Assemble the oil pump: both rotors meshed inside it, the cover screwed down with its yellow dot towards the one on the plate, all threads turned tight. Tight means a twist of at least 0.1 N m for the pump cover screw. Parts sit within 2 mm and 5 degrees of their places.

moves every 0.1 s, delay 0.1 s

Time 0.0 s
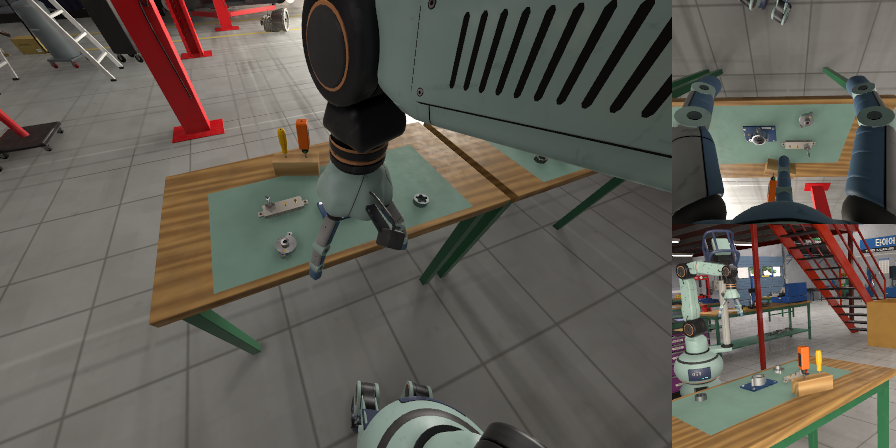C552 R506576301501600500402501517142t500418647i571541647m429541647e556507231

hold
B503501503
B511502510
B521505519
B532508528
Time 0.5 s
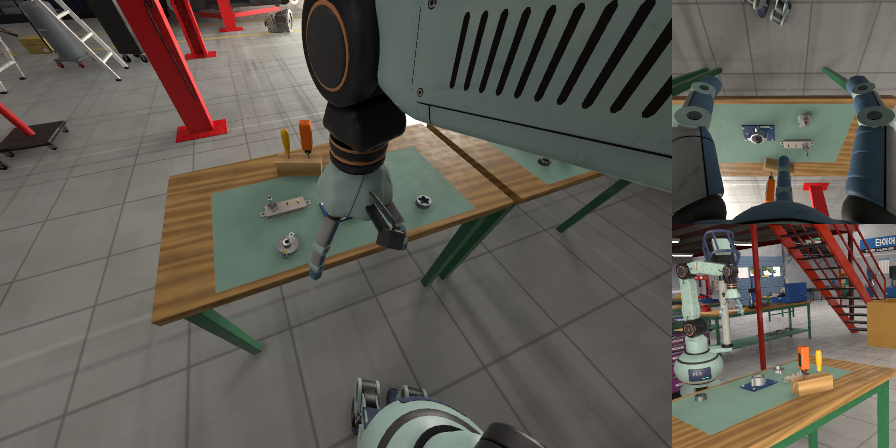C552 R506575301501600501402501517142t500418647i571541647m429541647e556507231

B541511537
B549513545
B555515550
B561516555
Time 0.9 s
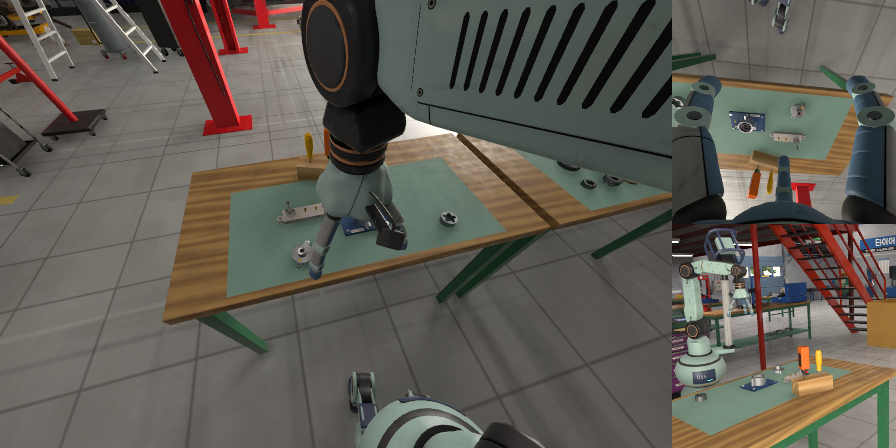C552 R506576301501600500402501517142t500418647i571541647m429541647e556507228

B564517558
B565518560
B564519559
B561518557
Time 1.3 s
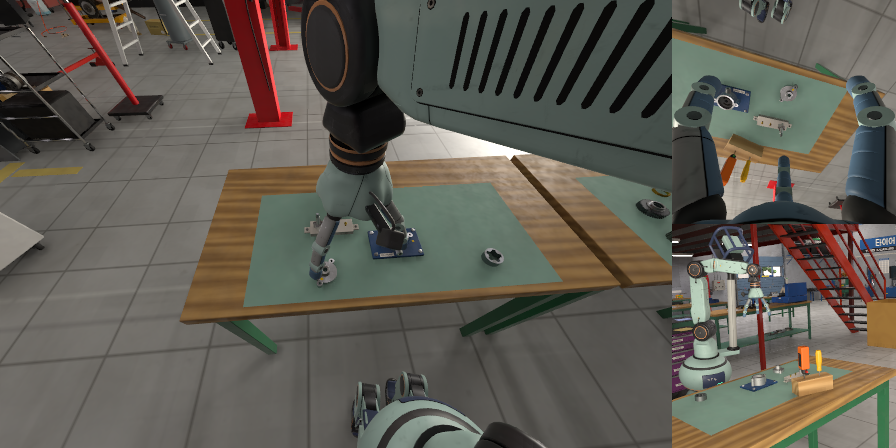C552 R506576301501600500402501517142t500418647i571541647m429541647e556507227

B557516553
B552514548
B546512542
B538510534
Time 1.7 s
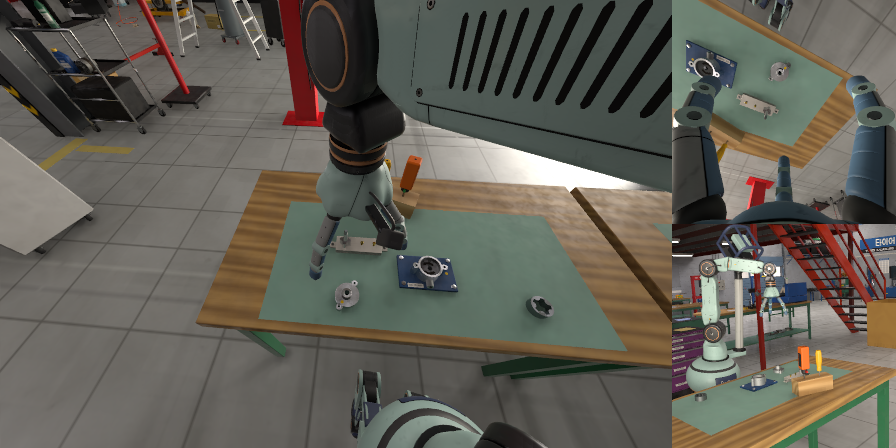C552 R506576301501600500402501517142t500418647i571541647m429541647e556507228

B528507526
B517504516
hold
hold
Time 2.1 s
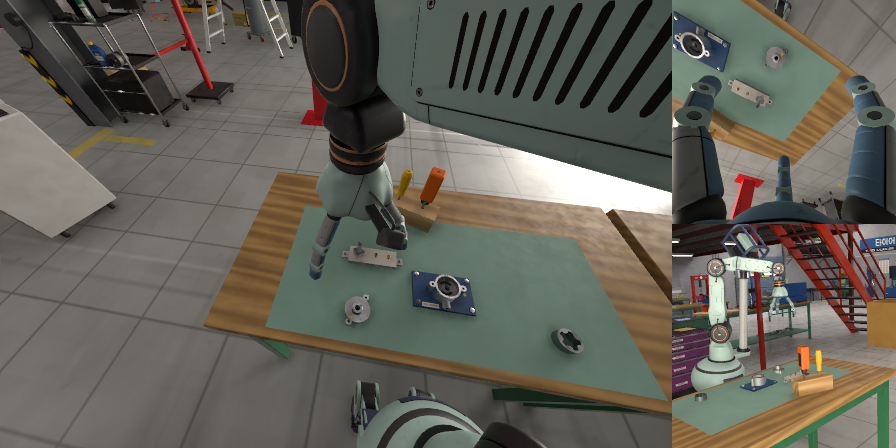C553 R506576301501600500402501517142t500418647i571541647m429541647e556507230

hold
hold
hold
hold
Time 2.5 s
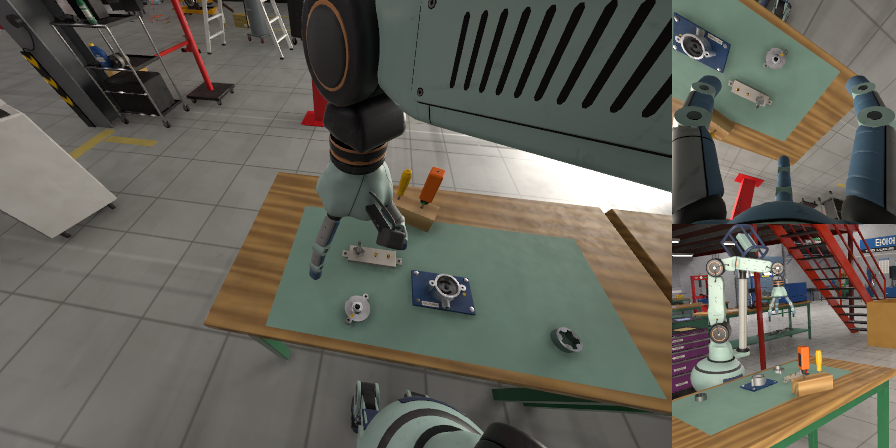C552 R506576301501600500402501517142t500418647i571541647m429541647e556507231

hold
hold
R504502499t500512500i490494500m510494500
R509504498500501500500
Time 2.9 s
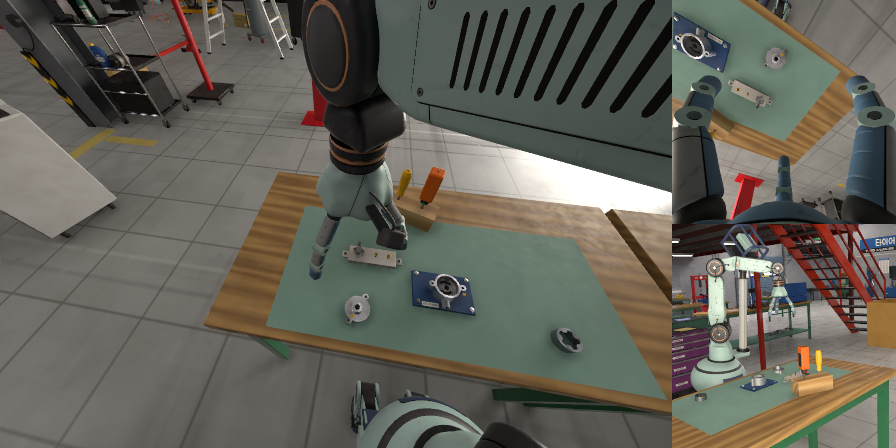C552 R506576301501600500402501517142t500419647i570541647m430540647e556507231

R522510496500503500500t500510499i491495499m509495499
R534516494500504500500t500507499i491495499m509495499
R543520492500504500500t500506500i490495500m510495500
R547521491500505500500t500505500i490494500m510494500
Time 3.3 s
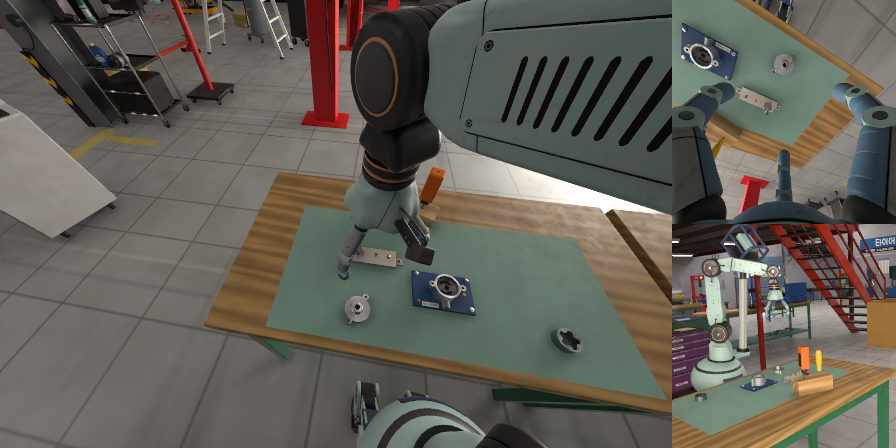C552 R517581299500600500402500522115t500434646i556532646m444532646e559507226

R548522491500506499500t500506500i489494500m511494500
R548523491500506499500t500507500i491495500m509495500
R548522492500505499500t500508500i496497500m504497500
R549522492501505499500t500509500i497498500m503498500
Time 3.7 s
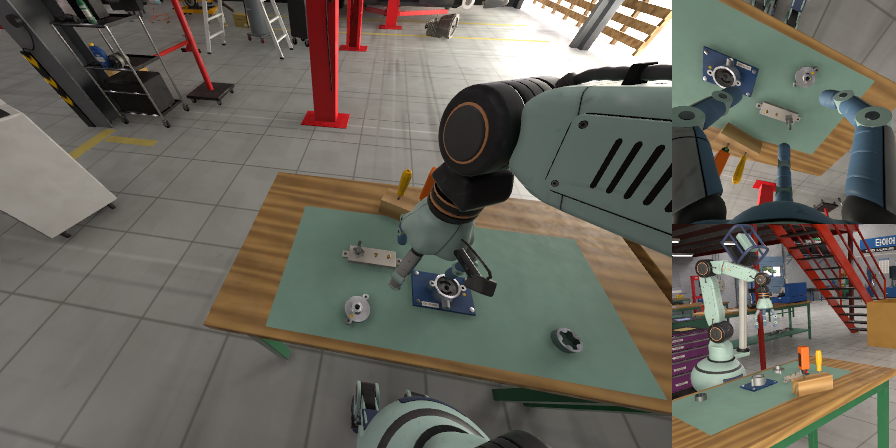C552 R538591295500600500404500530091t500441647i544526647m456526647e559507215

R548522492501505499500t500505500i499500500m501500500
R549523491500505499500t500505500i487493498m513493498
R549523492500505499500t500502500i499499500m501499500
R549523492500506499500t500509499i491495499m509495499
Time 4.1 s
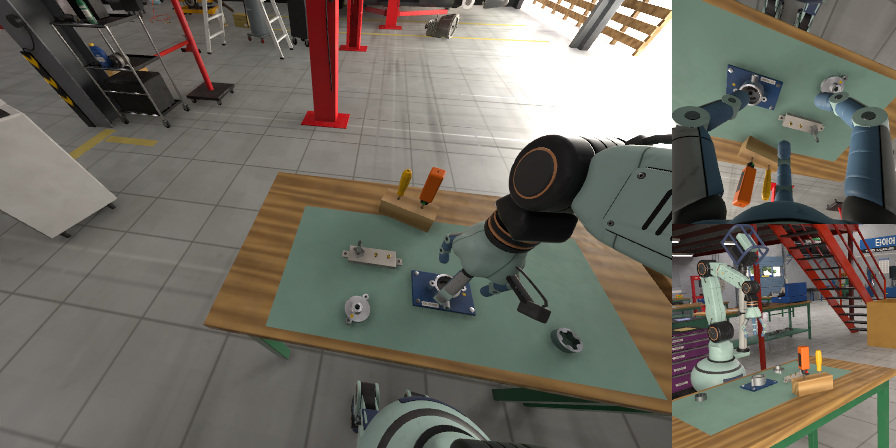C552 R559601291499600500407499537076t500449647i538522646m462522646e552507210

R549522492500506498500t500502500i505503501m495503501
R549522492500505498500
R549523491500505499500
R549523492500505499500
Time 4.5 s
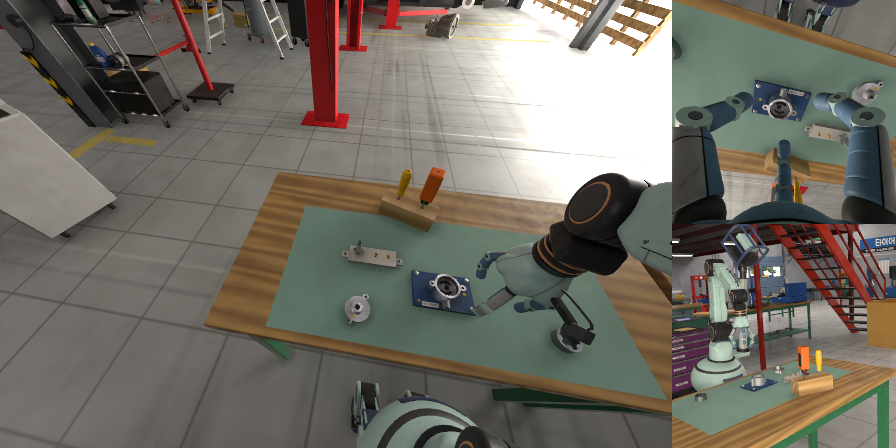C552 R579610288499600500410499544078t500452646i541524647m459524647e546507217

R550523492500505498500t500499500
R550522492500505498500
R550522492500506499500
R549523492499506499500
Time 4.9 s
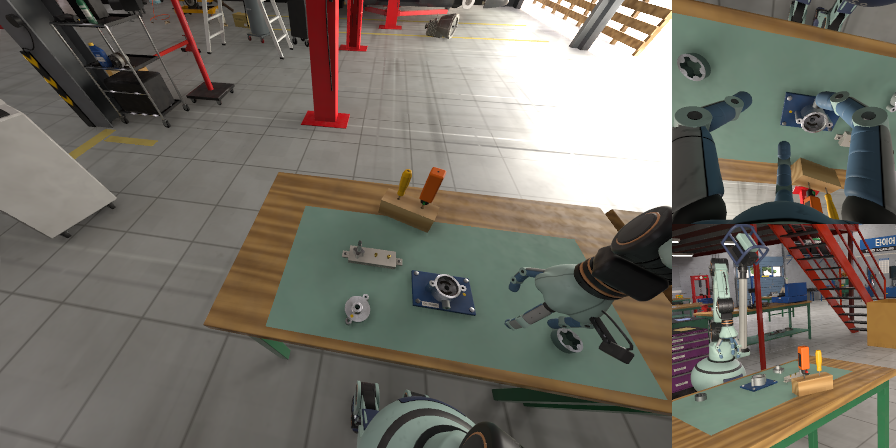C552 R600620284499600501414499551081t500451646i542524647m458524647e550507231

R549523491499505499500
R550523492500505499500
R550523492500506499500
R549523492500505498500
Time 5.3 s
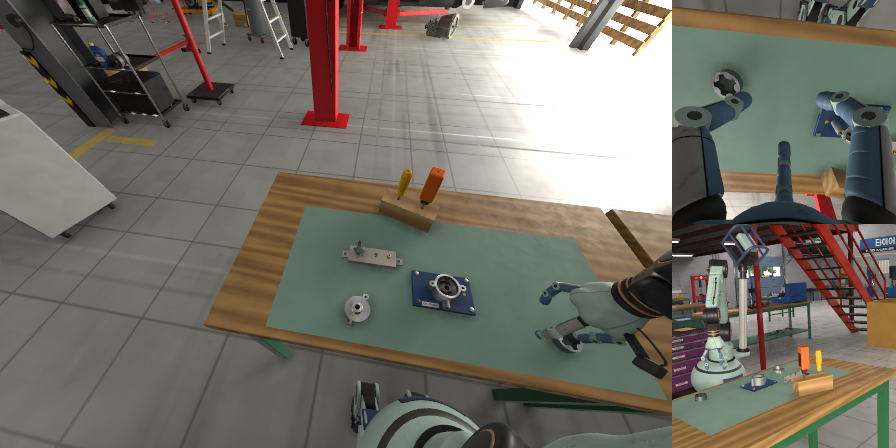C552 R621630280499600500418499558081t500451646i542524647m458524647e564510243

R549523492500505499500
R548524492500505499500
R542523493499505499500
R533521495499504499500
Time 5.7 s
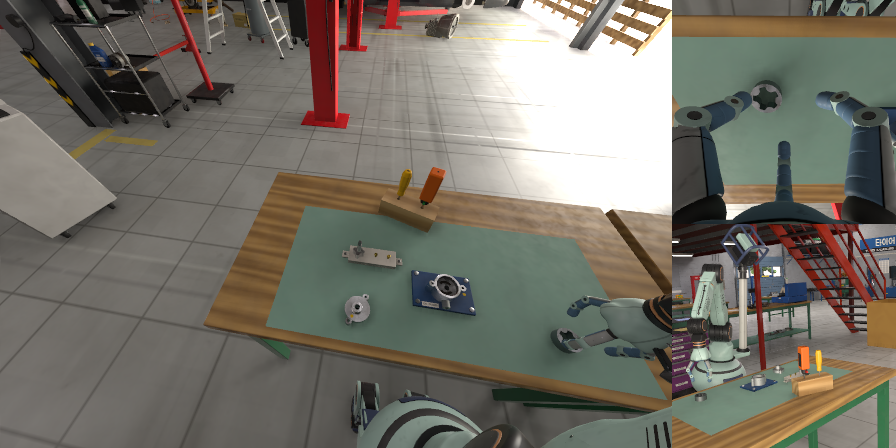C552 R641640276499600500423499564081t500451646i542524647m458524647e582516250

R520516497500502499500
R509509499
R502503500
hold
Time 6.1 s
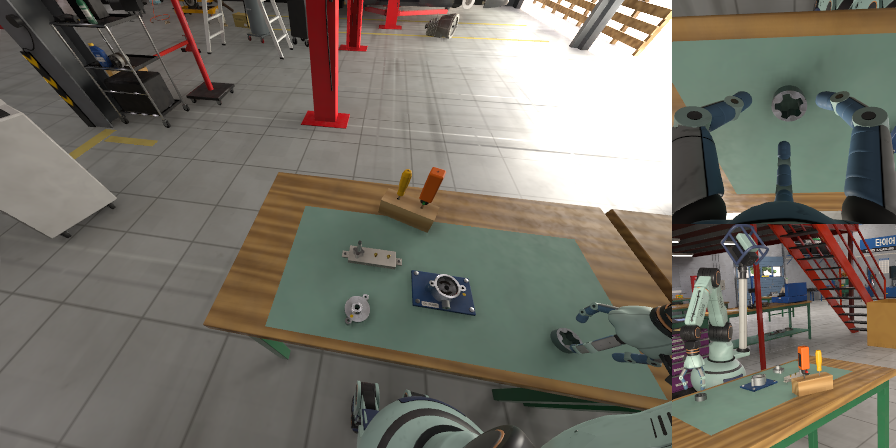C552 R649645275500600500425500566081t500451646i542524647m458524647e592521253

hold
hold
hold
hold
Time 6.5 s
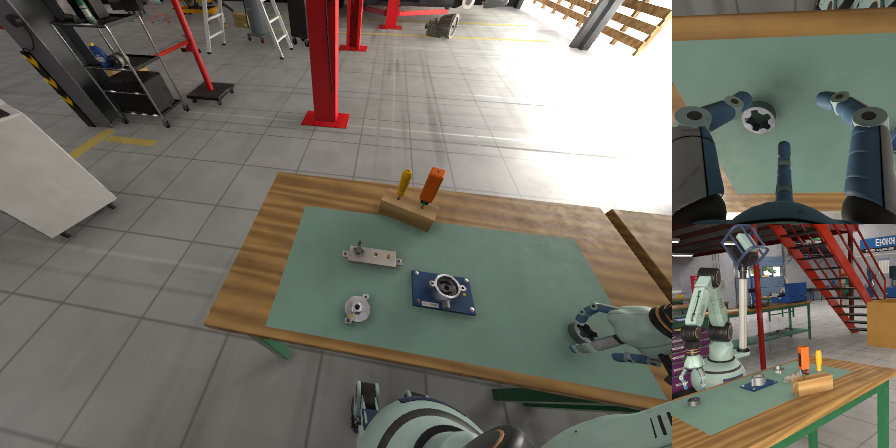C552 R649645275500600500425500566081t500451646i542524647m458524647e592521253

R502499502500501500500
R506498504500502500500
R512495508500503500500
R517493512500505500500
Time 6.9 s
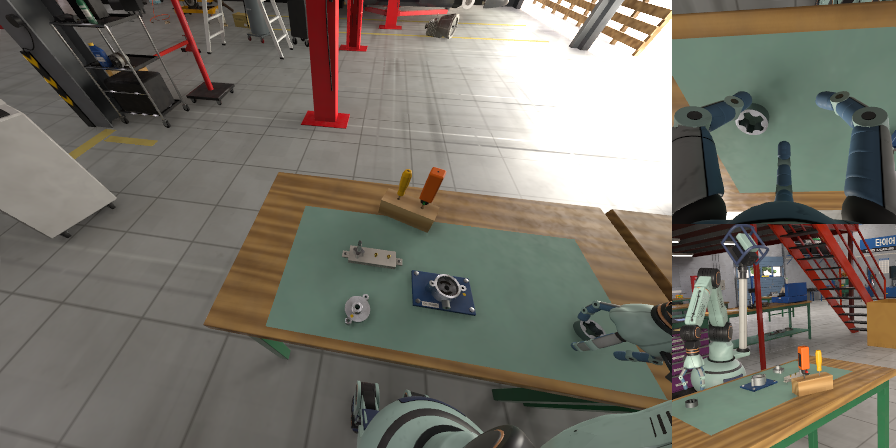C552 R651645276500600500426500567081t500451646i542524647m458524647e592521253

R517496512500505500500
R514500510500504500500
R509502506
R503503502500501500500
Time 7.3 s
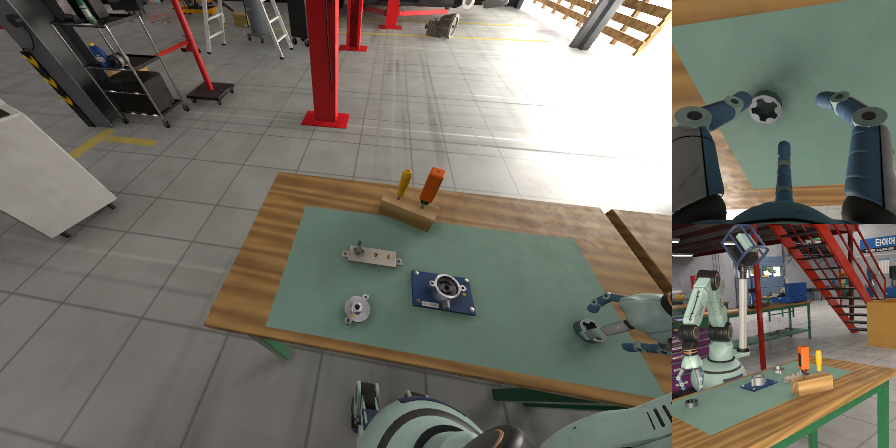C552 R657643280500600500431500572081t500451646i542524647m458524647e596524255

hold
hold
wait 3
R502499501
R505498502
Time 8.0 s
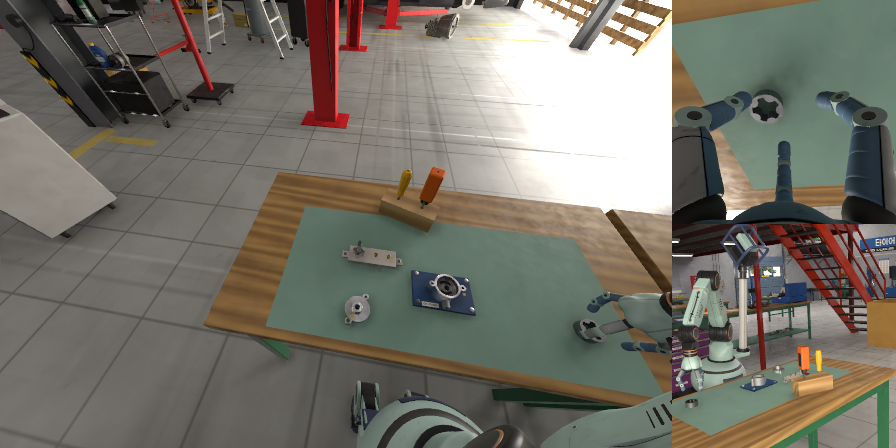C552 R658644281500600500431500572081t500451646i542524647m458524647e597525255

R512497503
R517496505
R517498505
R513502504
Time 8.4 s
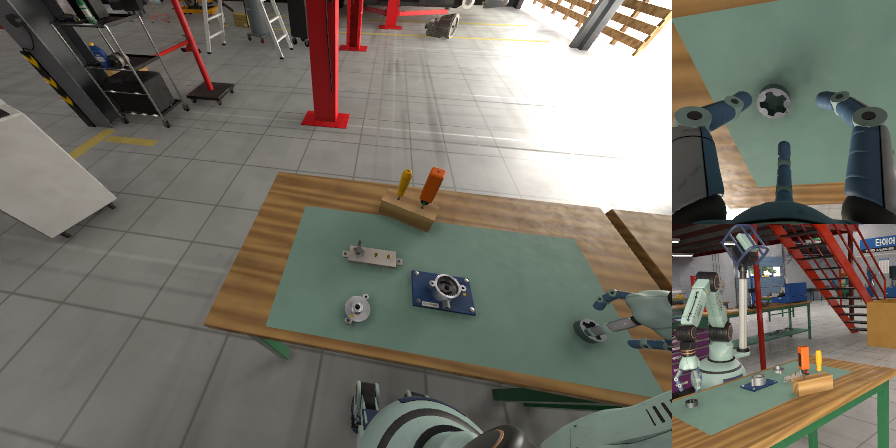C552 R662643282500600500431500572081t500451646i542524647m458524647e599527256

R507504502
R503503500
hold
hold
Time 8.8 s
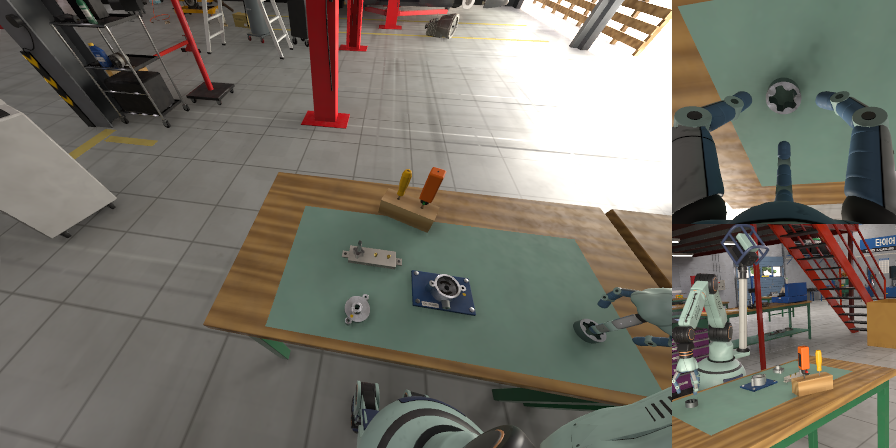C552 R666644283500600500431500572081t500451646i542524647m458524647e602529257

hold
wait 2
R500503500t500505500i496497500m504497500
R500507500
R500515500t500505500i496497500m504497500
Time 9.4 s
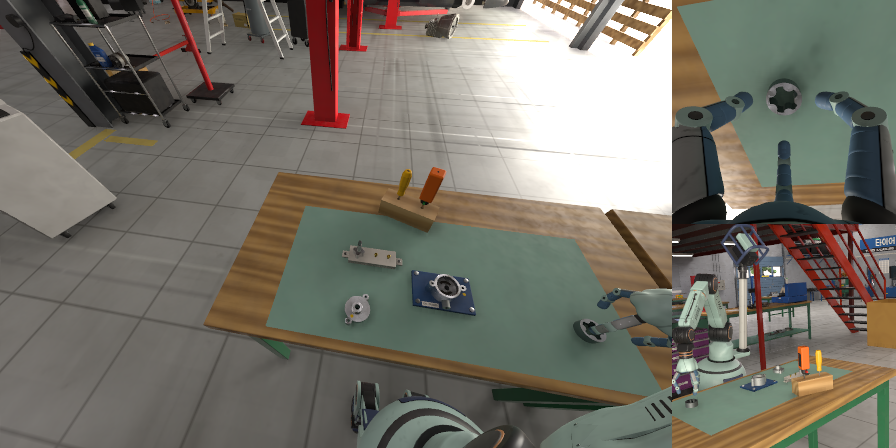C552 R666645283500600500431500572077t500454647i540523647m460523647e602529257

R500523500t500505500i495498500m505498500
R500526500i495497499m505497499
R500524500t500514497i482490495m518490495
R500517500t500506499i493496498m507496498
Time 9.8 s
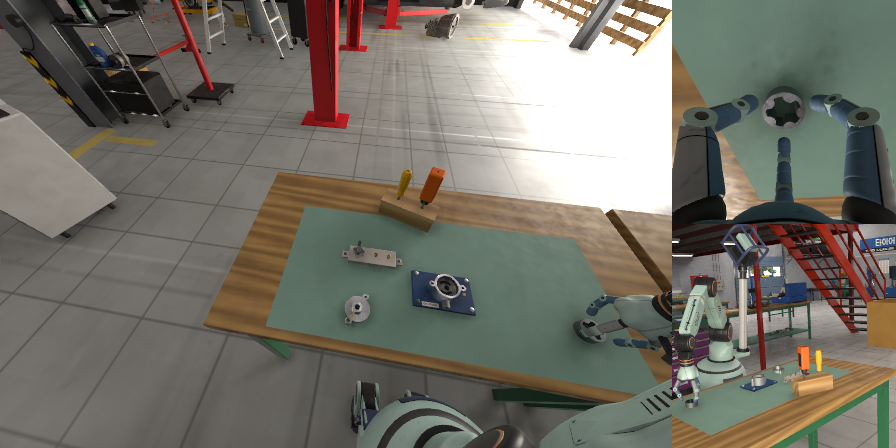C552 R666654283500600500431500572063t500460646i534520646m466520646e606533259

R500509500t500498501i503502501m497502501
R500506500t500494501i507505502m493504502
Rt500495501i506504502m494504502
Rt500498501i502501501m498501501
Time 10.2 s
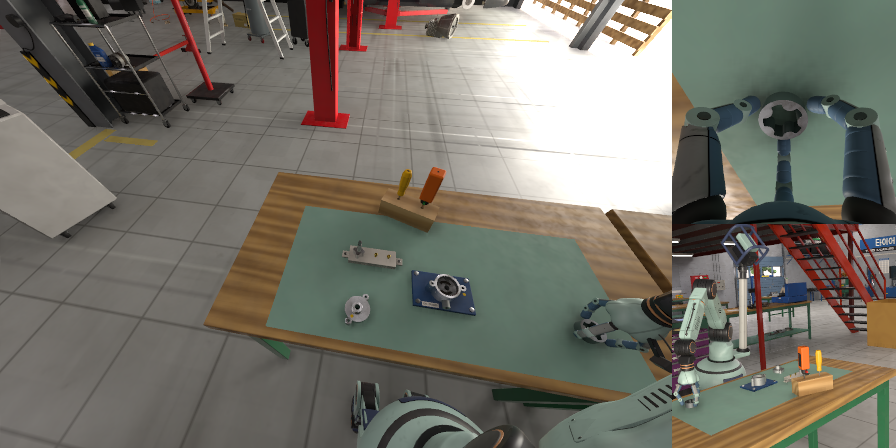C552 R666658283500600500431500572062t500460646i534520646m466519646e608535260

Rt500501500
Rt500501500
hold
Rt500505500i495497500m505497500
hold
Rt500505500i495497500m505497500
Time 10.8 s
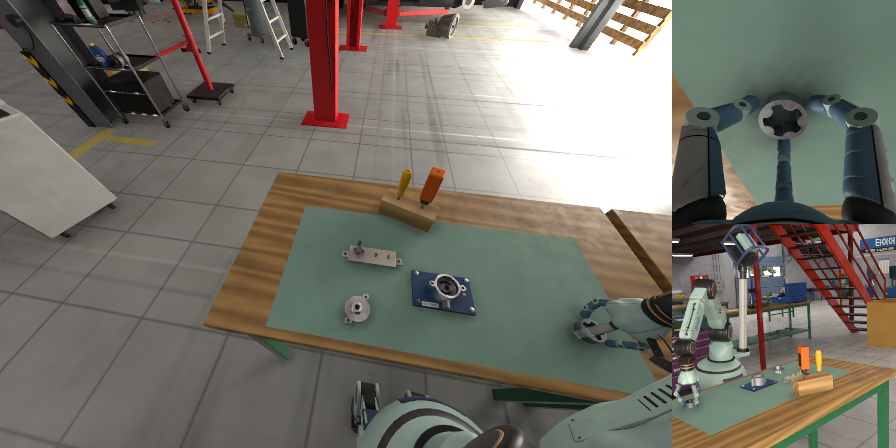C552 R666658283500600500431500572062t500461647i534520647m466520647e608535260

Rt500506500i495497500m505497500
Rt500501500i495497500m505497500
Rt500504499i495497499m505497499
Rt500510496i488493495m512493495
Rt500517494i480489491m520489491
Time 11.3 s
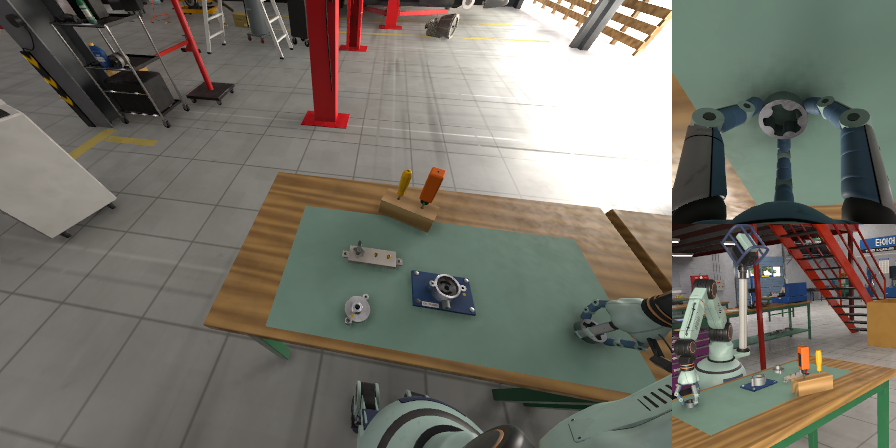C552 R666658283500600500431500572052t500465647i529517647m471517647e608535260

R500498500t500518493i478488490m521488490
R500495500t500517494m521488491
R500488500i479487491
R500480500
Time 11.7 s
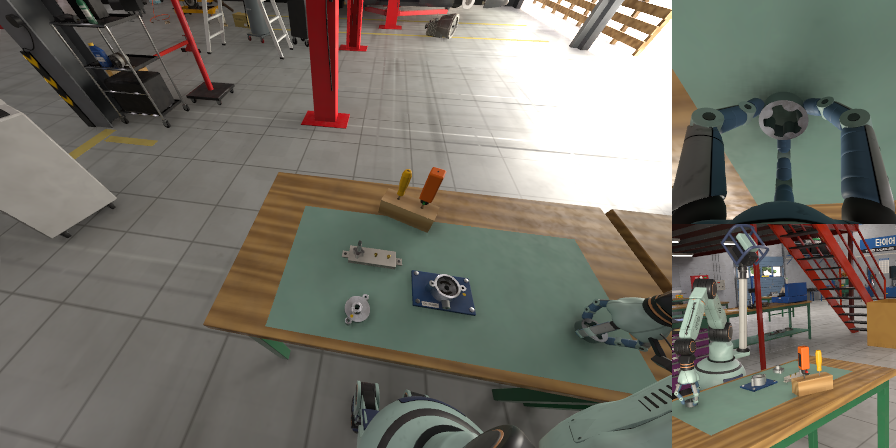C552 R666657283500600500431500572050t500467646i528517647m472516647e607535260

R500473500
R500470500
R500475500
R500485500
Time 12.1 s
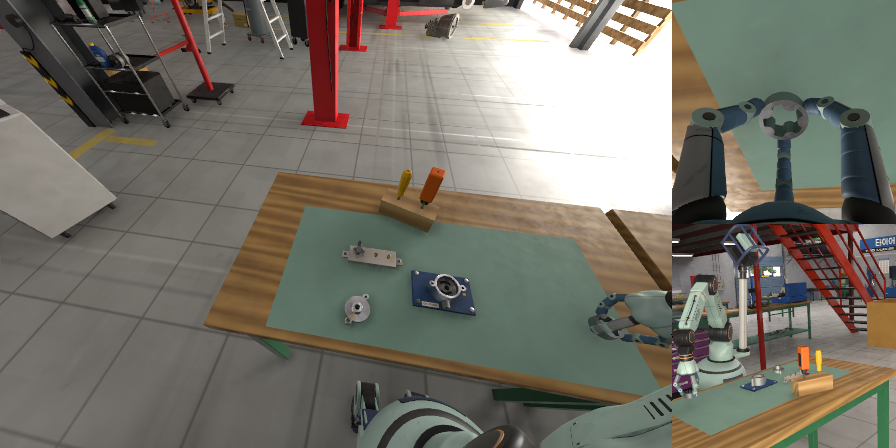C552 R666645283500600500431500572050t500467646i528516647m472516647e603530258

R500493500
hold
hold
hold
R496499501
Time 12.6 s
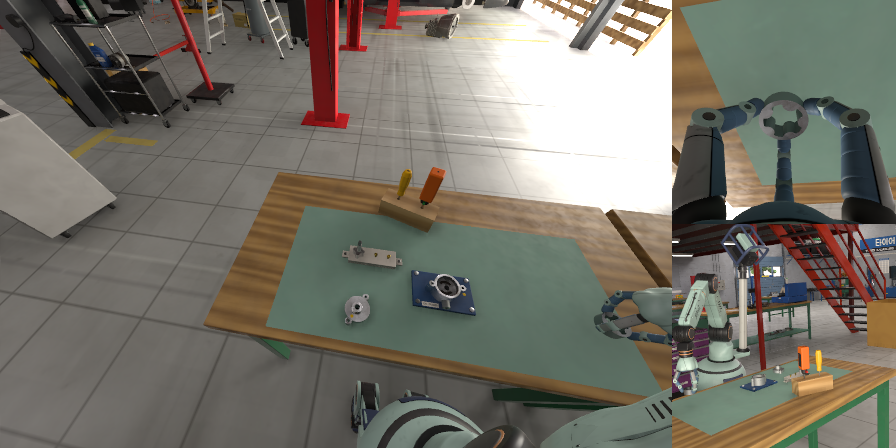C552 R666643283500600500431500572050t500467646i528516647m472516647e601528257

R490499503500502500500
R476498507500505500500
R462498511500507500500
R452497514500508500500
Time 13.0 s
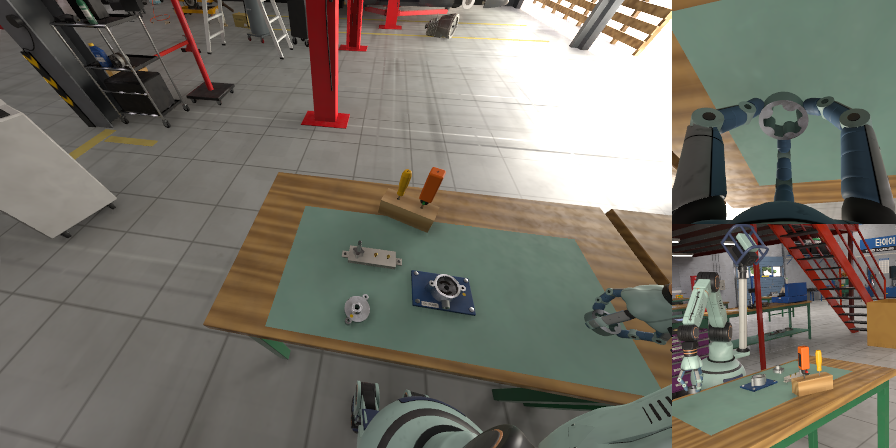C552 R659643285500600500435500576050t500467646i528516647m472516647e598526257

R448497515500509500500
R447497515500509501500
R446497516500510501500
R446497516500510501500
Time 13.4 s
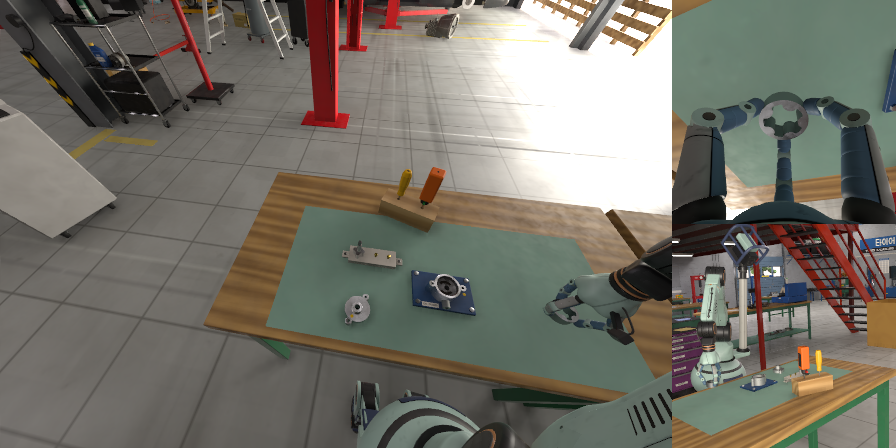C552 R636642292500600500445501584050t500467646i528516647m472516647e585520257

R446497515500509501500
R447497516501509501500
R447497516501510501500
R447497516500510501500
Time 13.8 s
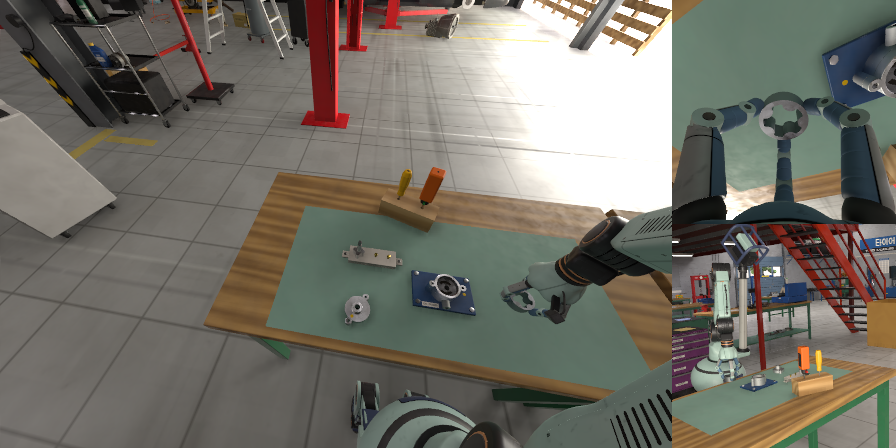C552 R613641299501600500458500591050t500467646i528516647m472516647e573515256

R446497516500509501500
R447498516500509501500
R449499515500509501500
R458501512500508501500
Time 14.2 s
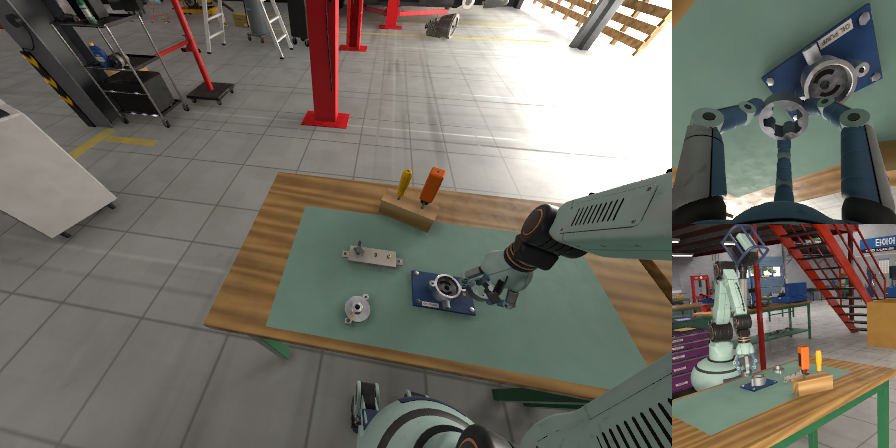C552 R591640305501600500471501596050t500467646i528516647m472516647e564513254

R469503509500506501500
R483504506
R494504503
hold
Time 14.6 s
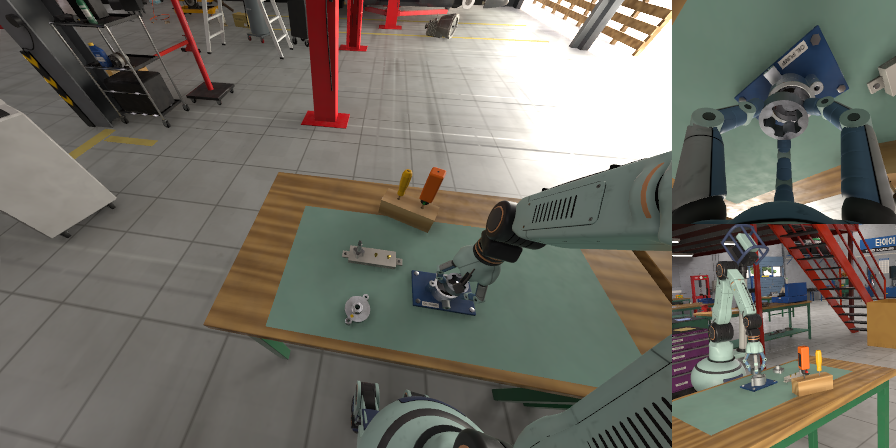C552 R579641309501600500478501598050t500467646i528516647m472516647e560513255

R500500500
hold
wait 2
R499500501
hold
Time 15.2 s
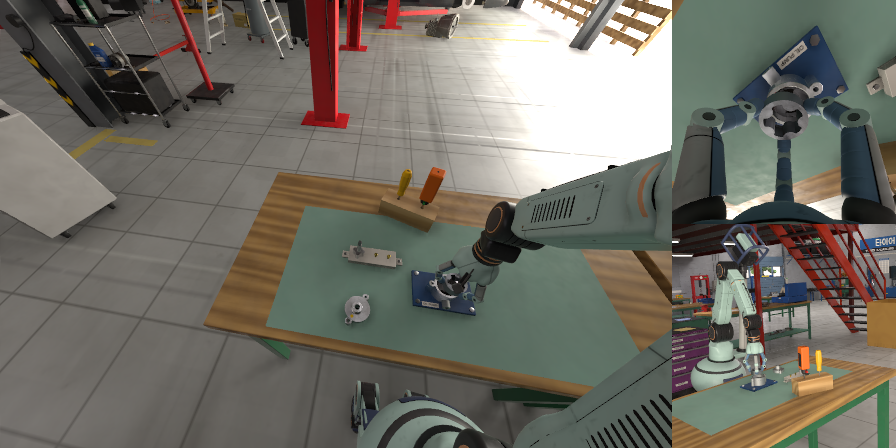C552 R579642309500600500478500598050t500467646i528516647m472516647e560513256

R498501503
R496503504m520487491
R496506504500499500500
R498508503
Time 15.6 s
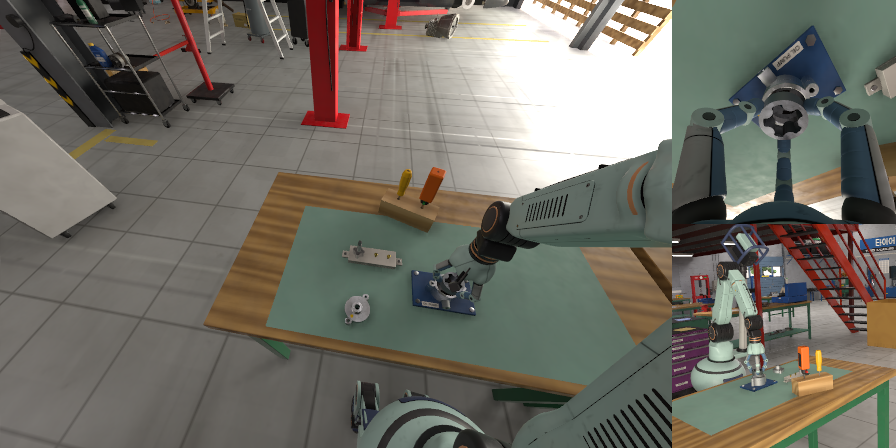C552 R578643310500600500478500598050t500467646i528516647m472516646e560513257

R499508502
R500507500
R500505499
hold
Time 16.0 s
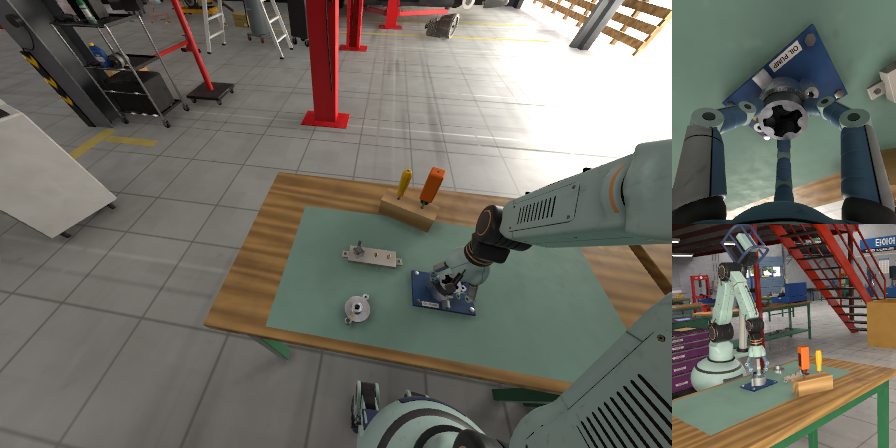C552 R577647311500600500477500597050t500466646i528516647m472516646e561515260

R500500500
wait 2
R500500500t500508498i489493496m511493496
Rt500499500i499500500m501500500
Rt500498500i502501500m498501500
Rt500497500i503502500m497502500
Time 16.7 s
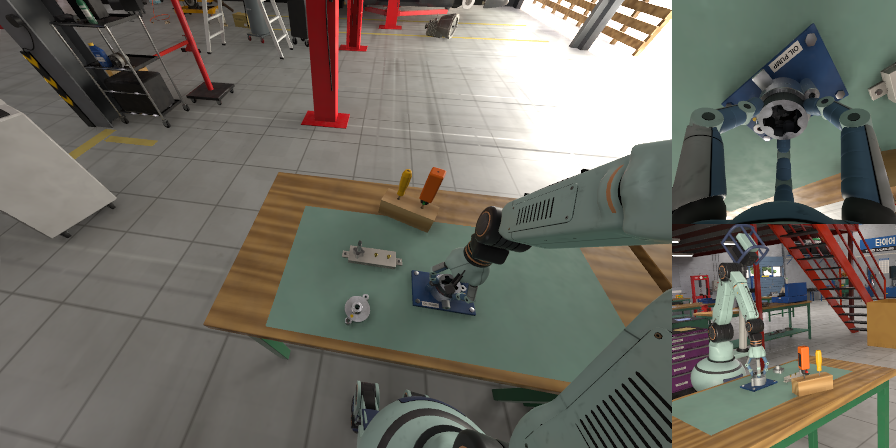C552 R577647311500600500477500597051t500465646i529517647m471516647e561515261

Rt500494500i507504500m493504500
Rt500495500m494504500
Rt500497500i504502500m496503500
Rm499501500
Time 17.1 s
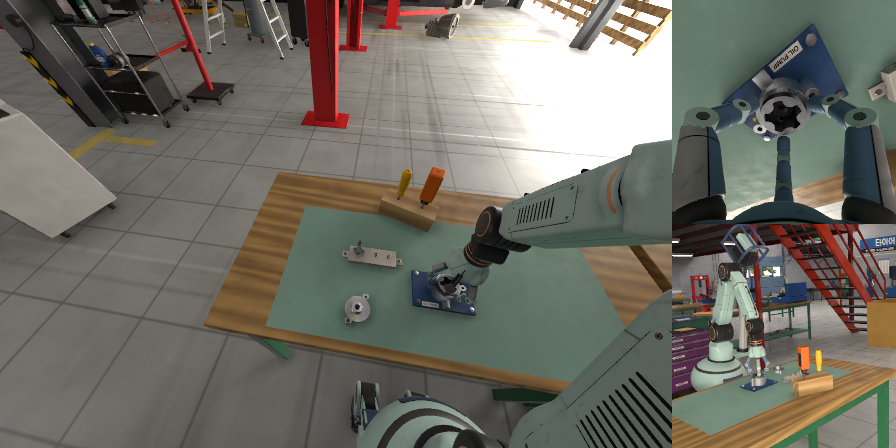C552 R577647311500600500477500597064t500459646i534520647m465520647e561515261

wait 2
R499498501t500512500i489494500m510494500
R496495502m511494500
R486491507t500512500i489494500m511494500
R474488513t500501499i498499499m503499499
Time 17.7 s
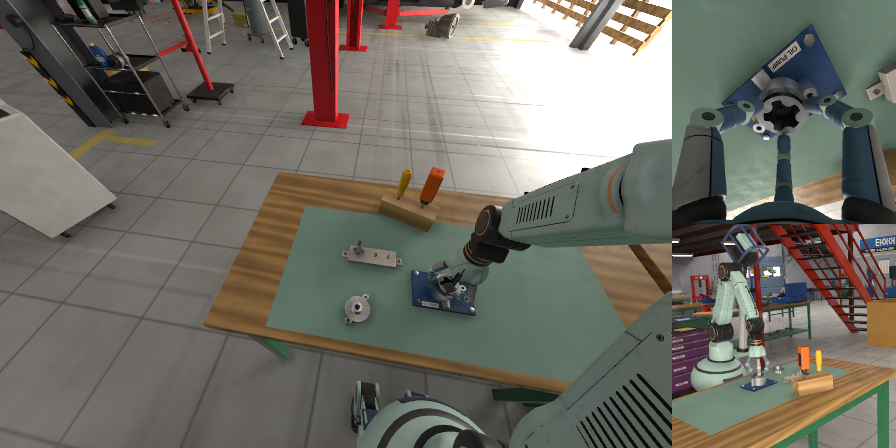C552 R577646311500600500477500597050t500467647i529517647m471517647e561515260

R463487518t500507498i492495497m508495497
R457488521t500508498i491495497m509495497
R454489522t500501500i498499500m502499500
R453488523t500505499i493496498m508496498
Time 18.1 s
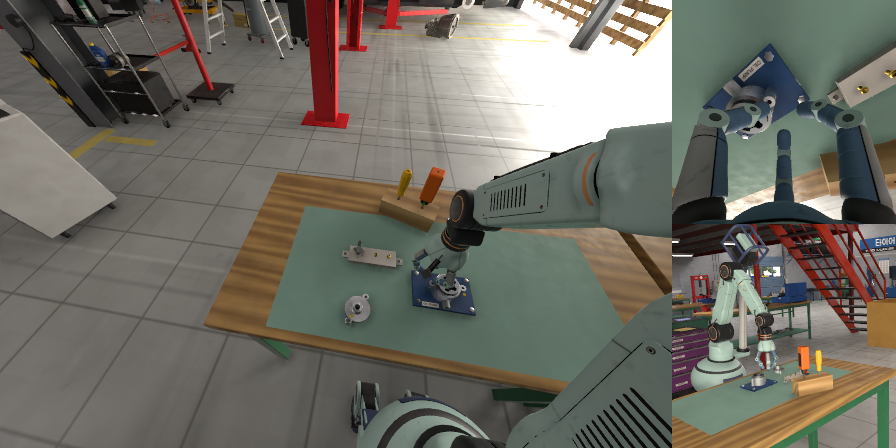C552 R562641318501600500477501597031t500475645i520512645m480512645e556514260

R454488523t500498502i504502502m496502502
R454488523m496502502
R454489522
R454489523
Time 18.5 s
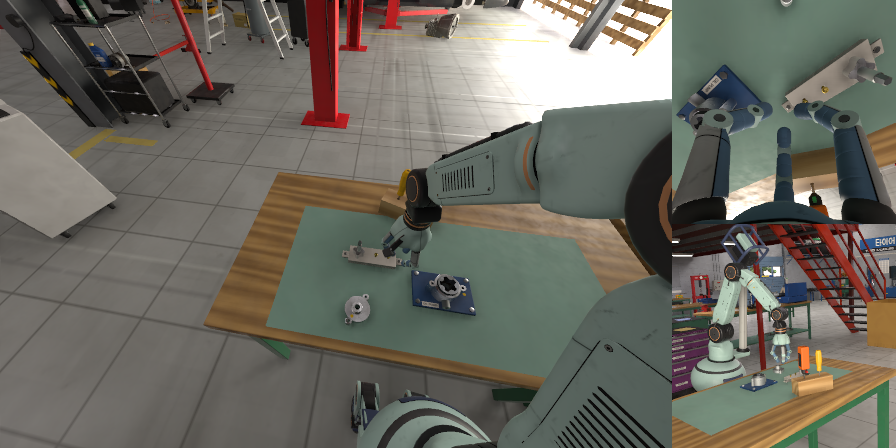C552 R542635328501600500477501597031t500475646i520512646m480512646e550516263

R456490522t500499500
R459493521
R468502516
R479510510
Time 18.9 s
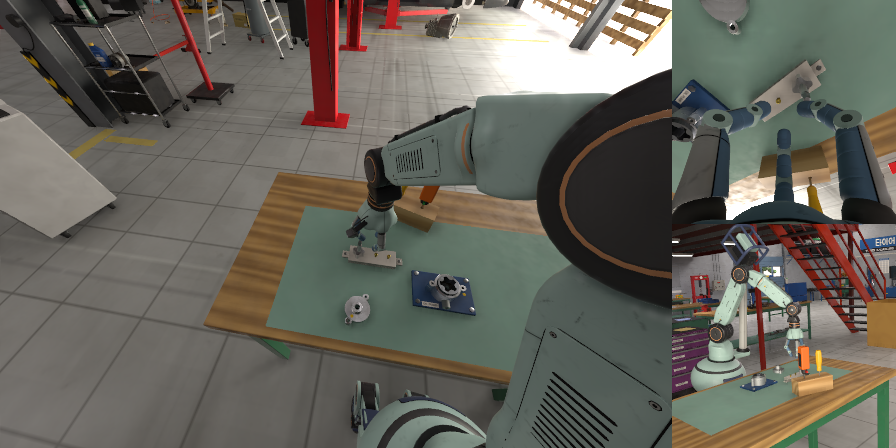C552 R523631338501600500477501597035t500474647i522513646m478513647e543519269

R490511505
R497508501
hold
R501501500500500501500
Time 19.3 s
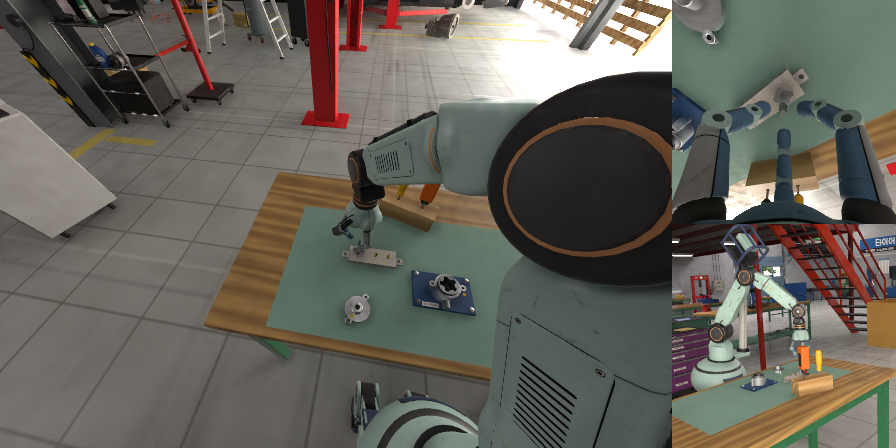C552 R517635340501600500477500597036t500474647i522513646m478513647e540522274

hold
hold
hold
R500502500t500506500i496498500m504497500
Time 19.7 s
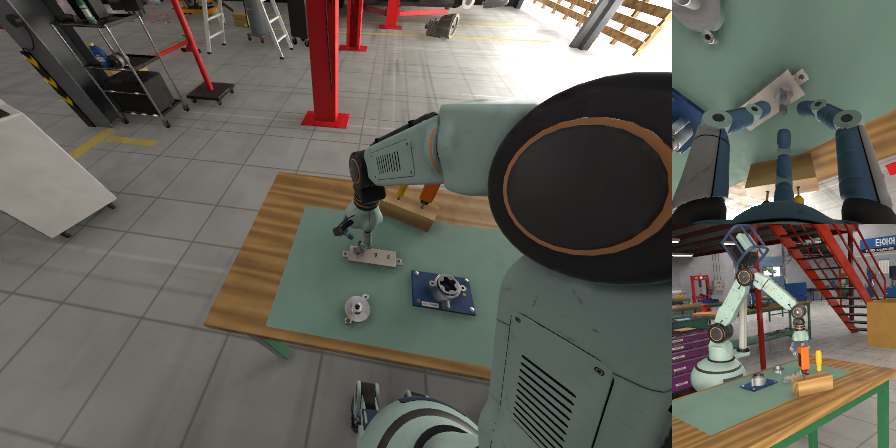C552 R517635340500600500477500597036t500474647i522513646m478513647e540522274

R501505500
R502512501t500506500i496498500m505497500
R502517501t500506500i496498500m505498500
R502520501t500506500i496498500m505498500
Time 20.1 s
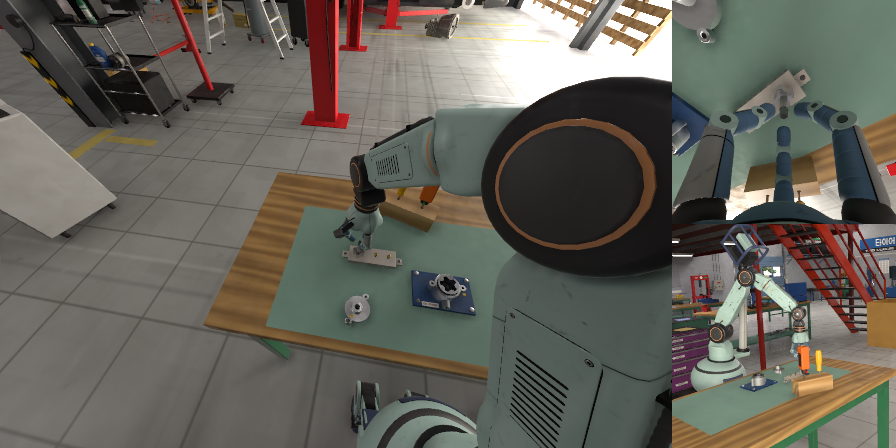C552 R518639341500600500477500597025t500481647i518511647m482510647e540523275

R501518501t500506500i496497500m505497500
R500513500t500506500i496497500m505497500
R500507500t500506500i496497500m505497500
Rt500500499i495498500m505497500
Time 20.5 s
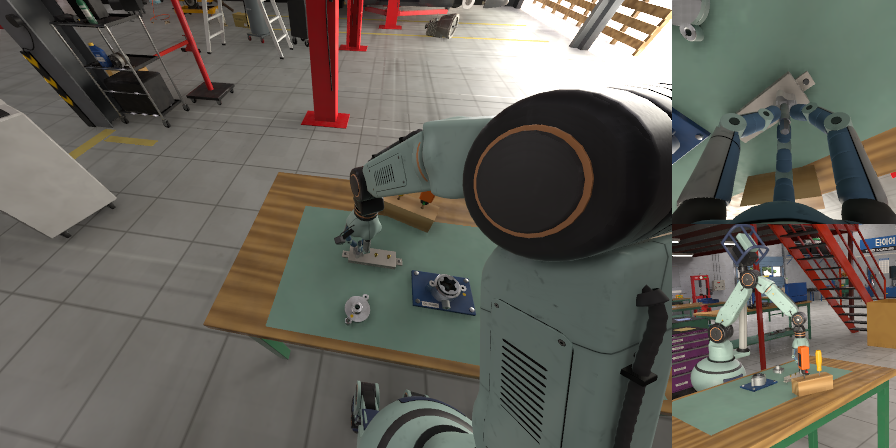C552 R518646341500600500477500597012t500488647i514508647m488507647e539526279

Ri498499500m501499499
Rt500508496i492496496m508495495
Rt500515494i485492491m515491490
R500498500t500518491i480489486m521488486
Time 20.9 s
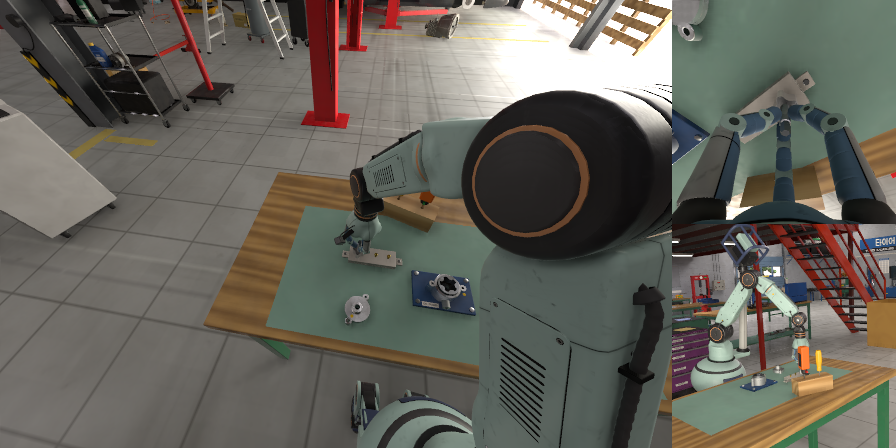C552 R518646341500600500477500597008t500489646i512507647m490506647e539526279

R500495500
R500488500m520488486
R500481500
R500478500
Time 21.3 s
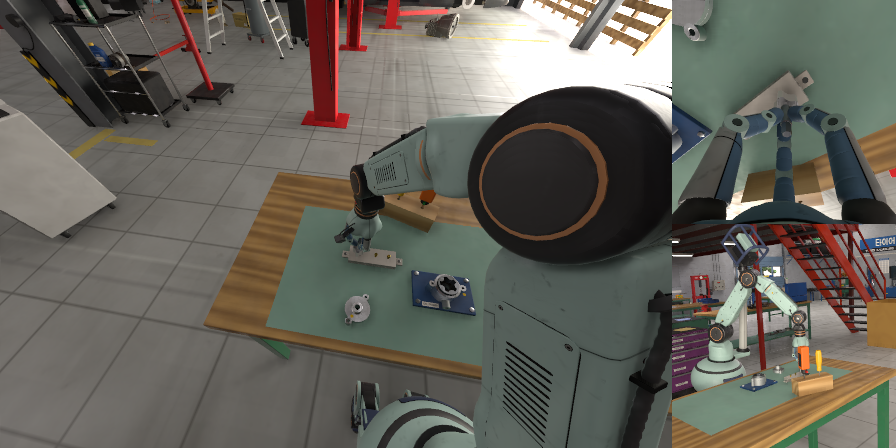C552 R518642341500600500477500597007t500491646i511507646m490506646e540525278

R500479500
R500485500
R500492500
R500497500
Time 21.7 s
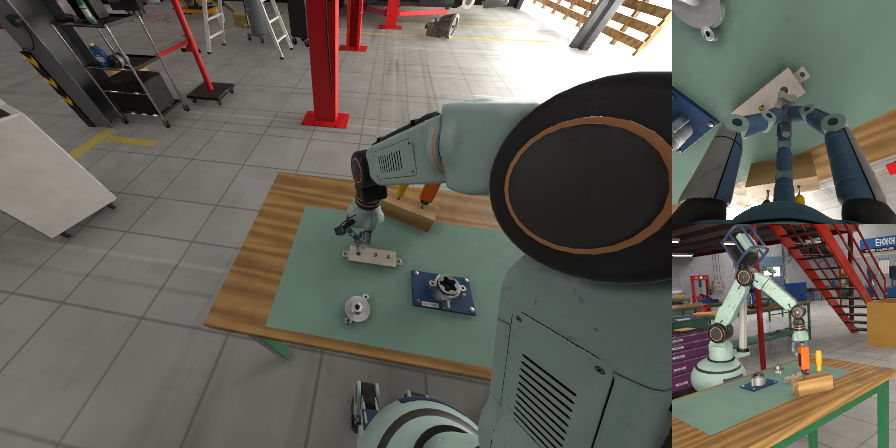C552 R518635341500600500477500597007t500491646i511507646m490506646e541522274

hold
hold
R503499498500501500500
R508499496500502500500
R519498490500505500500
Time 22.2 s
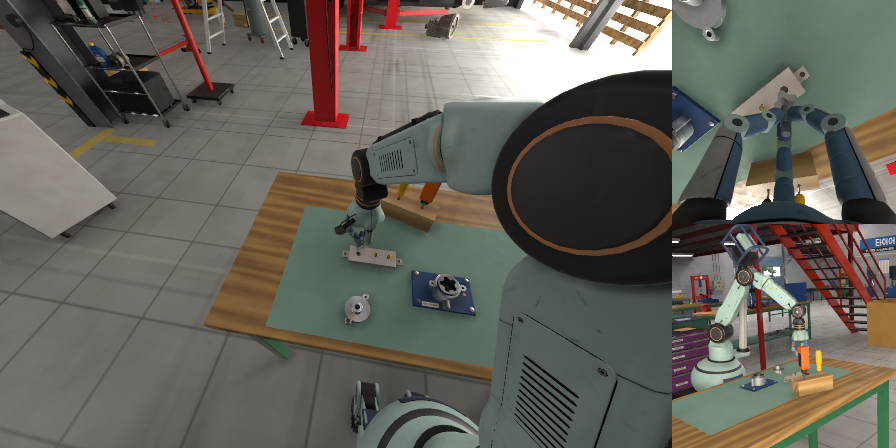C552 R519635341500600500478500598007t500491646i511507646m490506646e541522273

R531496484500509500500
R539495480500511500500
R541495479500512500500i480490487m521489486
R542495478500513499500
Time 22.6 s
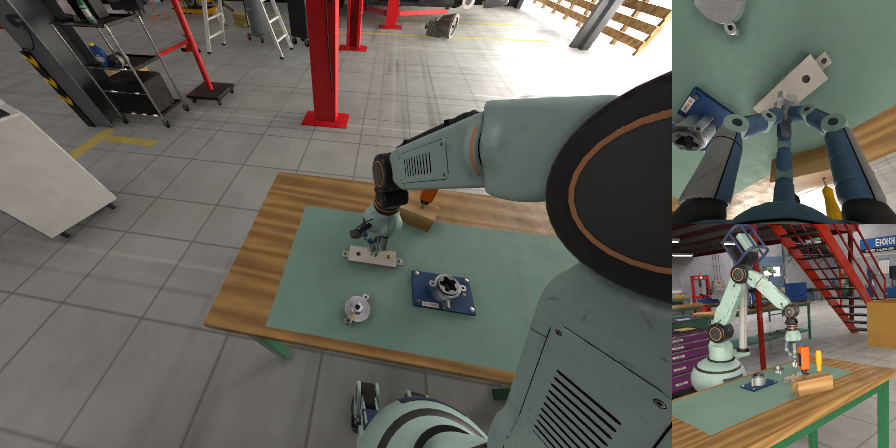C552 R530633335500600500489500599007t500491646i511507646m490506646e546518267

R543495478500512499500
R542495478500512500500
R543495478499513500500
R543495478499512499500
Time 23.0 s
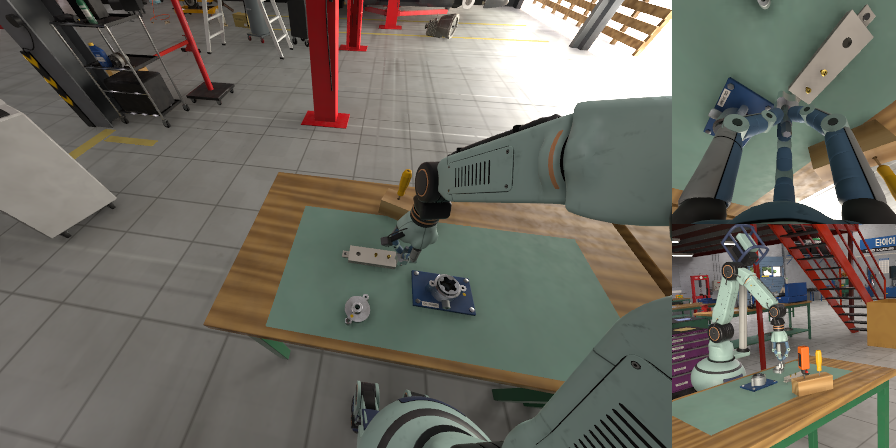C552 R549632325499600501508499600007t500491646i511507646m490506646e552513258

R543496478500512499500
R542496478500512499500
R539496480499512499500
R532499484499510499500
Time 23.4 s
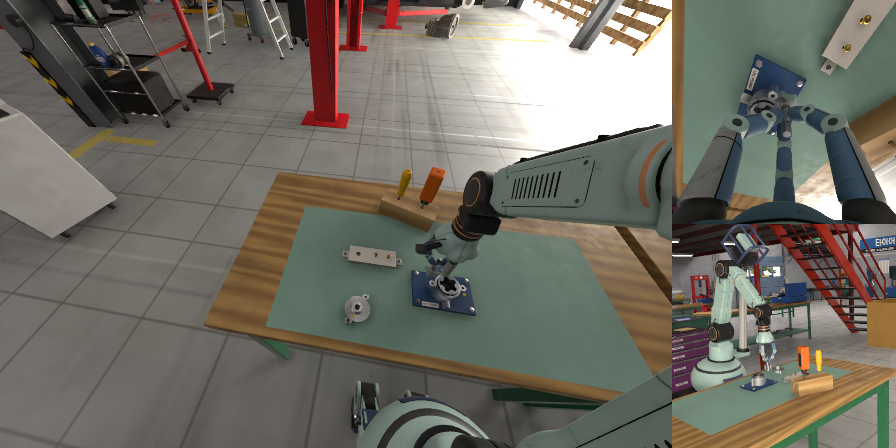C552 R567630315499600501526500597007t500491646i511507646m490506646e556511250

R523503488500507499500
R513504494
R505503498
R500502500
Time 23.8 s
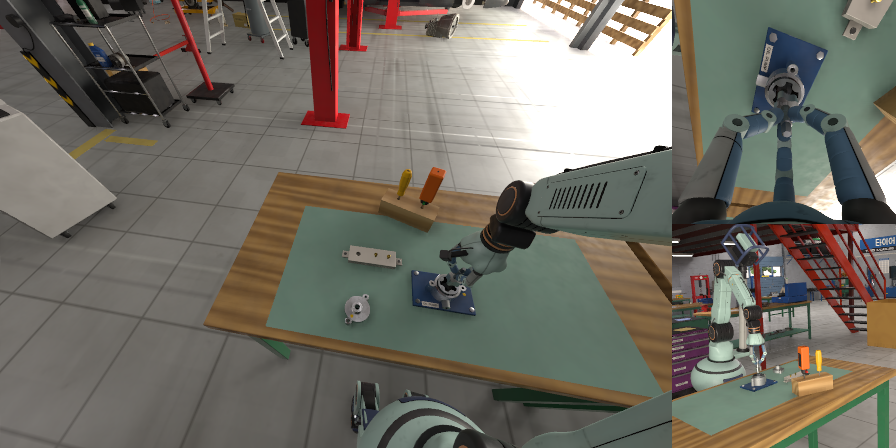C552 R578631310500600501537499593007t500491646i511507646m490506646e557510248

hold
hold
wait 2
R501500500m521490486
R501501499
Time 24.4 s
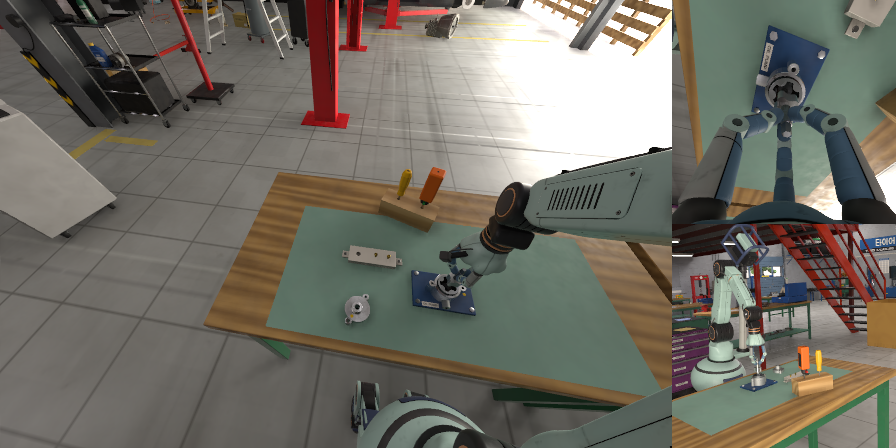C552 R578631310500600500536500593007t500491646i511507646m490506646e558510248

R501505499
R501508499i481490488
R501509500
R501510500
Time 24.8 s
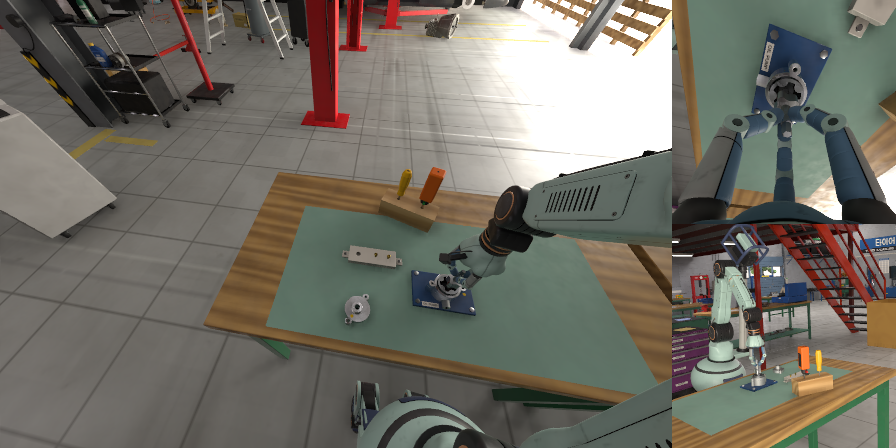C552 R579633309500600500536500593007t500491646i511507646m490507646e558511250

R500511500
R500511500
R500511500
R500510500
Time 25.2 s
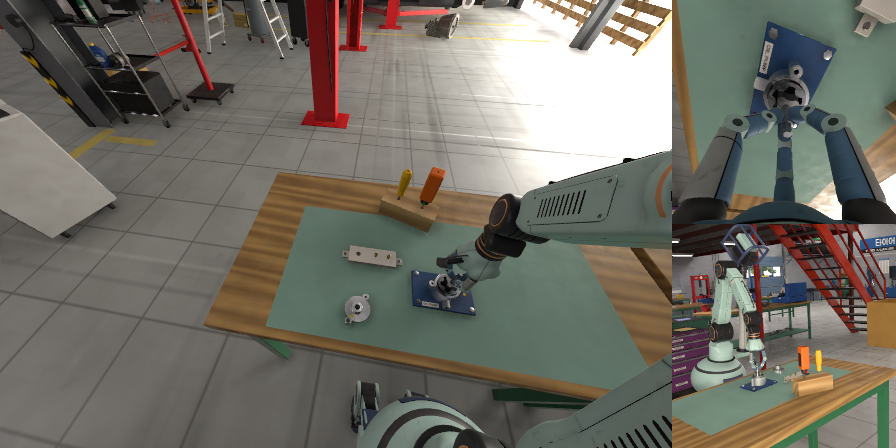C552 R579638310500600500536500593007t500491646i512507646m490507646e559512253

R500506500
R501503500
hold
Ri480491488
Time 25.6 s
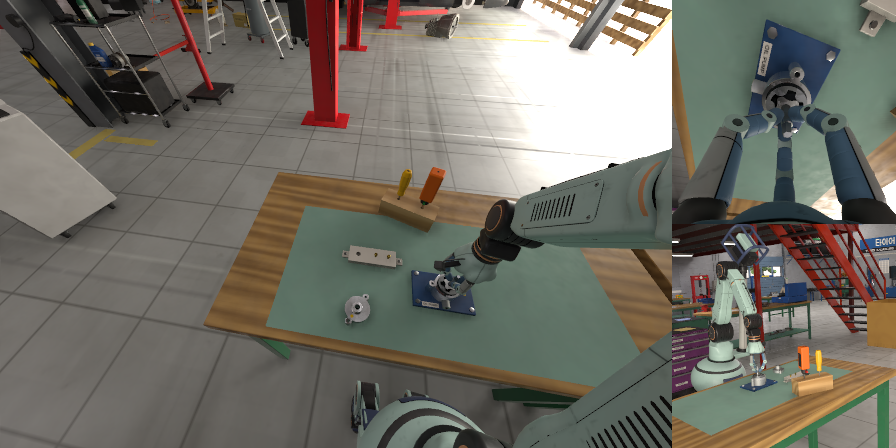C552 R579641310500600500536500593007t500491646i512507646m491507646e560513256

hold
hold
R500501500t500508496i490495495m511495494
Rt500499500i500499500m501500500
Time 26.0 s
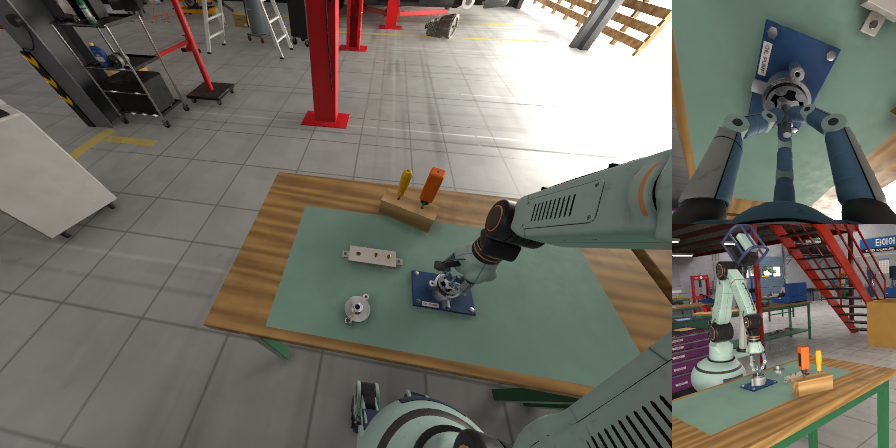C552 R579641310500600500536500593007t500491646i512507646m491507646e560513256

Rt500498500i502501500m498501500
Rt500496500i503502500m496502500
Rt500492500i505504500m493503500
Rt500491500i505504500
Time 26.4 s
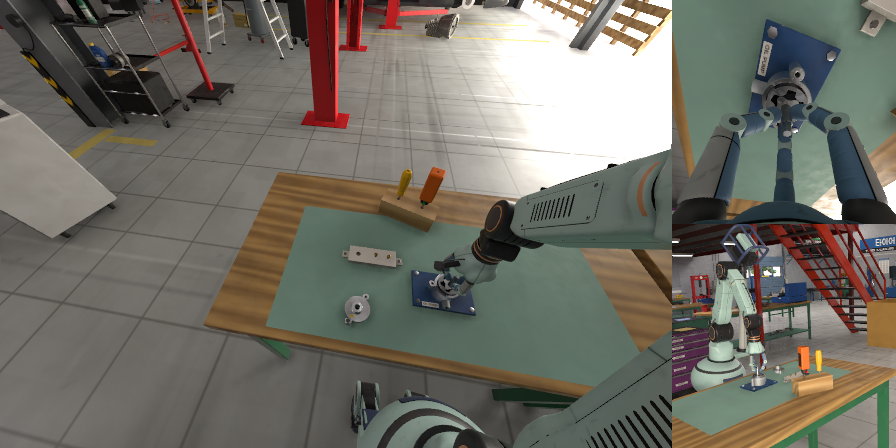C552 R579641310500600500536500593014t500487646i515509647m488508646e560513256

Rt500494500i502501500
hold
Ri499499500
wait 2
R500497500t500488501i510506500m489506500
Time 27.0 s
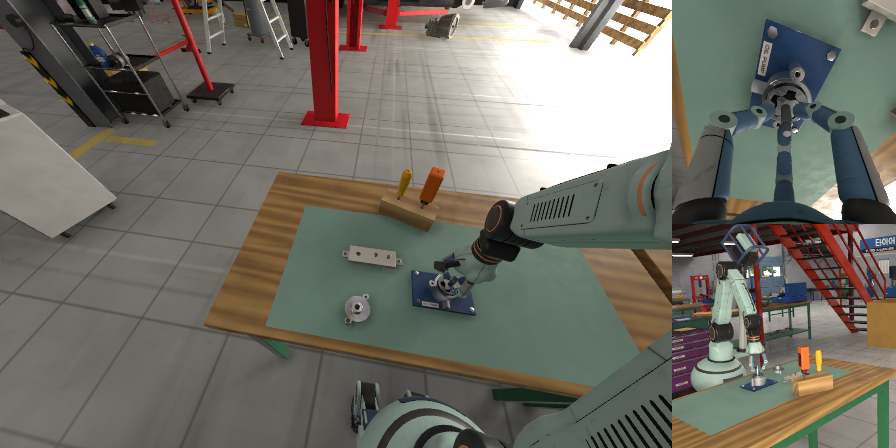C552 R579641310500600500536500593024t500480646i518510647m483511647e560513256

R500492500t500486501i512507500m488507500
R500483500t500489500
R498475500
R491474498m498501500
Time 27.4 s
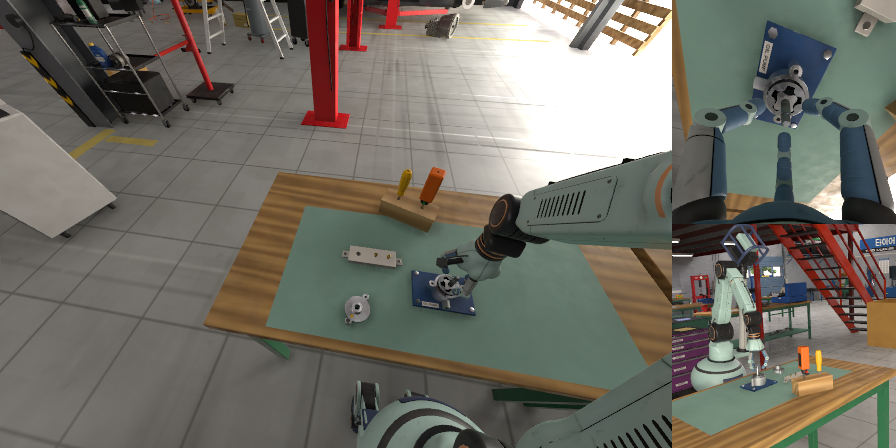C552 R579636310500600500536499593050t500467647i528517647m472517647e559512253

R482479496
R468489494
R457499491
R451505490499500501500
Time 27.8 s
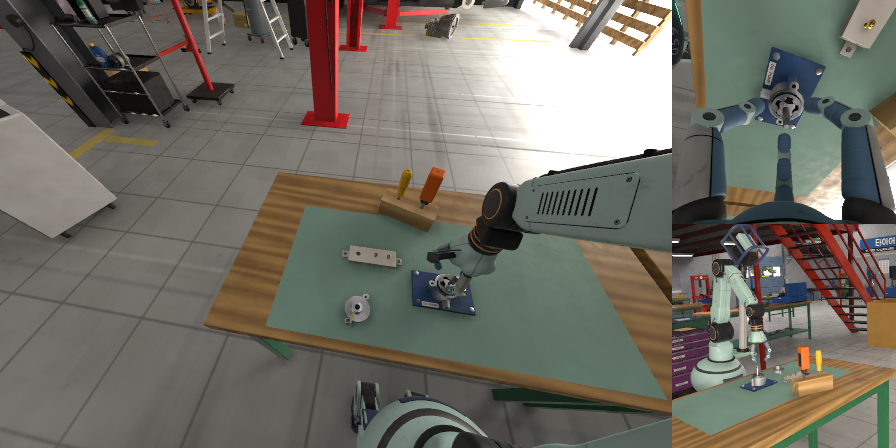C552 R568629308501600500536499593052t500466647i529517647m471517647e555509244

R448506490
R447507490
R446507489
R448506489
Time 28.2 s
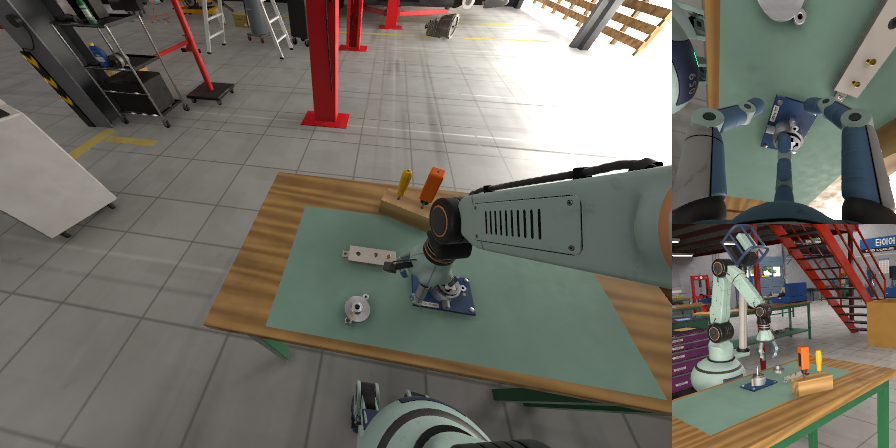C552 R546632303501600500536500593052t500466647i529517647m471517647e553508241

R447507489
R449508490
R452510491
R463514493
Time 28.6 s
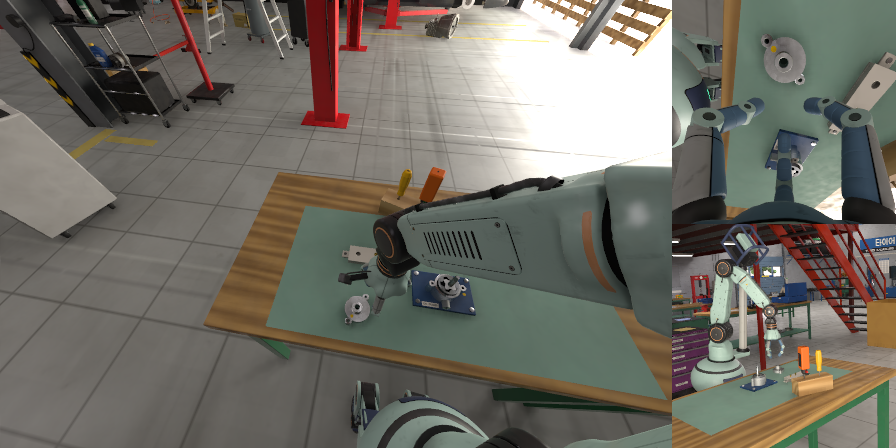C552 R524635299501600500536499593052t500466647i529517647m471517647e550509244

R475518496
R488515498
R496510499
hold
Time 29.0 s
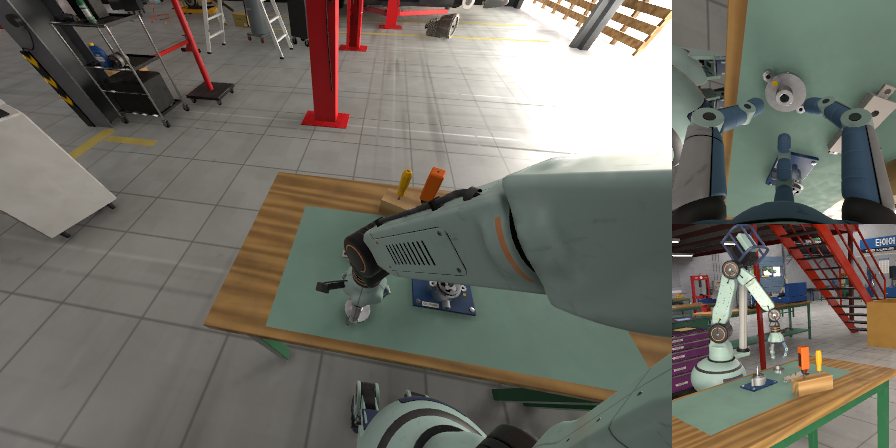C552 R515641297501600500536500593052t500466647i529517647m471517647e545511250

hold
hold
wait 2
R500503501t500505500i495497500m505497500
R500506501
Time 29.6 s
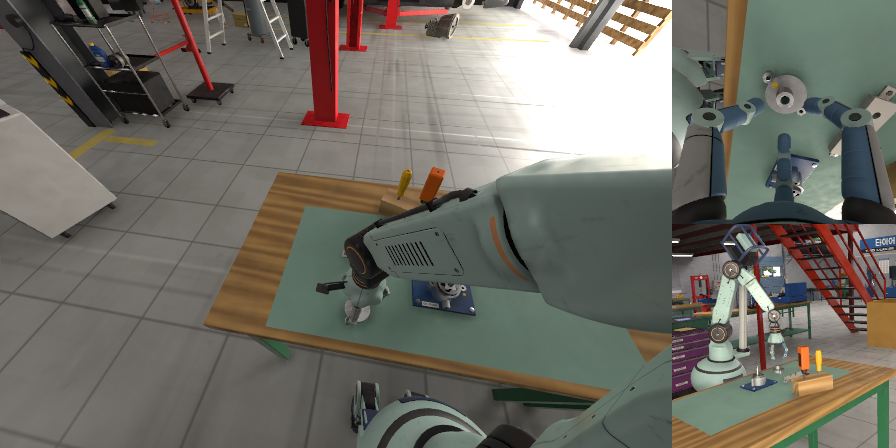C552 R515642297500600500536500593052t500466647i529517647m471517647e544511251

R499514501t500505500i495497500m505497500
R498521501t500501500i499499499m501499499
R499524500t500505499i493496498m507496498
R500522500t500502500i498499500m502499500
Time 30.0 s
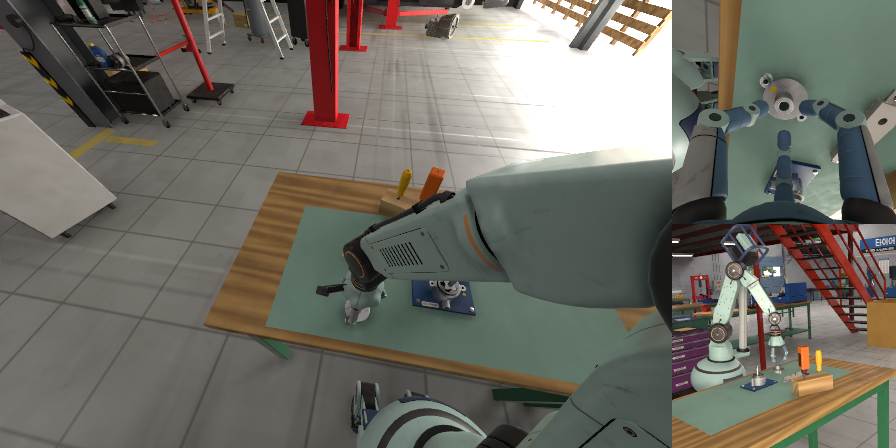C552 R514647298500600500536500593040t500472646i524514647m476514647e541513256

R500516500t500505499i493496498m507496498
R500508500t500499501i501500501m499500501
R500503500t500499501i502501501m498501501
hold
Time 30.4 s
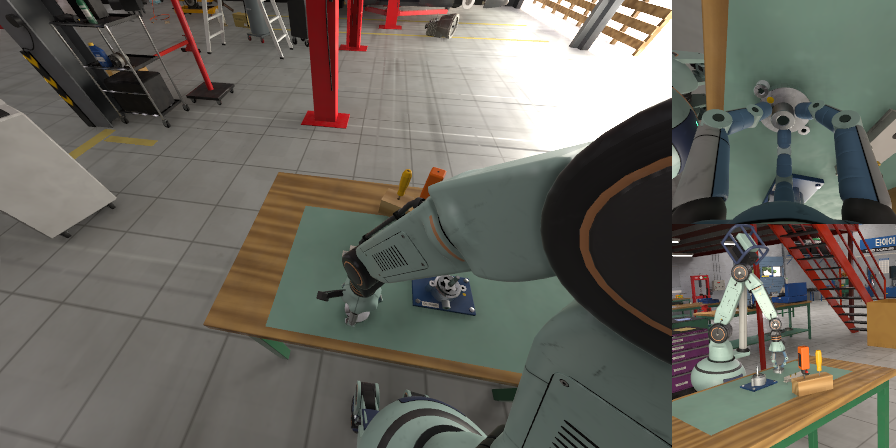C552 R514654297500600500536500593030t500475646i519511645m481511645e538516262

R500500500
hold
Rt500506500i496497500m504497500
hold
Rt500506500i495497500m505497500
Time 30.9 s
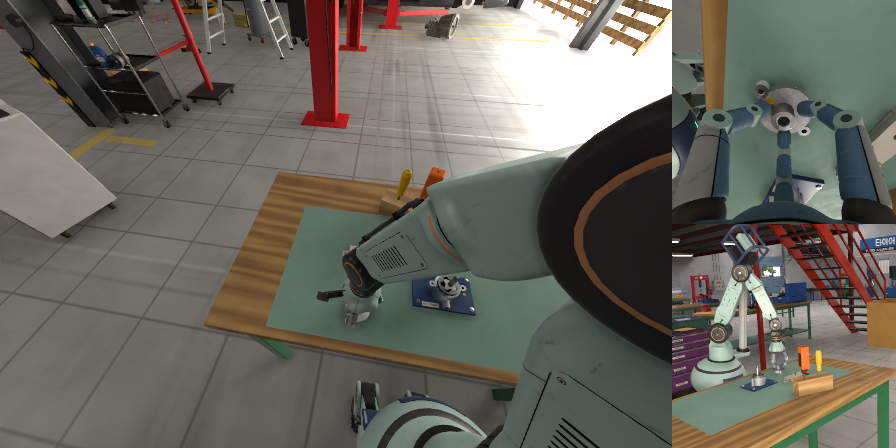C552 R514655297500600500536500593034t500475647i522512647m478513647e538516262

Rt500501500i495498500m505497500
Ri498499500m505497500
Rt500507497i494496497m506497497
Rt500515493i484491491m516491491
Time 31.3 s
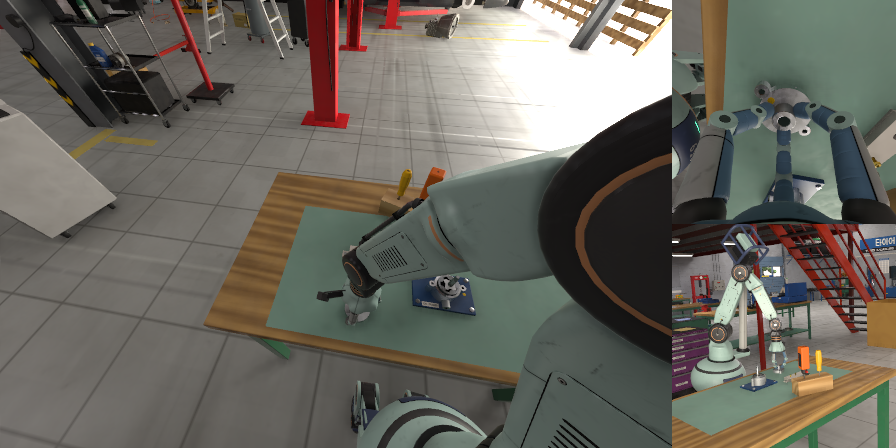C552 R514655298500600500536500593025t500479647i518510647m483510648e538516262

Rt500522489i475486484m524486484
Rt500522488i474485482m525485482
R500497500t500521489
R500493500i475485483
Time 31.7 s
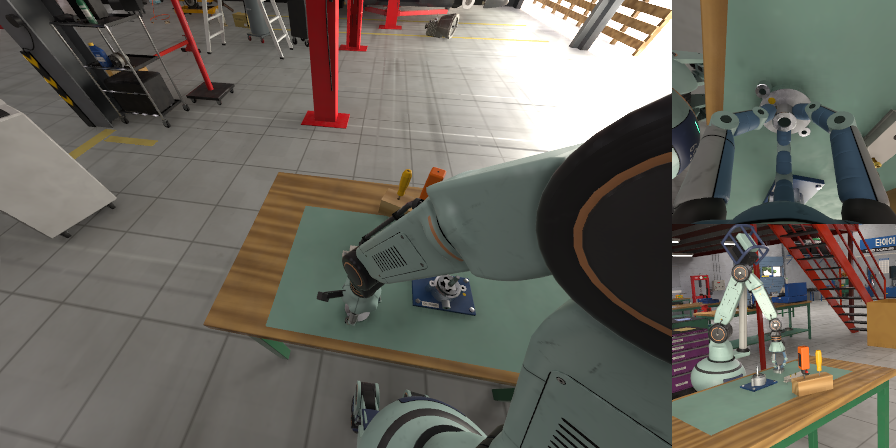C552 R514655297500600500536500593021t500481646i517510646m484509646e538516262

R500484500
R500476499
R500471499
R500473500
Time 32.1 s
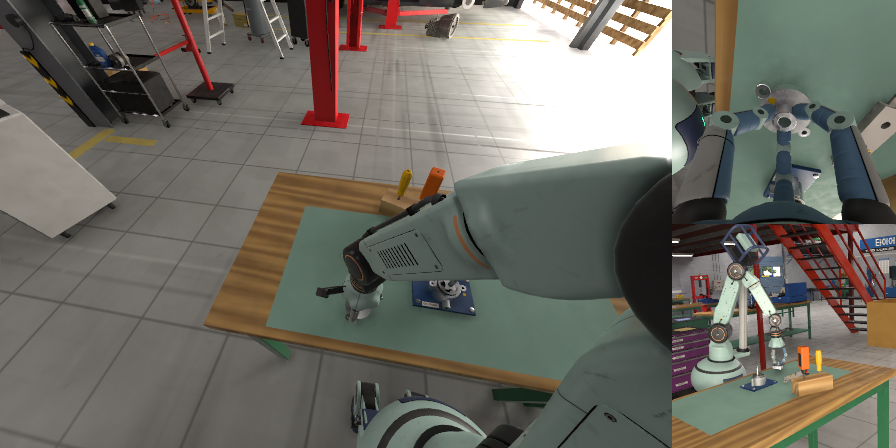C552 R514647297500600500536500593021t500481646i517510646m484509646e541513257

R500481501
R500490501
R500496500
hold
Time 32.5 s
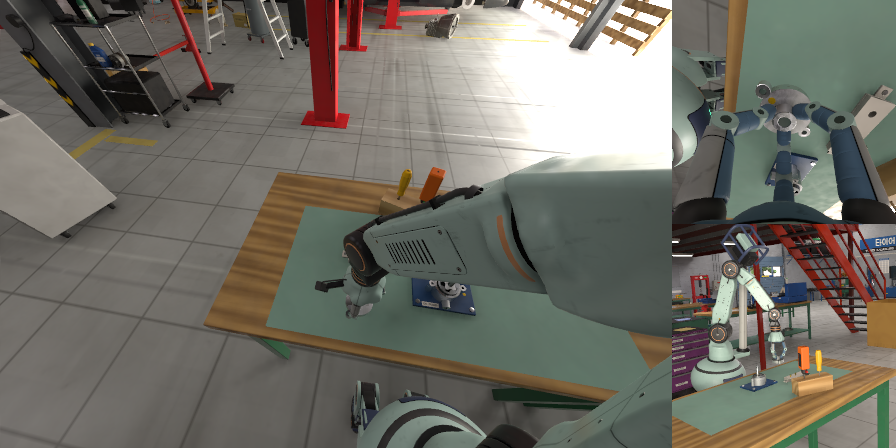C552 R514640297500600500536500593021t500481646i517510646m484509646e545511250

hold
hold
R501499500500499500500
R503497501500497500500
R507494502500492500500
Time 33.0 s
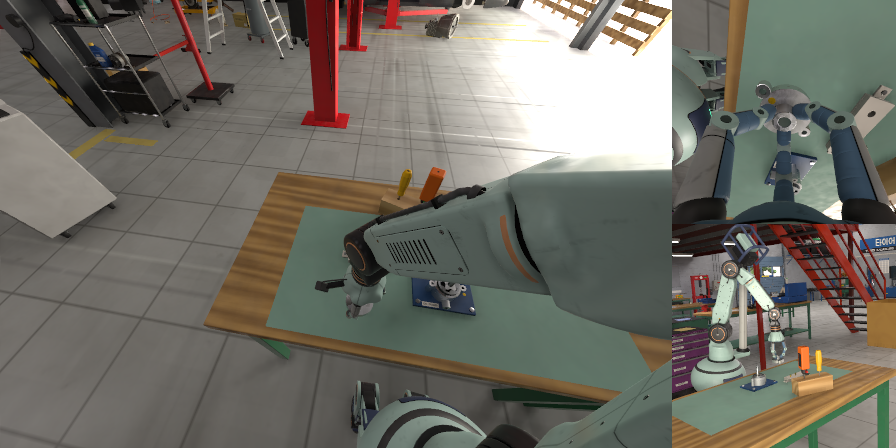C552 R514639297500600500535500594021t500481646i517510646m484509646e545511250

R511490502500487500500
R515488503500484500500
R517487503500483500500
R516487503500482500500
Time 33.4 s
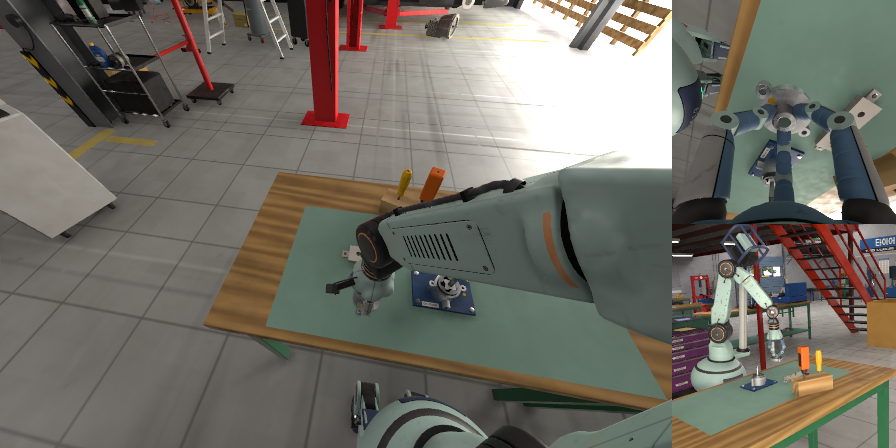C552 R520635299500600500516500599021t500481646i517510646m484509646e548509246

R516486503500482499500
R516486504500482499500
R516486504500482500500
R516487504500482500500
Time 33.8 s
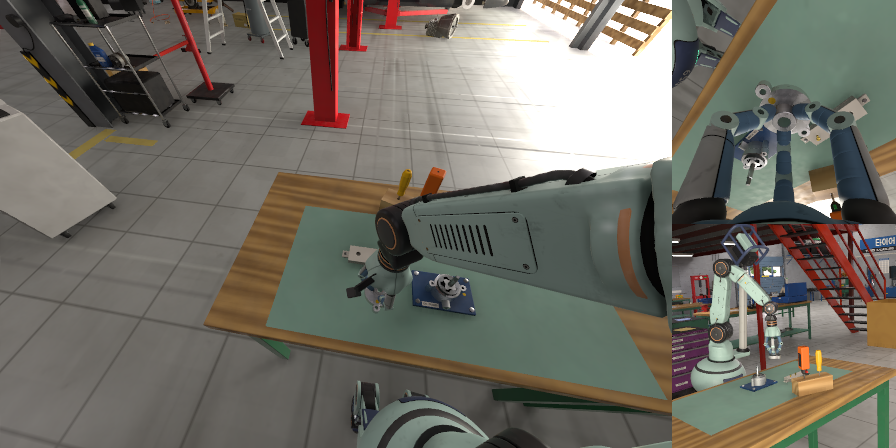C552 R527629300500600500489500599021t500481646i517510646m484509646e551508241

R517487503501482500500
R517487503501482499500i476484483m525486483
R517487503500482499500
R517491504500482500500
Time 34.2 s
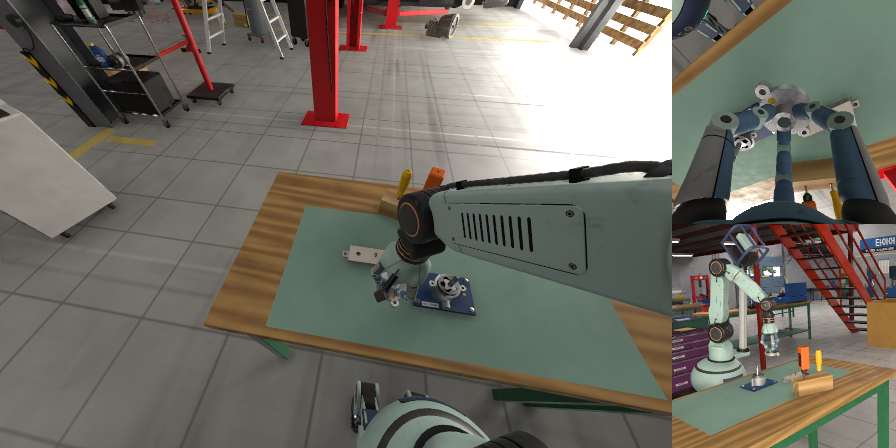C552 R534624301500600500463500593021t500481646i517509646m484509646e553507236

R518494504500482500500
R520497504500482499500
R521500504500482499500
R522501505500482499500
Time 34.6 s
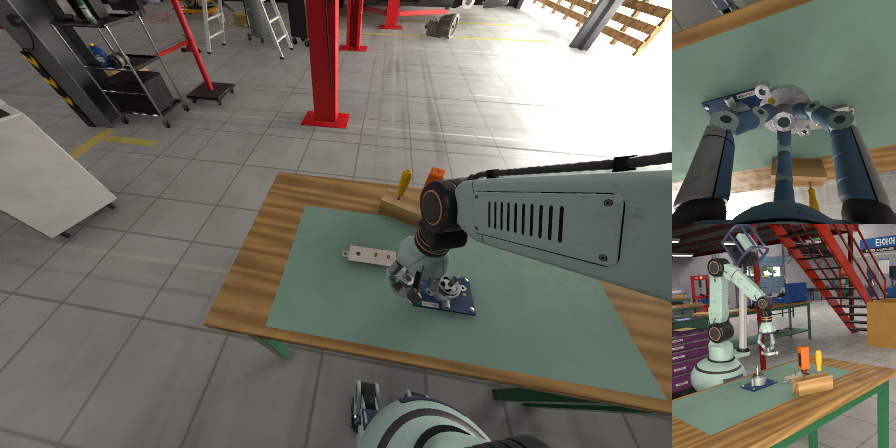C552 R542621303500600500439500580021t500481646i517509646m484509646e553507234

R521501505500482500500
R521501504500482500500
R521500504501482499500
R521500504501482499500
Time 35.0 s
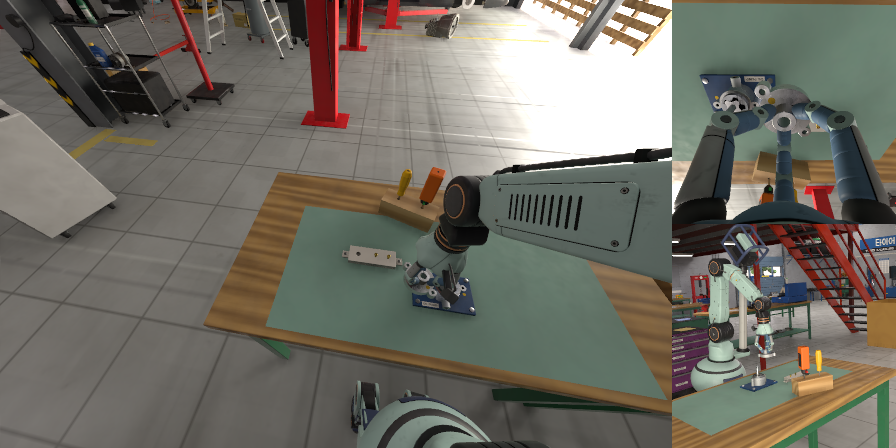C552 R552622305499600500420500560021t500481646i517509646m484509646e553507235

R521500504500482499500
R521501504500482499500
R521501504500482500500
R520501504500482500500
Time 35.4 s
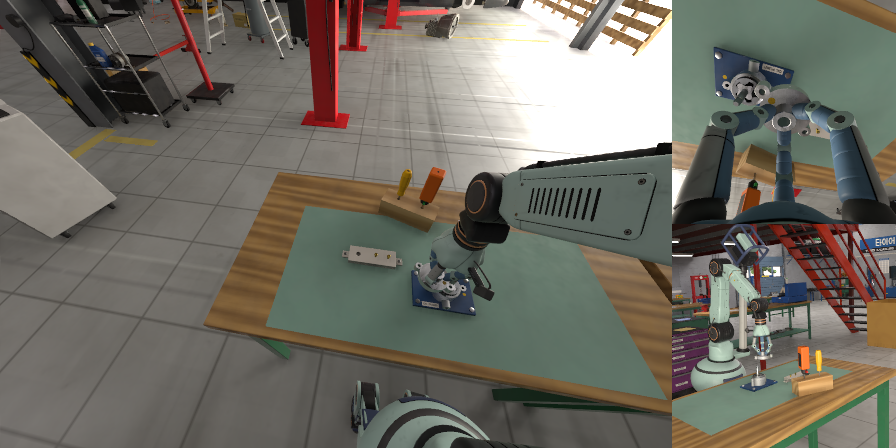C552 R561622306500600500407500537021t500481646i517509646m484509646e553508237

R521500504500482499500
R521500504500482499500
R521501504501482500500
R521501504501482500500
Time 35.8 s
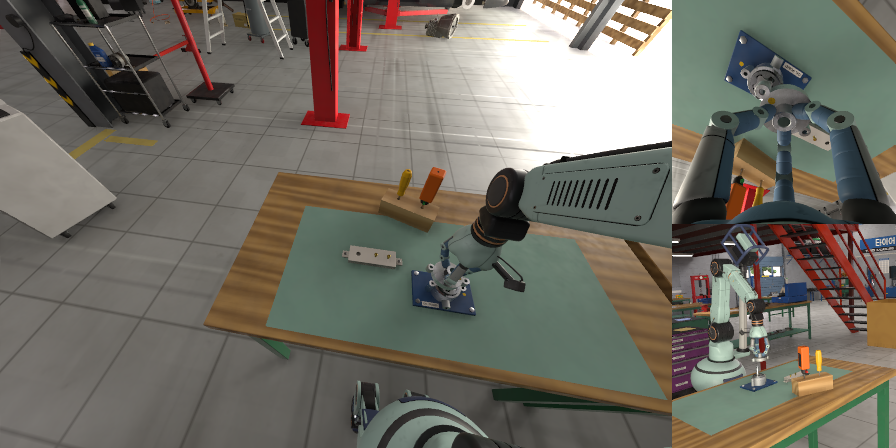C552 R570623308500600500401500510021t500481646i517509646m484509646e554508240

R520501504500483499500
R516503504500486499500
R511506503500490499500
R506506501500495500500t500520490i475485483m525484483
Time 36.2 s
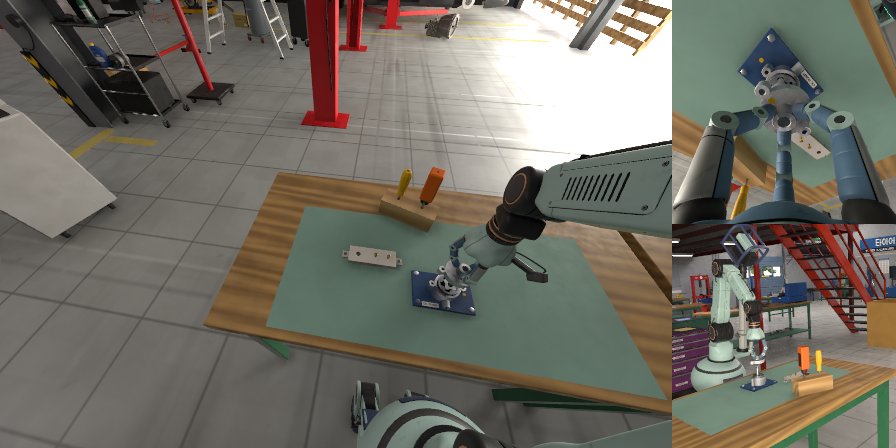C552 R578624310500600500401500487021t500481646i517509646m484509646e556509243

R502504500500498500500
hold
R500500500
hold
hold
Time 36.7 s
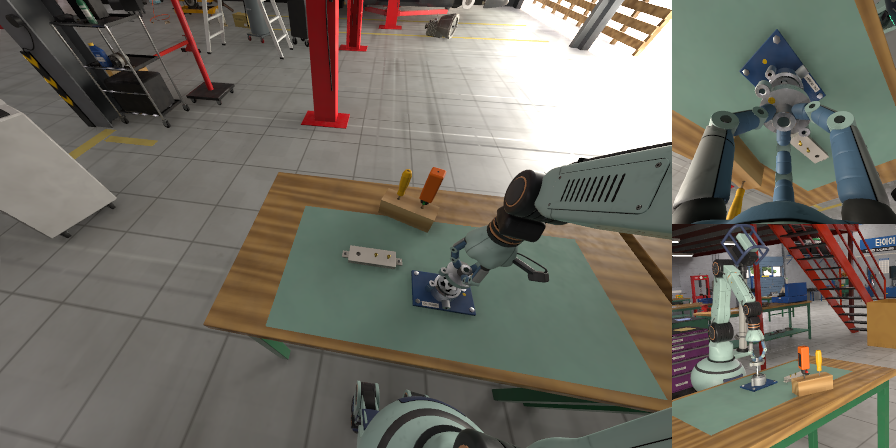C552 R579626310500600500401500484021t500481646i517509646m484509646e557509245

hold
R500501500
R499503500
R499507500
R499512500500499500500
R500517500
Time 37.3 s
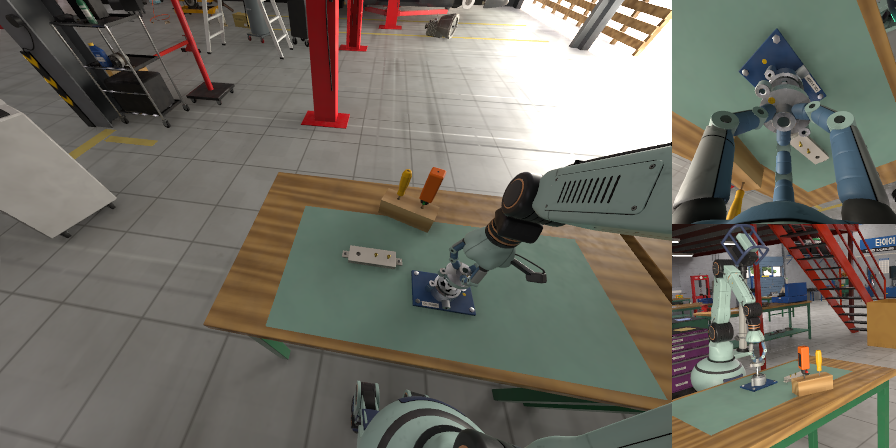C552 R578627310500600500401500484021t500481646i517509646m484509646e557510246

R500521500
R500522500
R500521500
R500517500
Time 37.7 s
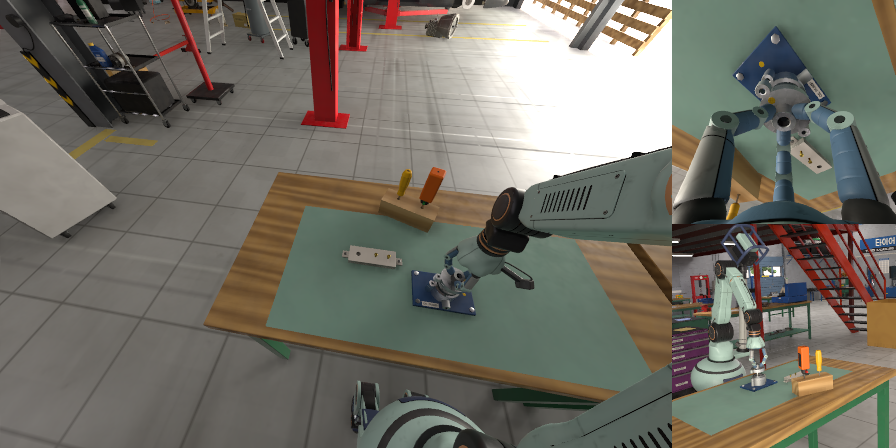C552 R578636310500600500401500483021t500481646i517509646m484509646e559511252

R500514500
R500509500
R500504500
hold
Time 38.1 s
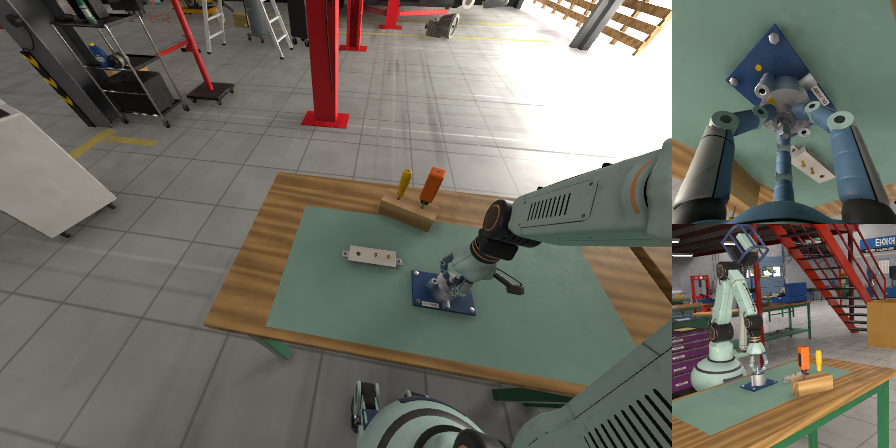C552 R578642310500600500401500483021t500481646i517509646m484509646e560513257

hold
R500501500t500511495i487492493m514492492
Rt500500501i499500500m501500500
Rt500498500i502501500m498501500
Rt500496500i503502500m497502500
Rt500491499i508505500m491505500
Rt500490500i508505500m491505500
Rt500494500i505503500m494504500
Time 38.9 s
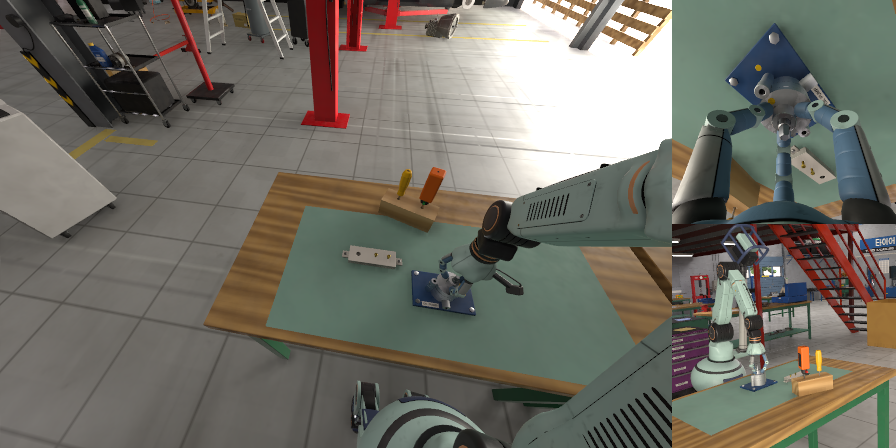C552 R578643310500600500401500483032t500476647i521512646m480511646e560513257

hold
R500500500
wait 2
R500498500t500505500i496498500m504498500
R500493500
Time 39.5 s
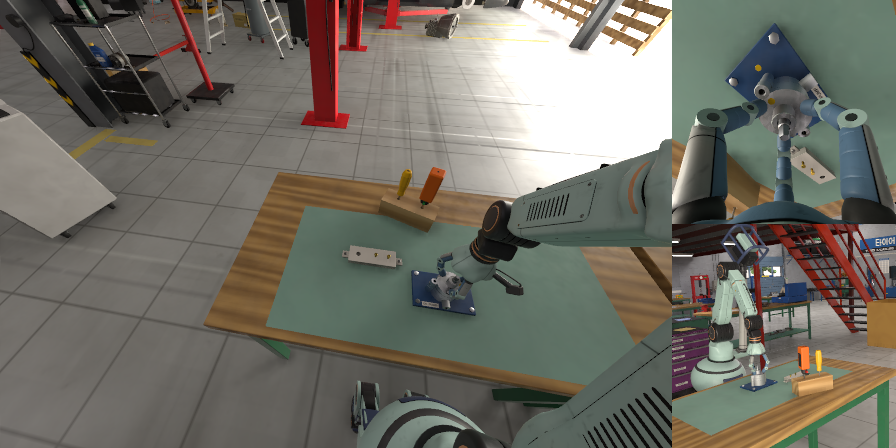C552 R578643310500600500401500483044t500470647i526515646m474515647e560513257

R500484500t500505500m504498500
R499477500t500502499i498499499m503498499
R497474502500501500500t500509497i489494496m511493496
R493477505500502500500t500503499i497498499m504498499
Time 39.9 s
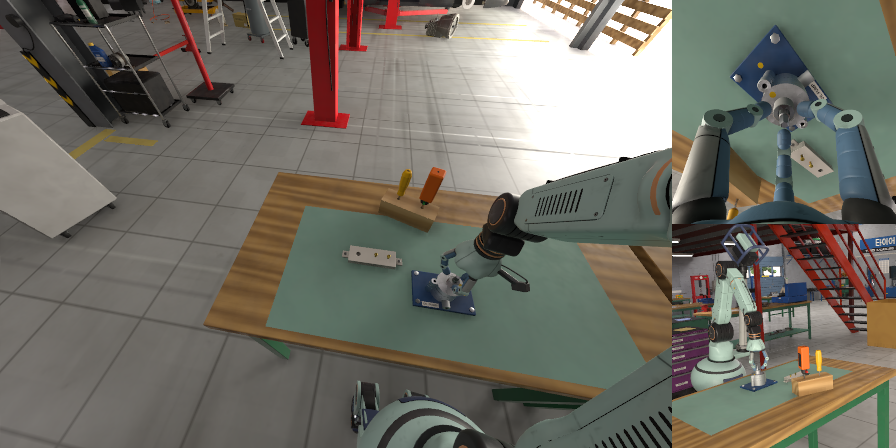C552 R578636310500600500401500483034t500475646i522513646m478513646e559512252

R484488512500505500500t500507497i491495496m509495496
R475501518500509500500t500496502i504502502m496503502
R468512524500511500500
R465517526500512501500i506503503m494503503
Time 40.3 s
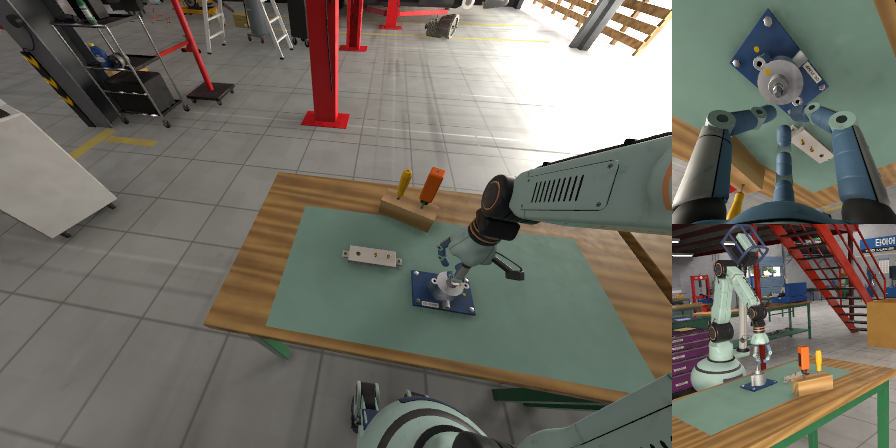C552 R572631315501600500400501491019t500481644i515509643m485509644e557511251

R463518526500513501500
R463518526500513501500
R464517526500512501500
R465517526500512501500
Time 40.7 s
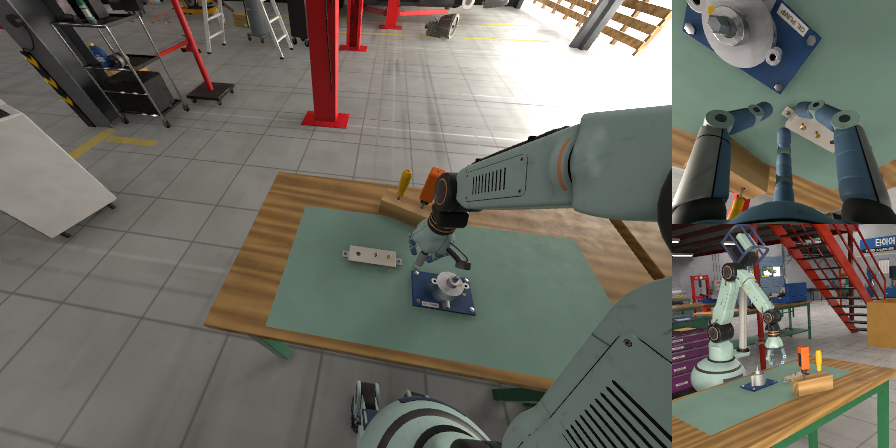C552 R556638326500600500400501510031t500476647i520512646m480512646e554516264

R470518522501510500500
R476517517501508500500
R486512509500505501500
R495507504
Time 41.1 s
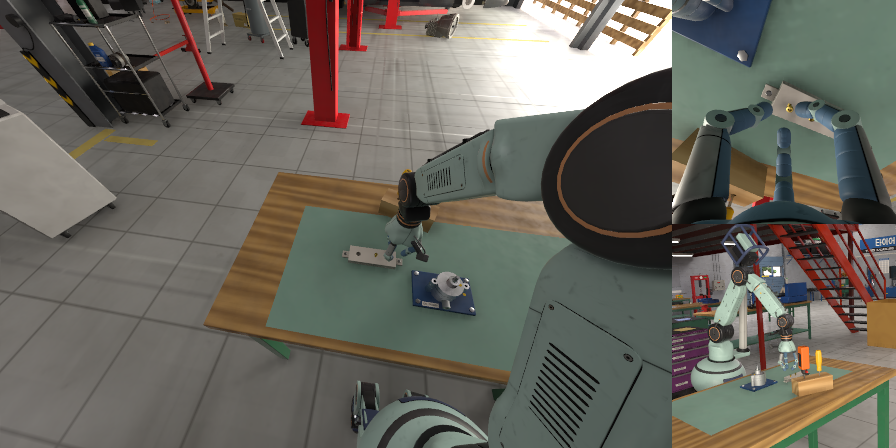C552 R543646336501600500403501525031t500476647i521512646m480512647e549522275

hold
R500501500501500500500
R500500500
hold
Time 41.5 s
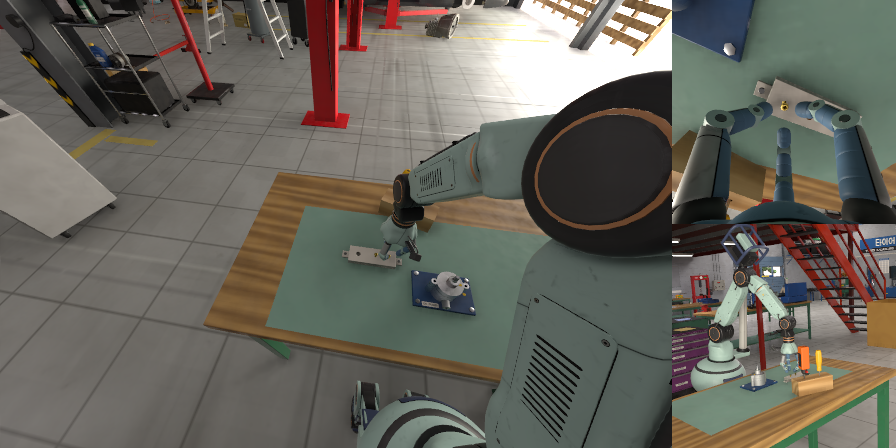C552 R541648337500600500404500526031t500476647i521512646m480512647e549523277

hold
hold
R500502500t500505500i496498500m504498500
R500504500
R500509499t500505500i496498500m504498500
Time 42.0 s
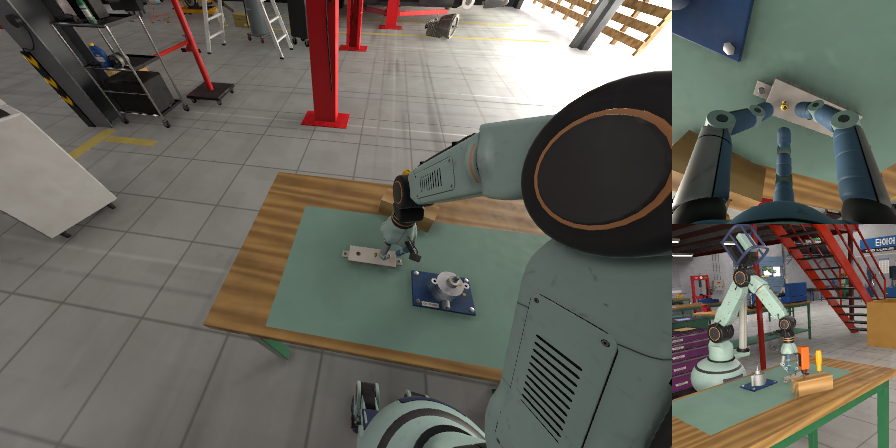C552 R542648337500600500404500526027t500479647i519511646m481511647e549523277

R500514499t500505500i496498500m504497500
R500515500t500505500i496498500m504497500
R501512500t500505500i496498500m504497500
R501508499t500505500i496498500m505498500
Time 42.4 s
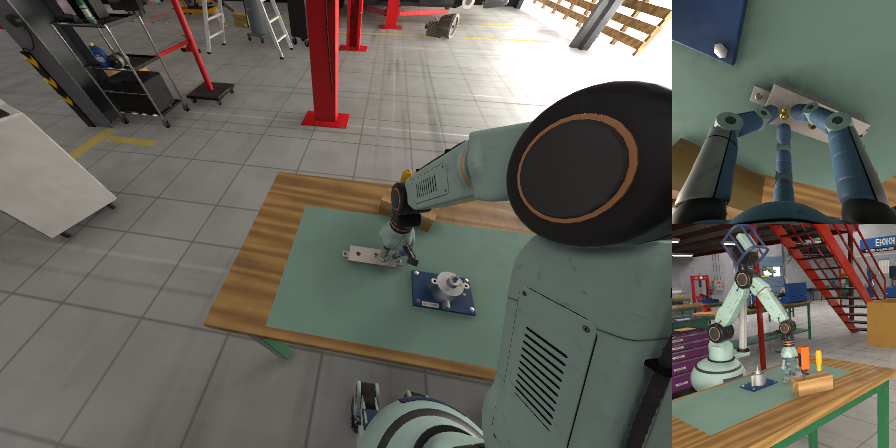C552 R542654337500600500404500526016t500485647i514508646m486508647e549525280

R500504499t500505500i496498500m505498500
R500502500t500505500i496497500m505498500
Rt500501500i499499500m501499500
Rt500503498i495497497m505497497
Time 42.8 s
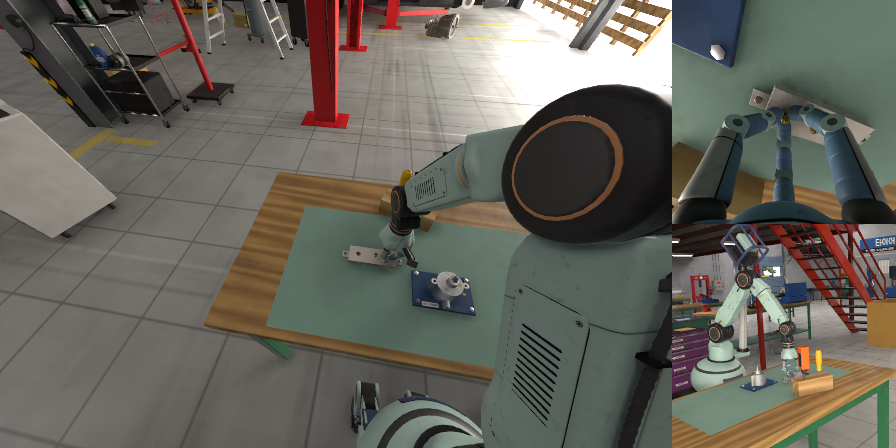C552 R542655337500600500404500526008t500490647i512507647m490506647e548526281

Rt500506496i492495495m508495495
Ri492496495
R499500500i494497497m506497497
R499497500
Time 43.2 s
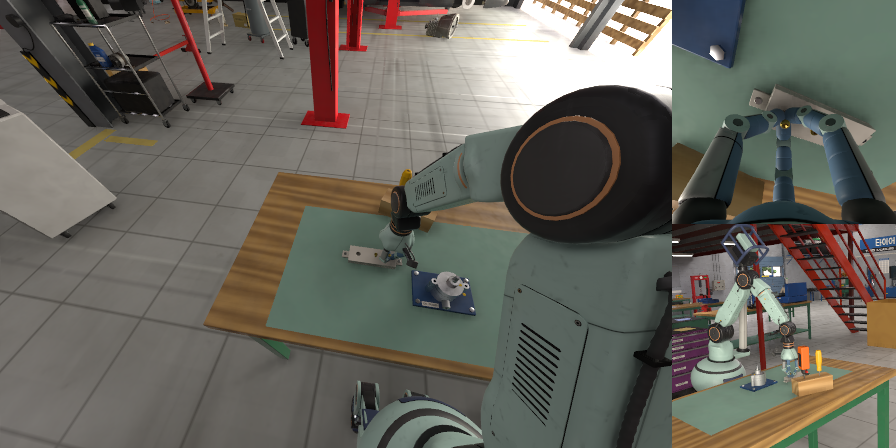C552 R542656337500600500404500526001t500493645i508505645m493504645e548527281

R500495500
R500490500
R500486500
R500488500
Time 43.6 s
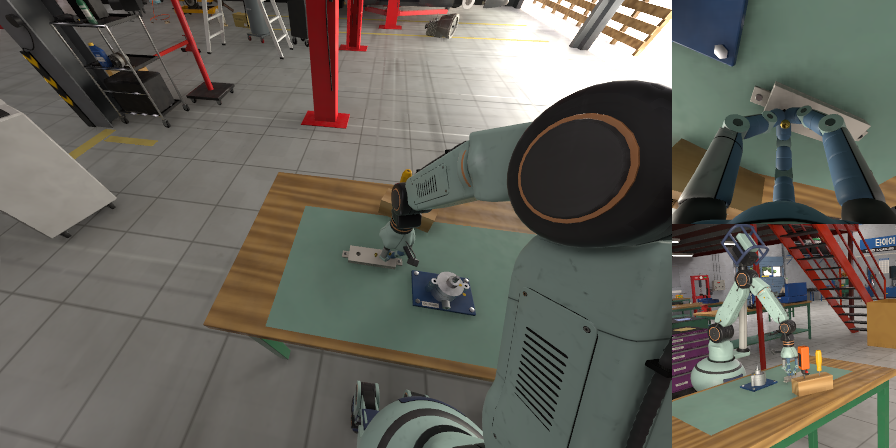C552 R542652337500600500404500526001t500493645i508505645m493504645e549525279

R500492500
hold
hold
hold
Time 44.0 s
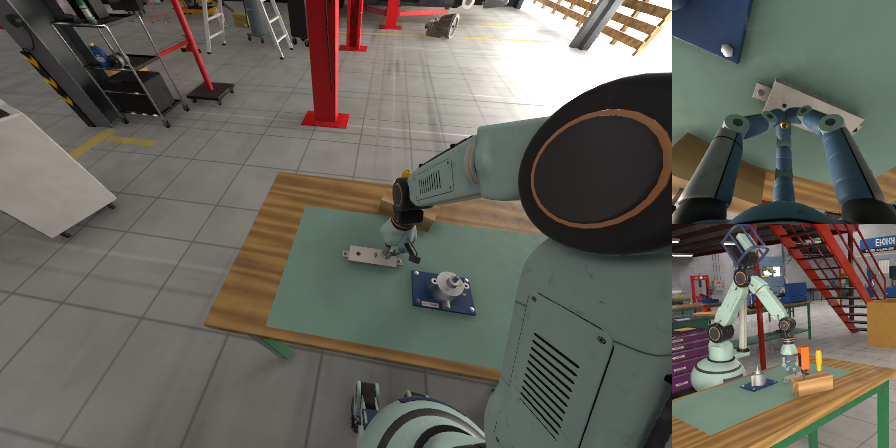C552 R542650337500600500404500526001t500493645i508505645m493504645e549524277

R503498499
R507493496
R515485491
R523477486
R528471482
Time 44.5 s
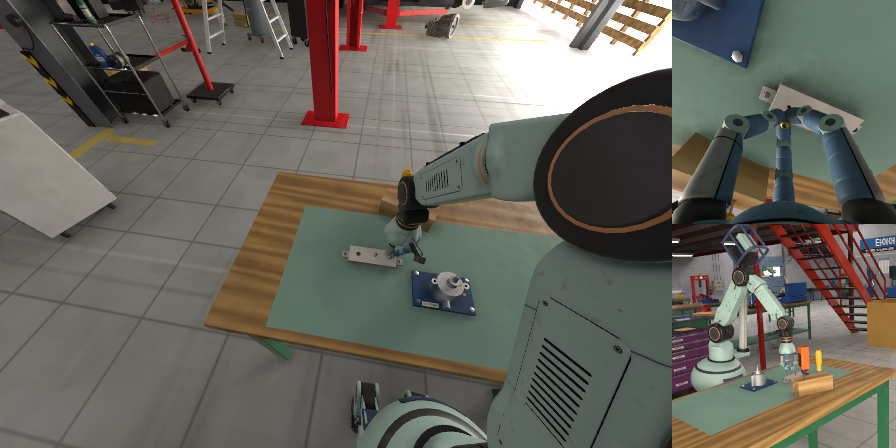C552 R545646335500600500404500526001t500493645i508505645m493504645e550521274

R531468481
R532469480
R534472480
R536479479
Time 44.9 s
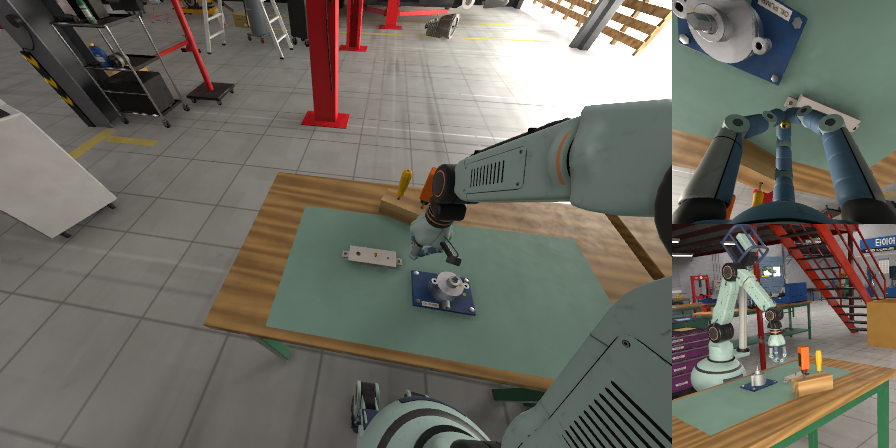C552 R558633327500600501404500526001t500493645i508505645m493504645e555514260

R538487477
R541496475
R542502475
R537509478
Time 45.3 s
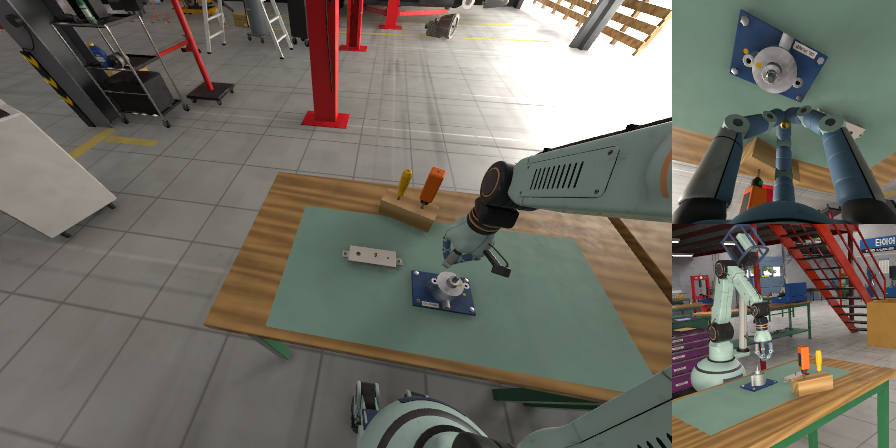C552 R574627317499600501404499526001t500493645i508505645m493504645e557511250

R530514482
R518520489
R508522495
R502517499
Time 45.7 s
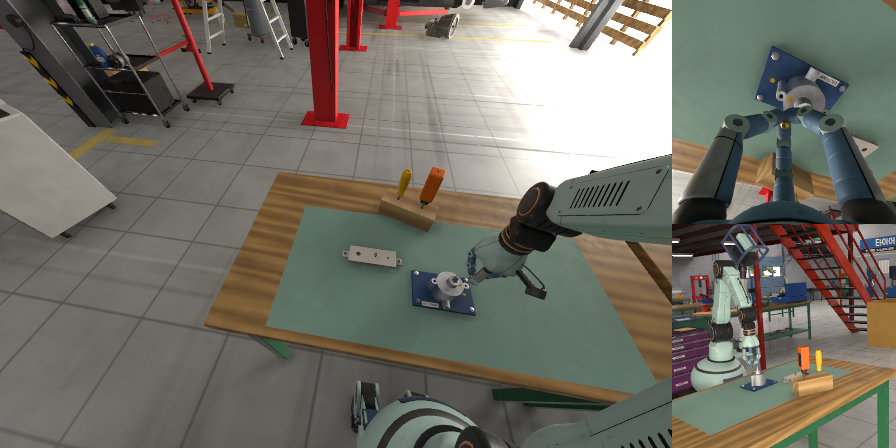C552 R587633309499600500404499526001t500493645i508505645m493504645e560511251

R501509500
R500503500
hold
hold
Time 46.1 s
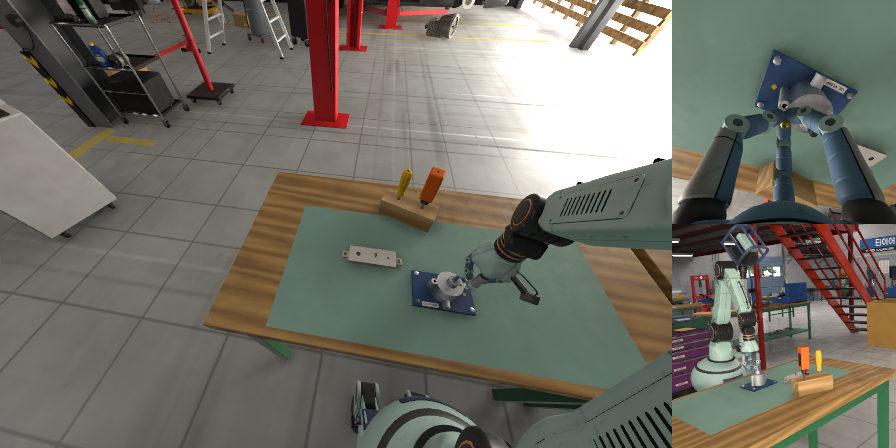C552 R588638309500600500404500526001t500493645i508505645m493504645e562512254

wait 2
R500501500
R500503500
R500506500
R500508500
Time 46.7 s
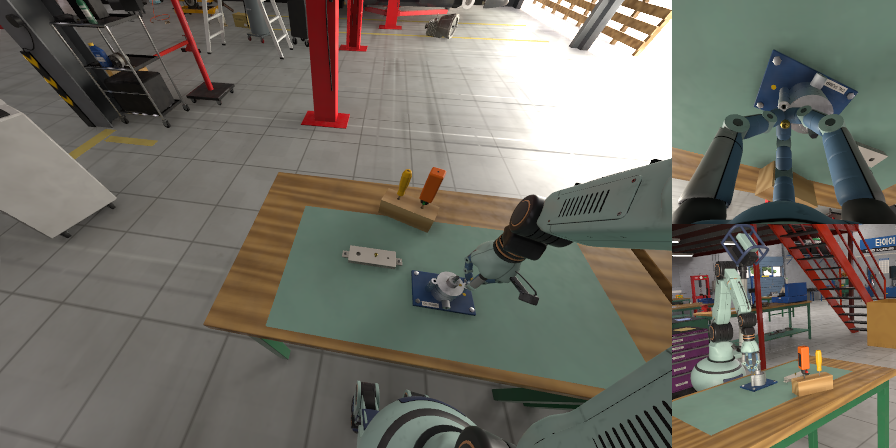C552 R588638309500600500404500526001t500493645i508505645m493504645e562513254

R501509500
R501508500
R500506500
R500505500
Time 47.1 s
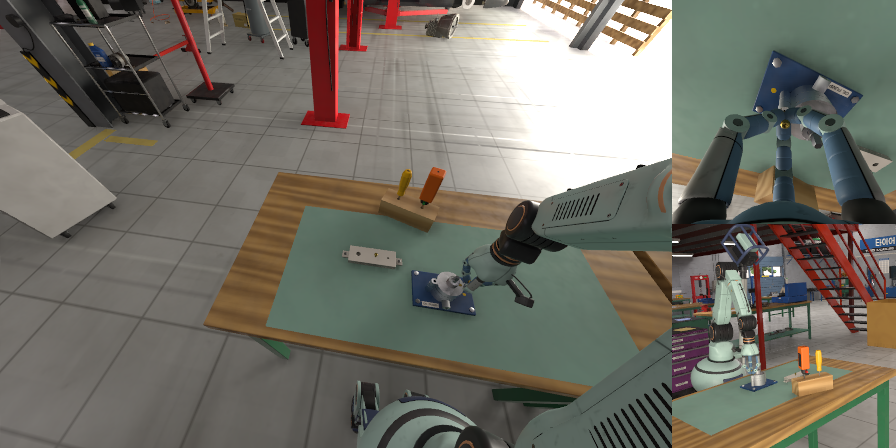C552 R588642309500600500404500526001t500493645i508505645m493504645e563514257

R500503500
R500502500
hold
hold
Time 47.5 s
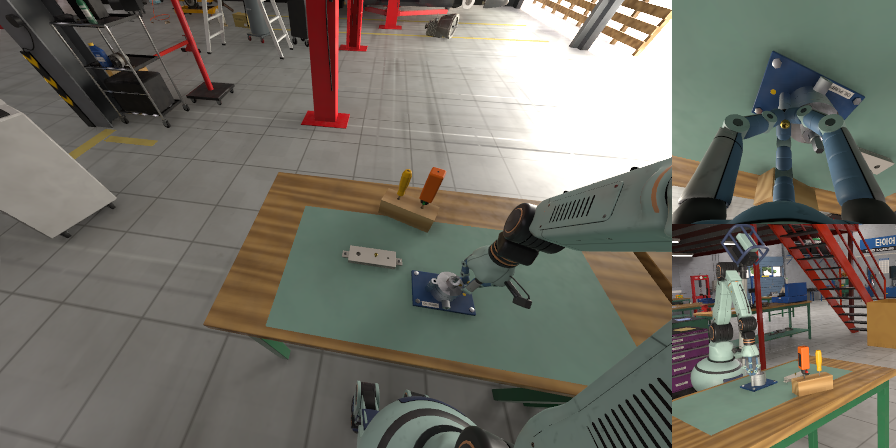C552 R588643309500600500404500526001t500493645i508505645m493504645e564514258

hold
Rt500501500i497499499m503499499
Rt500499500i499500500m501500500
Rt500498500i502501500m498501500
Rt500496500i504502500m496502500
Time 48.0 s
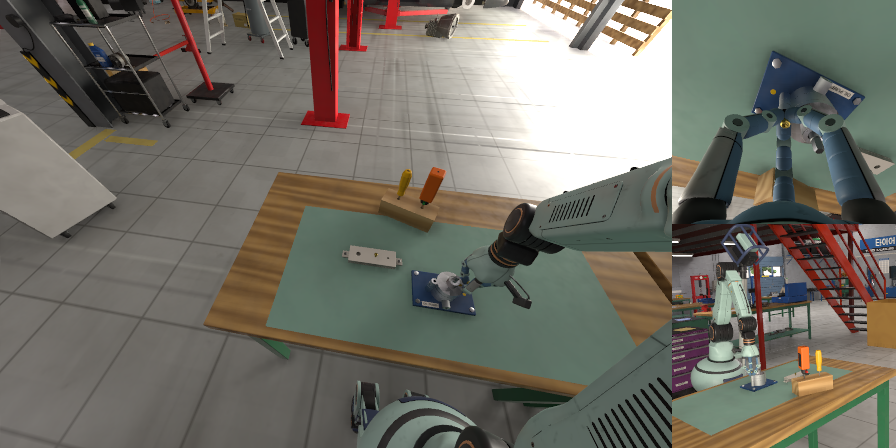C552 R588643309500600500404500526002t500491645i509505646m492504646e564514258

Rt500493500i506504500m493504500
Rt500493501
Rt500495501i503502501m495503501
Rt500497501i502501501
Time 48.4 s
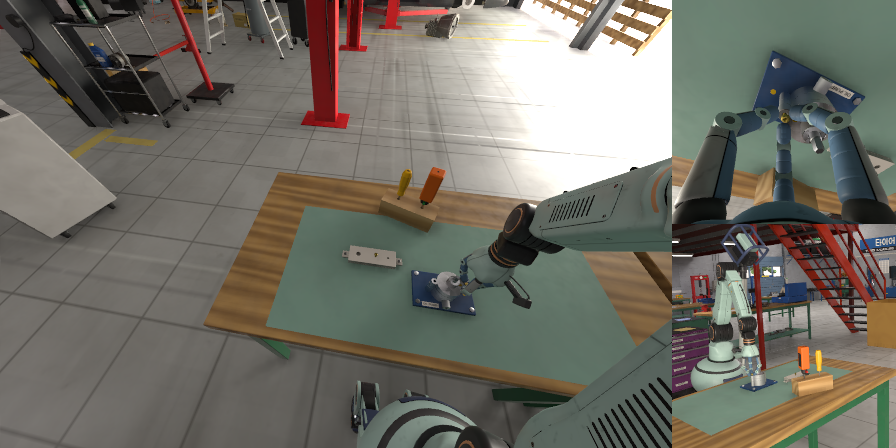C552 R588643309500600500404500526016t500484646i514508646m486508646e564514258

hold
hold
R500497500t500494500i507504501m495504500
R500493500t500494500i508505501
R499484501i505503500
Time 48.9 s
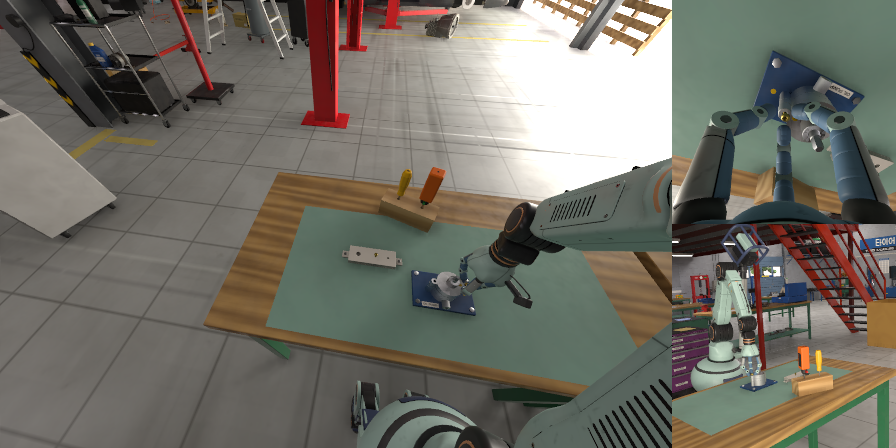C552 R588642309500600500404500526025t500479647i518510647m482510646e563514258

R496477502500501500500
R488474506500502500500
R478475512500504500500
R468479517500505500500i499500500
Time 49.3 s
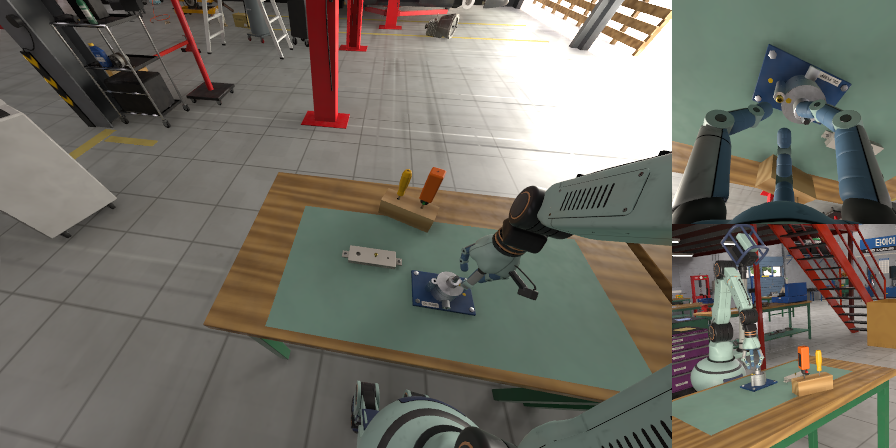C552 R584633311500600500404500529032t500476647i521512646m480512646e560511252

R461484521500506500500
R458492522500507501500
R458500522500508501500
R458511522500508501500
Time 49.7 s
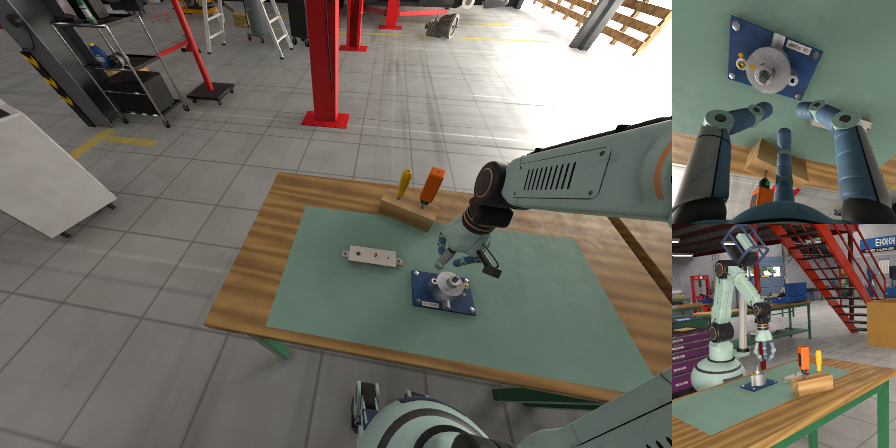C552 R568627319501600500407501538031t500476647i521512646m480512646e556511251

R459519522500507501500
R459523521500507501500
R459523521500507501500
R460523521500507501500
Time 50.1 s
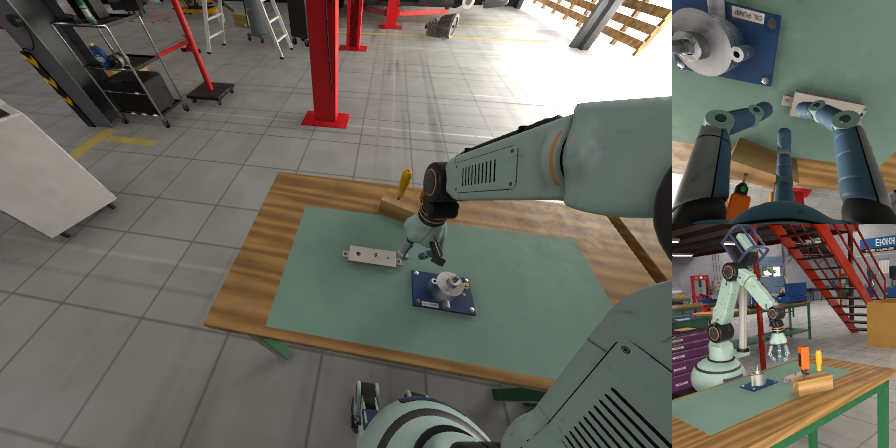C552 R550635329501600500412501548031t500476647i520512646m480512646e553515261

R462523521500507501500
R466523518501506501500
R473521514501505501500
R484515508
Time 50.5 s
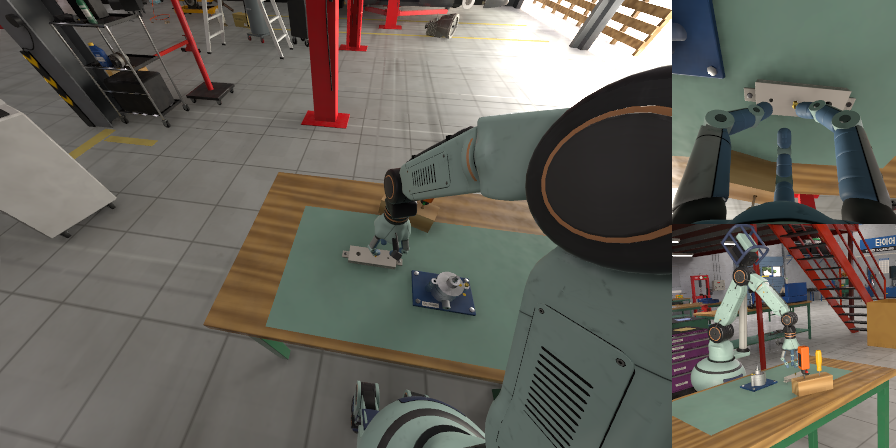C552 R535644337500600500417501556031t500476647i520512646m480512646e547521274

R493509503500501500500
hold
hold
hold
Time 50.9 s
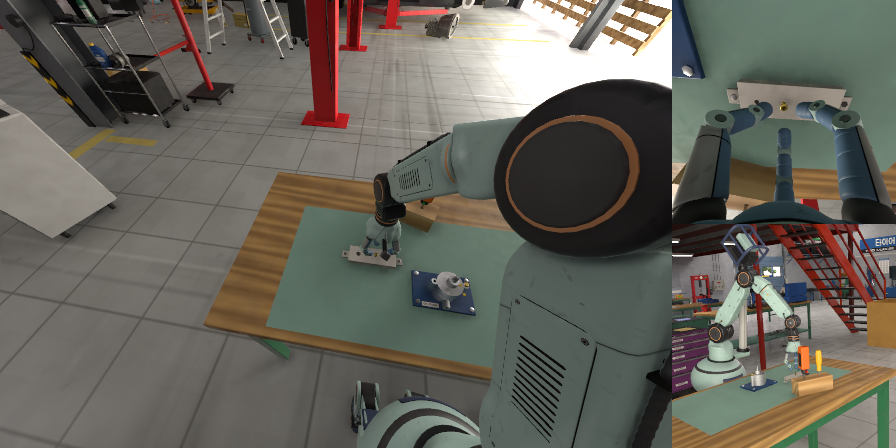C552 R531648338500600500418501558031t500476647i520512646m480512646e545524278

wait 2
R500502501t500505500i496497500m503498500
R500504501
R501509500t500505500m503498500
R501514500t500505500i496498500m503498500
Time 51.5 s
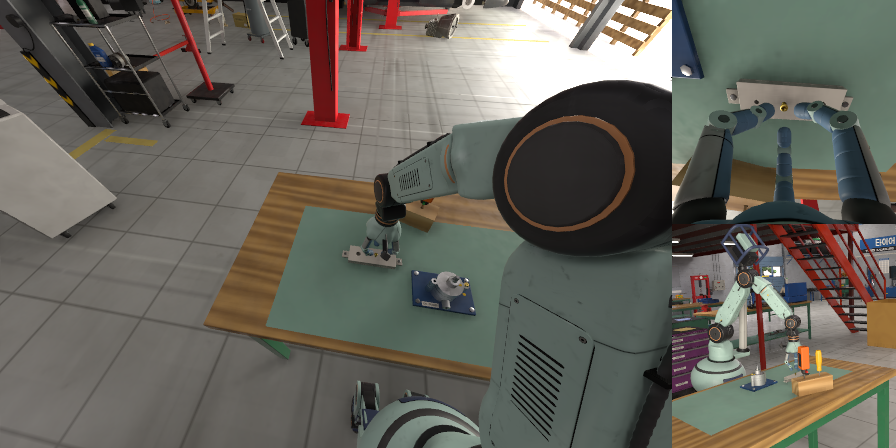C552 R532649339500600500418500558025t500480647i518511646m482511646e545525278

R500515500t500505500i496498500m503498500
R500513500t500505500i496498500m503498500
R500508500t500505500i496497500m503498500
R500504500t500505500i496497500m504498500
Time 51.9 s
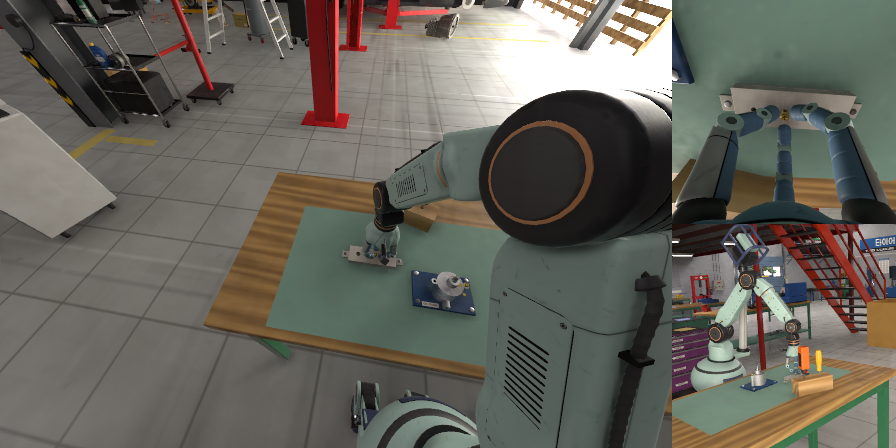C552 R532654339500600500418500558016t500486647i514508647m485509646e544527282

Rt500505500i496497500m504498500
R500501500t500505500i496498500m504498500
Rt500501499i498499499m501499499
Rt500503497i494497496m506496496
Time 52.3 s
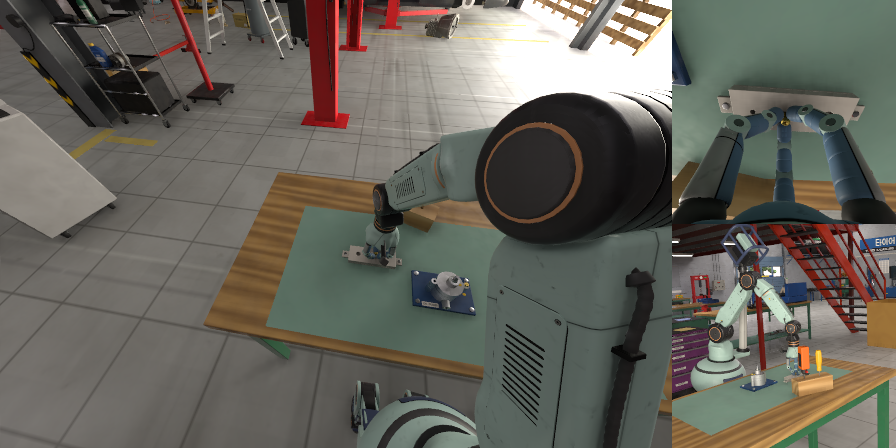C552 R532655339500600500418500558007t500491647i511506647m488507647e544528282

Rt500505497i492496495m508495495
R500500500i493496496
R500497500t500502500i497499499m502499500
R500495500t500502499
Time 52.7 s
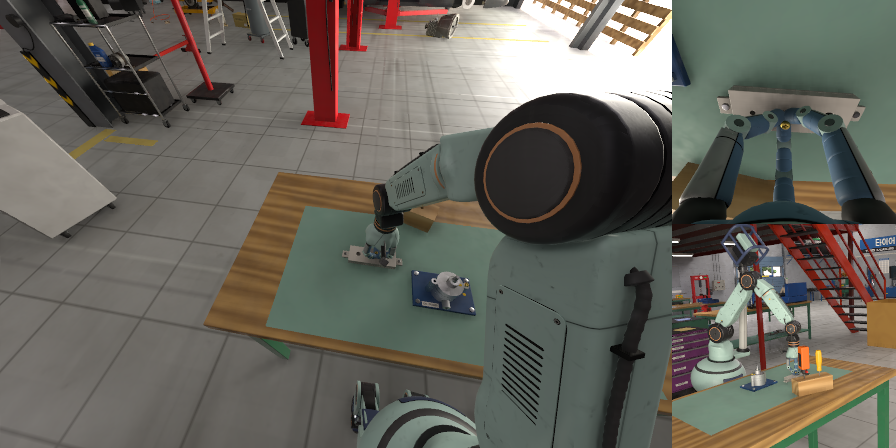C552 R532656339500600500418500558001t500493645i508504645m491505645e544528282

R500490500i497498499
R500486500
R500488500m502499498
R500493500
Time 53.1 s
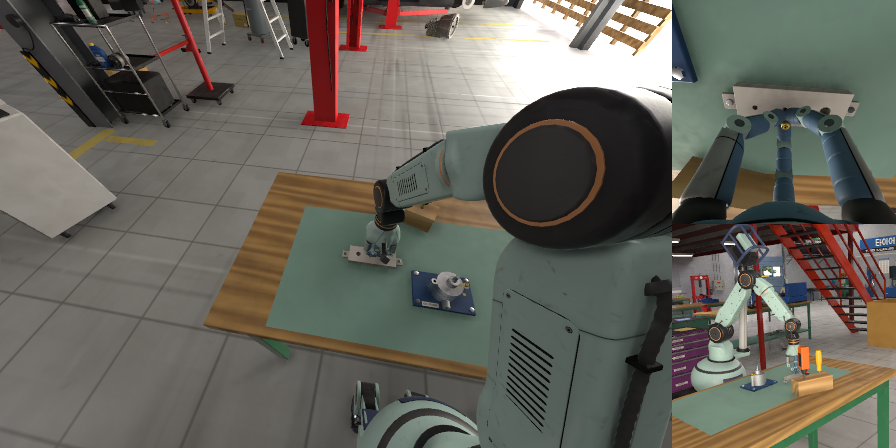C552 R532652339500600500418500558002t500493645i508504646m490505646e544526280

R500497500
hold
hold
hold
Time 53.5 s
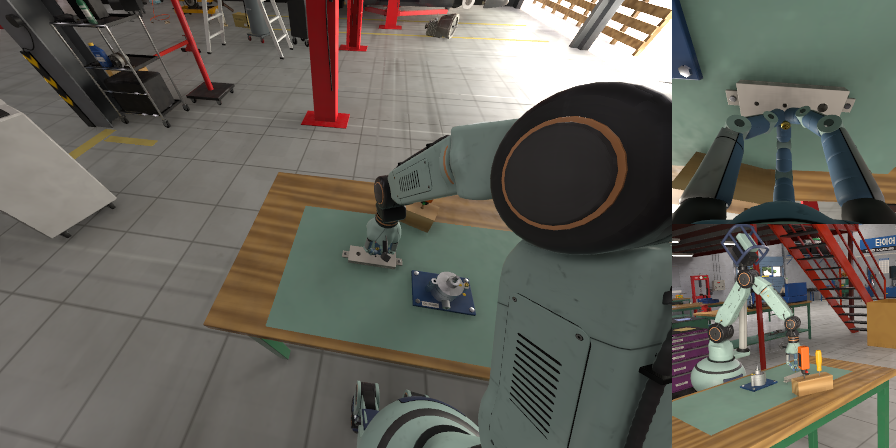C552 R532650339500600500418500558002t500493645i508504646m490505645e545525279

R500498500
R502494499500501500500
R509489493500504500500
R518486486500508500500
R528486478500512500500
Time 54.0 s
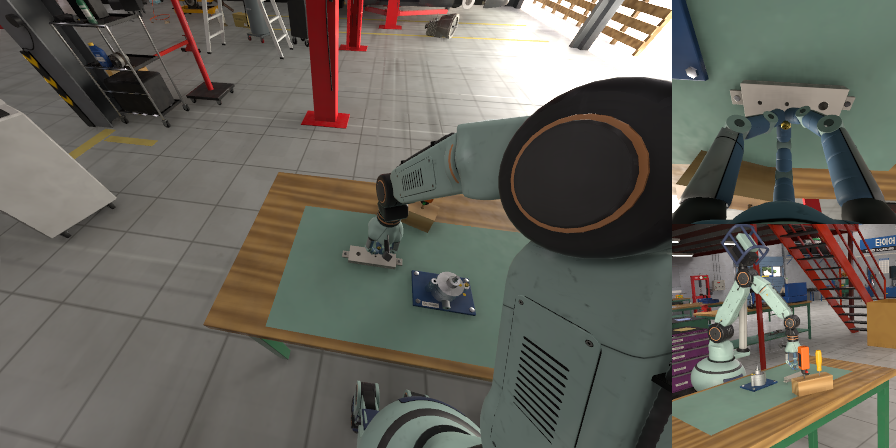C552 R534647337500600500420500560002t500493645i508504646m490505645e546523276

R536487473500515500500
R539488471500516500500i497498498
R540488470500517500500m503499499
R539489470499517500500t500503498i496497497m504498498
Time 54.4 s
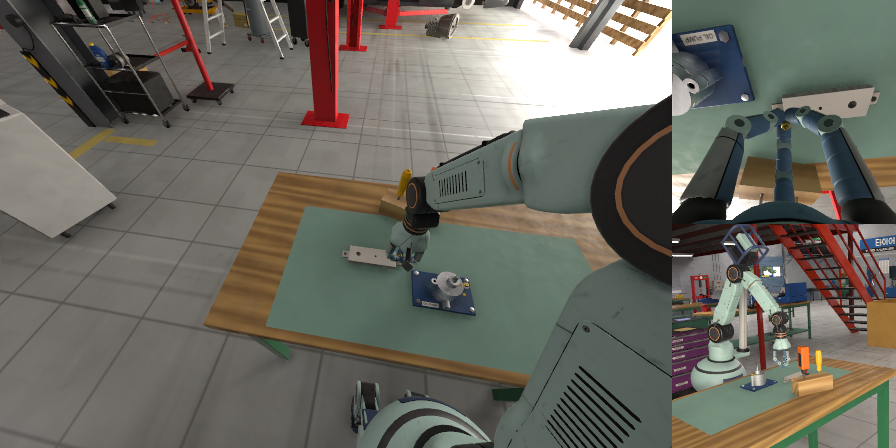C552 R548641327500600501434499575001t500493645i508504645m490505645e552517265

R539490471499516499500t500504498i495497497m505498498
R532493476499514499500
R524497481499511499500
R514501489500506499500
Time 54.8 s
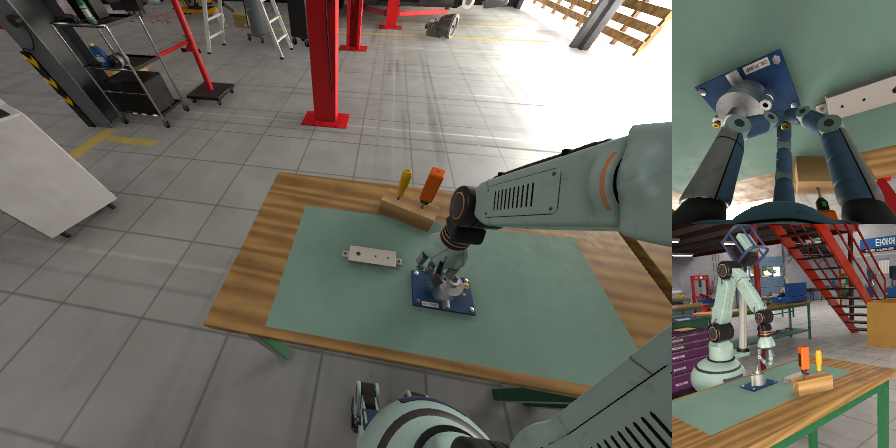C552 R563637315500600500453499588001t500494645i507504645m491505645e556512254

R506502496500502500500
hold
hold
hold
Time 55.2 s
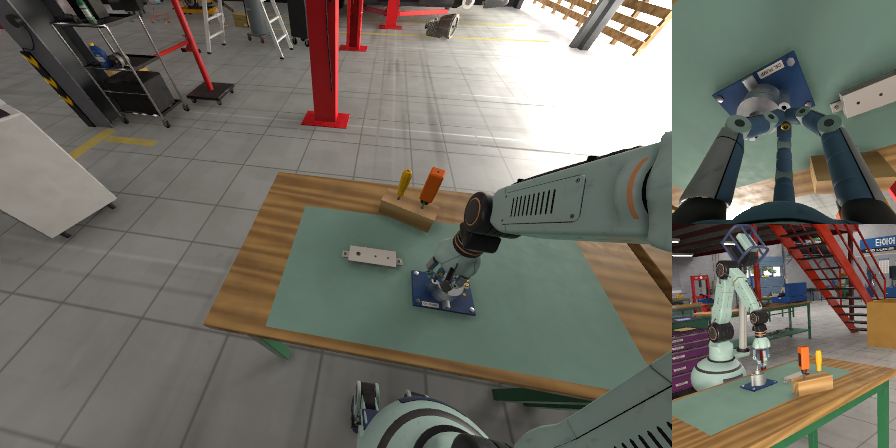C552 R567637311499600500458500591001t500494645i507504645m491506645e557511253

R500501500
hold
hold
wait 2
R500502500
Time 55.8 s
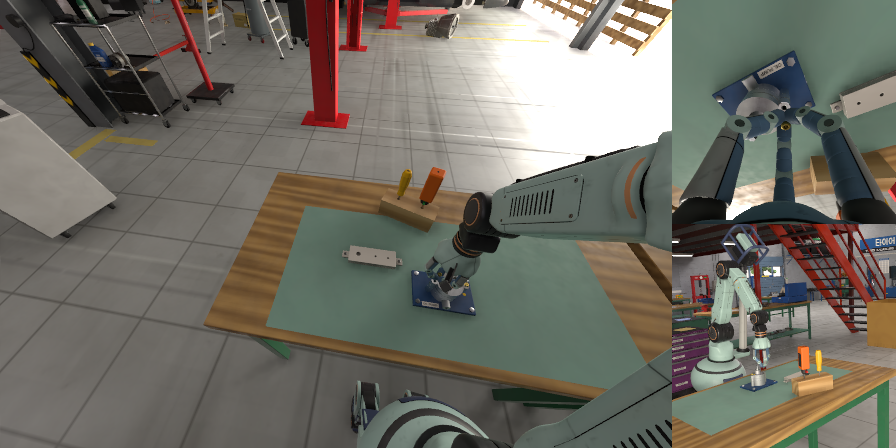C552 R567638311500600500458500591001t500494645i507504645m491506645e557511253

R501506500
R501508500
R501509500
R501508500
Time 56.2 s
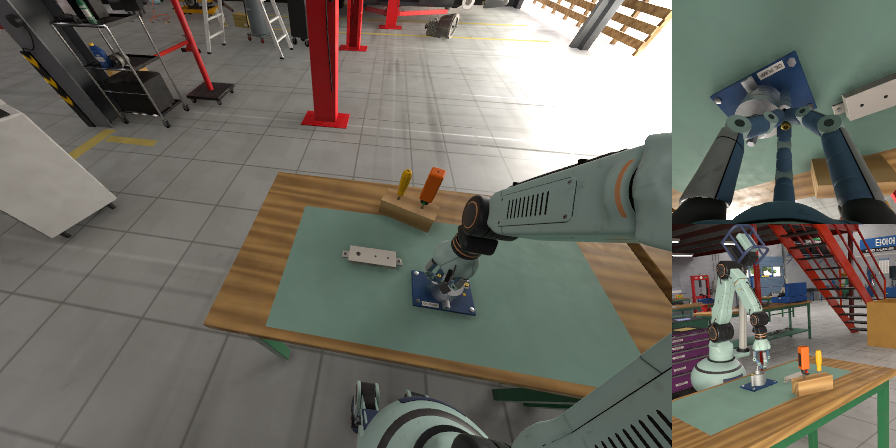C552 R568640311500600500458500591001t500494645i507504645m491506645e557512255

R500507500
R500505500
R500503500
R500502500
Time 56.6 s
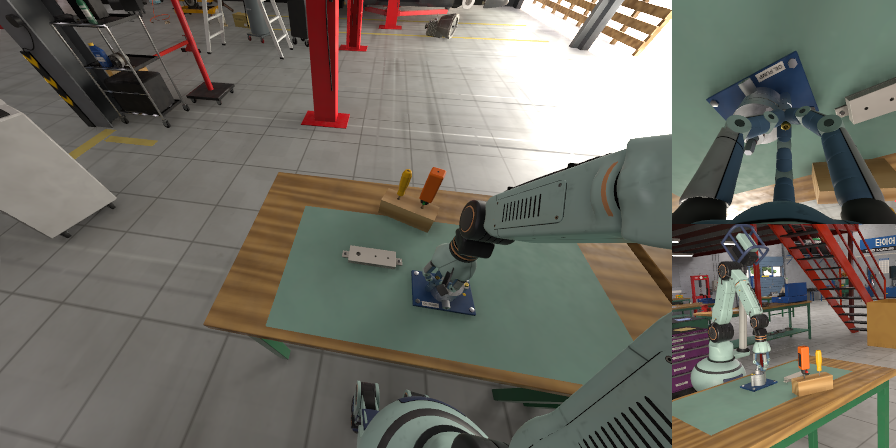C552 R568643311500600500458500591001t500494645i507504645m491506645e557513257

hold
hold
hold
Rt500502499i497499499m502499499
Rt500499500i499500500m501500500
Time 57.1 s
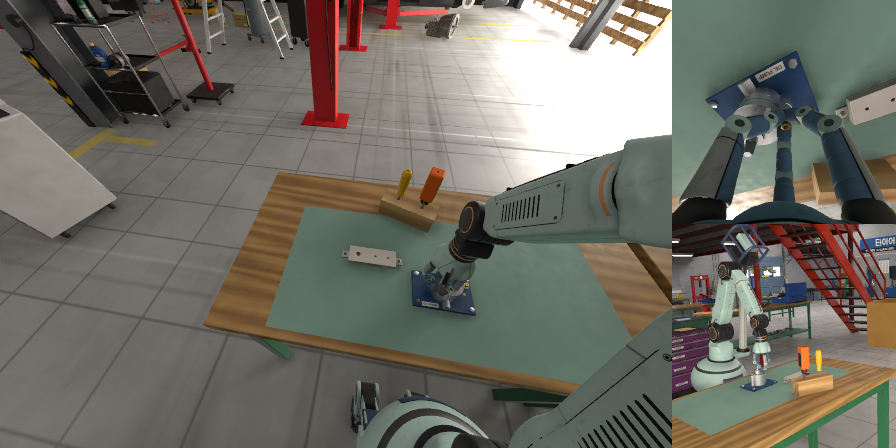C552 R568643312500600500458500591001t500494645i507504645m491506645e557513257

Rt500498500i502501500m498501500
Rt500496500i504502500m496502500
Rt500491500i507504500m493504500
Rt500491501m494503501
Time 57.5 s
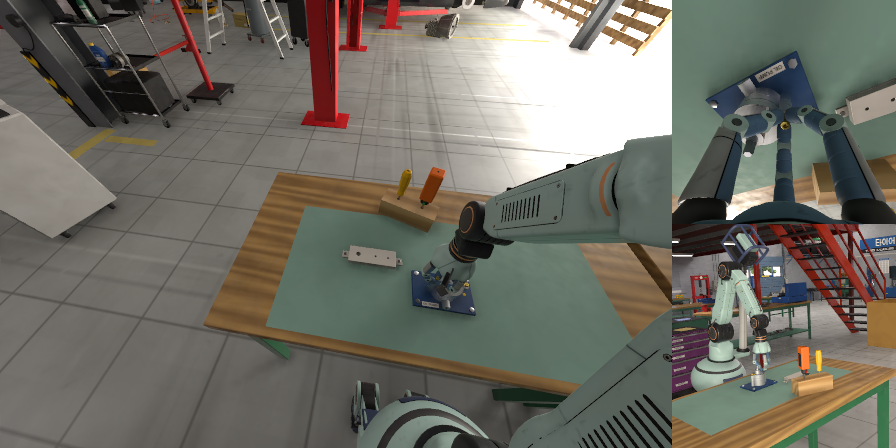C552 R568643312500600500458500591007t500491645i510506645m488507645e557513257

Ri504503501m498501501
Rt500496501m500500501
Rt500497501i501501501m500500501
Rt500497501
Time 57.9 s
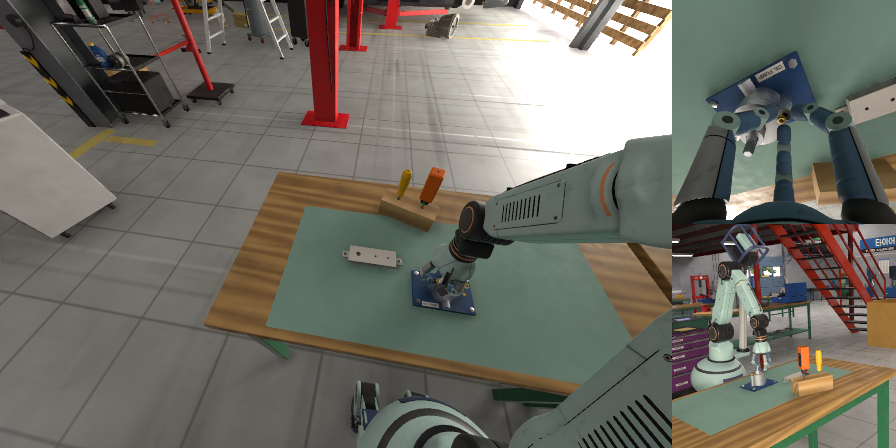C552 R568643312500600500458500591019t500483646i515509646m485509646e557513257

Ri501500500
Rt500498501i501500500
hold
Rm499501501
R501501500t500498501
R502501500
R503502500
R503502501
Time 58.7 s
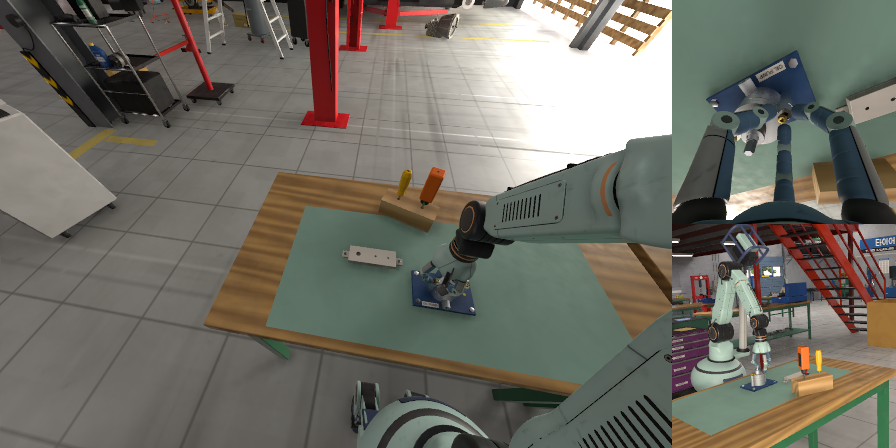C552 R568643312500600500458500591020t500482646i516509646m485509647e558513257

Rt500498501m497500501
hold
hold
Rt500504500i496498500m503497500
Rt500505500m504497500
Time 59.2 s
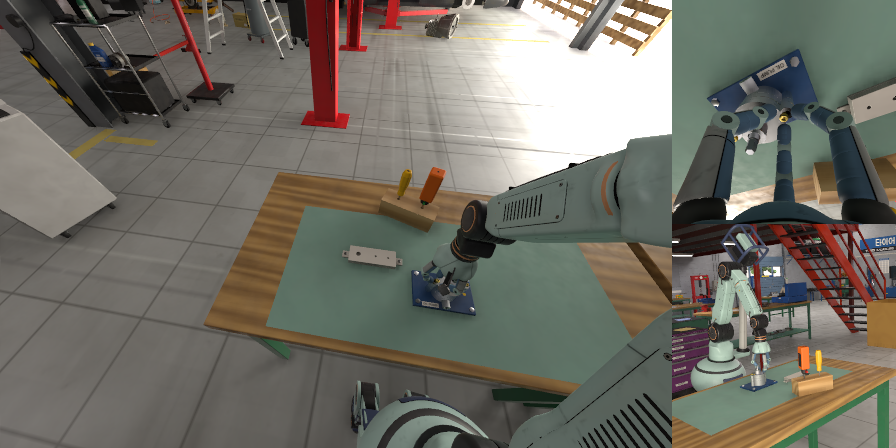C552 R569643312500600500458500591020t500482647i516509646m485509647e558513258

Rt500505500i496498500m504497500
R500502500t500499500i496498500m504498500
Ri499500500m504498500
Rm504498500
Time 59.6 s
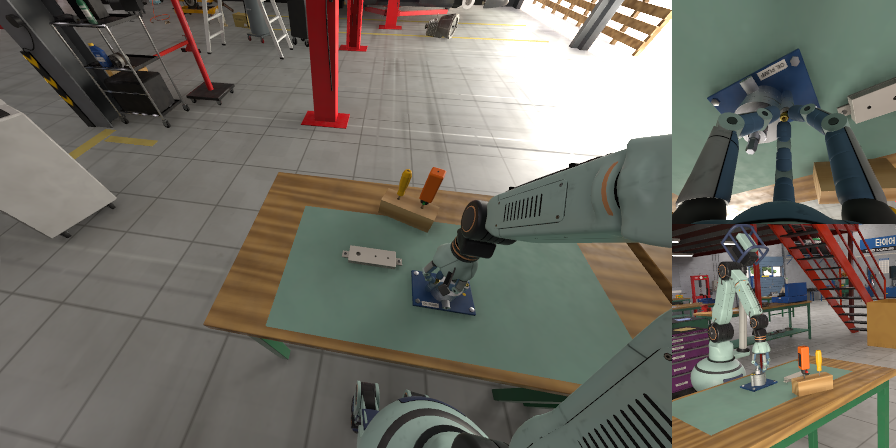C552 R569643312500600500458500591011t500485646i512507647m490506647e558513258

Rt500501500i499499500m501500500
Rt500504498i494497497m504498497
Rt500506498i492495496m506496496
hold
Rm506497497
hold
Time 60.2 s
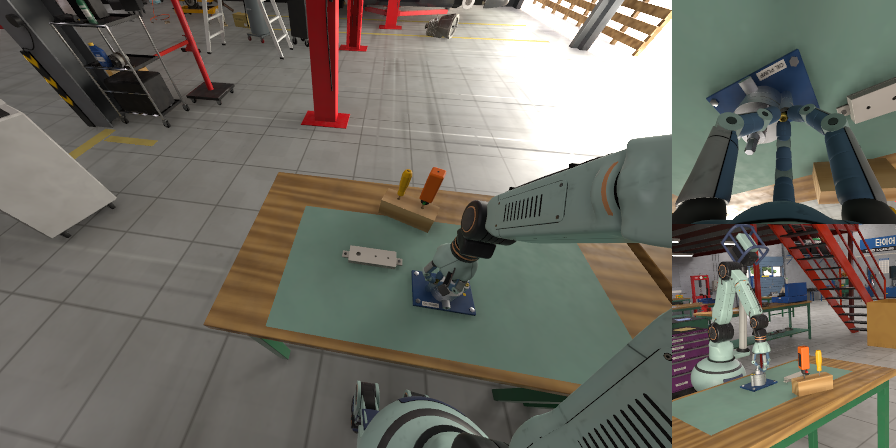C552 R569643312499600500458500591008t500487646i512507646m491505646e558513257

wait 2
R500500500
hold
R499499501i495497497
R498499502i496498499m504497498
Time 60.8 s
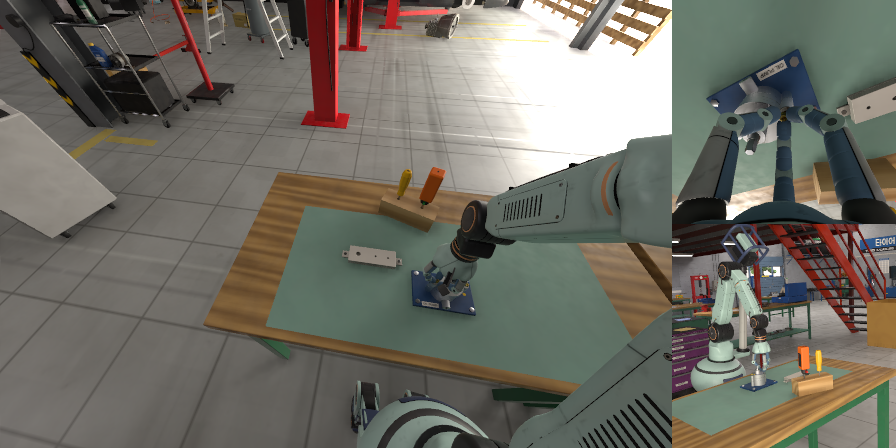C552 R568643312500600500458500591007t500487646i510506646m492505646e558513257

R498500503t500503499
hold
R499500501i497498498
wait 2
R499500500t500505497i497498498m506497497
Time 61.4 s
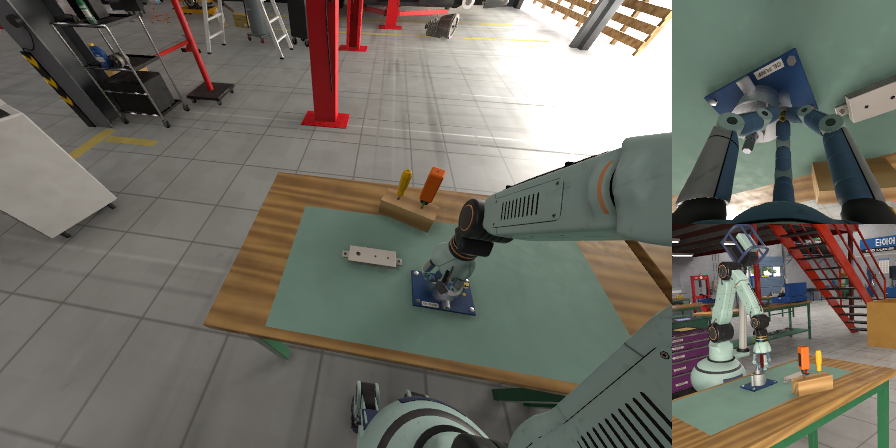C552 R568643313500600500458500591007t500486646i509505646m491504646e557513258

R498500500t500506497i496497498m507496496
R497500500
R497500500
hold
Ri498499499
hold
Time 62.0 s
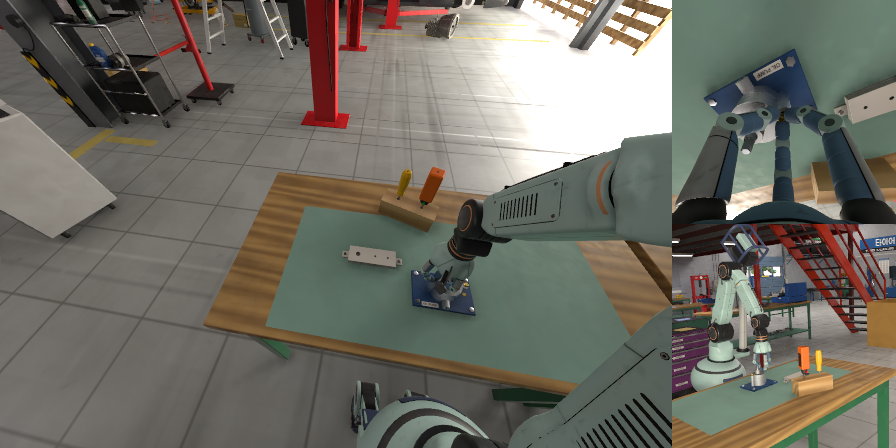C552 R567643312500600500458500591006t500486646i508505645m490503646e557513258

hold
R499500500t500503499i499499500m504498498
R501500499t500499500i500499500m501500500
R502500499t500498500i502501500m498501500
R502500499t500496500i503502500m497502500
Ri502501499
Rt500500499m498501500
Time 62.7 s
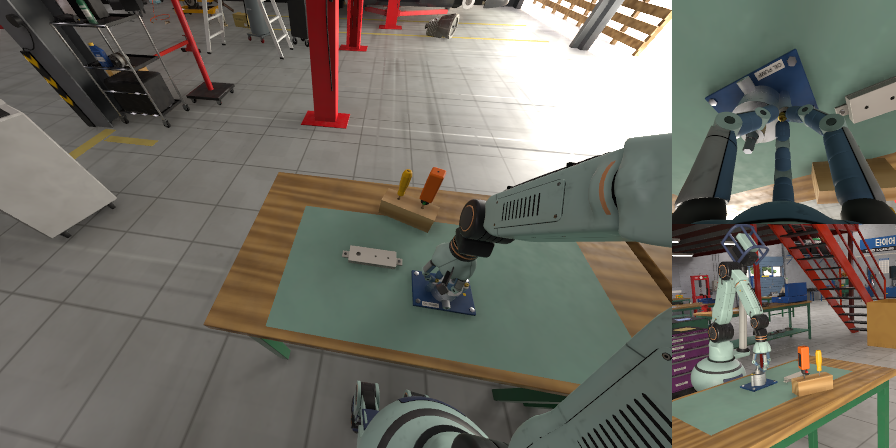C552 R568643312500600500458500591011t500484646i511506646m489504646e558513258

Rt500501500
hold
Ri502501500m498502500
Ri503502501
Rm498503500
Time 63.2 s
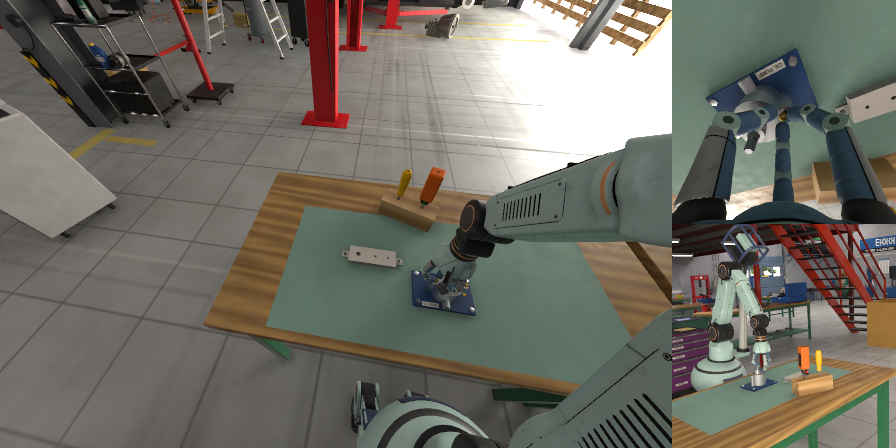C552 R568643312500600500458500591014t500483646i512506645m487506646e558513258

hold
hold
R500498500t500488500i511507500m490506500
R500493501t500476500i521513500m480512500
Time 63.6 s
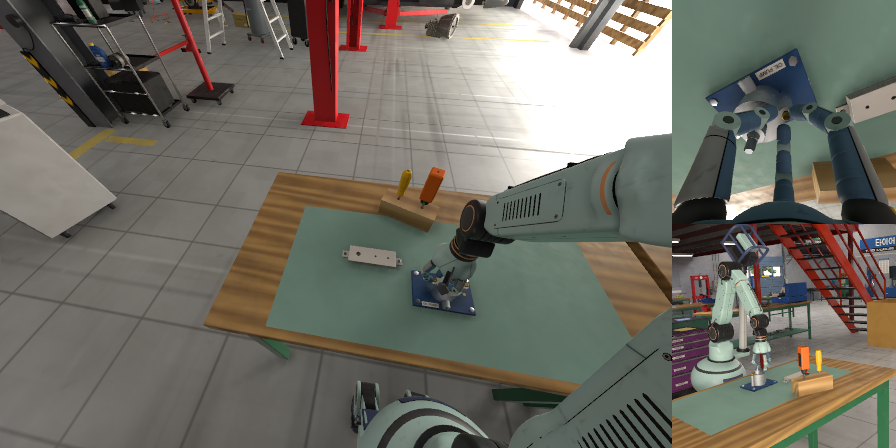C552 R568643312500600500458500591018t500483646i514508646m485508646e558513258

R501483505500502500500t500470500i527516500m474515500
R501474510500505500500m480512500
R501469521500509500500t500489500
R501466531499513500500
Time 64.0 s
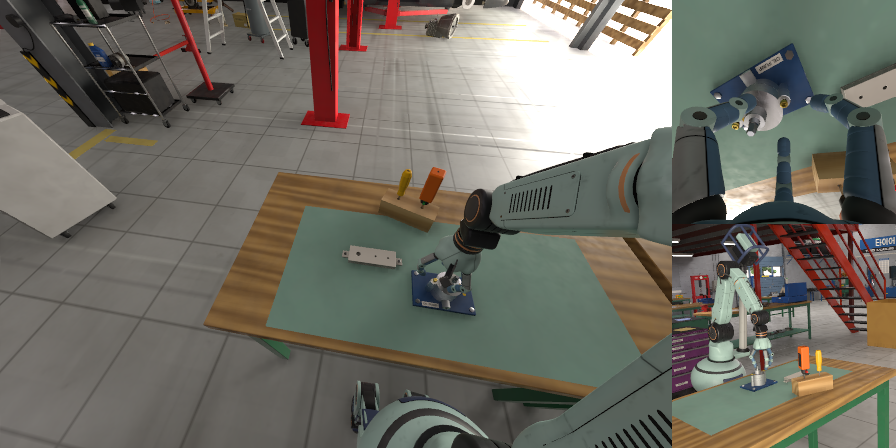C552 R568636314500600500462500592075t500454647i539523647m461522647e557512254

R501465538499515500500
R501465540500516500500
R501466540500517500500
R502466540500517500500
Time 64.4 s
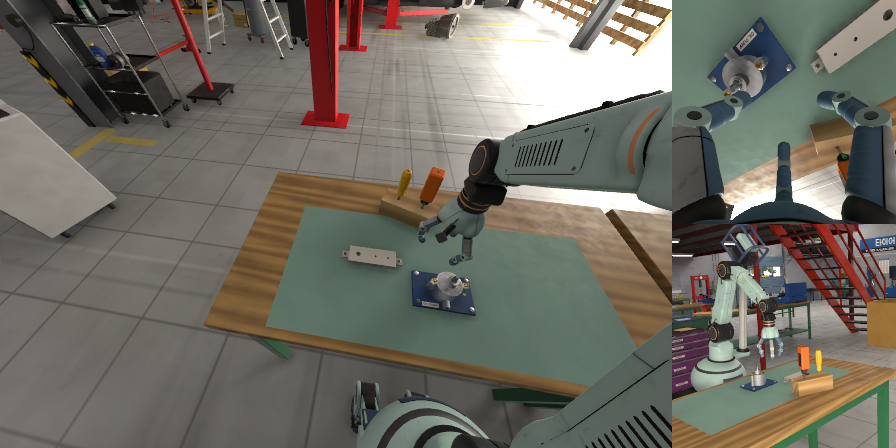C552 R569621329500600500482500598084t500450647i543525646m457525646e557513256

R502465541501517500500
R501466541501516500500
R501470542500516500500
R502477544500517501500
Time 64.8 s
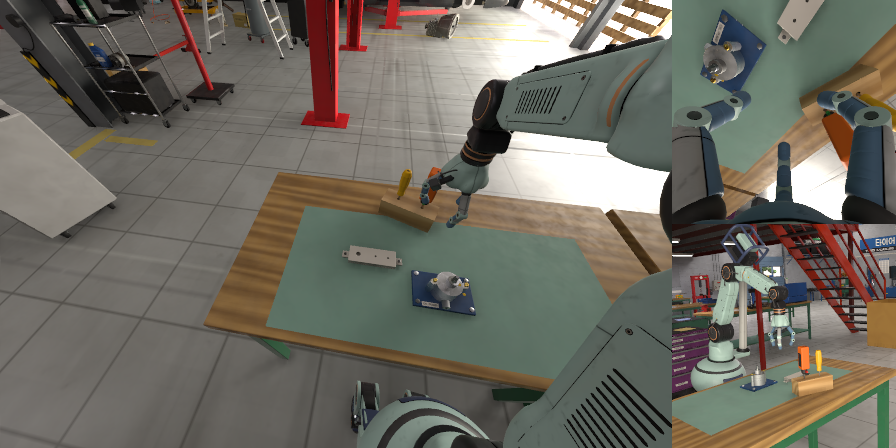C552 R570605347500600500508500600084t500450647i543525646m457525646e558517265

R502486549500517501500
R502494551501516500500
R502501546501514500500
R502504536501511500500
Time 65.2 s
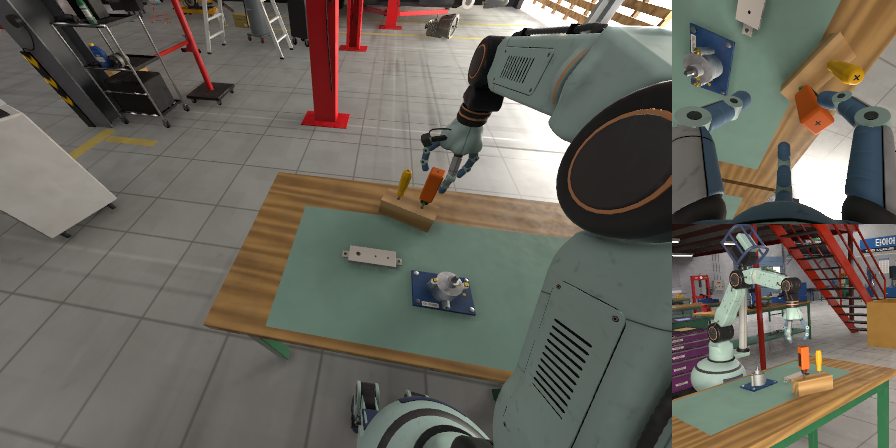C552 R571598367500600499532501595084t500450647i543525646m457525646e559527281

R501506521501507500500
R500505509
R500502502
R500501500500500500500
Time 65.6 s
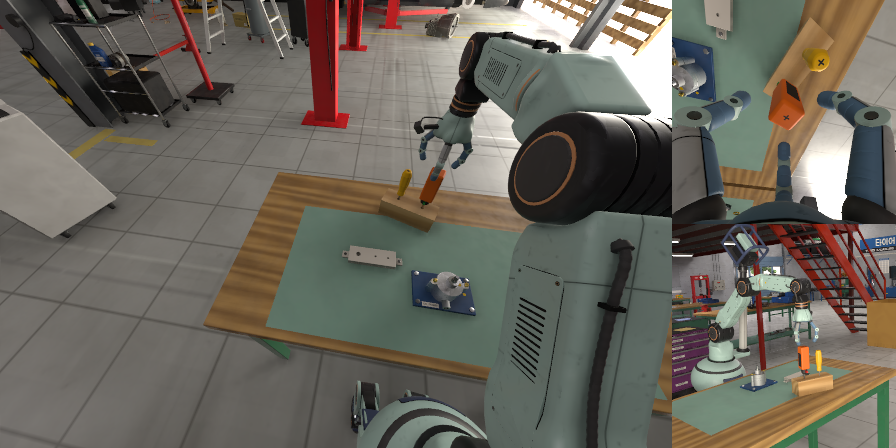C552 R571600377500600500543500590084t500450647i543525646m457525646e560536291

hold
hold
hold
R502501500500501500500t500505500i496497500m504497500
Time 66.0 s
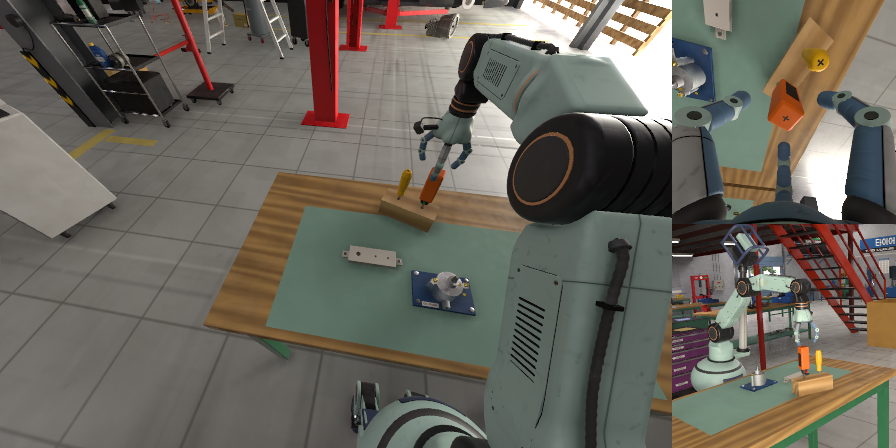C552 R571600377500600500543500590084t500450647i543525646m457525646e560536291

R504504501500503500500
R506512501500504500500t500505500i496497500m504497500
R508520501500505500500t500502500
R506529501500505500500t500506499i493496499m507496499
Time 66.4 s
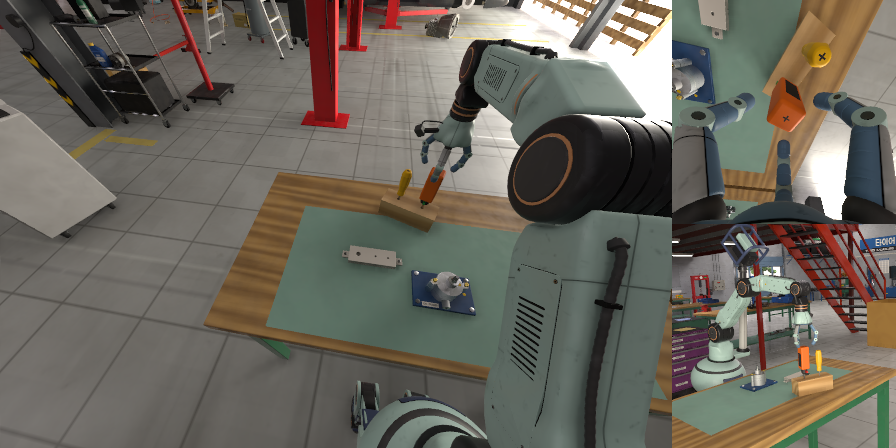C552 R573604378500600500547500588074t500455647i539522646m461522646e561537292

R502535501t500502500i498499500m502499500
R500539500t500506499i494497499m507497499
R500537500t500498501i502501501m498501501
R500531500
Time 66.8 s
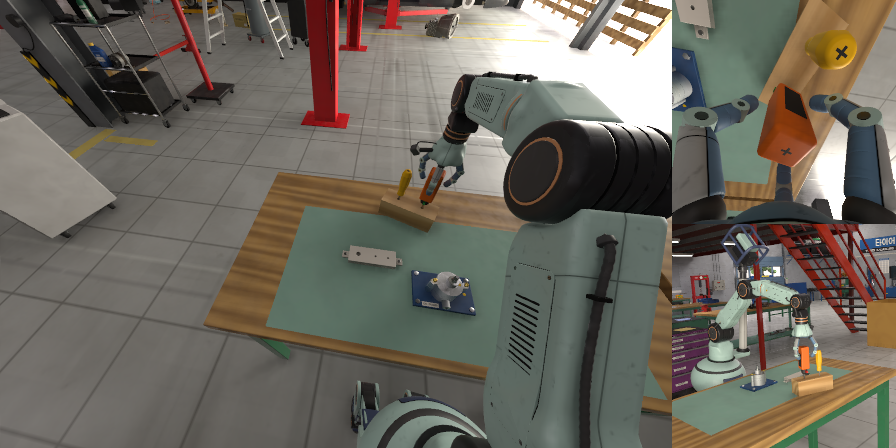C552 R574619378500600500550500587063t500460646i535520646m466520646e562539293

R500524500
R500516500t500499500i501501500m499501500
R500507500
hold
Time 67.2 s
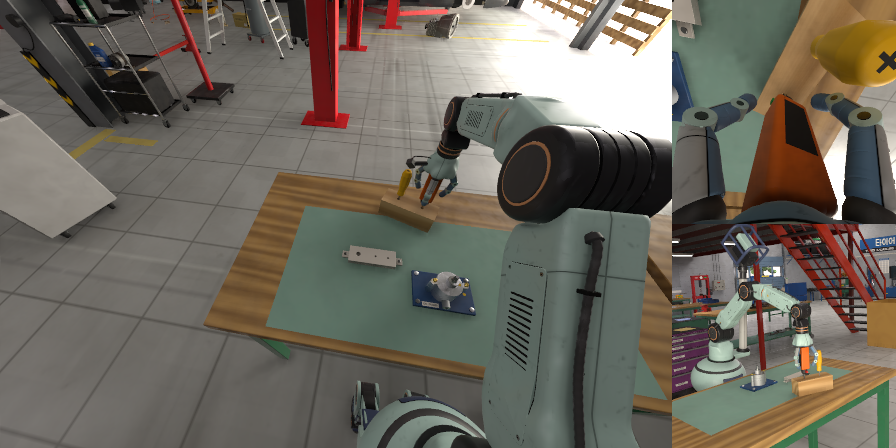C552 R574628378500600500550500587070t500457647i537521647m463521647e562541295

hold
R500500500
hold
Rt500507500i495497500m505497500
Rt500513500i490494500m511494500
Rt500513500i490494500m511494500
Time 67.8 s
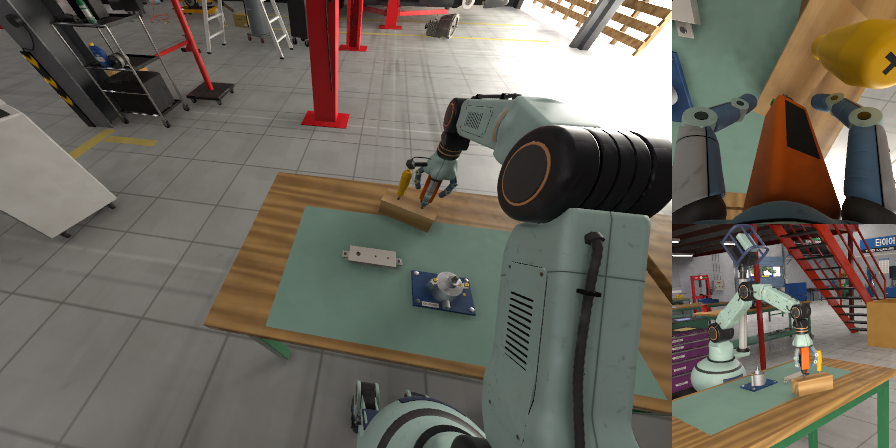C552 R574628378500600500550500587068t500458647i537521647m464521647e562541295

Rt500513500i489494500m511494500
Rt500506500i491495500m505497500
Rt500503498i496498498m505498498
Rt500513494i482490492m519489491
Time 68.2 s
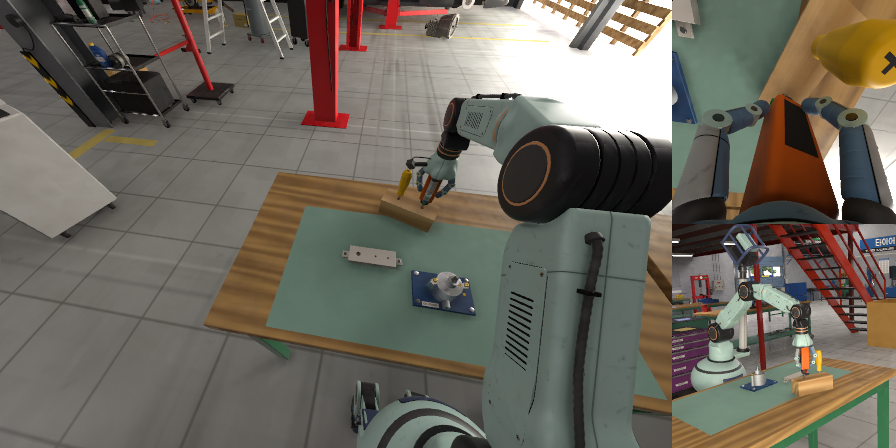C552 R574628378500600500550500587043t500473648i527515648m473515648e562541295

Rt500524488i470484483m531483482
R500499500t500529484i463481476m537480475
R500497500t500529484i462480475m538480474
R500493500i462480474
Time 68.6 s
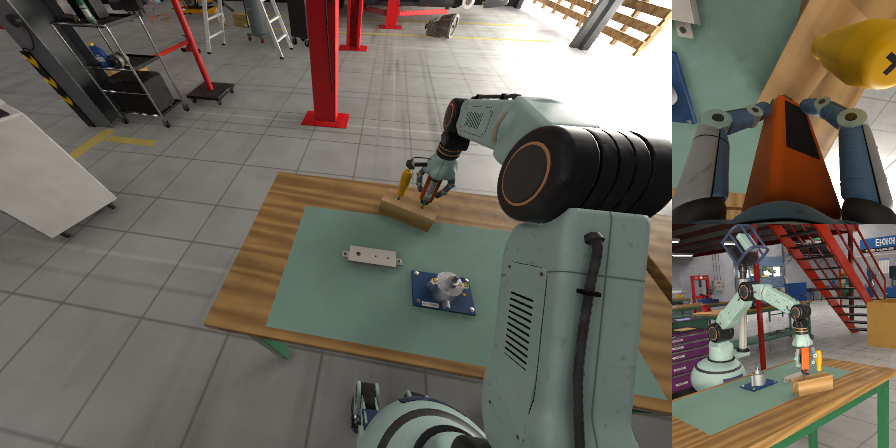C552 R574629378500600500550500587039t500476645i526514646m475514646e562541295

R500484500m538479474
R500476500
R500470499
R500468500
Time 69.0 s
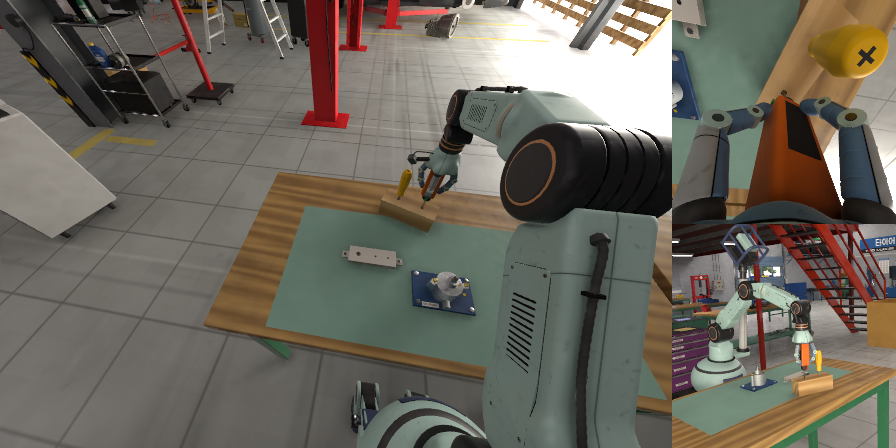C552 R574623378500600500550500587038t500476645i526514646m475514646e562540294

R500470500
R500474500
R500482500t500527485i462480474m539480473
R500490500
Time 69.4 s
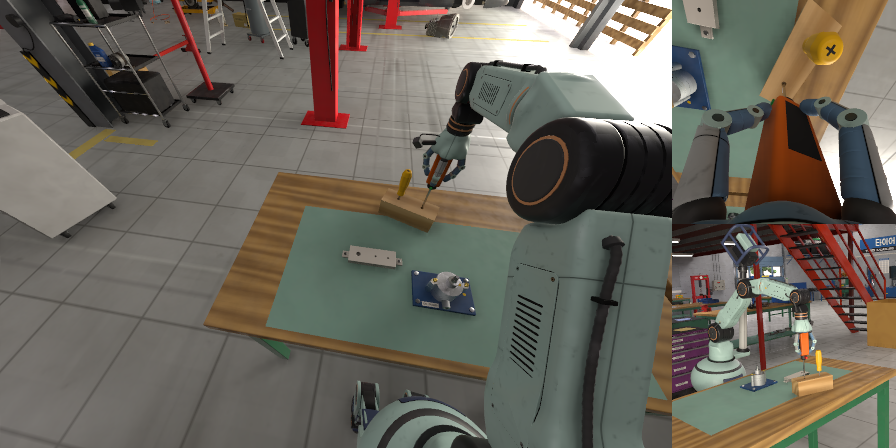C552 R574610378500600500550500587038t500476645i526514646m475514646e562538292

R500496500
hold
hold
R501499496500499500500
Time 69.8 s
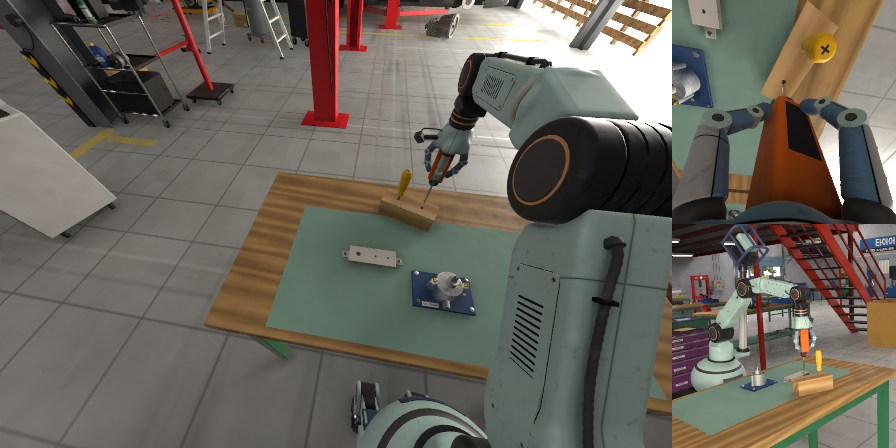C552 R574608378500600500550500587038t500476645i526514646m475514646e561538292

R502499490500496500500
R504498477500492500500
R507497464501488500500
R509496455501485500500
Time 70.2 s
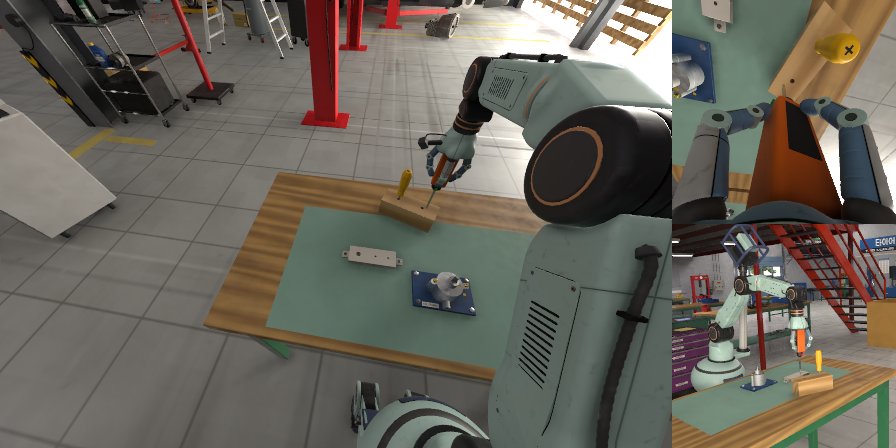C553 R575608371500600500542500591038t500477645i526514646m475514646e562533288

R510497451500483500500
R511497450500482500500i461481474m539481474
R511497450500482500500
R510497450500482500500
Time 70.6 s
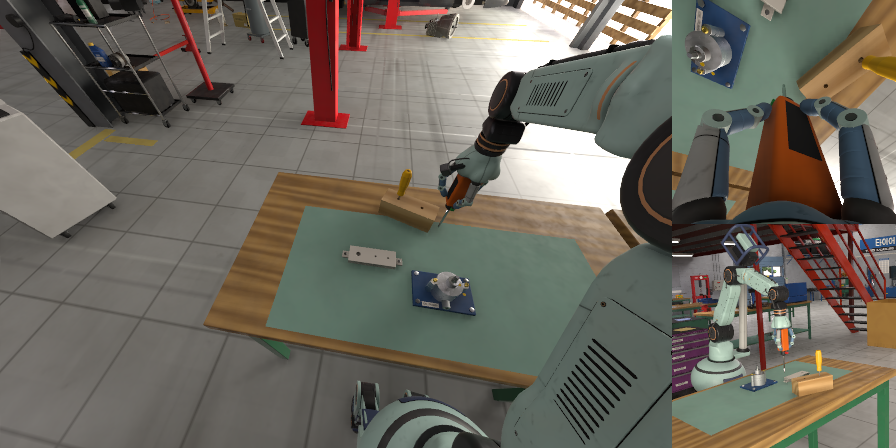C552 R580607350499600501518499598038t500477645i526514646m475514646e561520271

R510497450500482500500
R510496450500482500500
R510497451499483500500
R510497451499483500500
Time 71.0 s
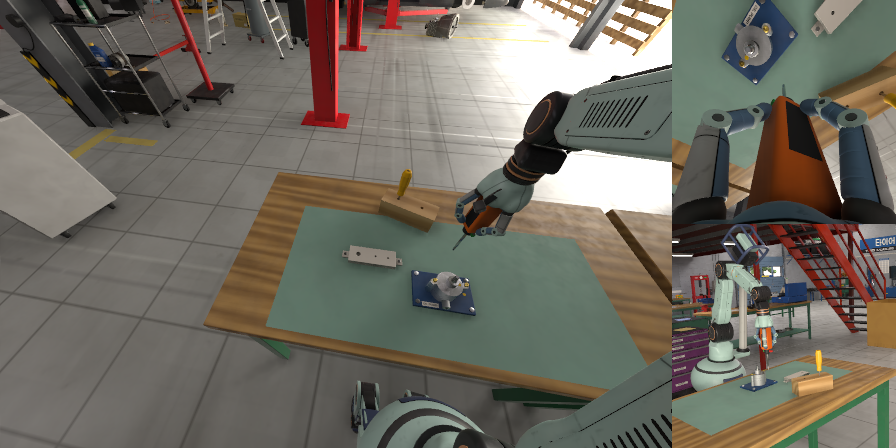C552 R584606328499600502490498600038t500477645i526514646m475514646e559512253

R510498454500483500500
R508502463500487500500t500526486i461481473m540481473
R505505475499491499500
R503505488499495499500
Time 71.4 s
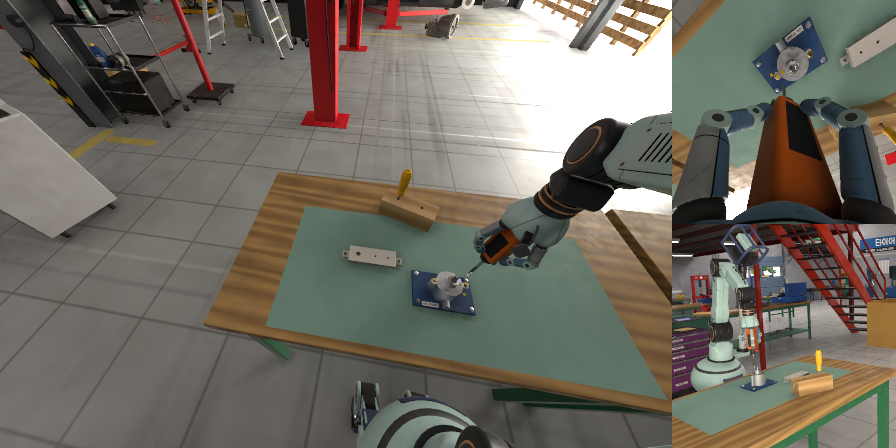C552 R588607311498600502469497595038t500477645i526514646m475514646e555508239

R501503496
R500502499
R500500500
hold
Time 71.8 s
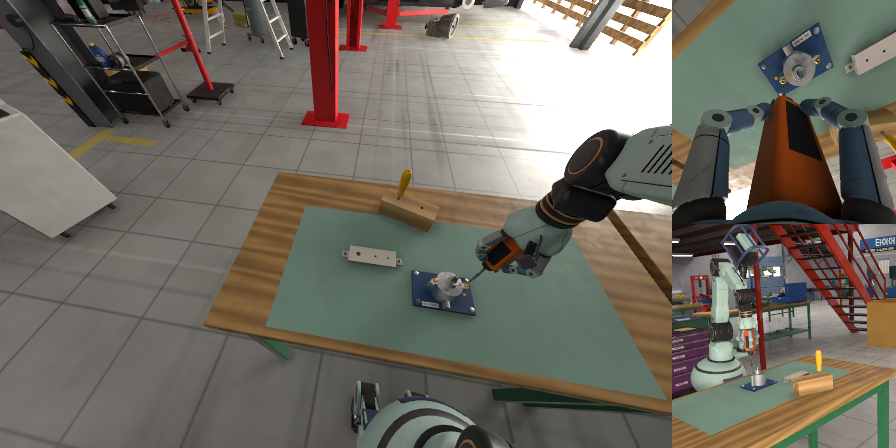C552 R588609308499600501467498594038t500477645i526514646m475514646e555508237

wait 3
Rt500525487i460482473
hold
hold
R500500500
R500502499
R499505499
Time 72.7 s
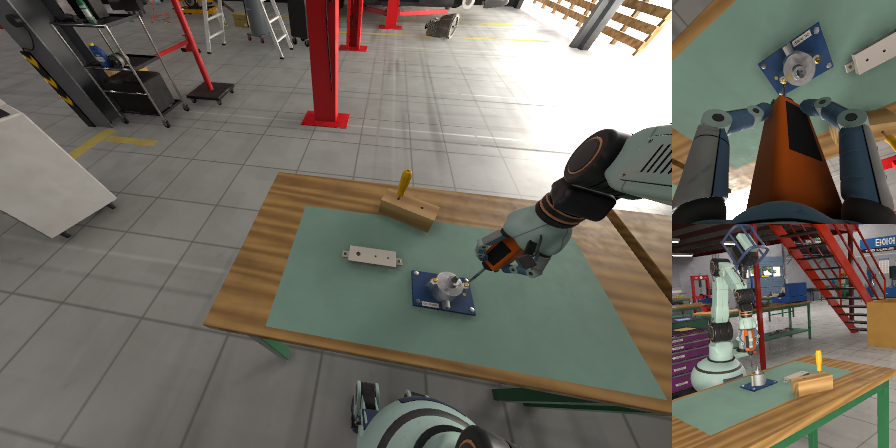C552 R588609309499600501467498594038t500477645i526514646m475514646e555508238

R499507499
R499507499
R500507499i460482472m541481472
R500506500
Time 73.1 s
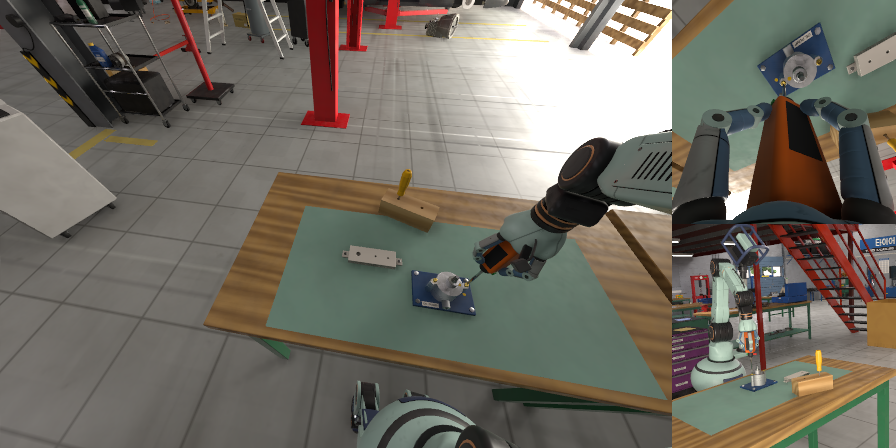C552 R588612308499600501467498594038t500477645i526514646m475514646e555508238

R500505500
R500507500
R500508500
Rt500527485i463479475m538479474
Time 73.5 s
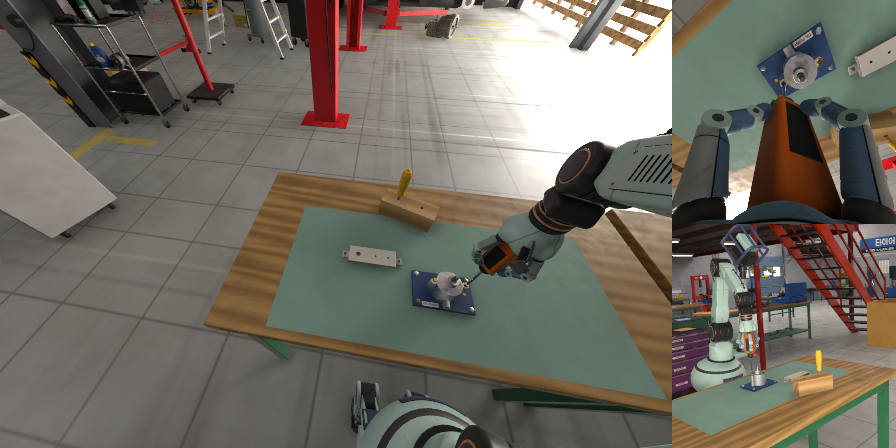C552 R588612308499600501467498594038t500477645i526514645m475514646e555508239

R500508500
hold
R500508500
hold
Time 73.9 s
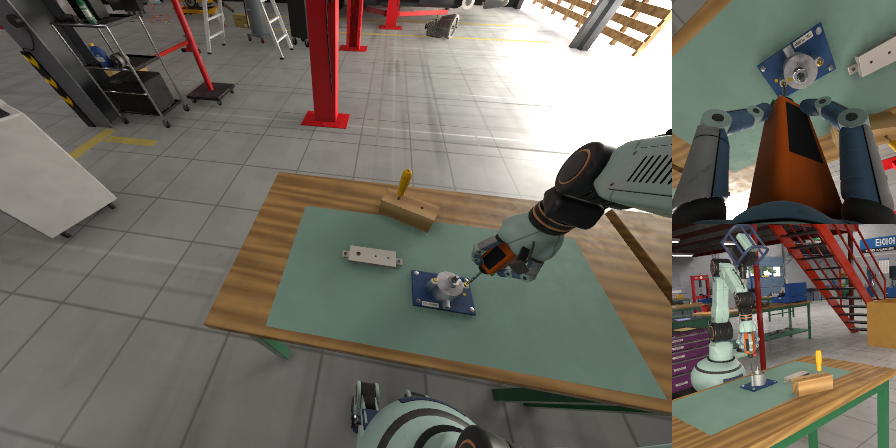C552 R588613308499600501467498594038t500477644i526514645m475514646e555508239

R500508500
hold
hold
R500508500
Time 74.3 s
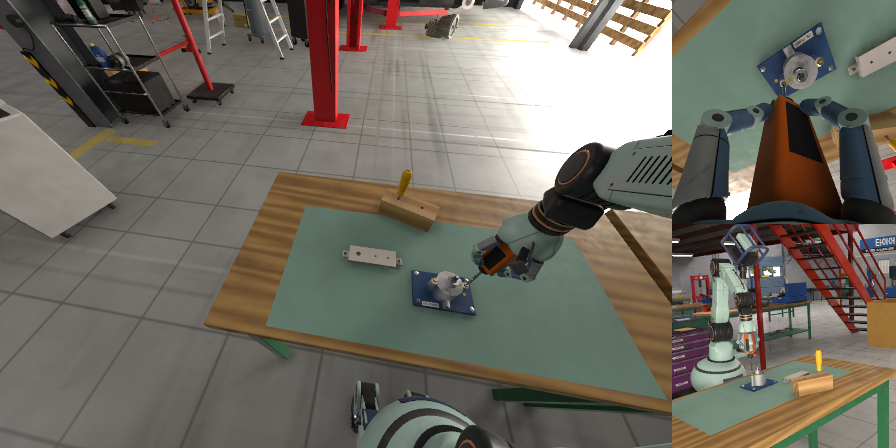C552 R588613308499600501467498594038t500477645i526514645m475514646e556508240

hold
hold
hold
hold
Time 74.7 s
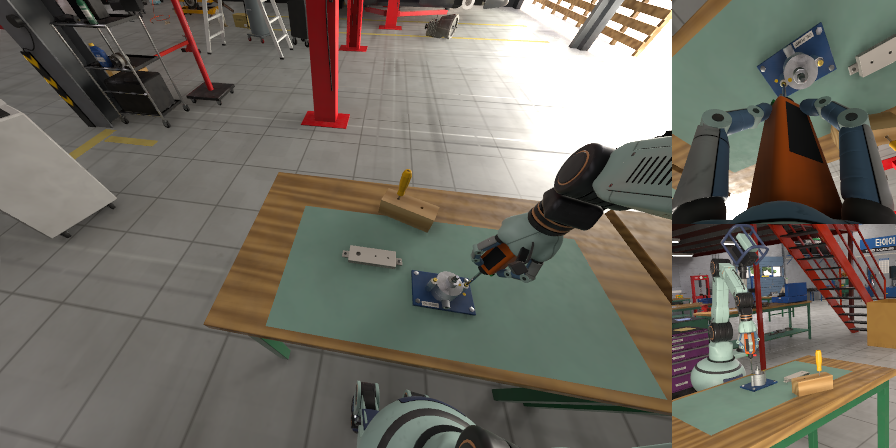C552 R588613308499600502467498594038t500477645i526514645m475514646e556508240

R500507500
hold
R500507500
hold
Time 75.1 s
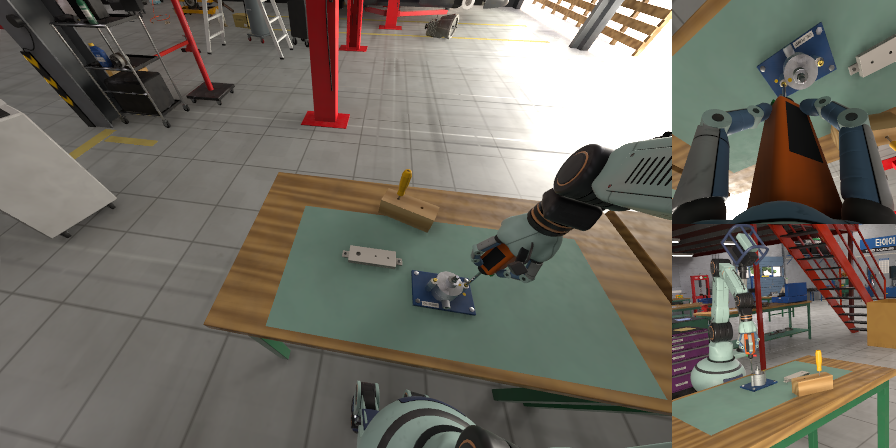C552 R588613308499600501467498594038t500477645i526514645m475514646e556508240

R500507500
hold
R500507500
hold
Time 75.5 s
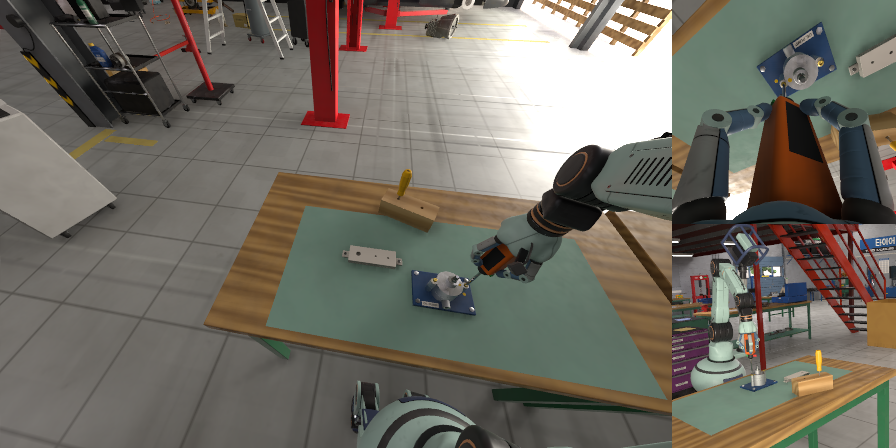C552 R588614308499600501467498594038t500477645i526514645m475514646e556508240

hold
hold
Ri458485475m532474475
hold
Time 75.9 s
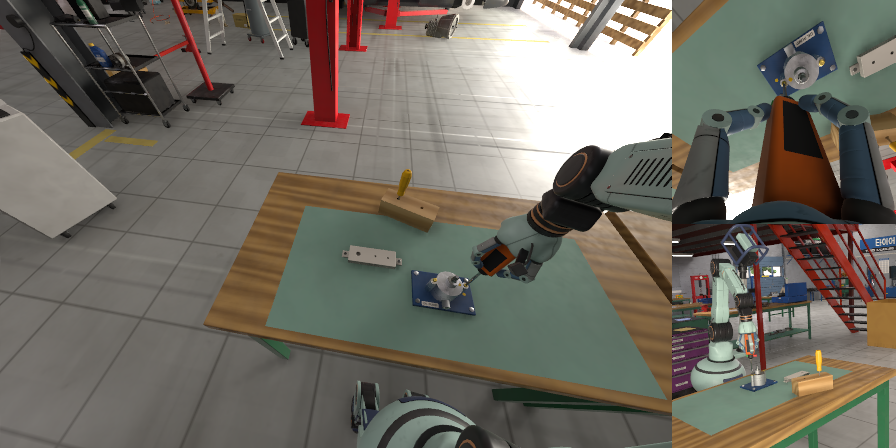C552 R588614308499600502465498594038t500477644i530510645m479518645e555508240

hold
R499506500i457487475m531473476
R499505500499501501500
R499503500499499501500
R499501500500496501500i457487475m531472475
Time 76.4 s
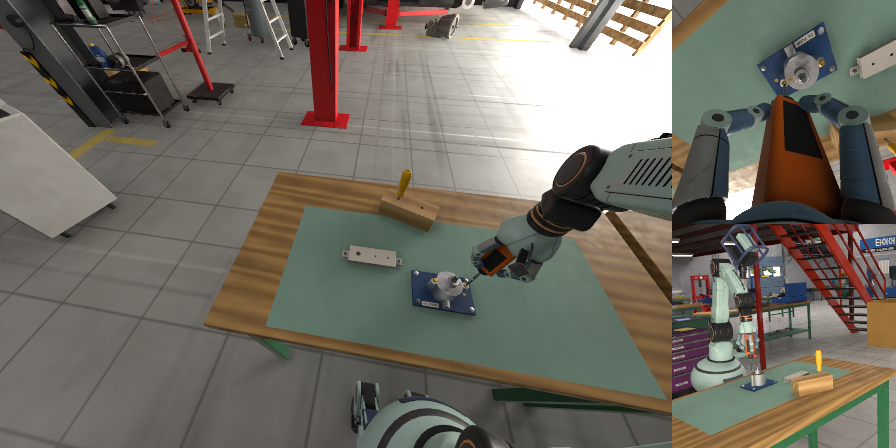C552 R588614308499600502464498593038t500477644i529511645m478517645e555508240

R499499500500493501500
R499497500500491501500
R500496500500489500500
R500496500500488500500
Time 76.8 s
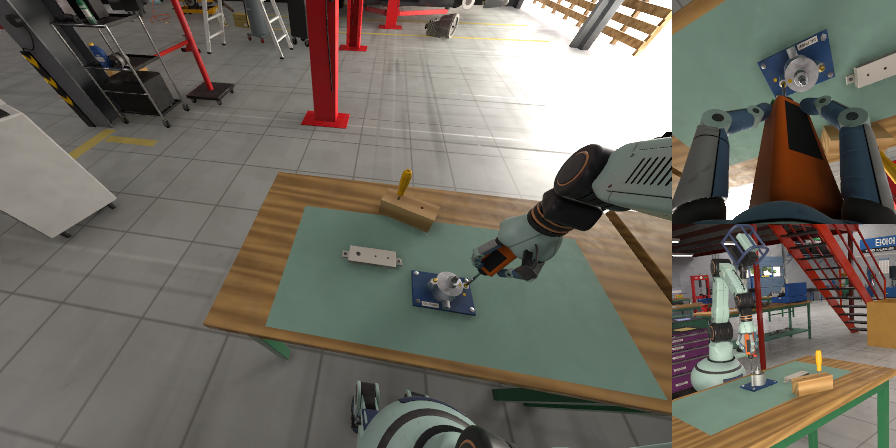C552 R588613308498600501452498588038t500477645i527514646m475514646e555508239

R500495501500488500500
R500493500500488500500i462482475m538478473
R499488499500491500500i465480476m540480473
R496488496500493500500
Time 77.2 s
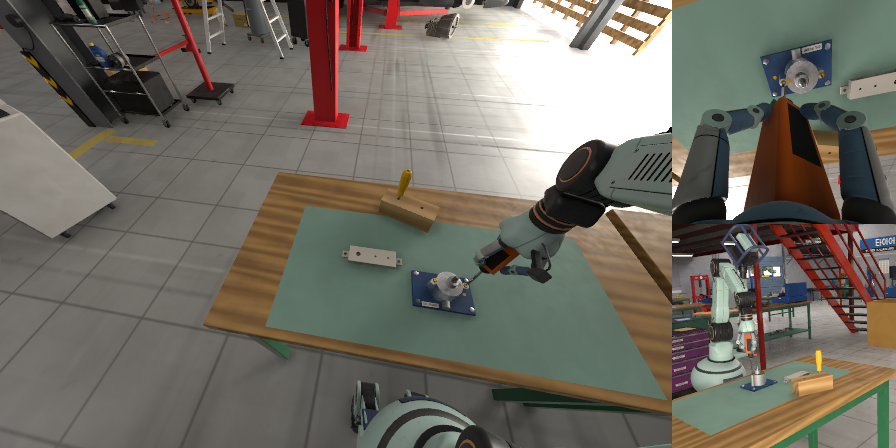C552 R588612308498600501437498577038t500477645i522517645m471510646e555508239

R489489492i466478477m541481473
R482490489
R474493492i466478476m541482472
R470497498
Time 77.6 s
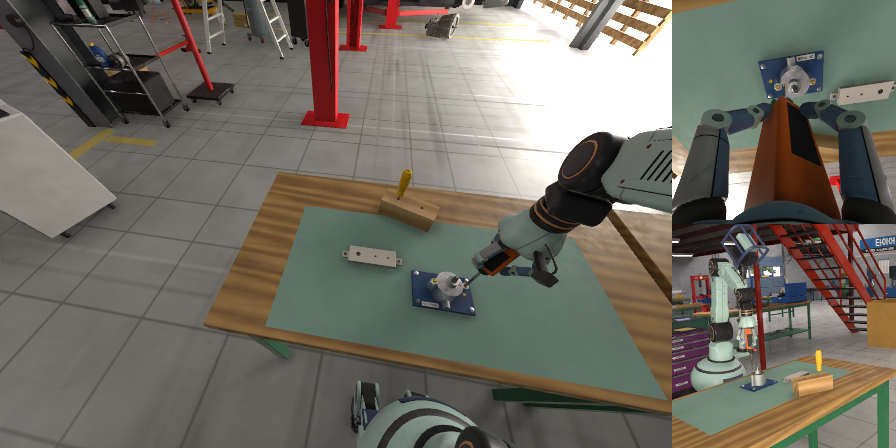C552 R582607305499600501433498575038t500477645i523516645m472511646e553507233

R471499506
R474500512i466478476m541482473
R481502514
R487503514
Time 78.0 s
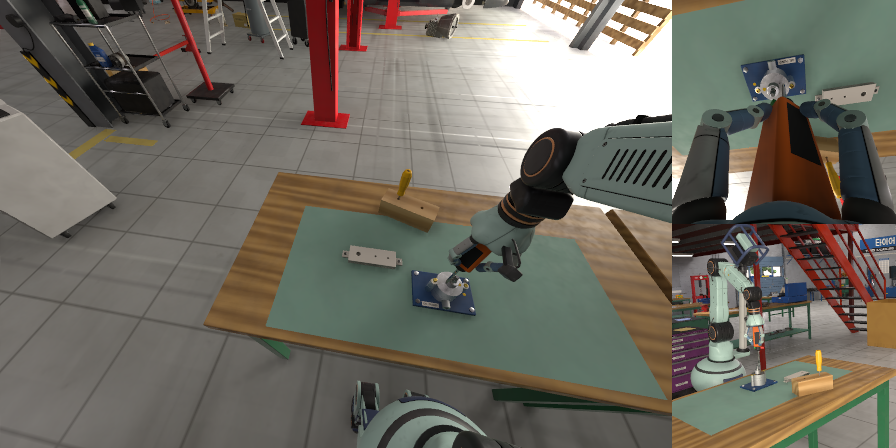C552 R570607308499600501433499575038t500477645i524515645m473512646e552507231

R494502509
R498501504i466477476m541482473
hold
R500500500
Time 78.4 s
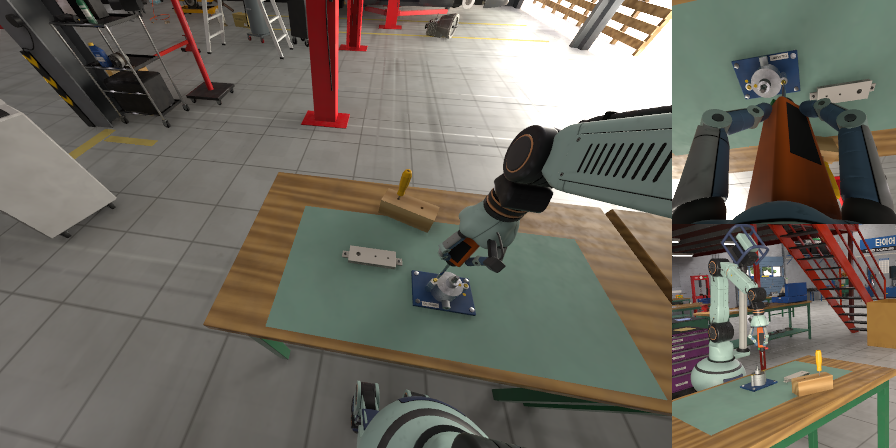C552 R568608311499600501434499575038t500477645i525514646m473512646e553507234

hold
hold
hold
hold
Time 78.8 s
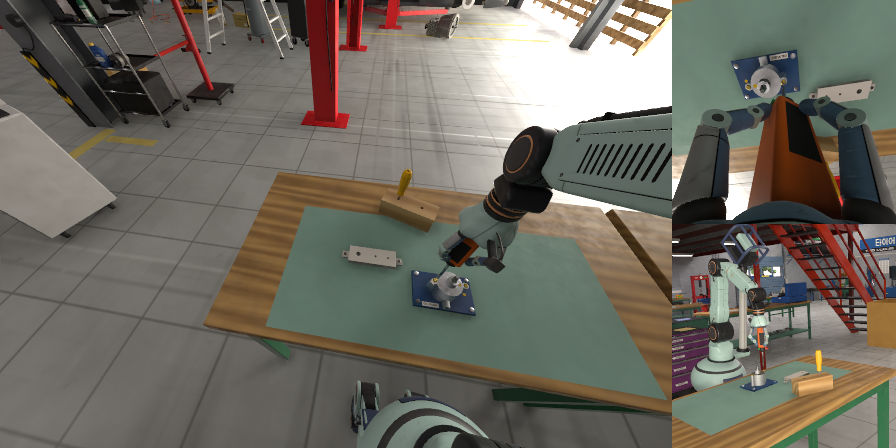C552 R568609311498600501434498575038t500477645i526513646m475513646e553507234

hold
R500500500
R500502500501499500500
R500505499
R500507499502500500500
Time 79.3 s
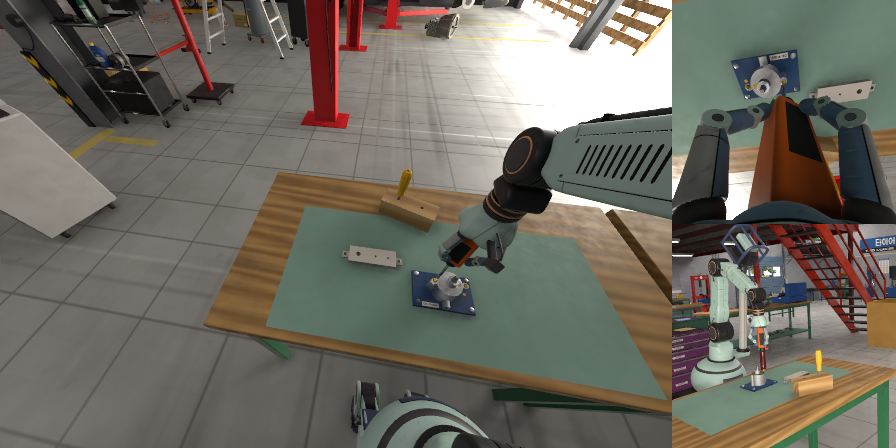C552 R568609311498600501433498574038t500477645i526513646m475514646e553507235

R500507500
R500506500
R500505500
R500505500
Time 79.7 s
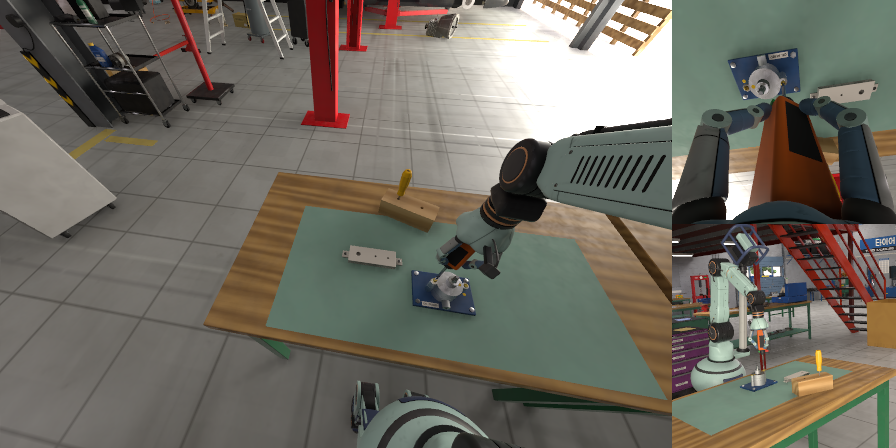C552 R568612311498600503433497574038t500477645i526513646m475514646e553507235

R500507500
R500507500i462480475m538481474
hold
R500507500i462481475m537479474
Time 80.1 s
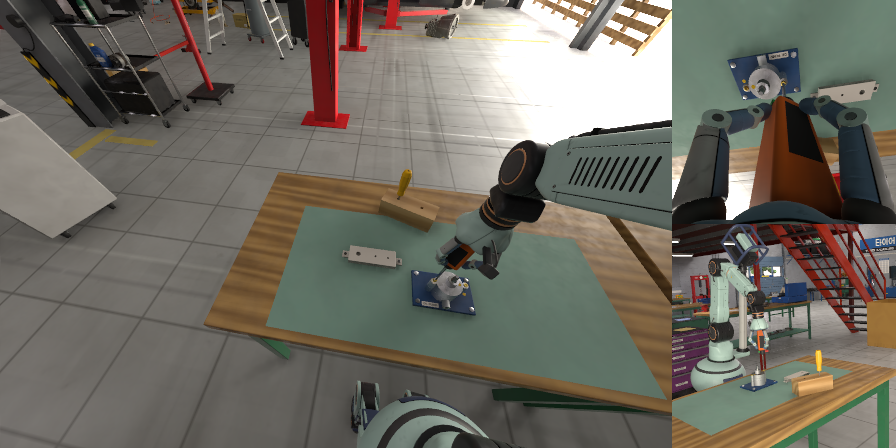C552 R568613312498600503433497574038t500477645i527513646m476514646e553507236

R500508500
hold
hold
hold
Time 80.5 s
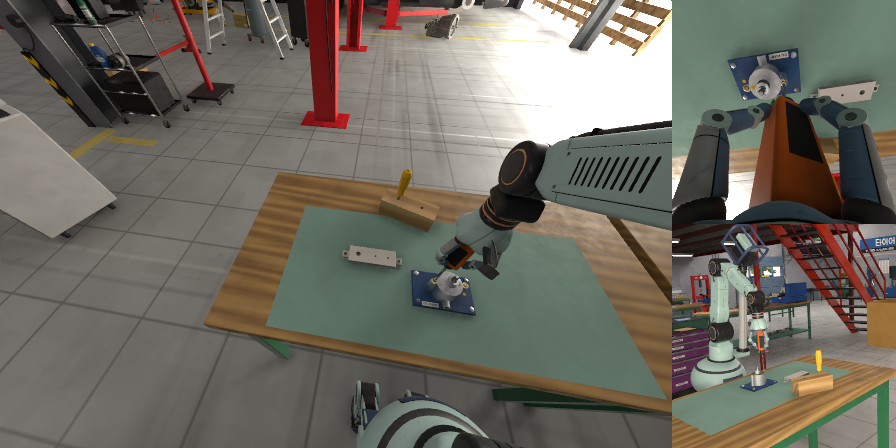C552 R568613312498600503433497574038t500477644i526513646m475514646e553507236

hold
R499508500
hold
hold
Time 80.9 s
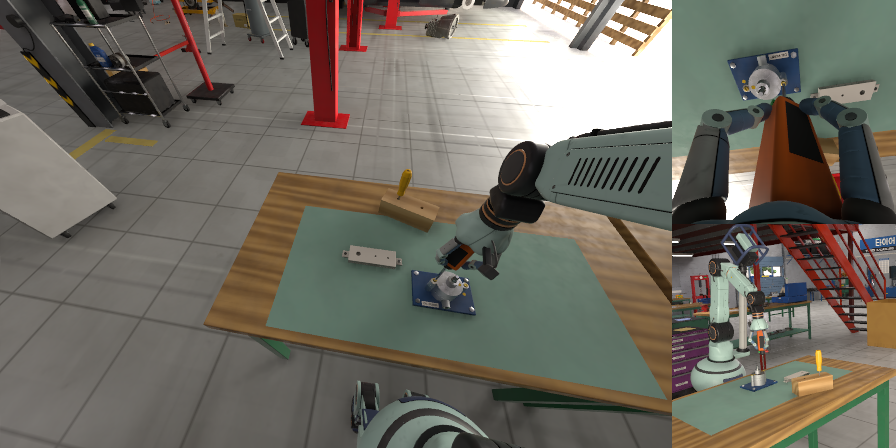C552 R568613312498600503433497574038t500477644i526513646m475514646e553507236

hold
hold
hold
R500507500
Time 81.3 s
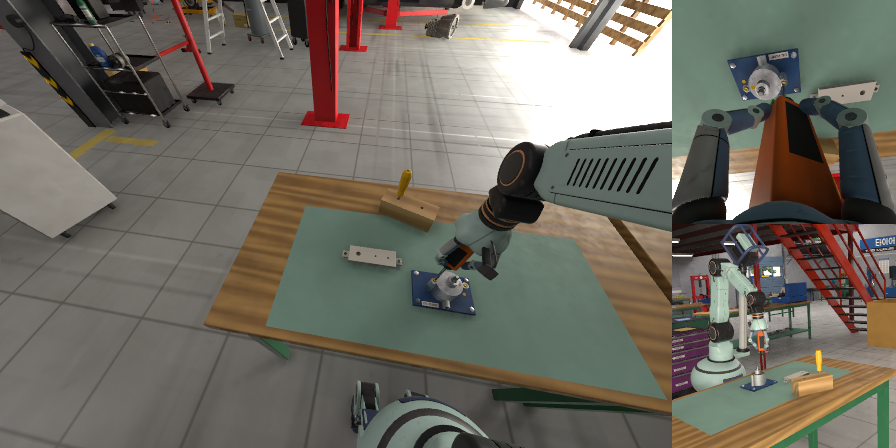C552 R568613312499600503433497574038t500477644i526513646m475514646e553507236

R500507500
hold
R500507500
hold
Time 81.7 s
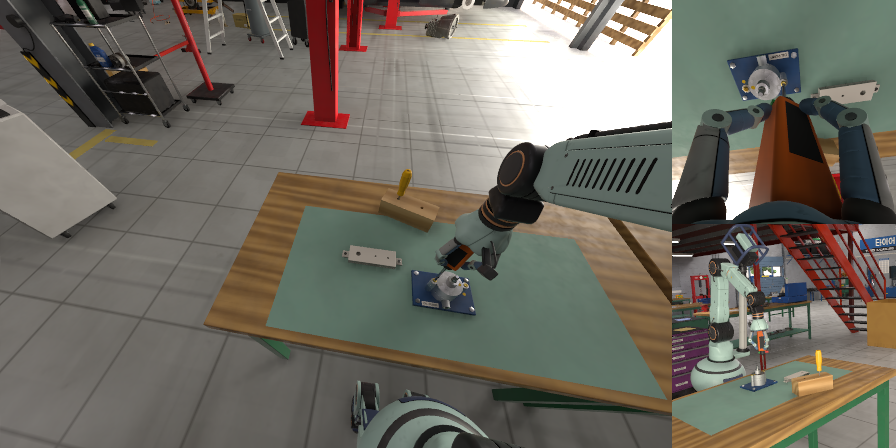C552 R568613312498600503433497574038t500477644i526513646m475514646e554507236

R499507500
hold
R500507500
R500507500
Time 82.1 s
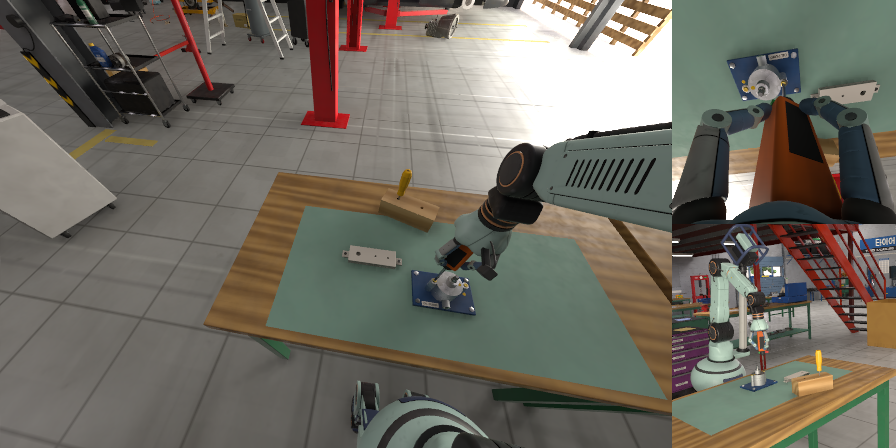C552 R568614312499600503433497574038t500477644i526513646m475514646e554507236

hold
hold
Ri458485475m533475475
Rm531473476
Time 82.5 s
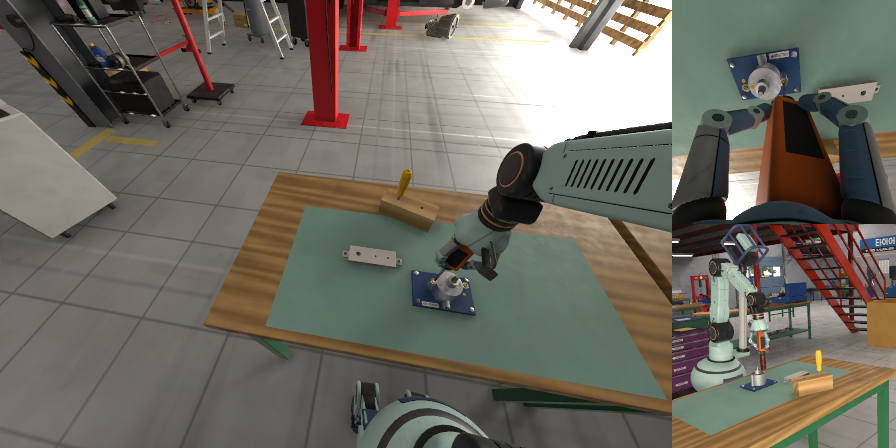C552 R568614312499600504432497573038t500478644i530509645m480518645e553507236

Ri457487475m530472476
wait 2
R499506499i456488474m530472475
R499505499499501501500
R499503499499499501500i456489474m530471475
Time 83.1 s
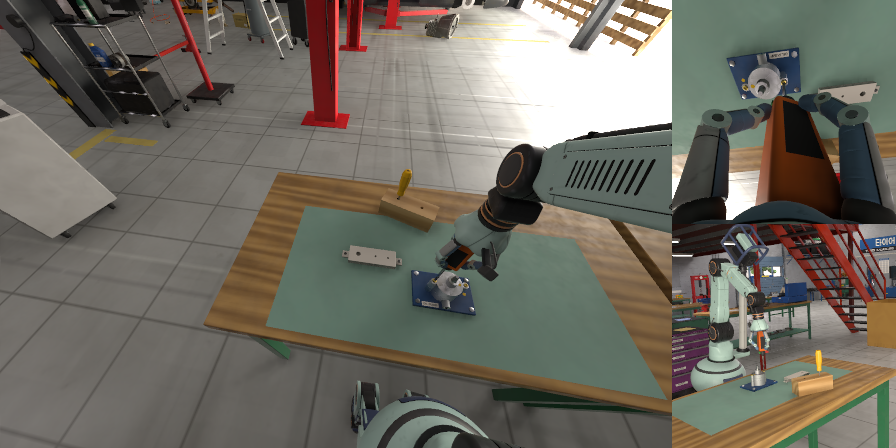C552 R568614312499600504431496573038t500478644i530510645m479517645e553507236

R499500499499496501500
R500498500499492500500
R500497500500488500500i456488473m531471474
R500496500500487501500
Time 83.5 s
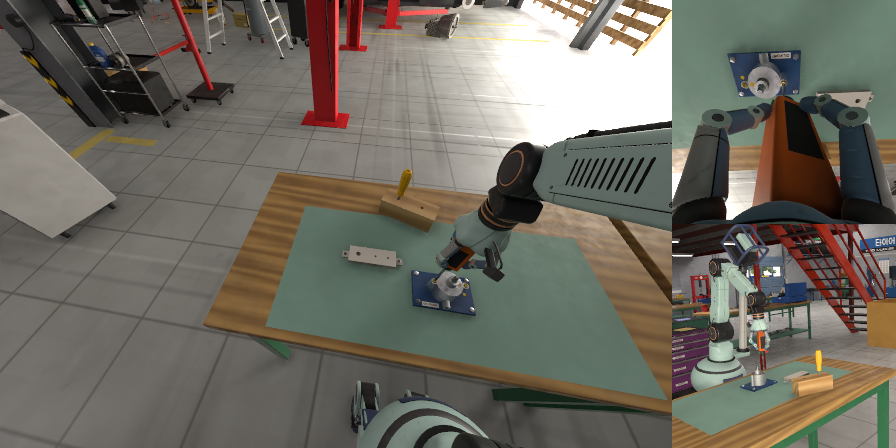C552 R568613312499600502424497564038t500477644i528513646m477514646e554507236

R500495500500487501500
R501493501500487500500t501527485i460484474m536476473
R501490501500489500500t501527485i463482475m538478473
R500485504i466477475m541483473
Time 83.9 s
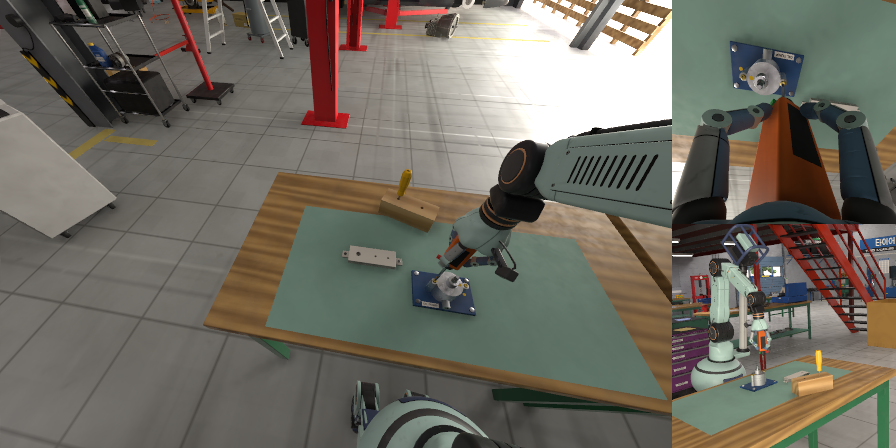C552 R568612312497600502412497547038t500477645i522517645m471509646e554507236

R500487508500502500500
R501491516500509500500
R502496521500515500500
R503498524499518500500
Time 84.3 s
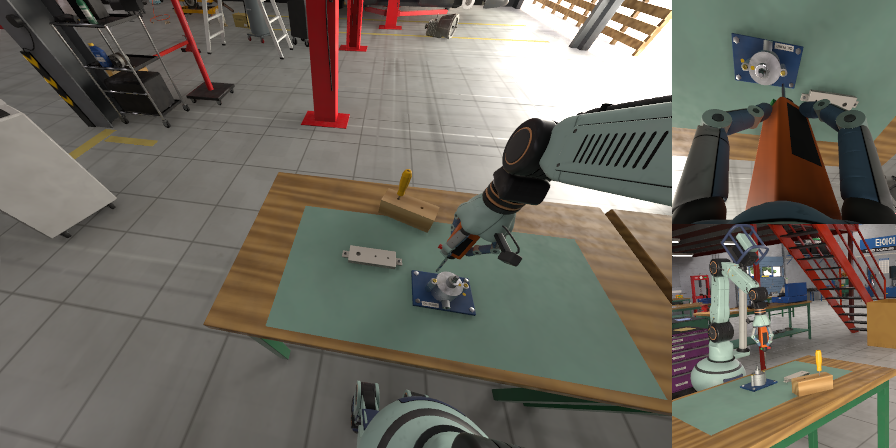C552 R568608317497600502415497553038t500477645i523515645m472510646e554508238

R503498525499518500500
R503499526500518500500
R502499525500519500500
R502498525500519500500
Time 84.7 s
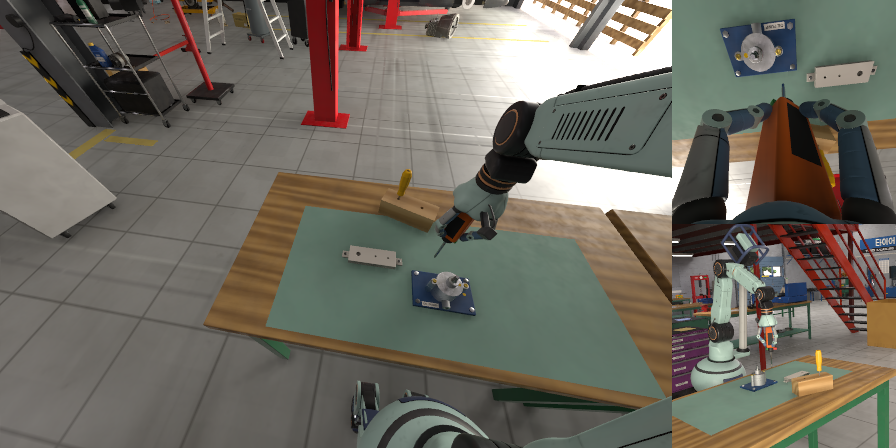C552 R570607328498600502433498574038t500477645i523515645m472511646e556510247

R502498525501518500500
R502499525501518500500i465480475m540481473
R503499525500519500500
R503499526500519500500
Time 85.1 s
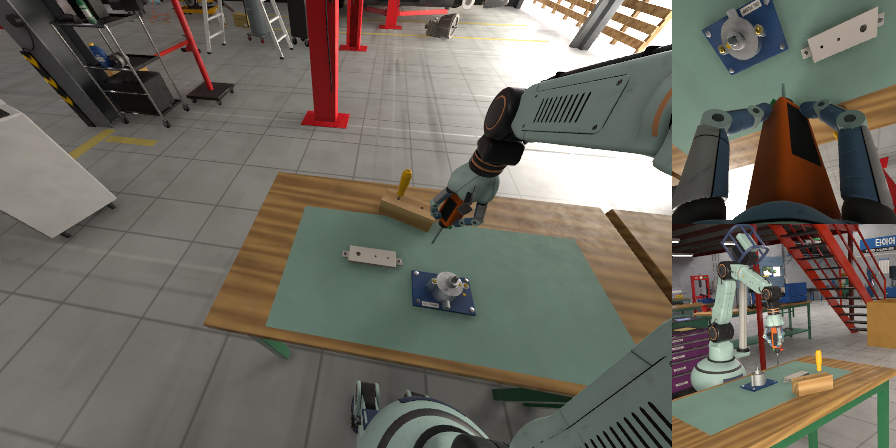C552 R571607339499600502456498590038t500477645i523515645m472510646e557513256

R502498526500518500500
R502498525500518500500
R503499525501518499500
R503499525501519499500
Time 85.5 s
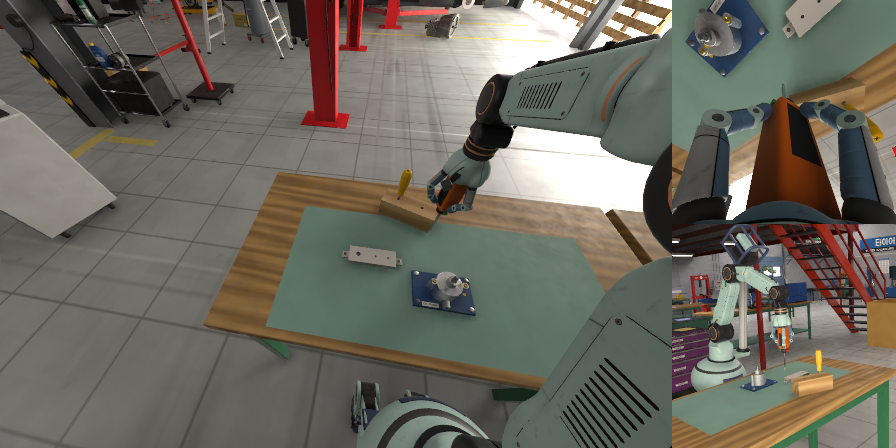C552 R572607350500600502483498599038t500477645i523516645m472510646e558517266

R502498525501518500500
R502498525501518500500
R502499525500519500500
R503499526500519500500
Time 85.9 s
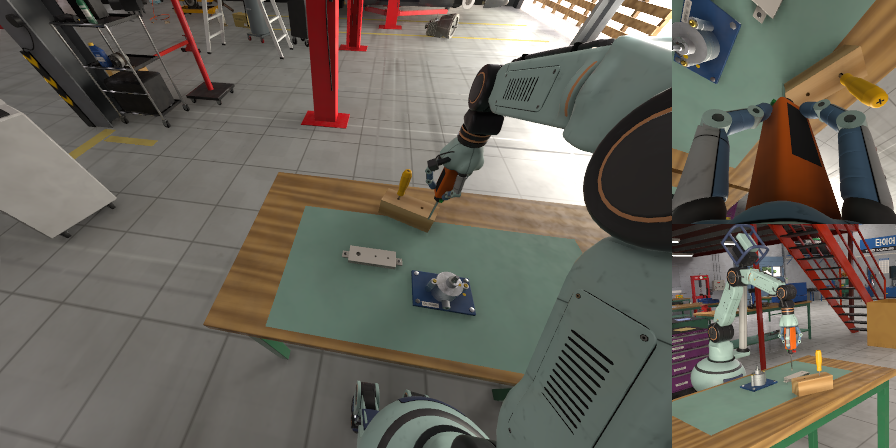C552 R573606361501600502511498599038t500477645i523516645m472510646e559522275

R503499526501518500500
R502499525501518500500
R502499523501517500500
R502502520501514500500i464480475m539480473
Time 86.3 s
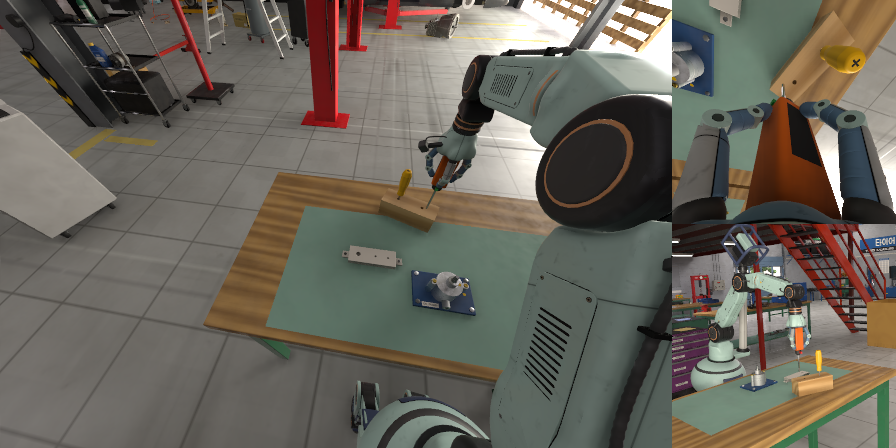C552 R574606372502600502538497593038t500477645i523516645m472510646e560530284

R501504515501511500500
R501505508
R500503502500502500500
hold
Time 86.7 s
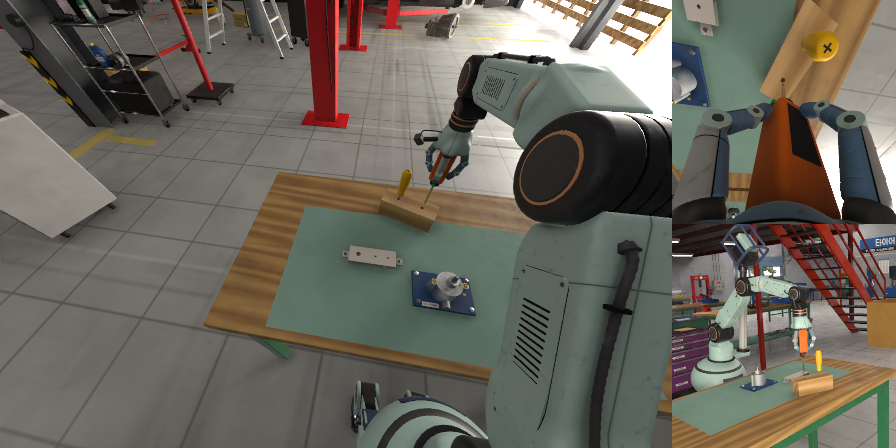C552 R575608377502600503550497587038t500477645i522516645m472510646e561535290

hold
hold
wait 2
R500501500500498500500
R500503500500496499500
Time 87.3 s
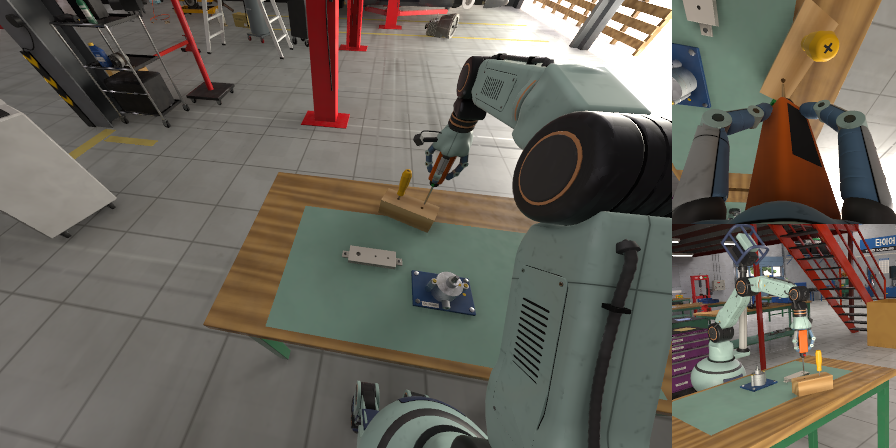C552 R574608377502600502550497587038t500477645i522516645m472510646e561536290

R500506500500494499500
R499510501501493500500
R499515500501494500500
R500518500500497500500
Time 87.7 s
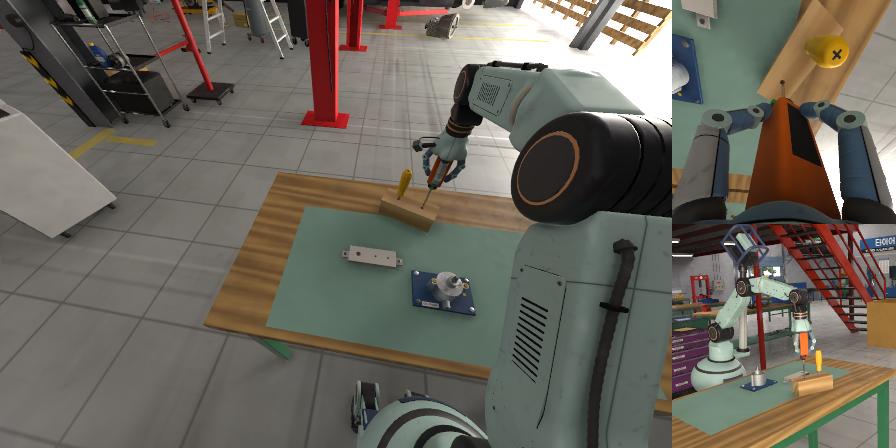C552 R574612378502600503542496591038t500477645i522516645m472510646e561536291

R500523500
R500528500
R500532500i466477475m541483473
R500521500
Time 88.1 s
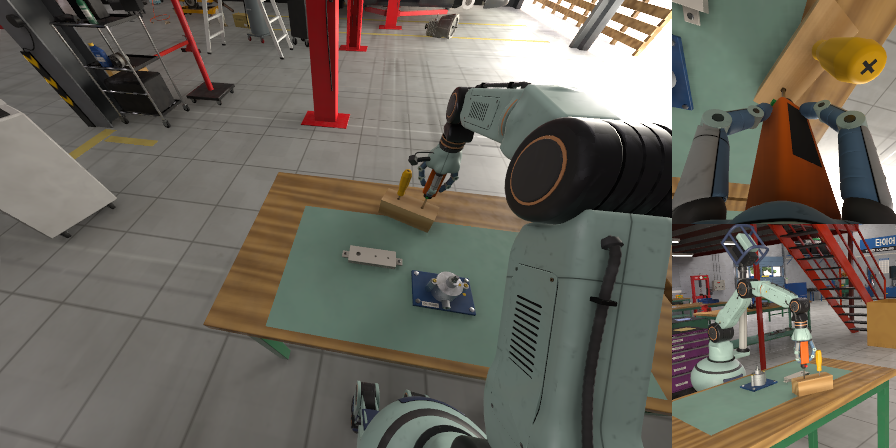C552 R574623378502600503540497591038t500477645i522516645m472510646e561538292

R500512499
R500505500
hold
hold
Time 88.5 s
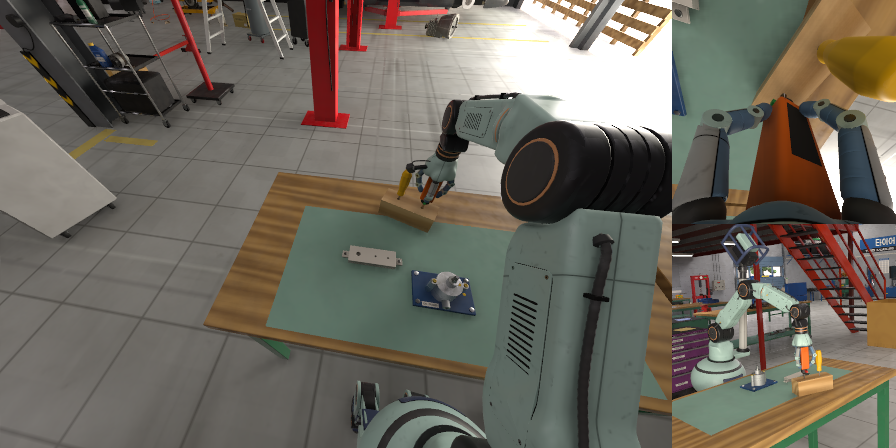C552 R574628378502600503540497591037t500477645i523515645m472511646e561539294

Ri465480475m540481473
hold
R500500500t500521489i472484483m532485482
Rt500507497i490494496m512494496
Rt500499500i501500500m500501500
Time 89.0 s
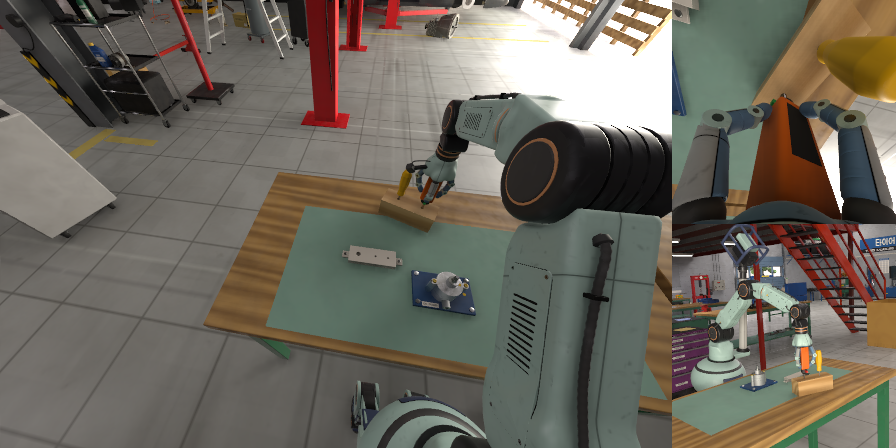C552 R574629378502600503540497591038t500477645i523515645m472510646e561540294

Rt500497500i502501500m498502500
Rt500496500i504502500m497502500
Rt500481501i515508500m488510500
Rt500477501i519510500m484514499
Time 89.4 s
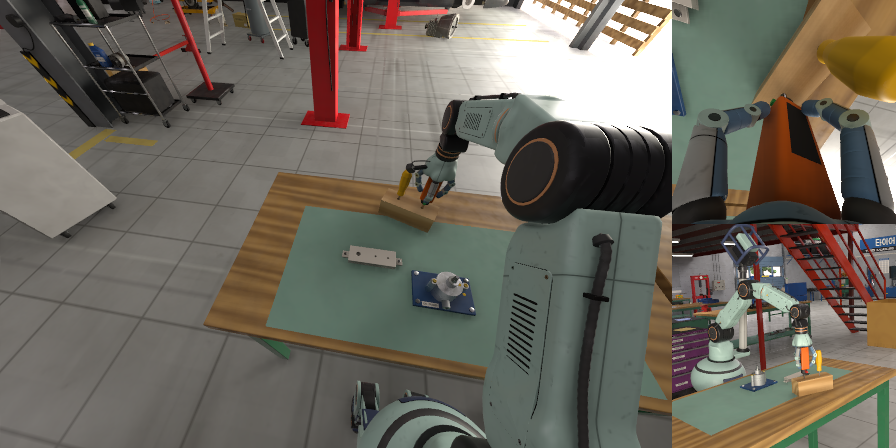C552 R574628378502600503540496591045t500473645i526517646m469512647e561539294

Rt500482501i514507500m489510500
Rm496505500
hold
hold
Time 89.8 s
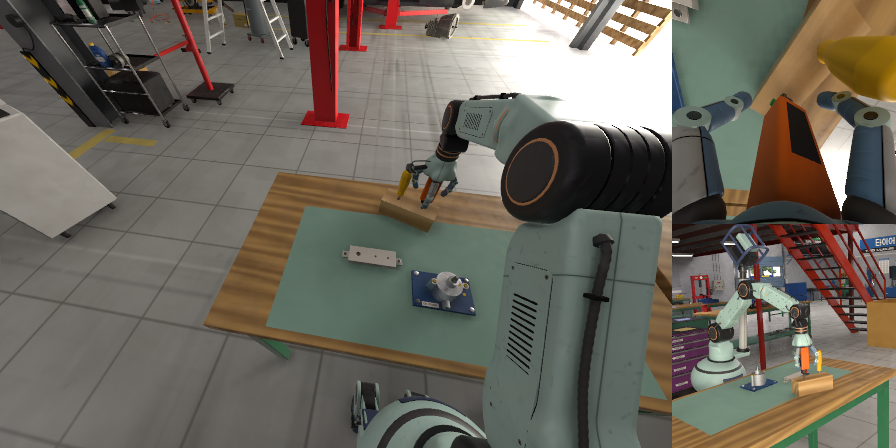C552 R574628378502600503540496591084t500450646i543525646m456525647e561539294

R500497500
R500492500
R500480500
R500469500
R500462500
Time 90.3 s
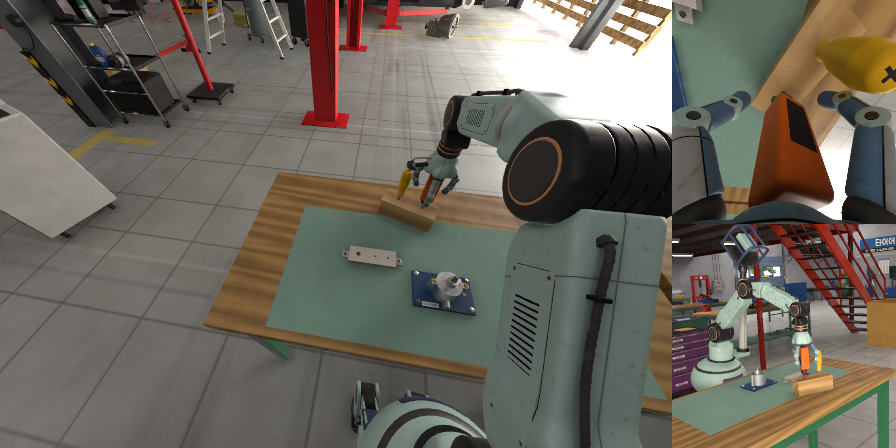C552 R574624378502600503540496591084t500450646i543525646m457525647e561538293

R500460500
R500459498
R499462494
R498468484
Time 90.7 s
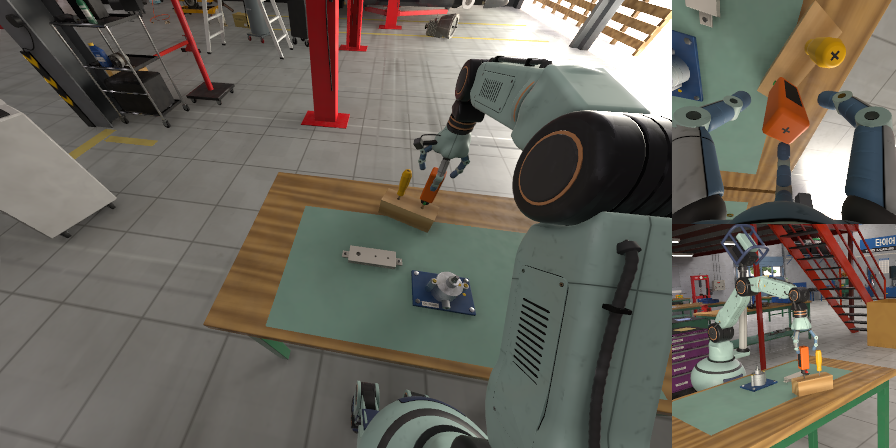C552 R574607377502600503540496591084t500450646i544525646m457525647e561535290

R496475474
R495482467
R495487467
R497492476
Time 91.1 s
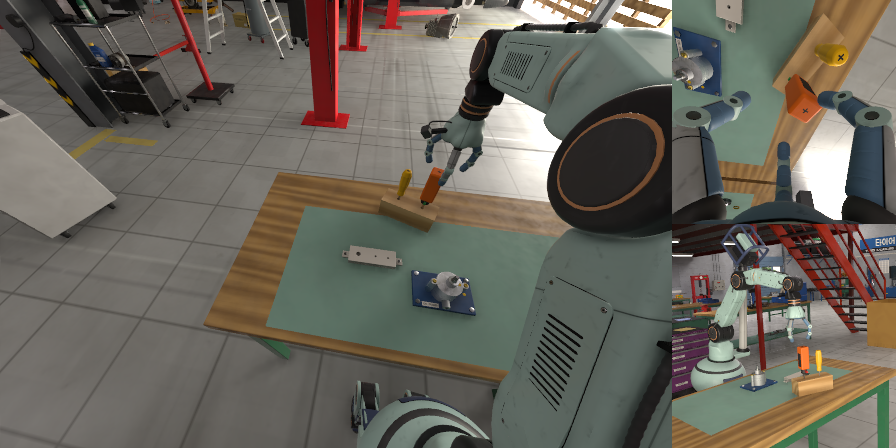C552 R573596367502600503540496591084t500450646i544525646m457525647e559526280

R498496487
hold
R500500499
hold
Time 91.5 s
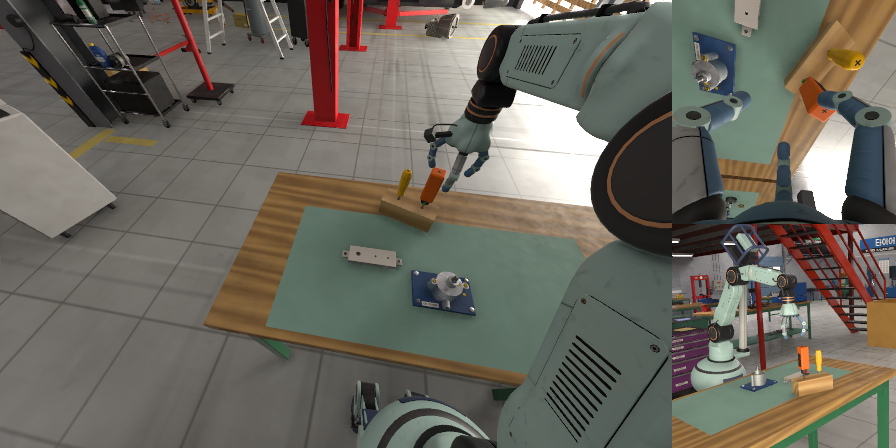C552 R572593360502600503540496591084t500450646i544525646m457525647e558521273

hold
hold
hold
hold
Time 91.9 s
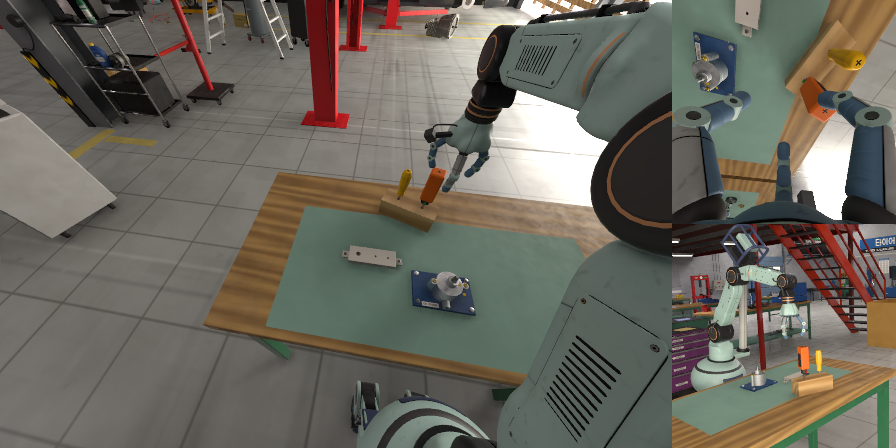C552 R572594360502600503540496591084t500450646i544525646m457525647e558521273

hold
hold
hold
hold
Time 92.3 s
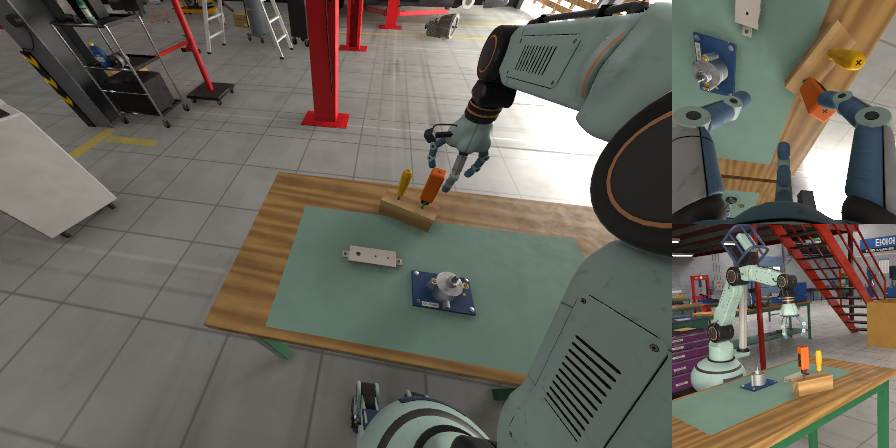C552 R572594360502600503540496591084t500450646i544525646m457525647e558521273

done
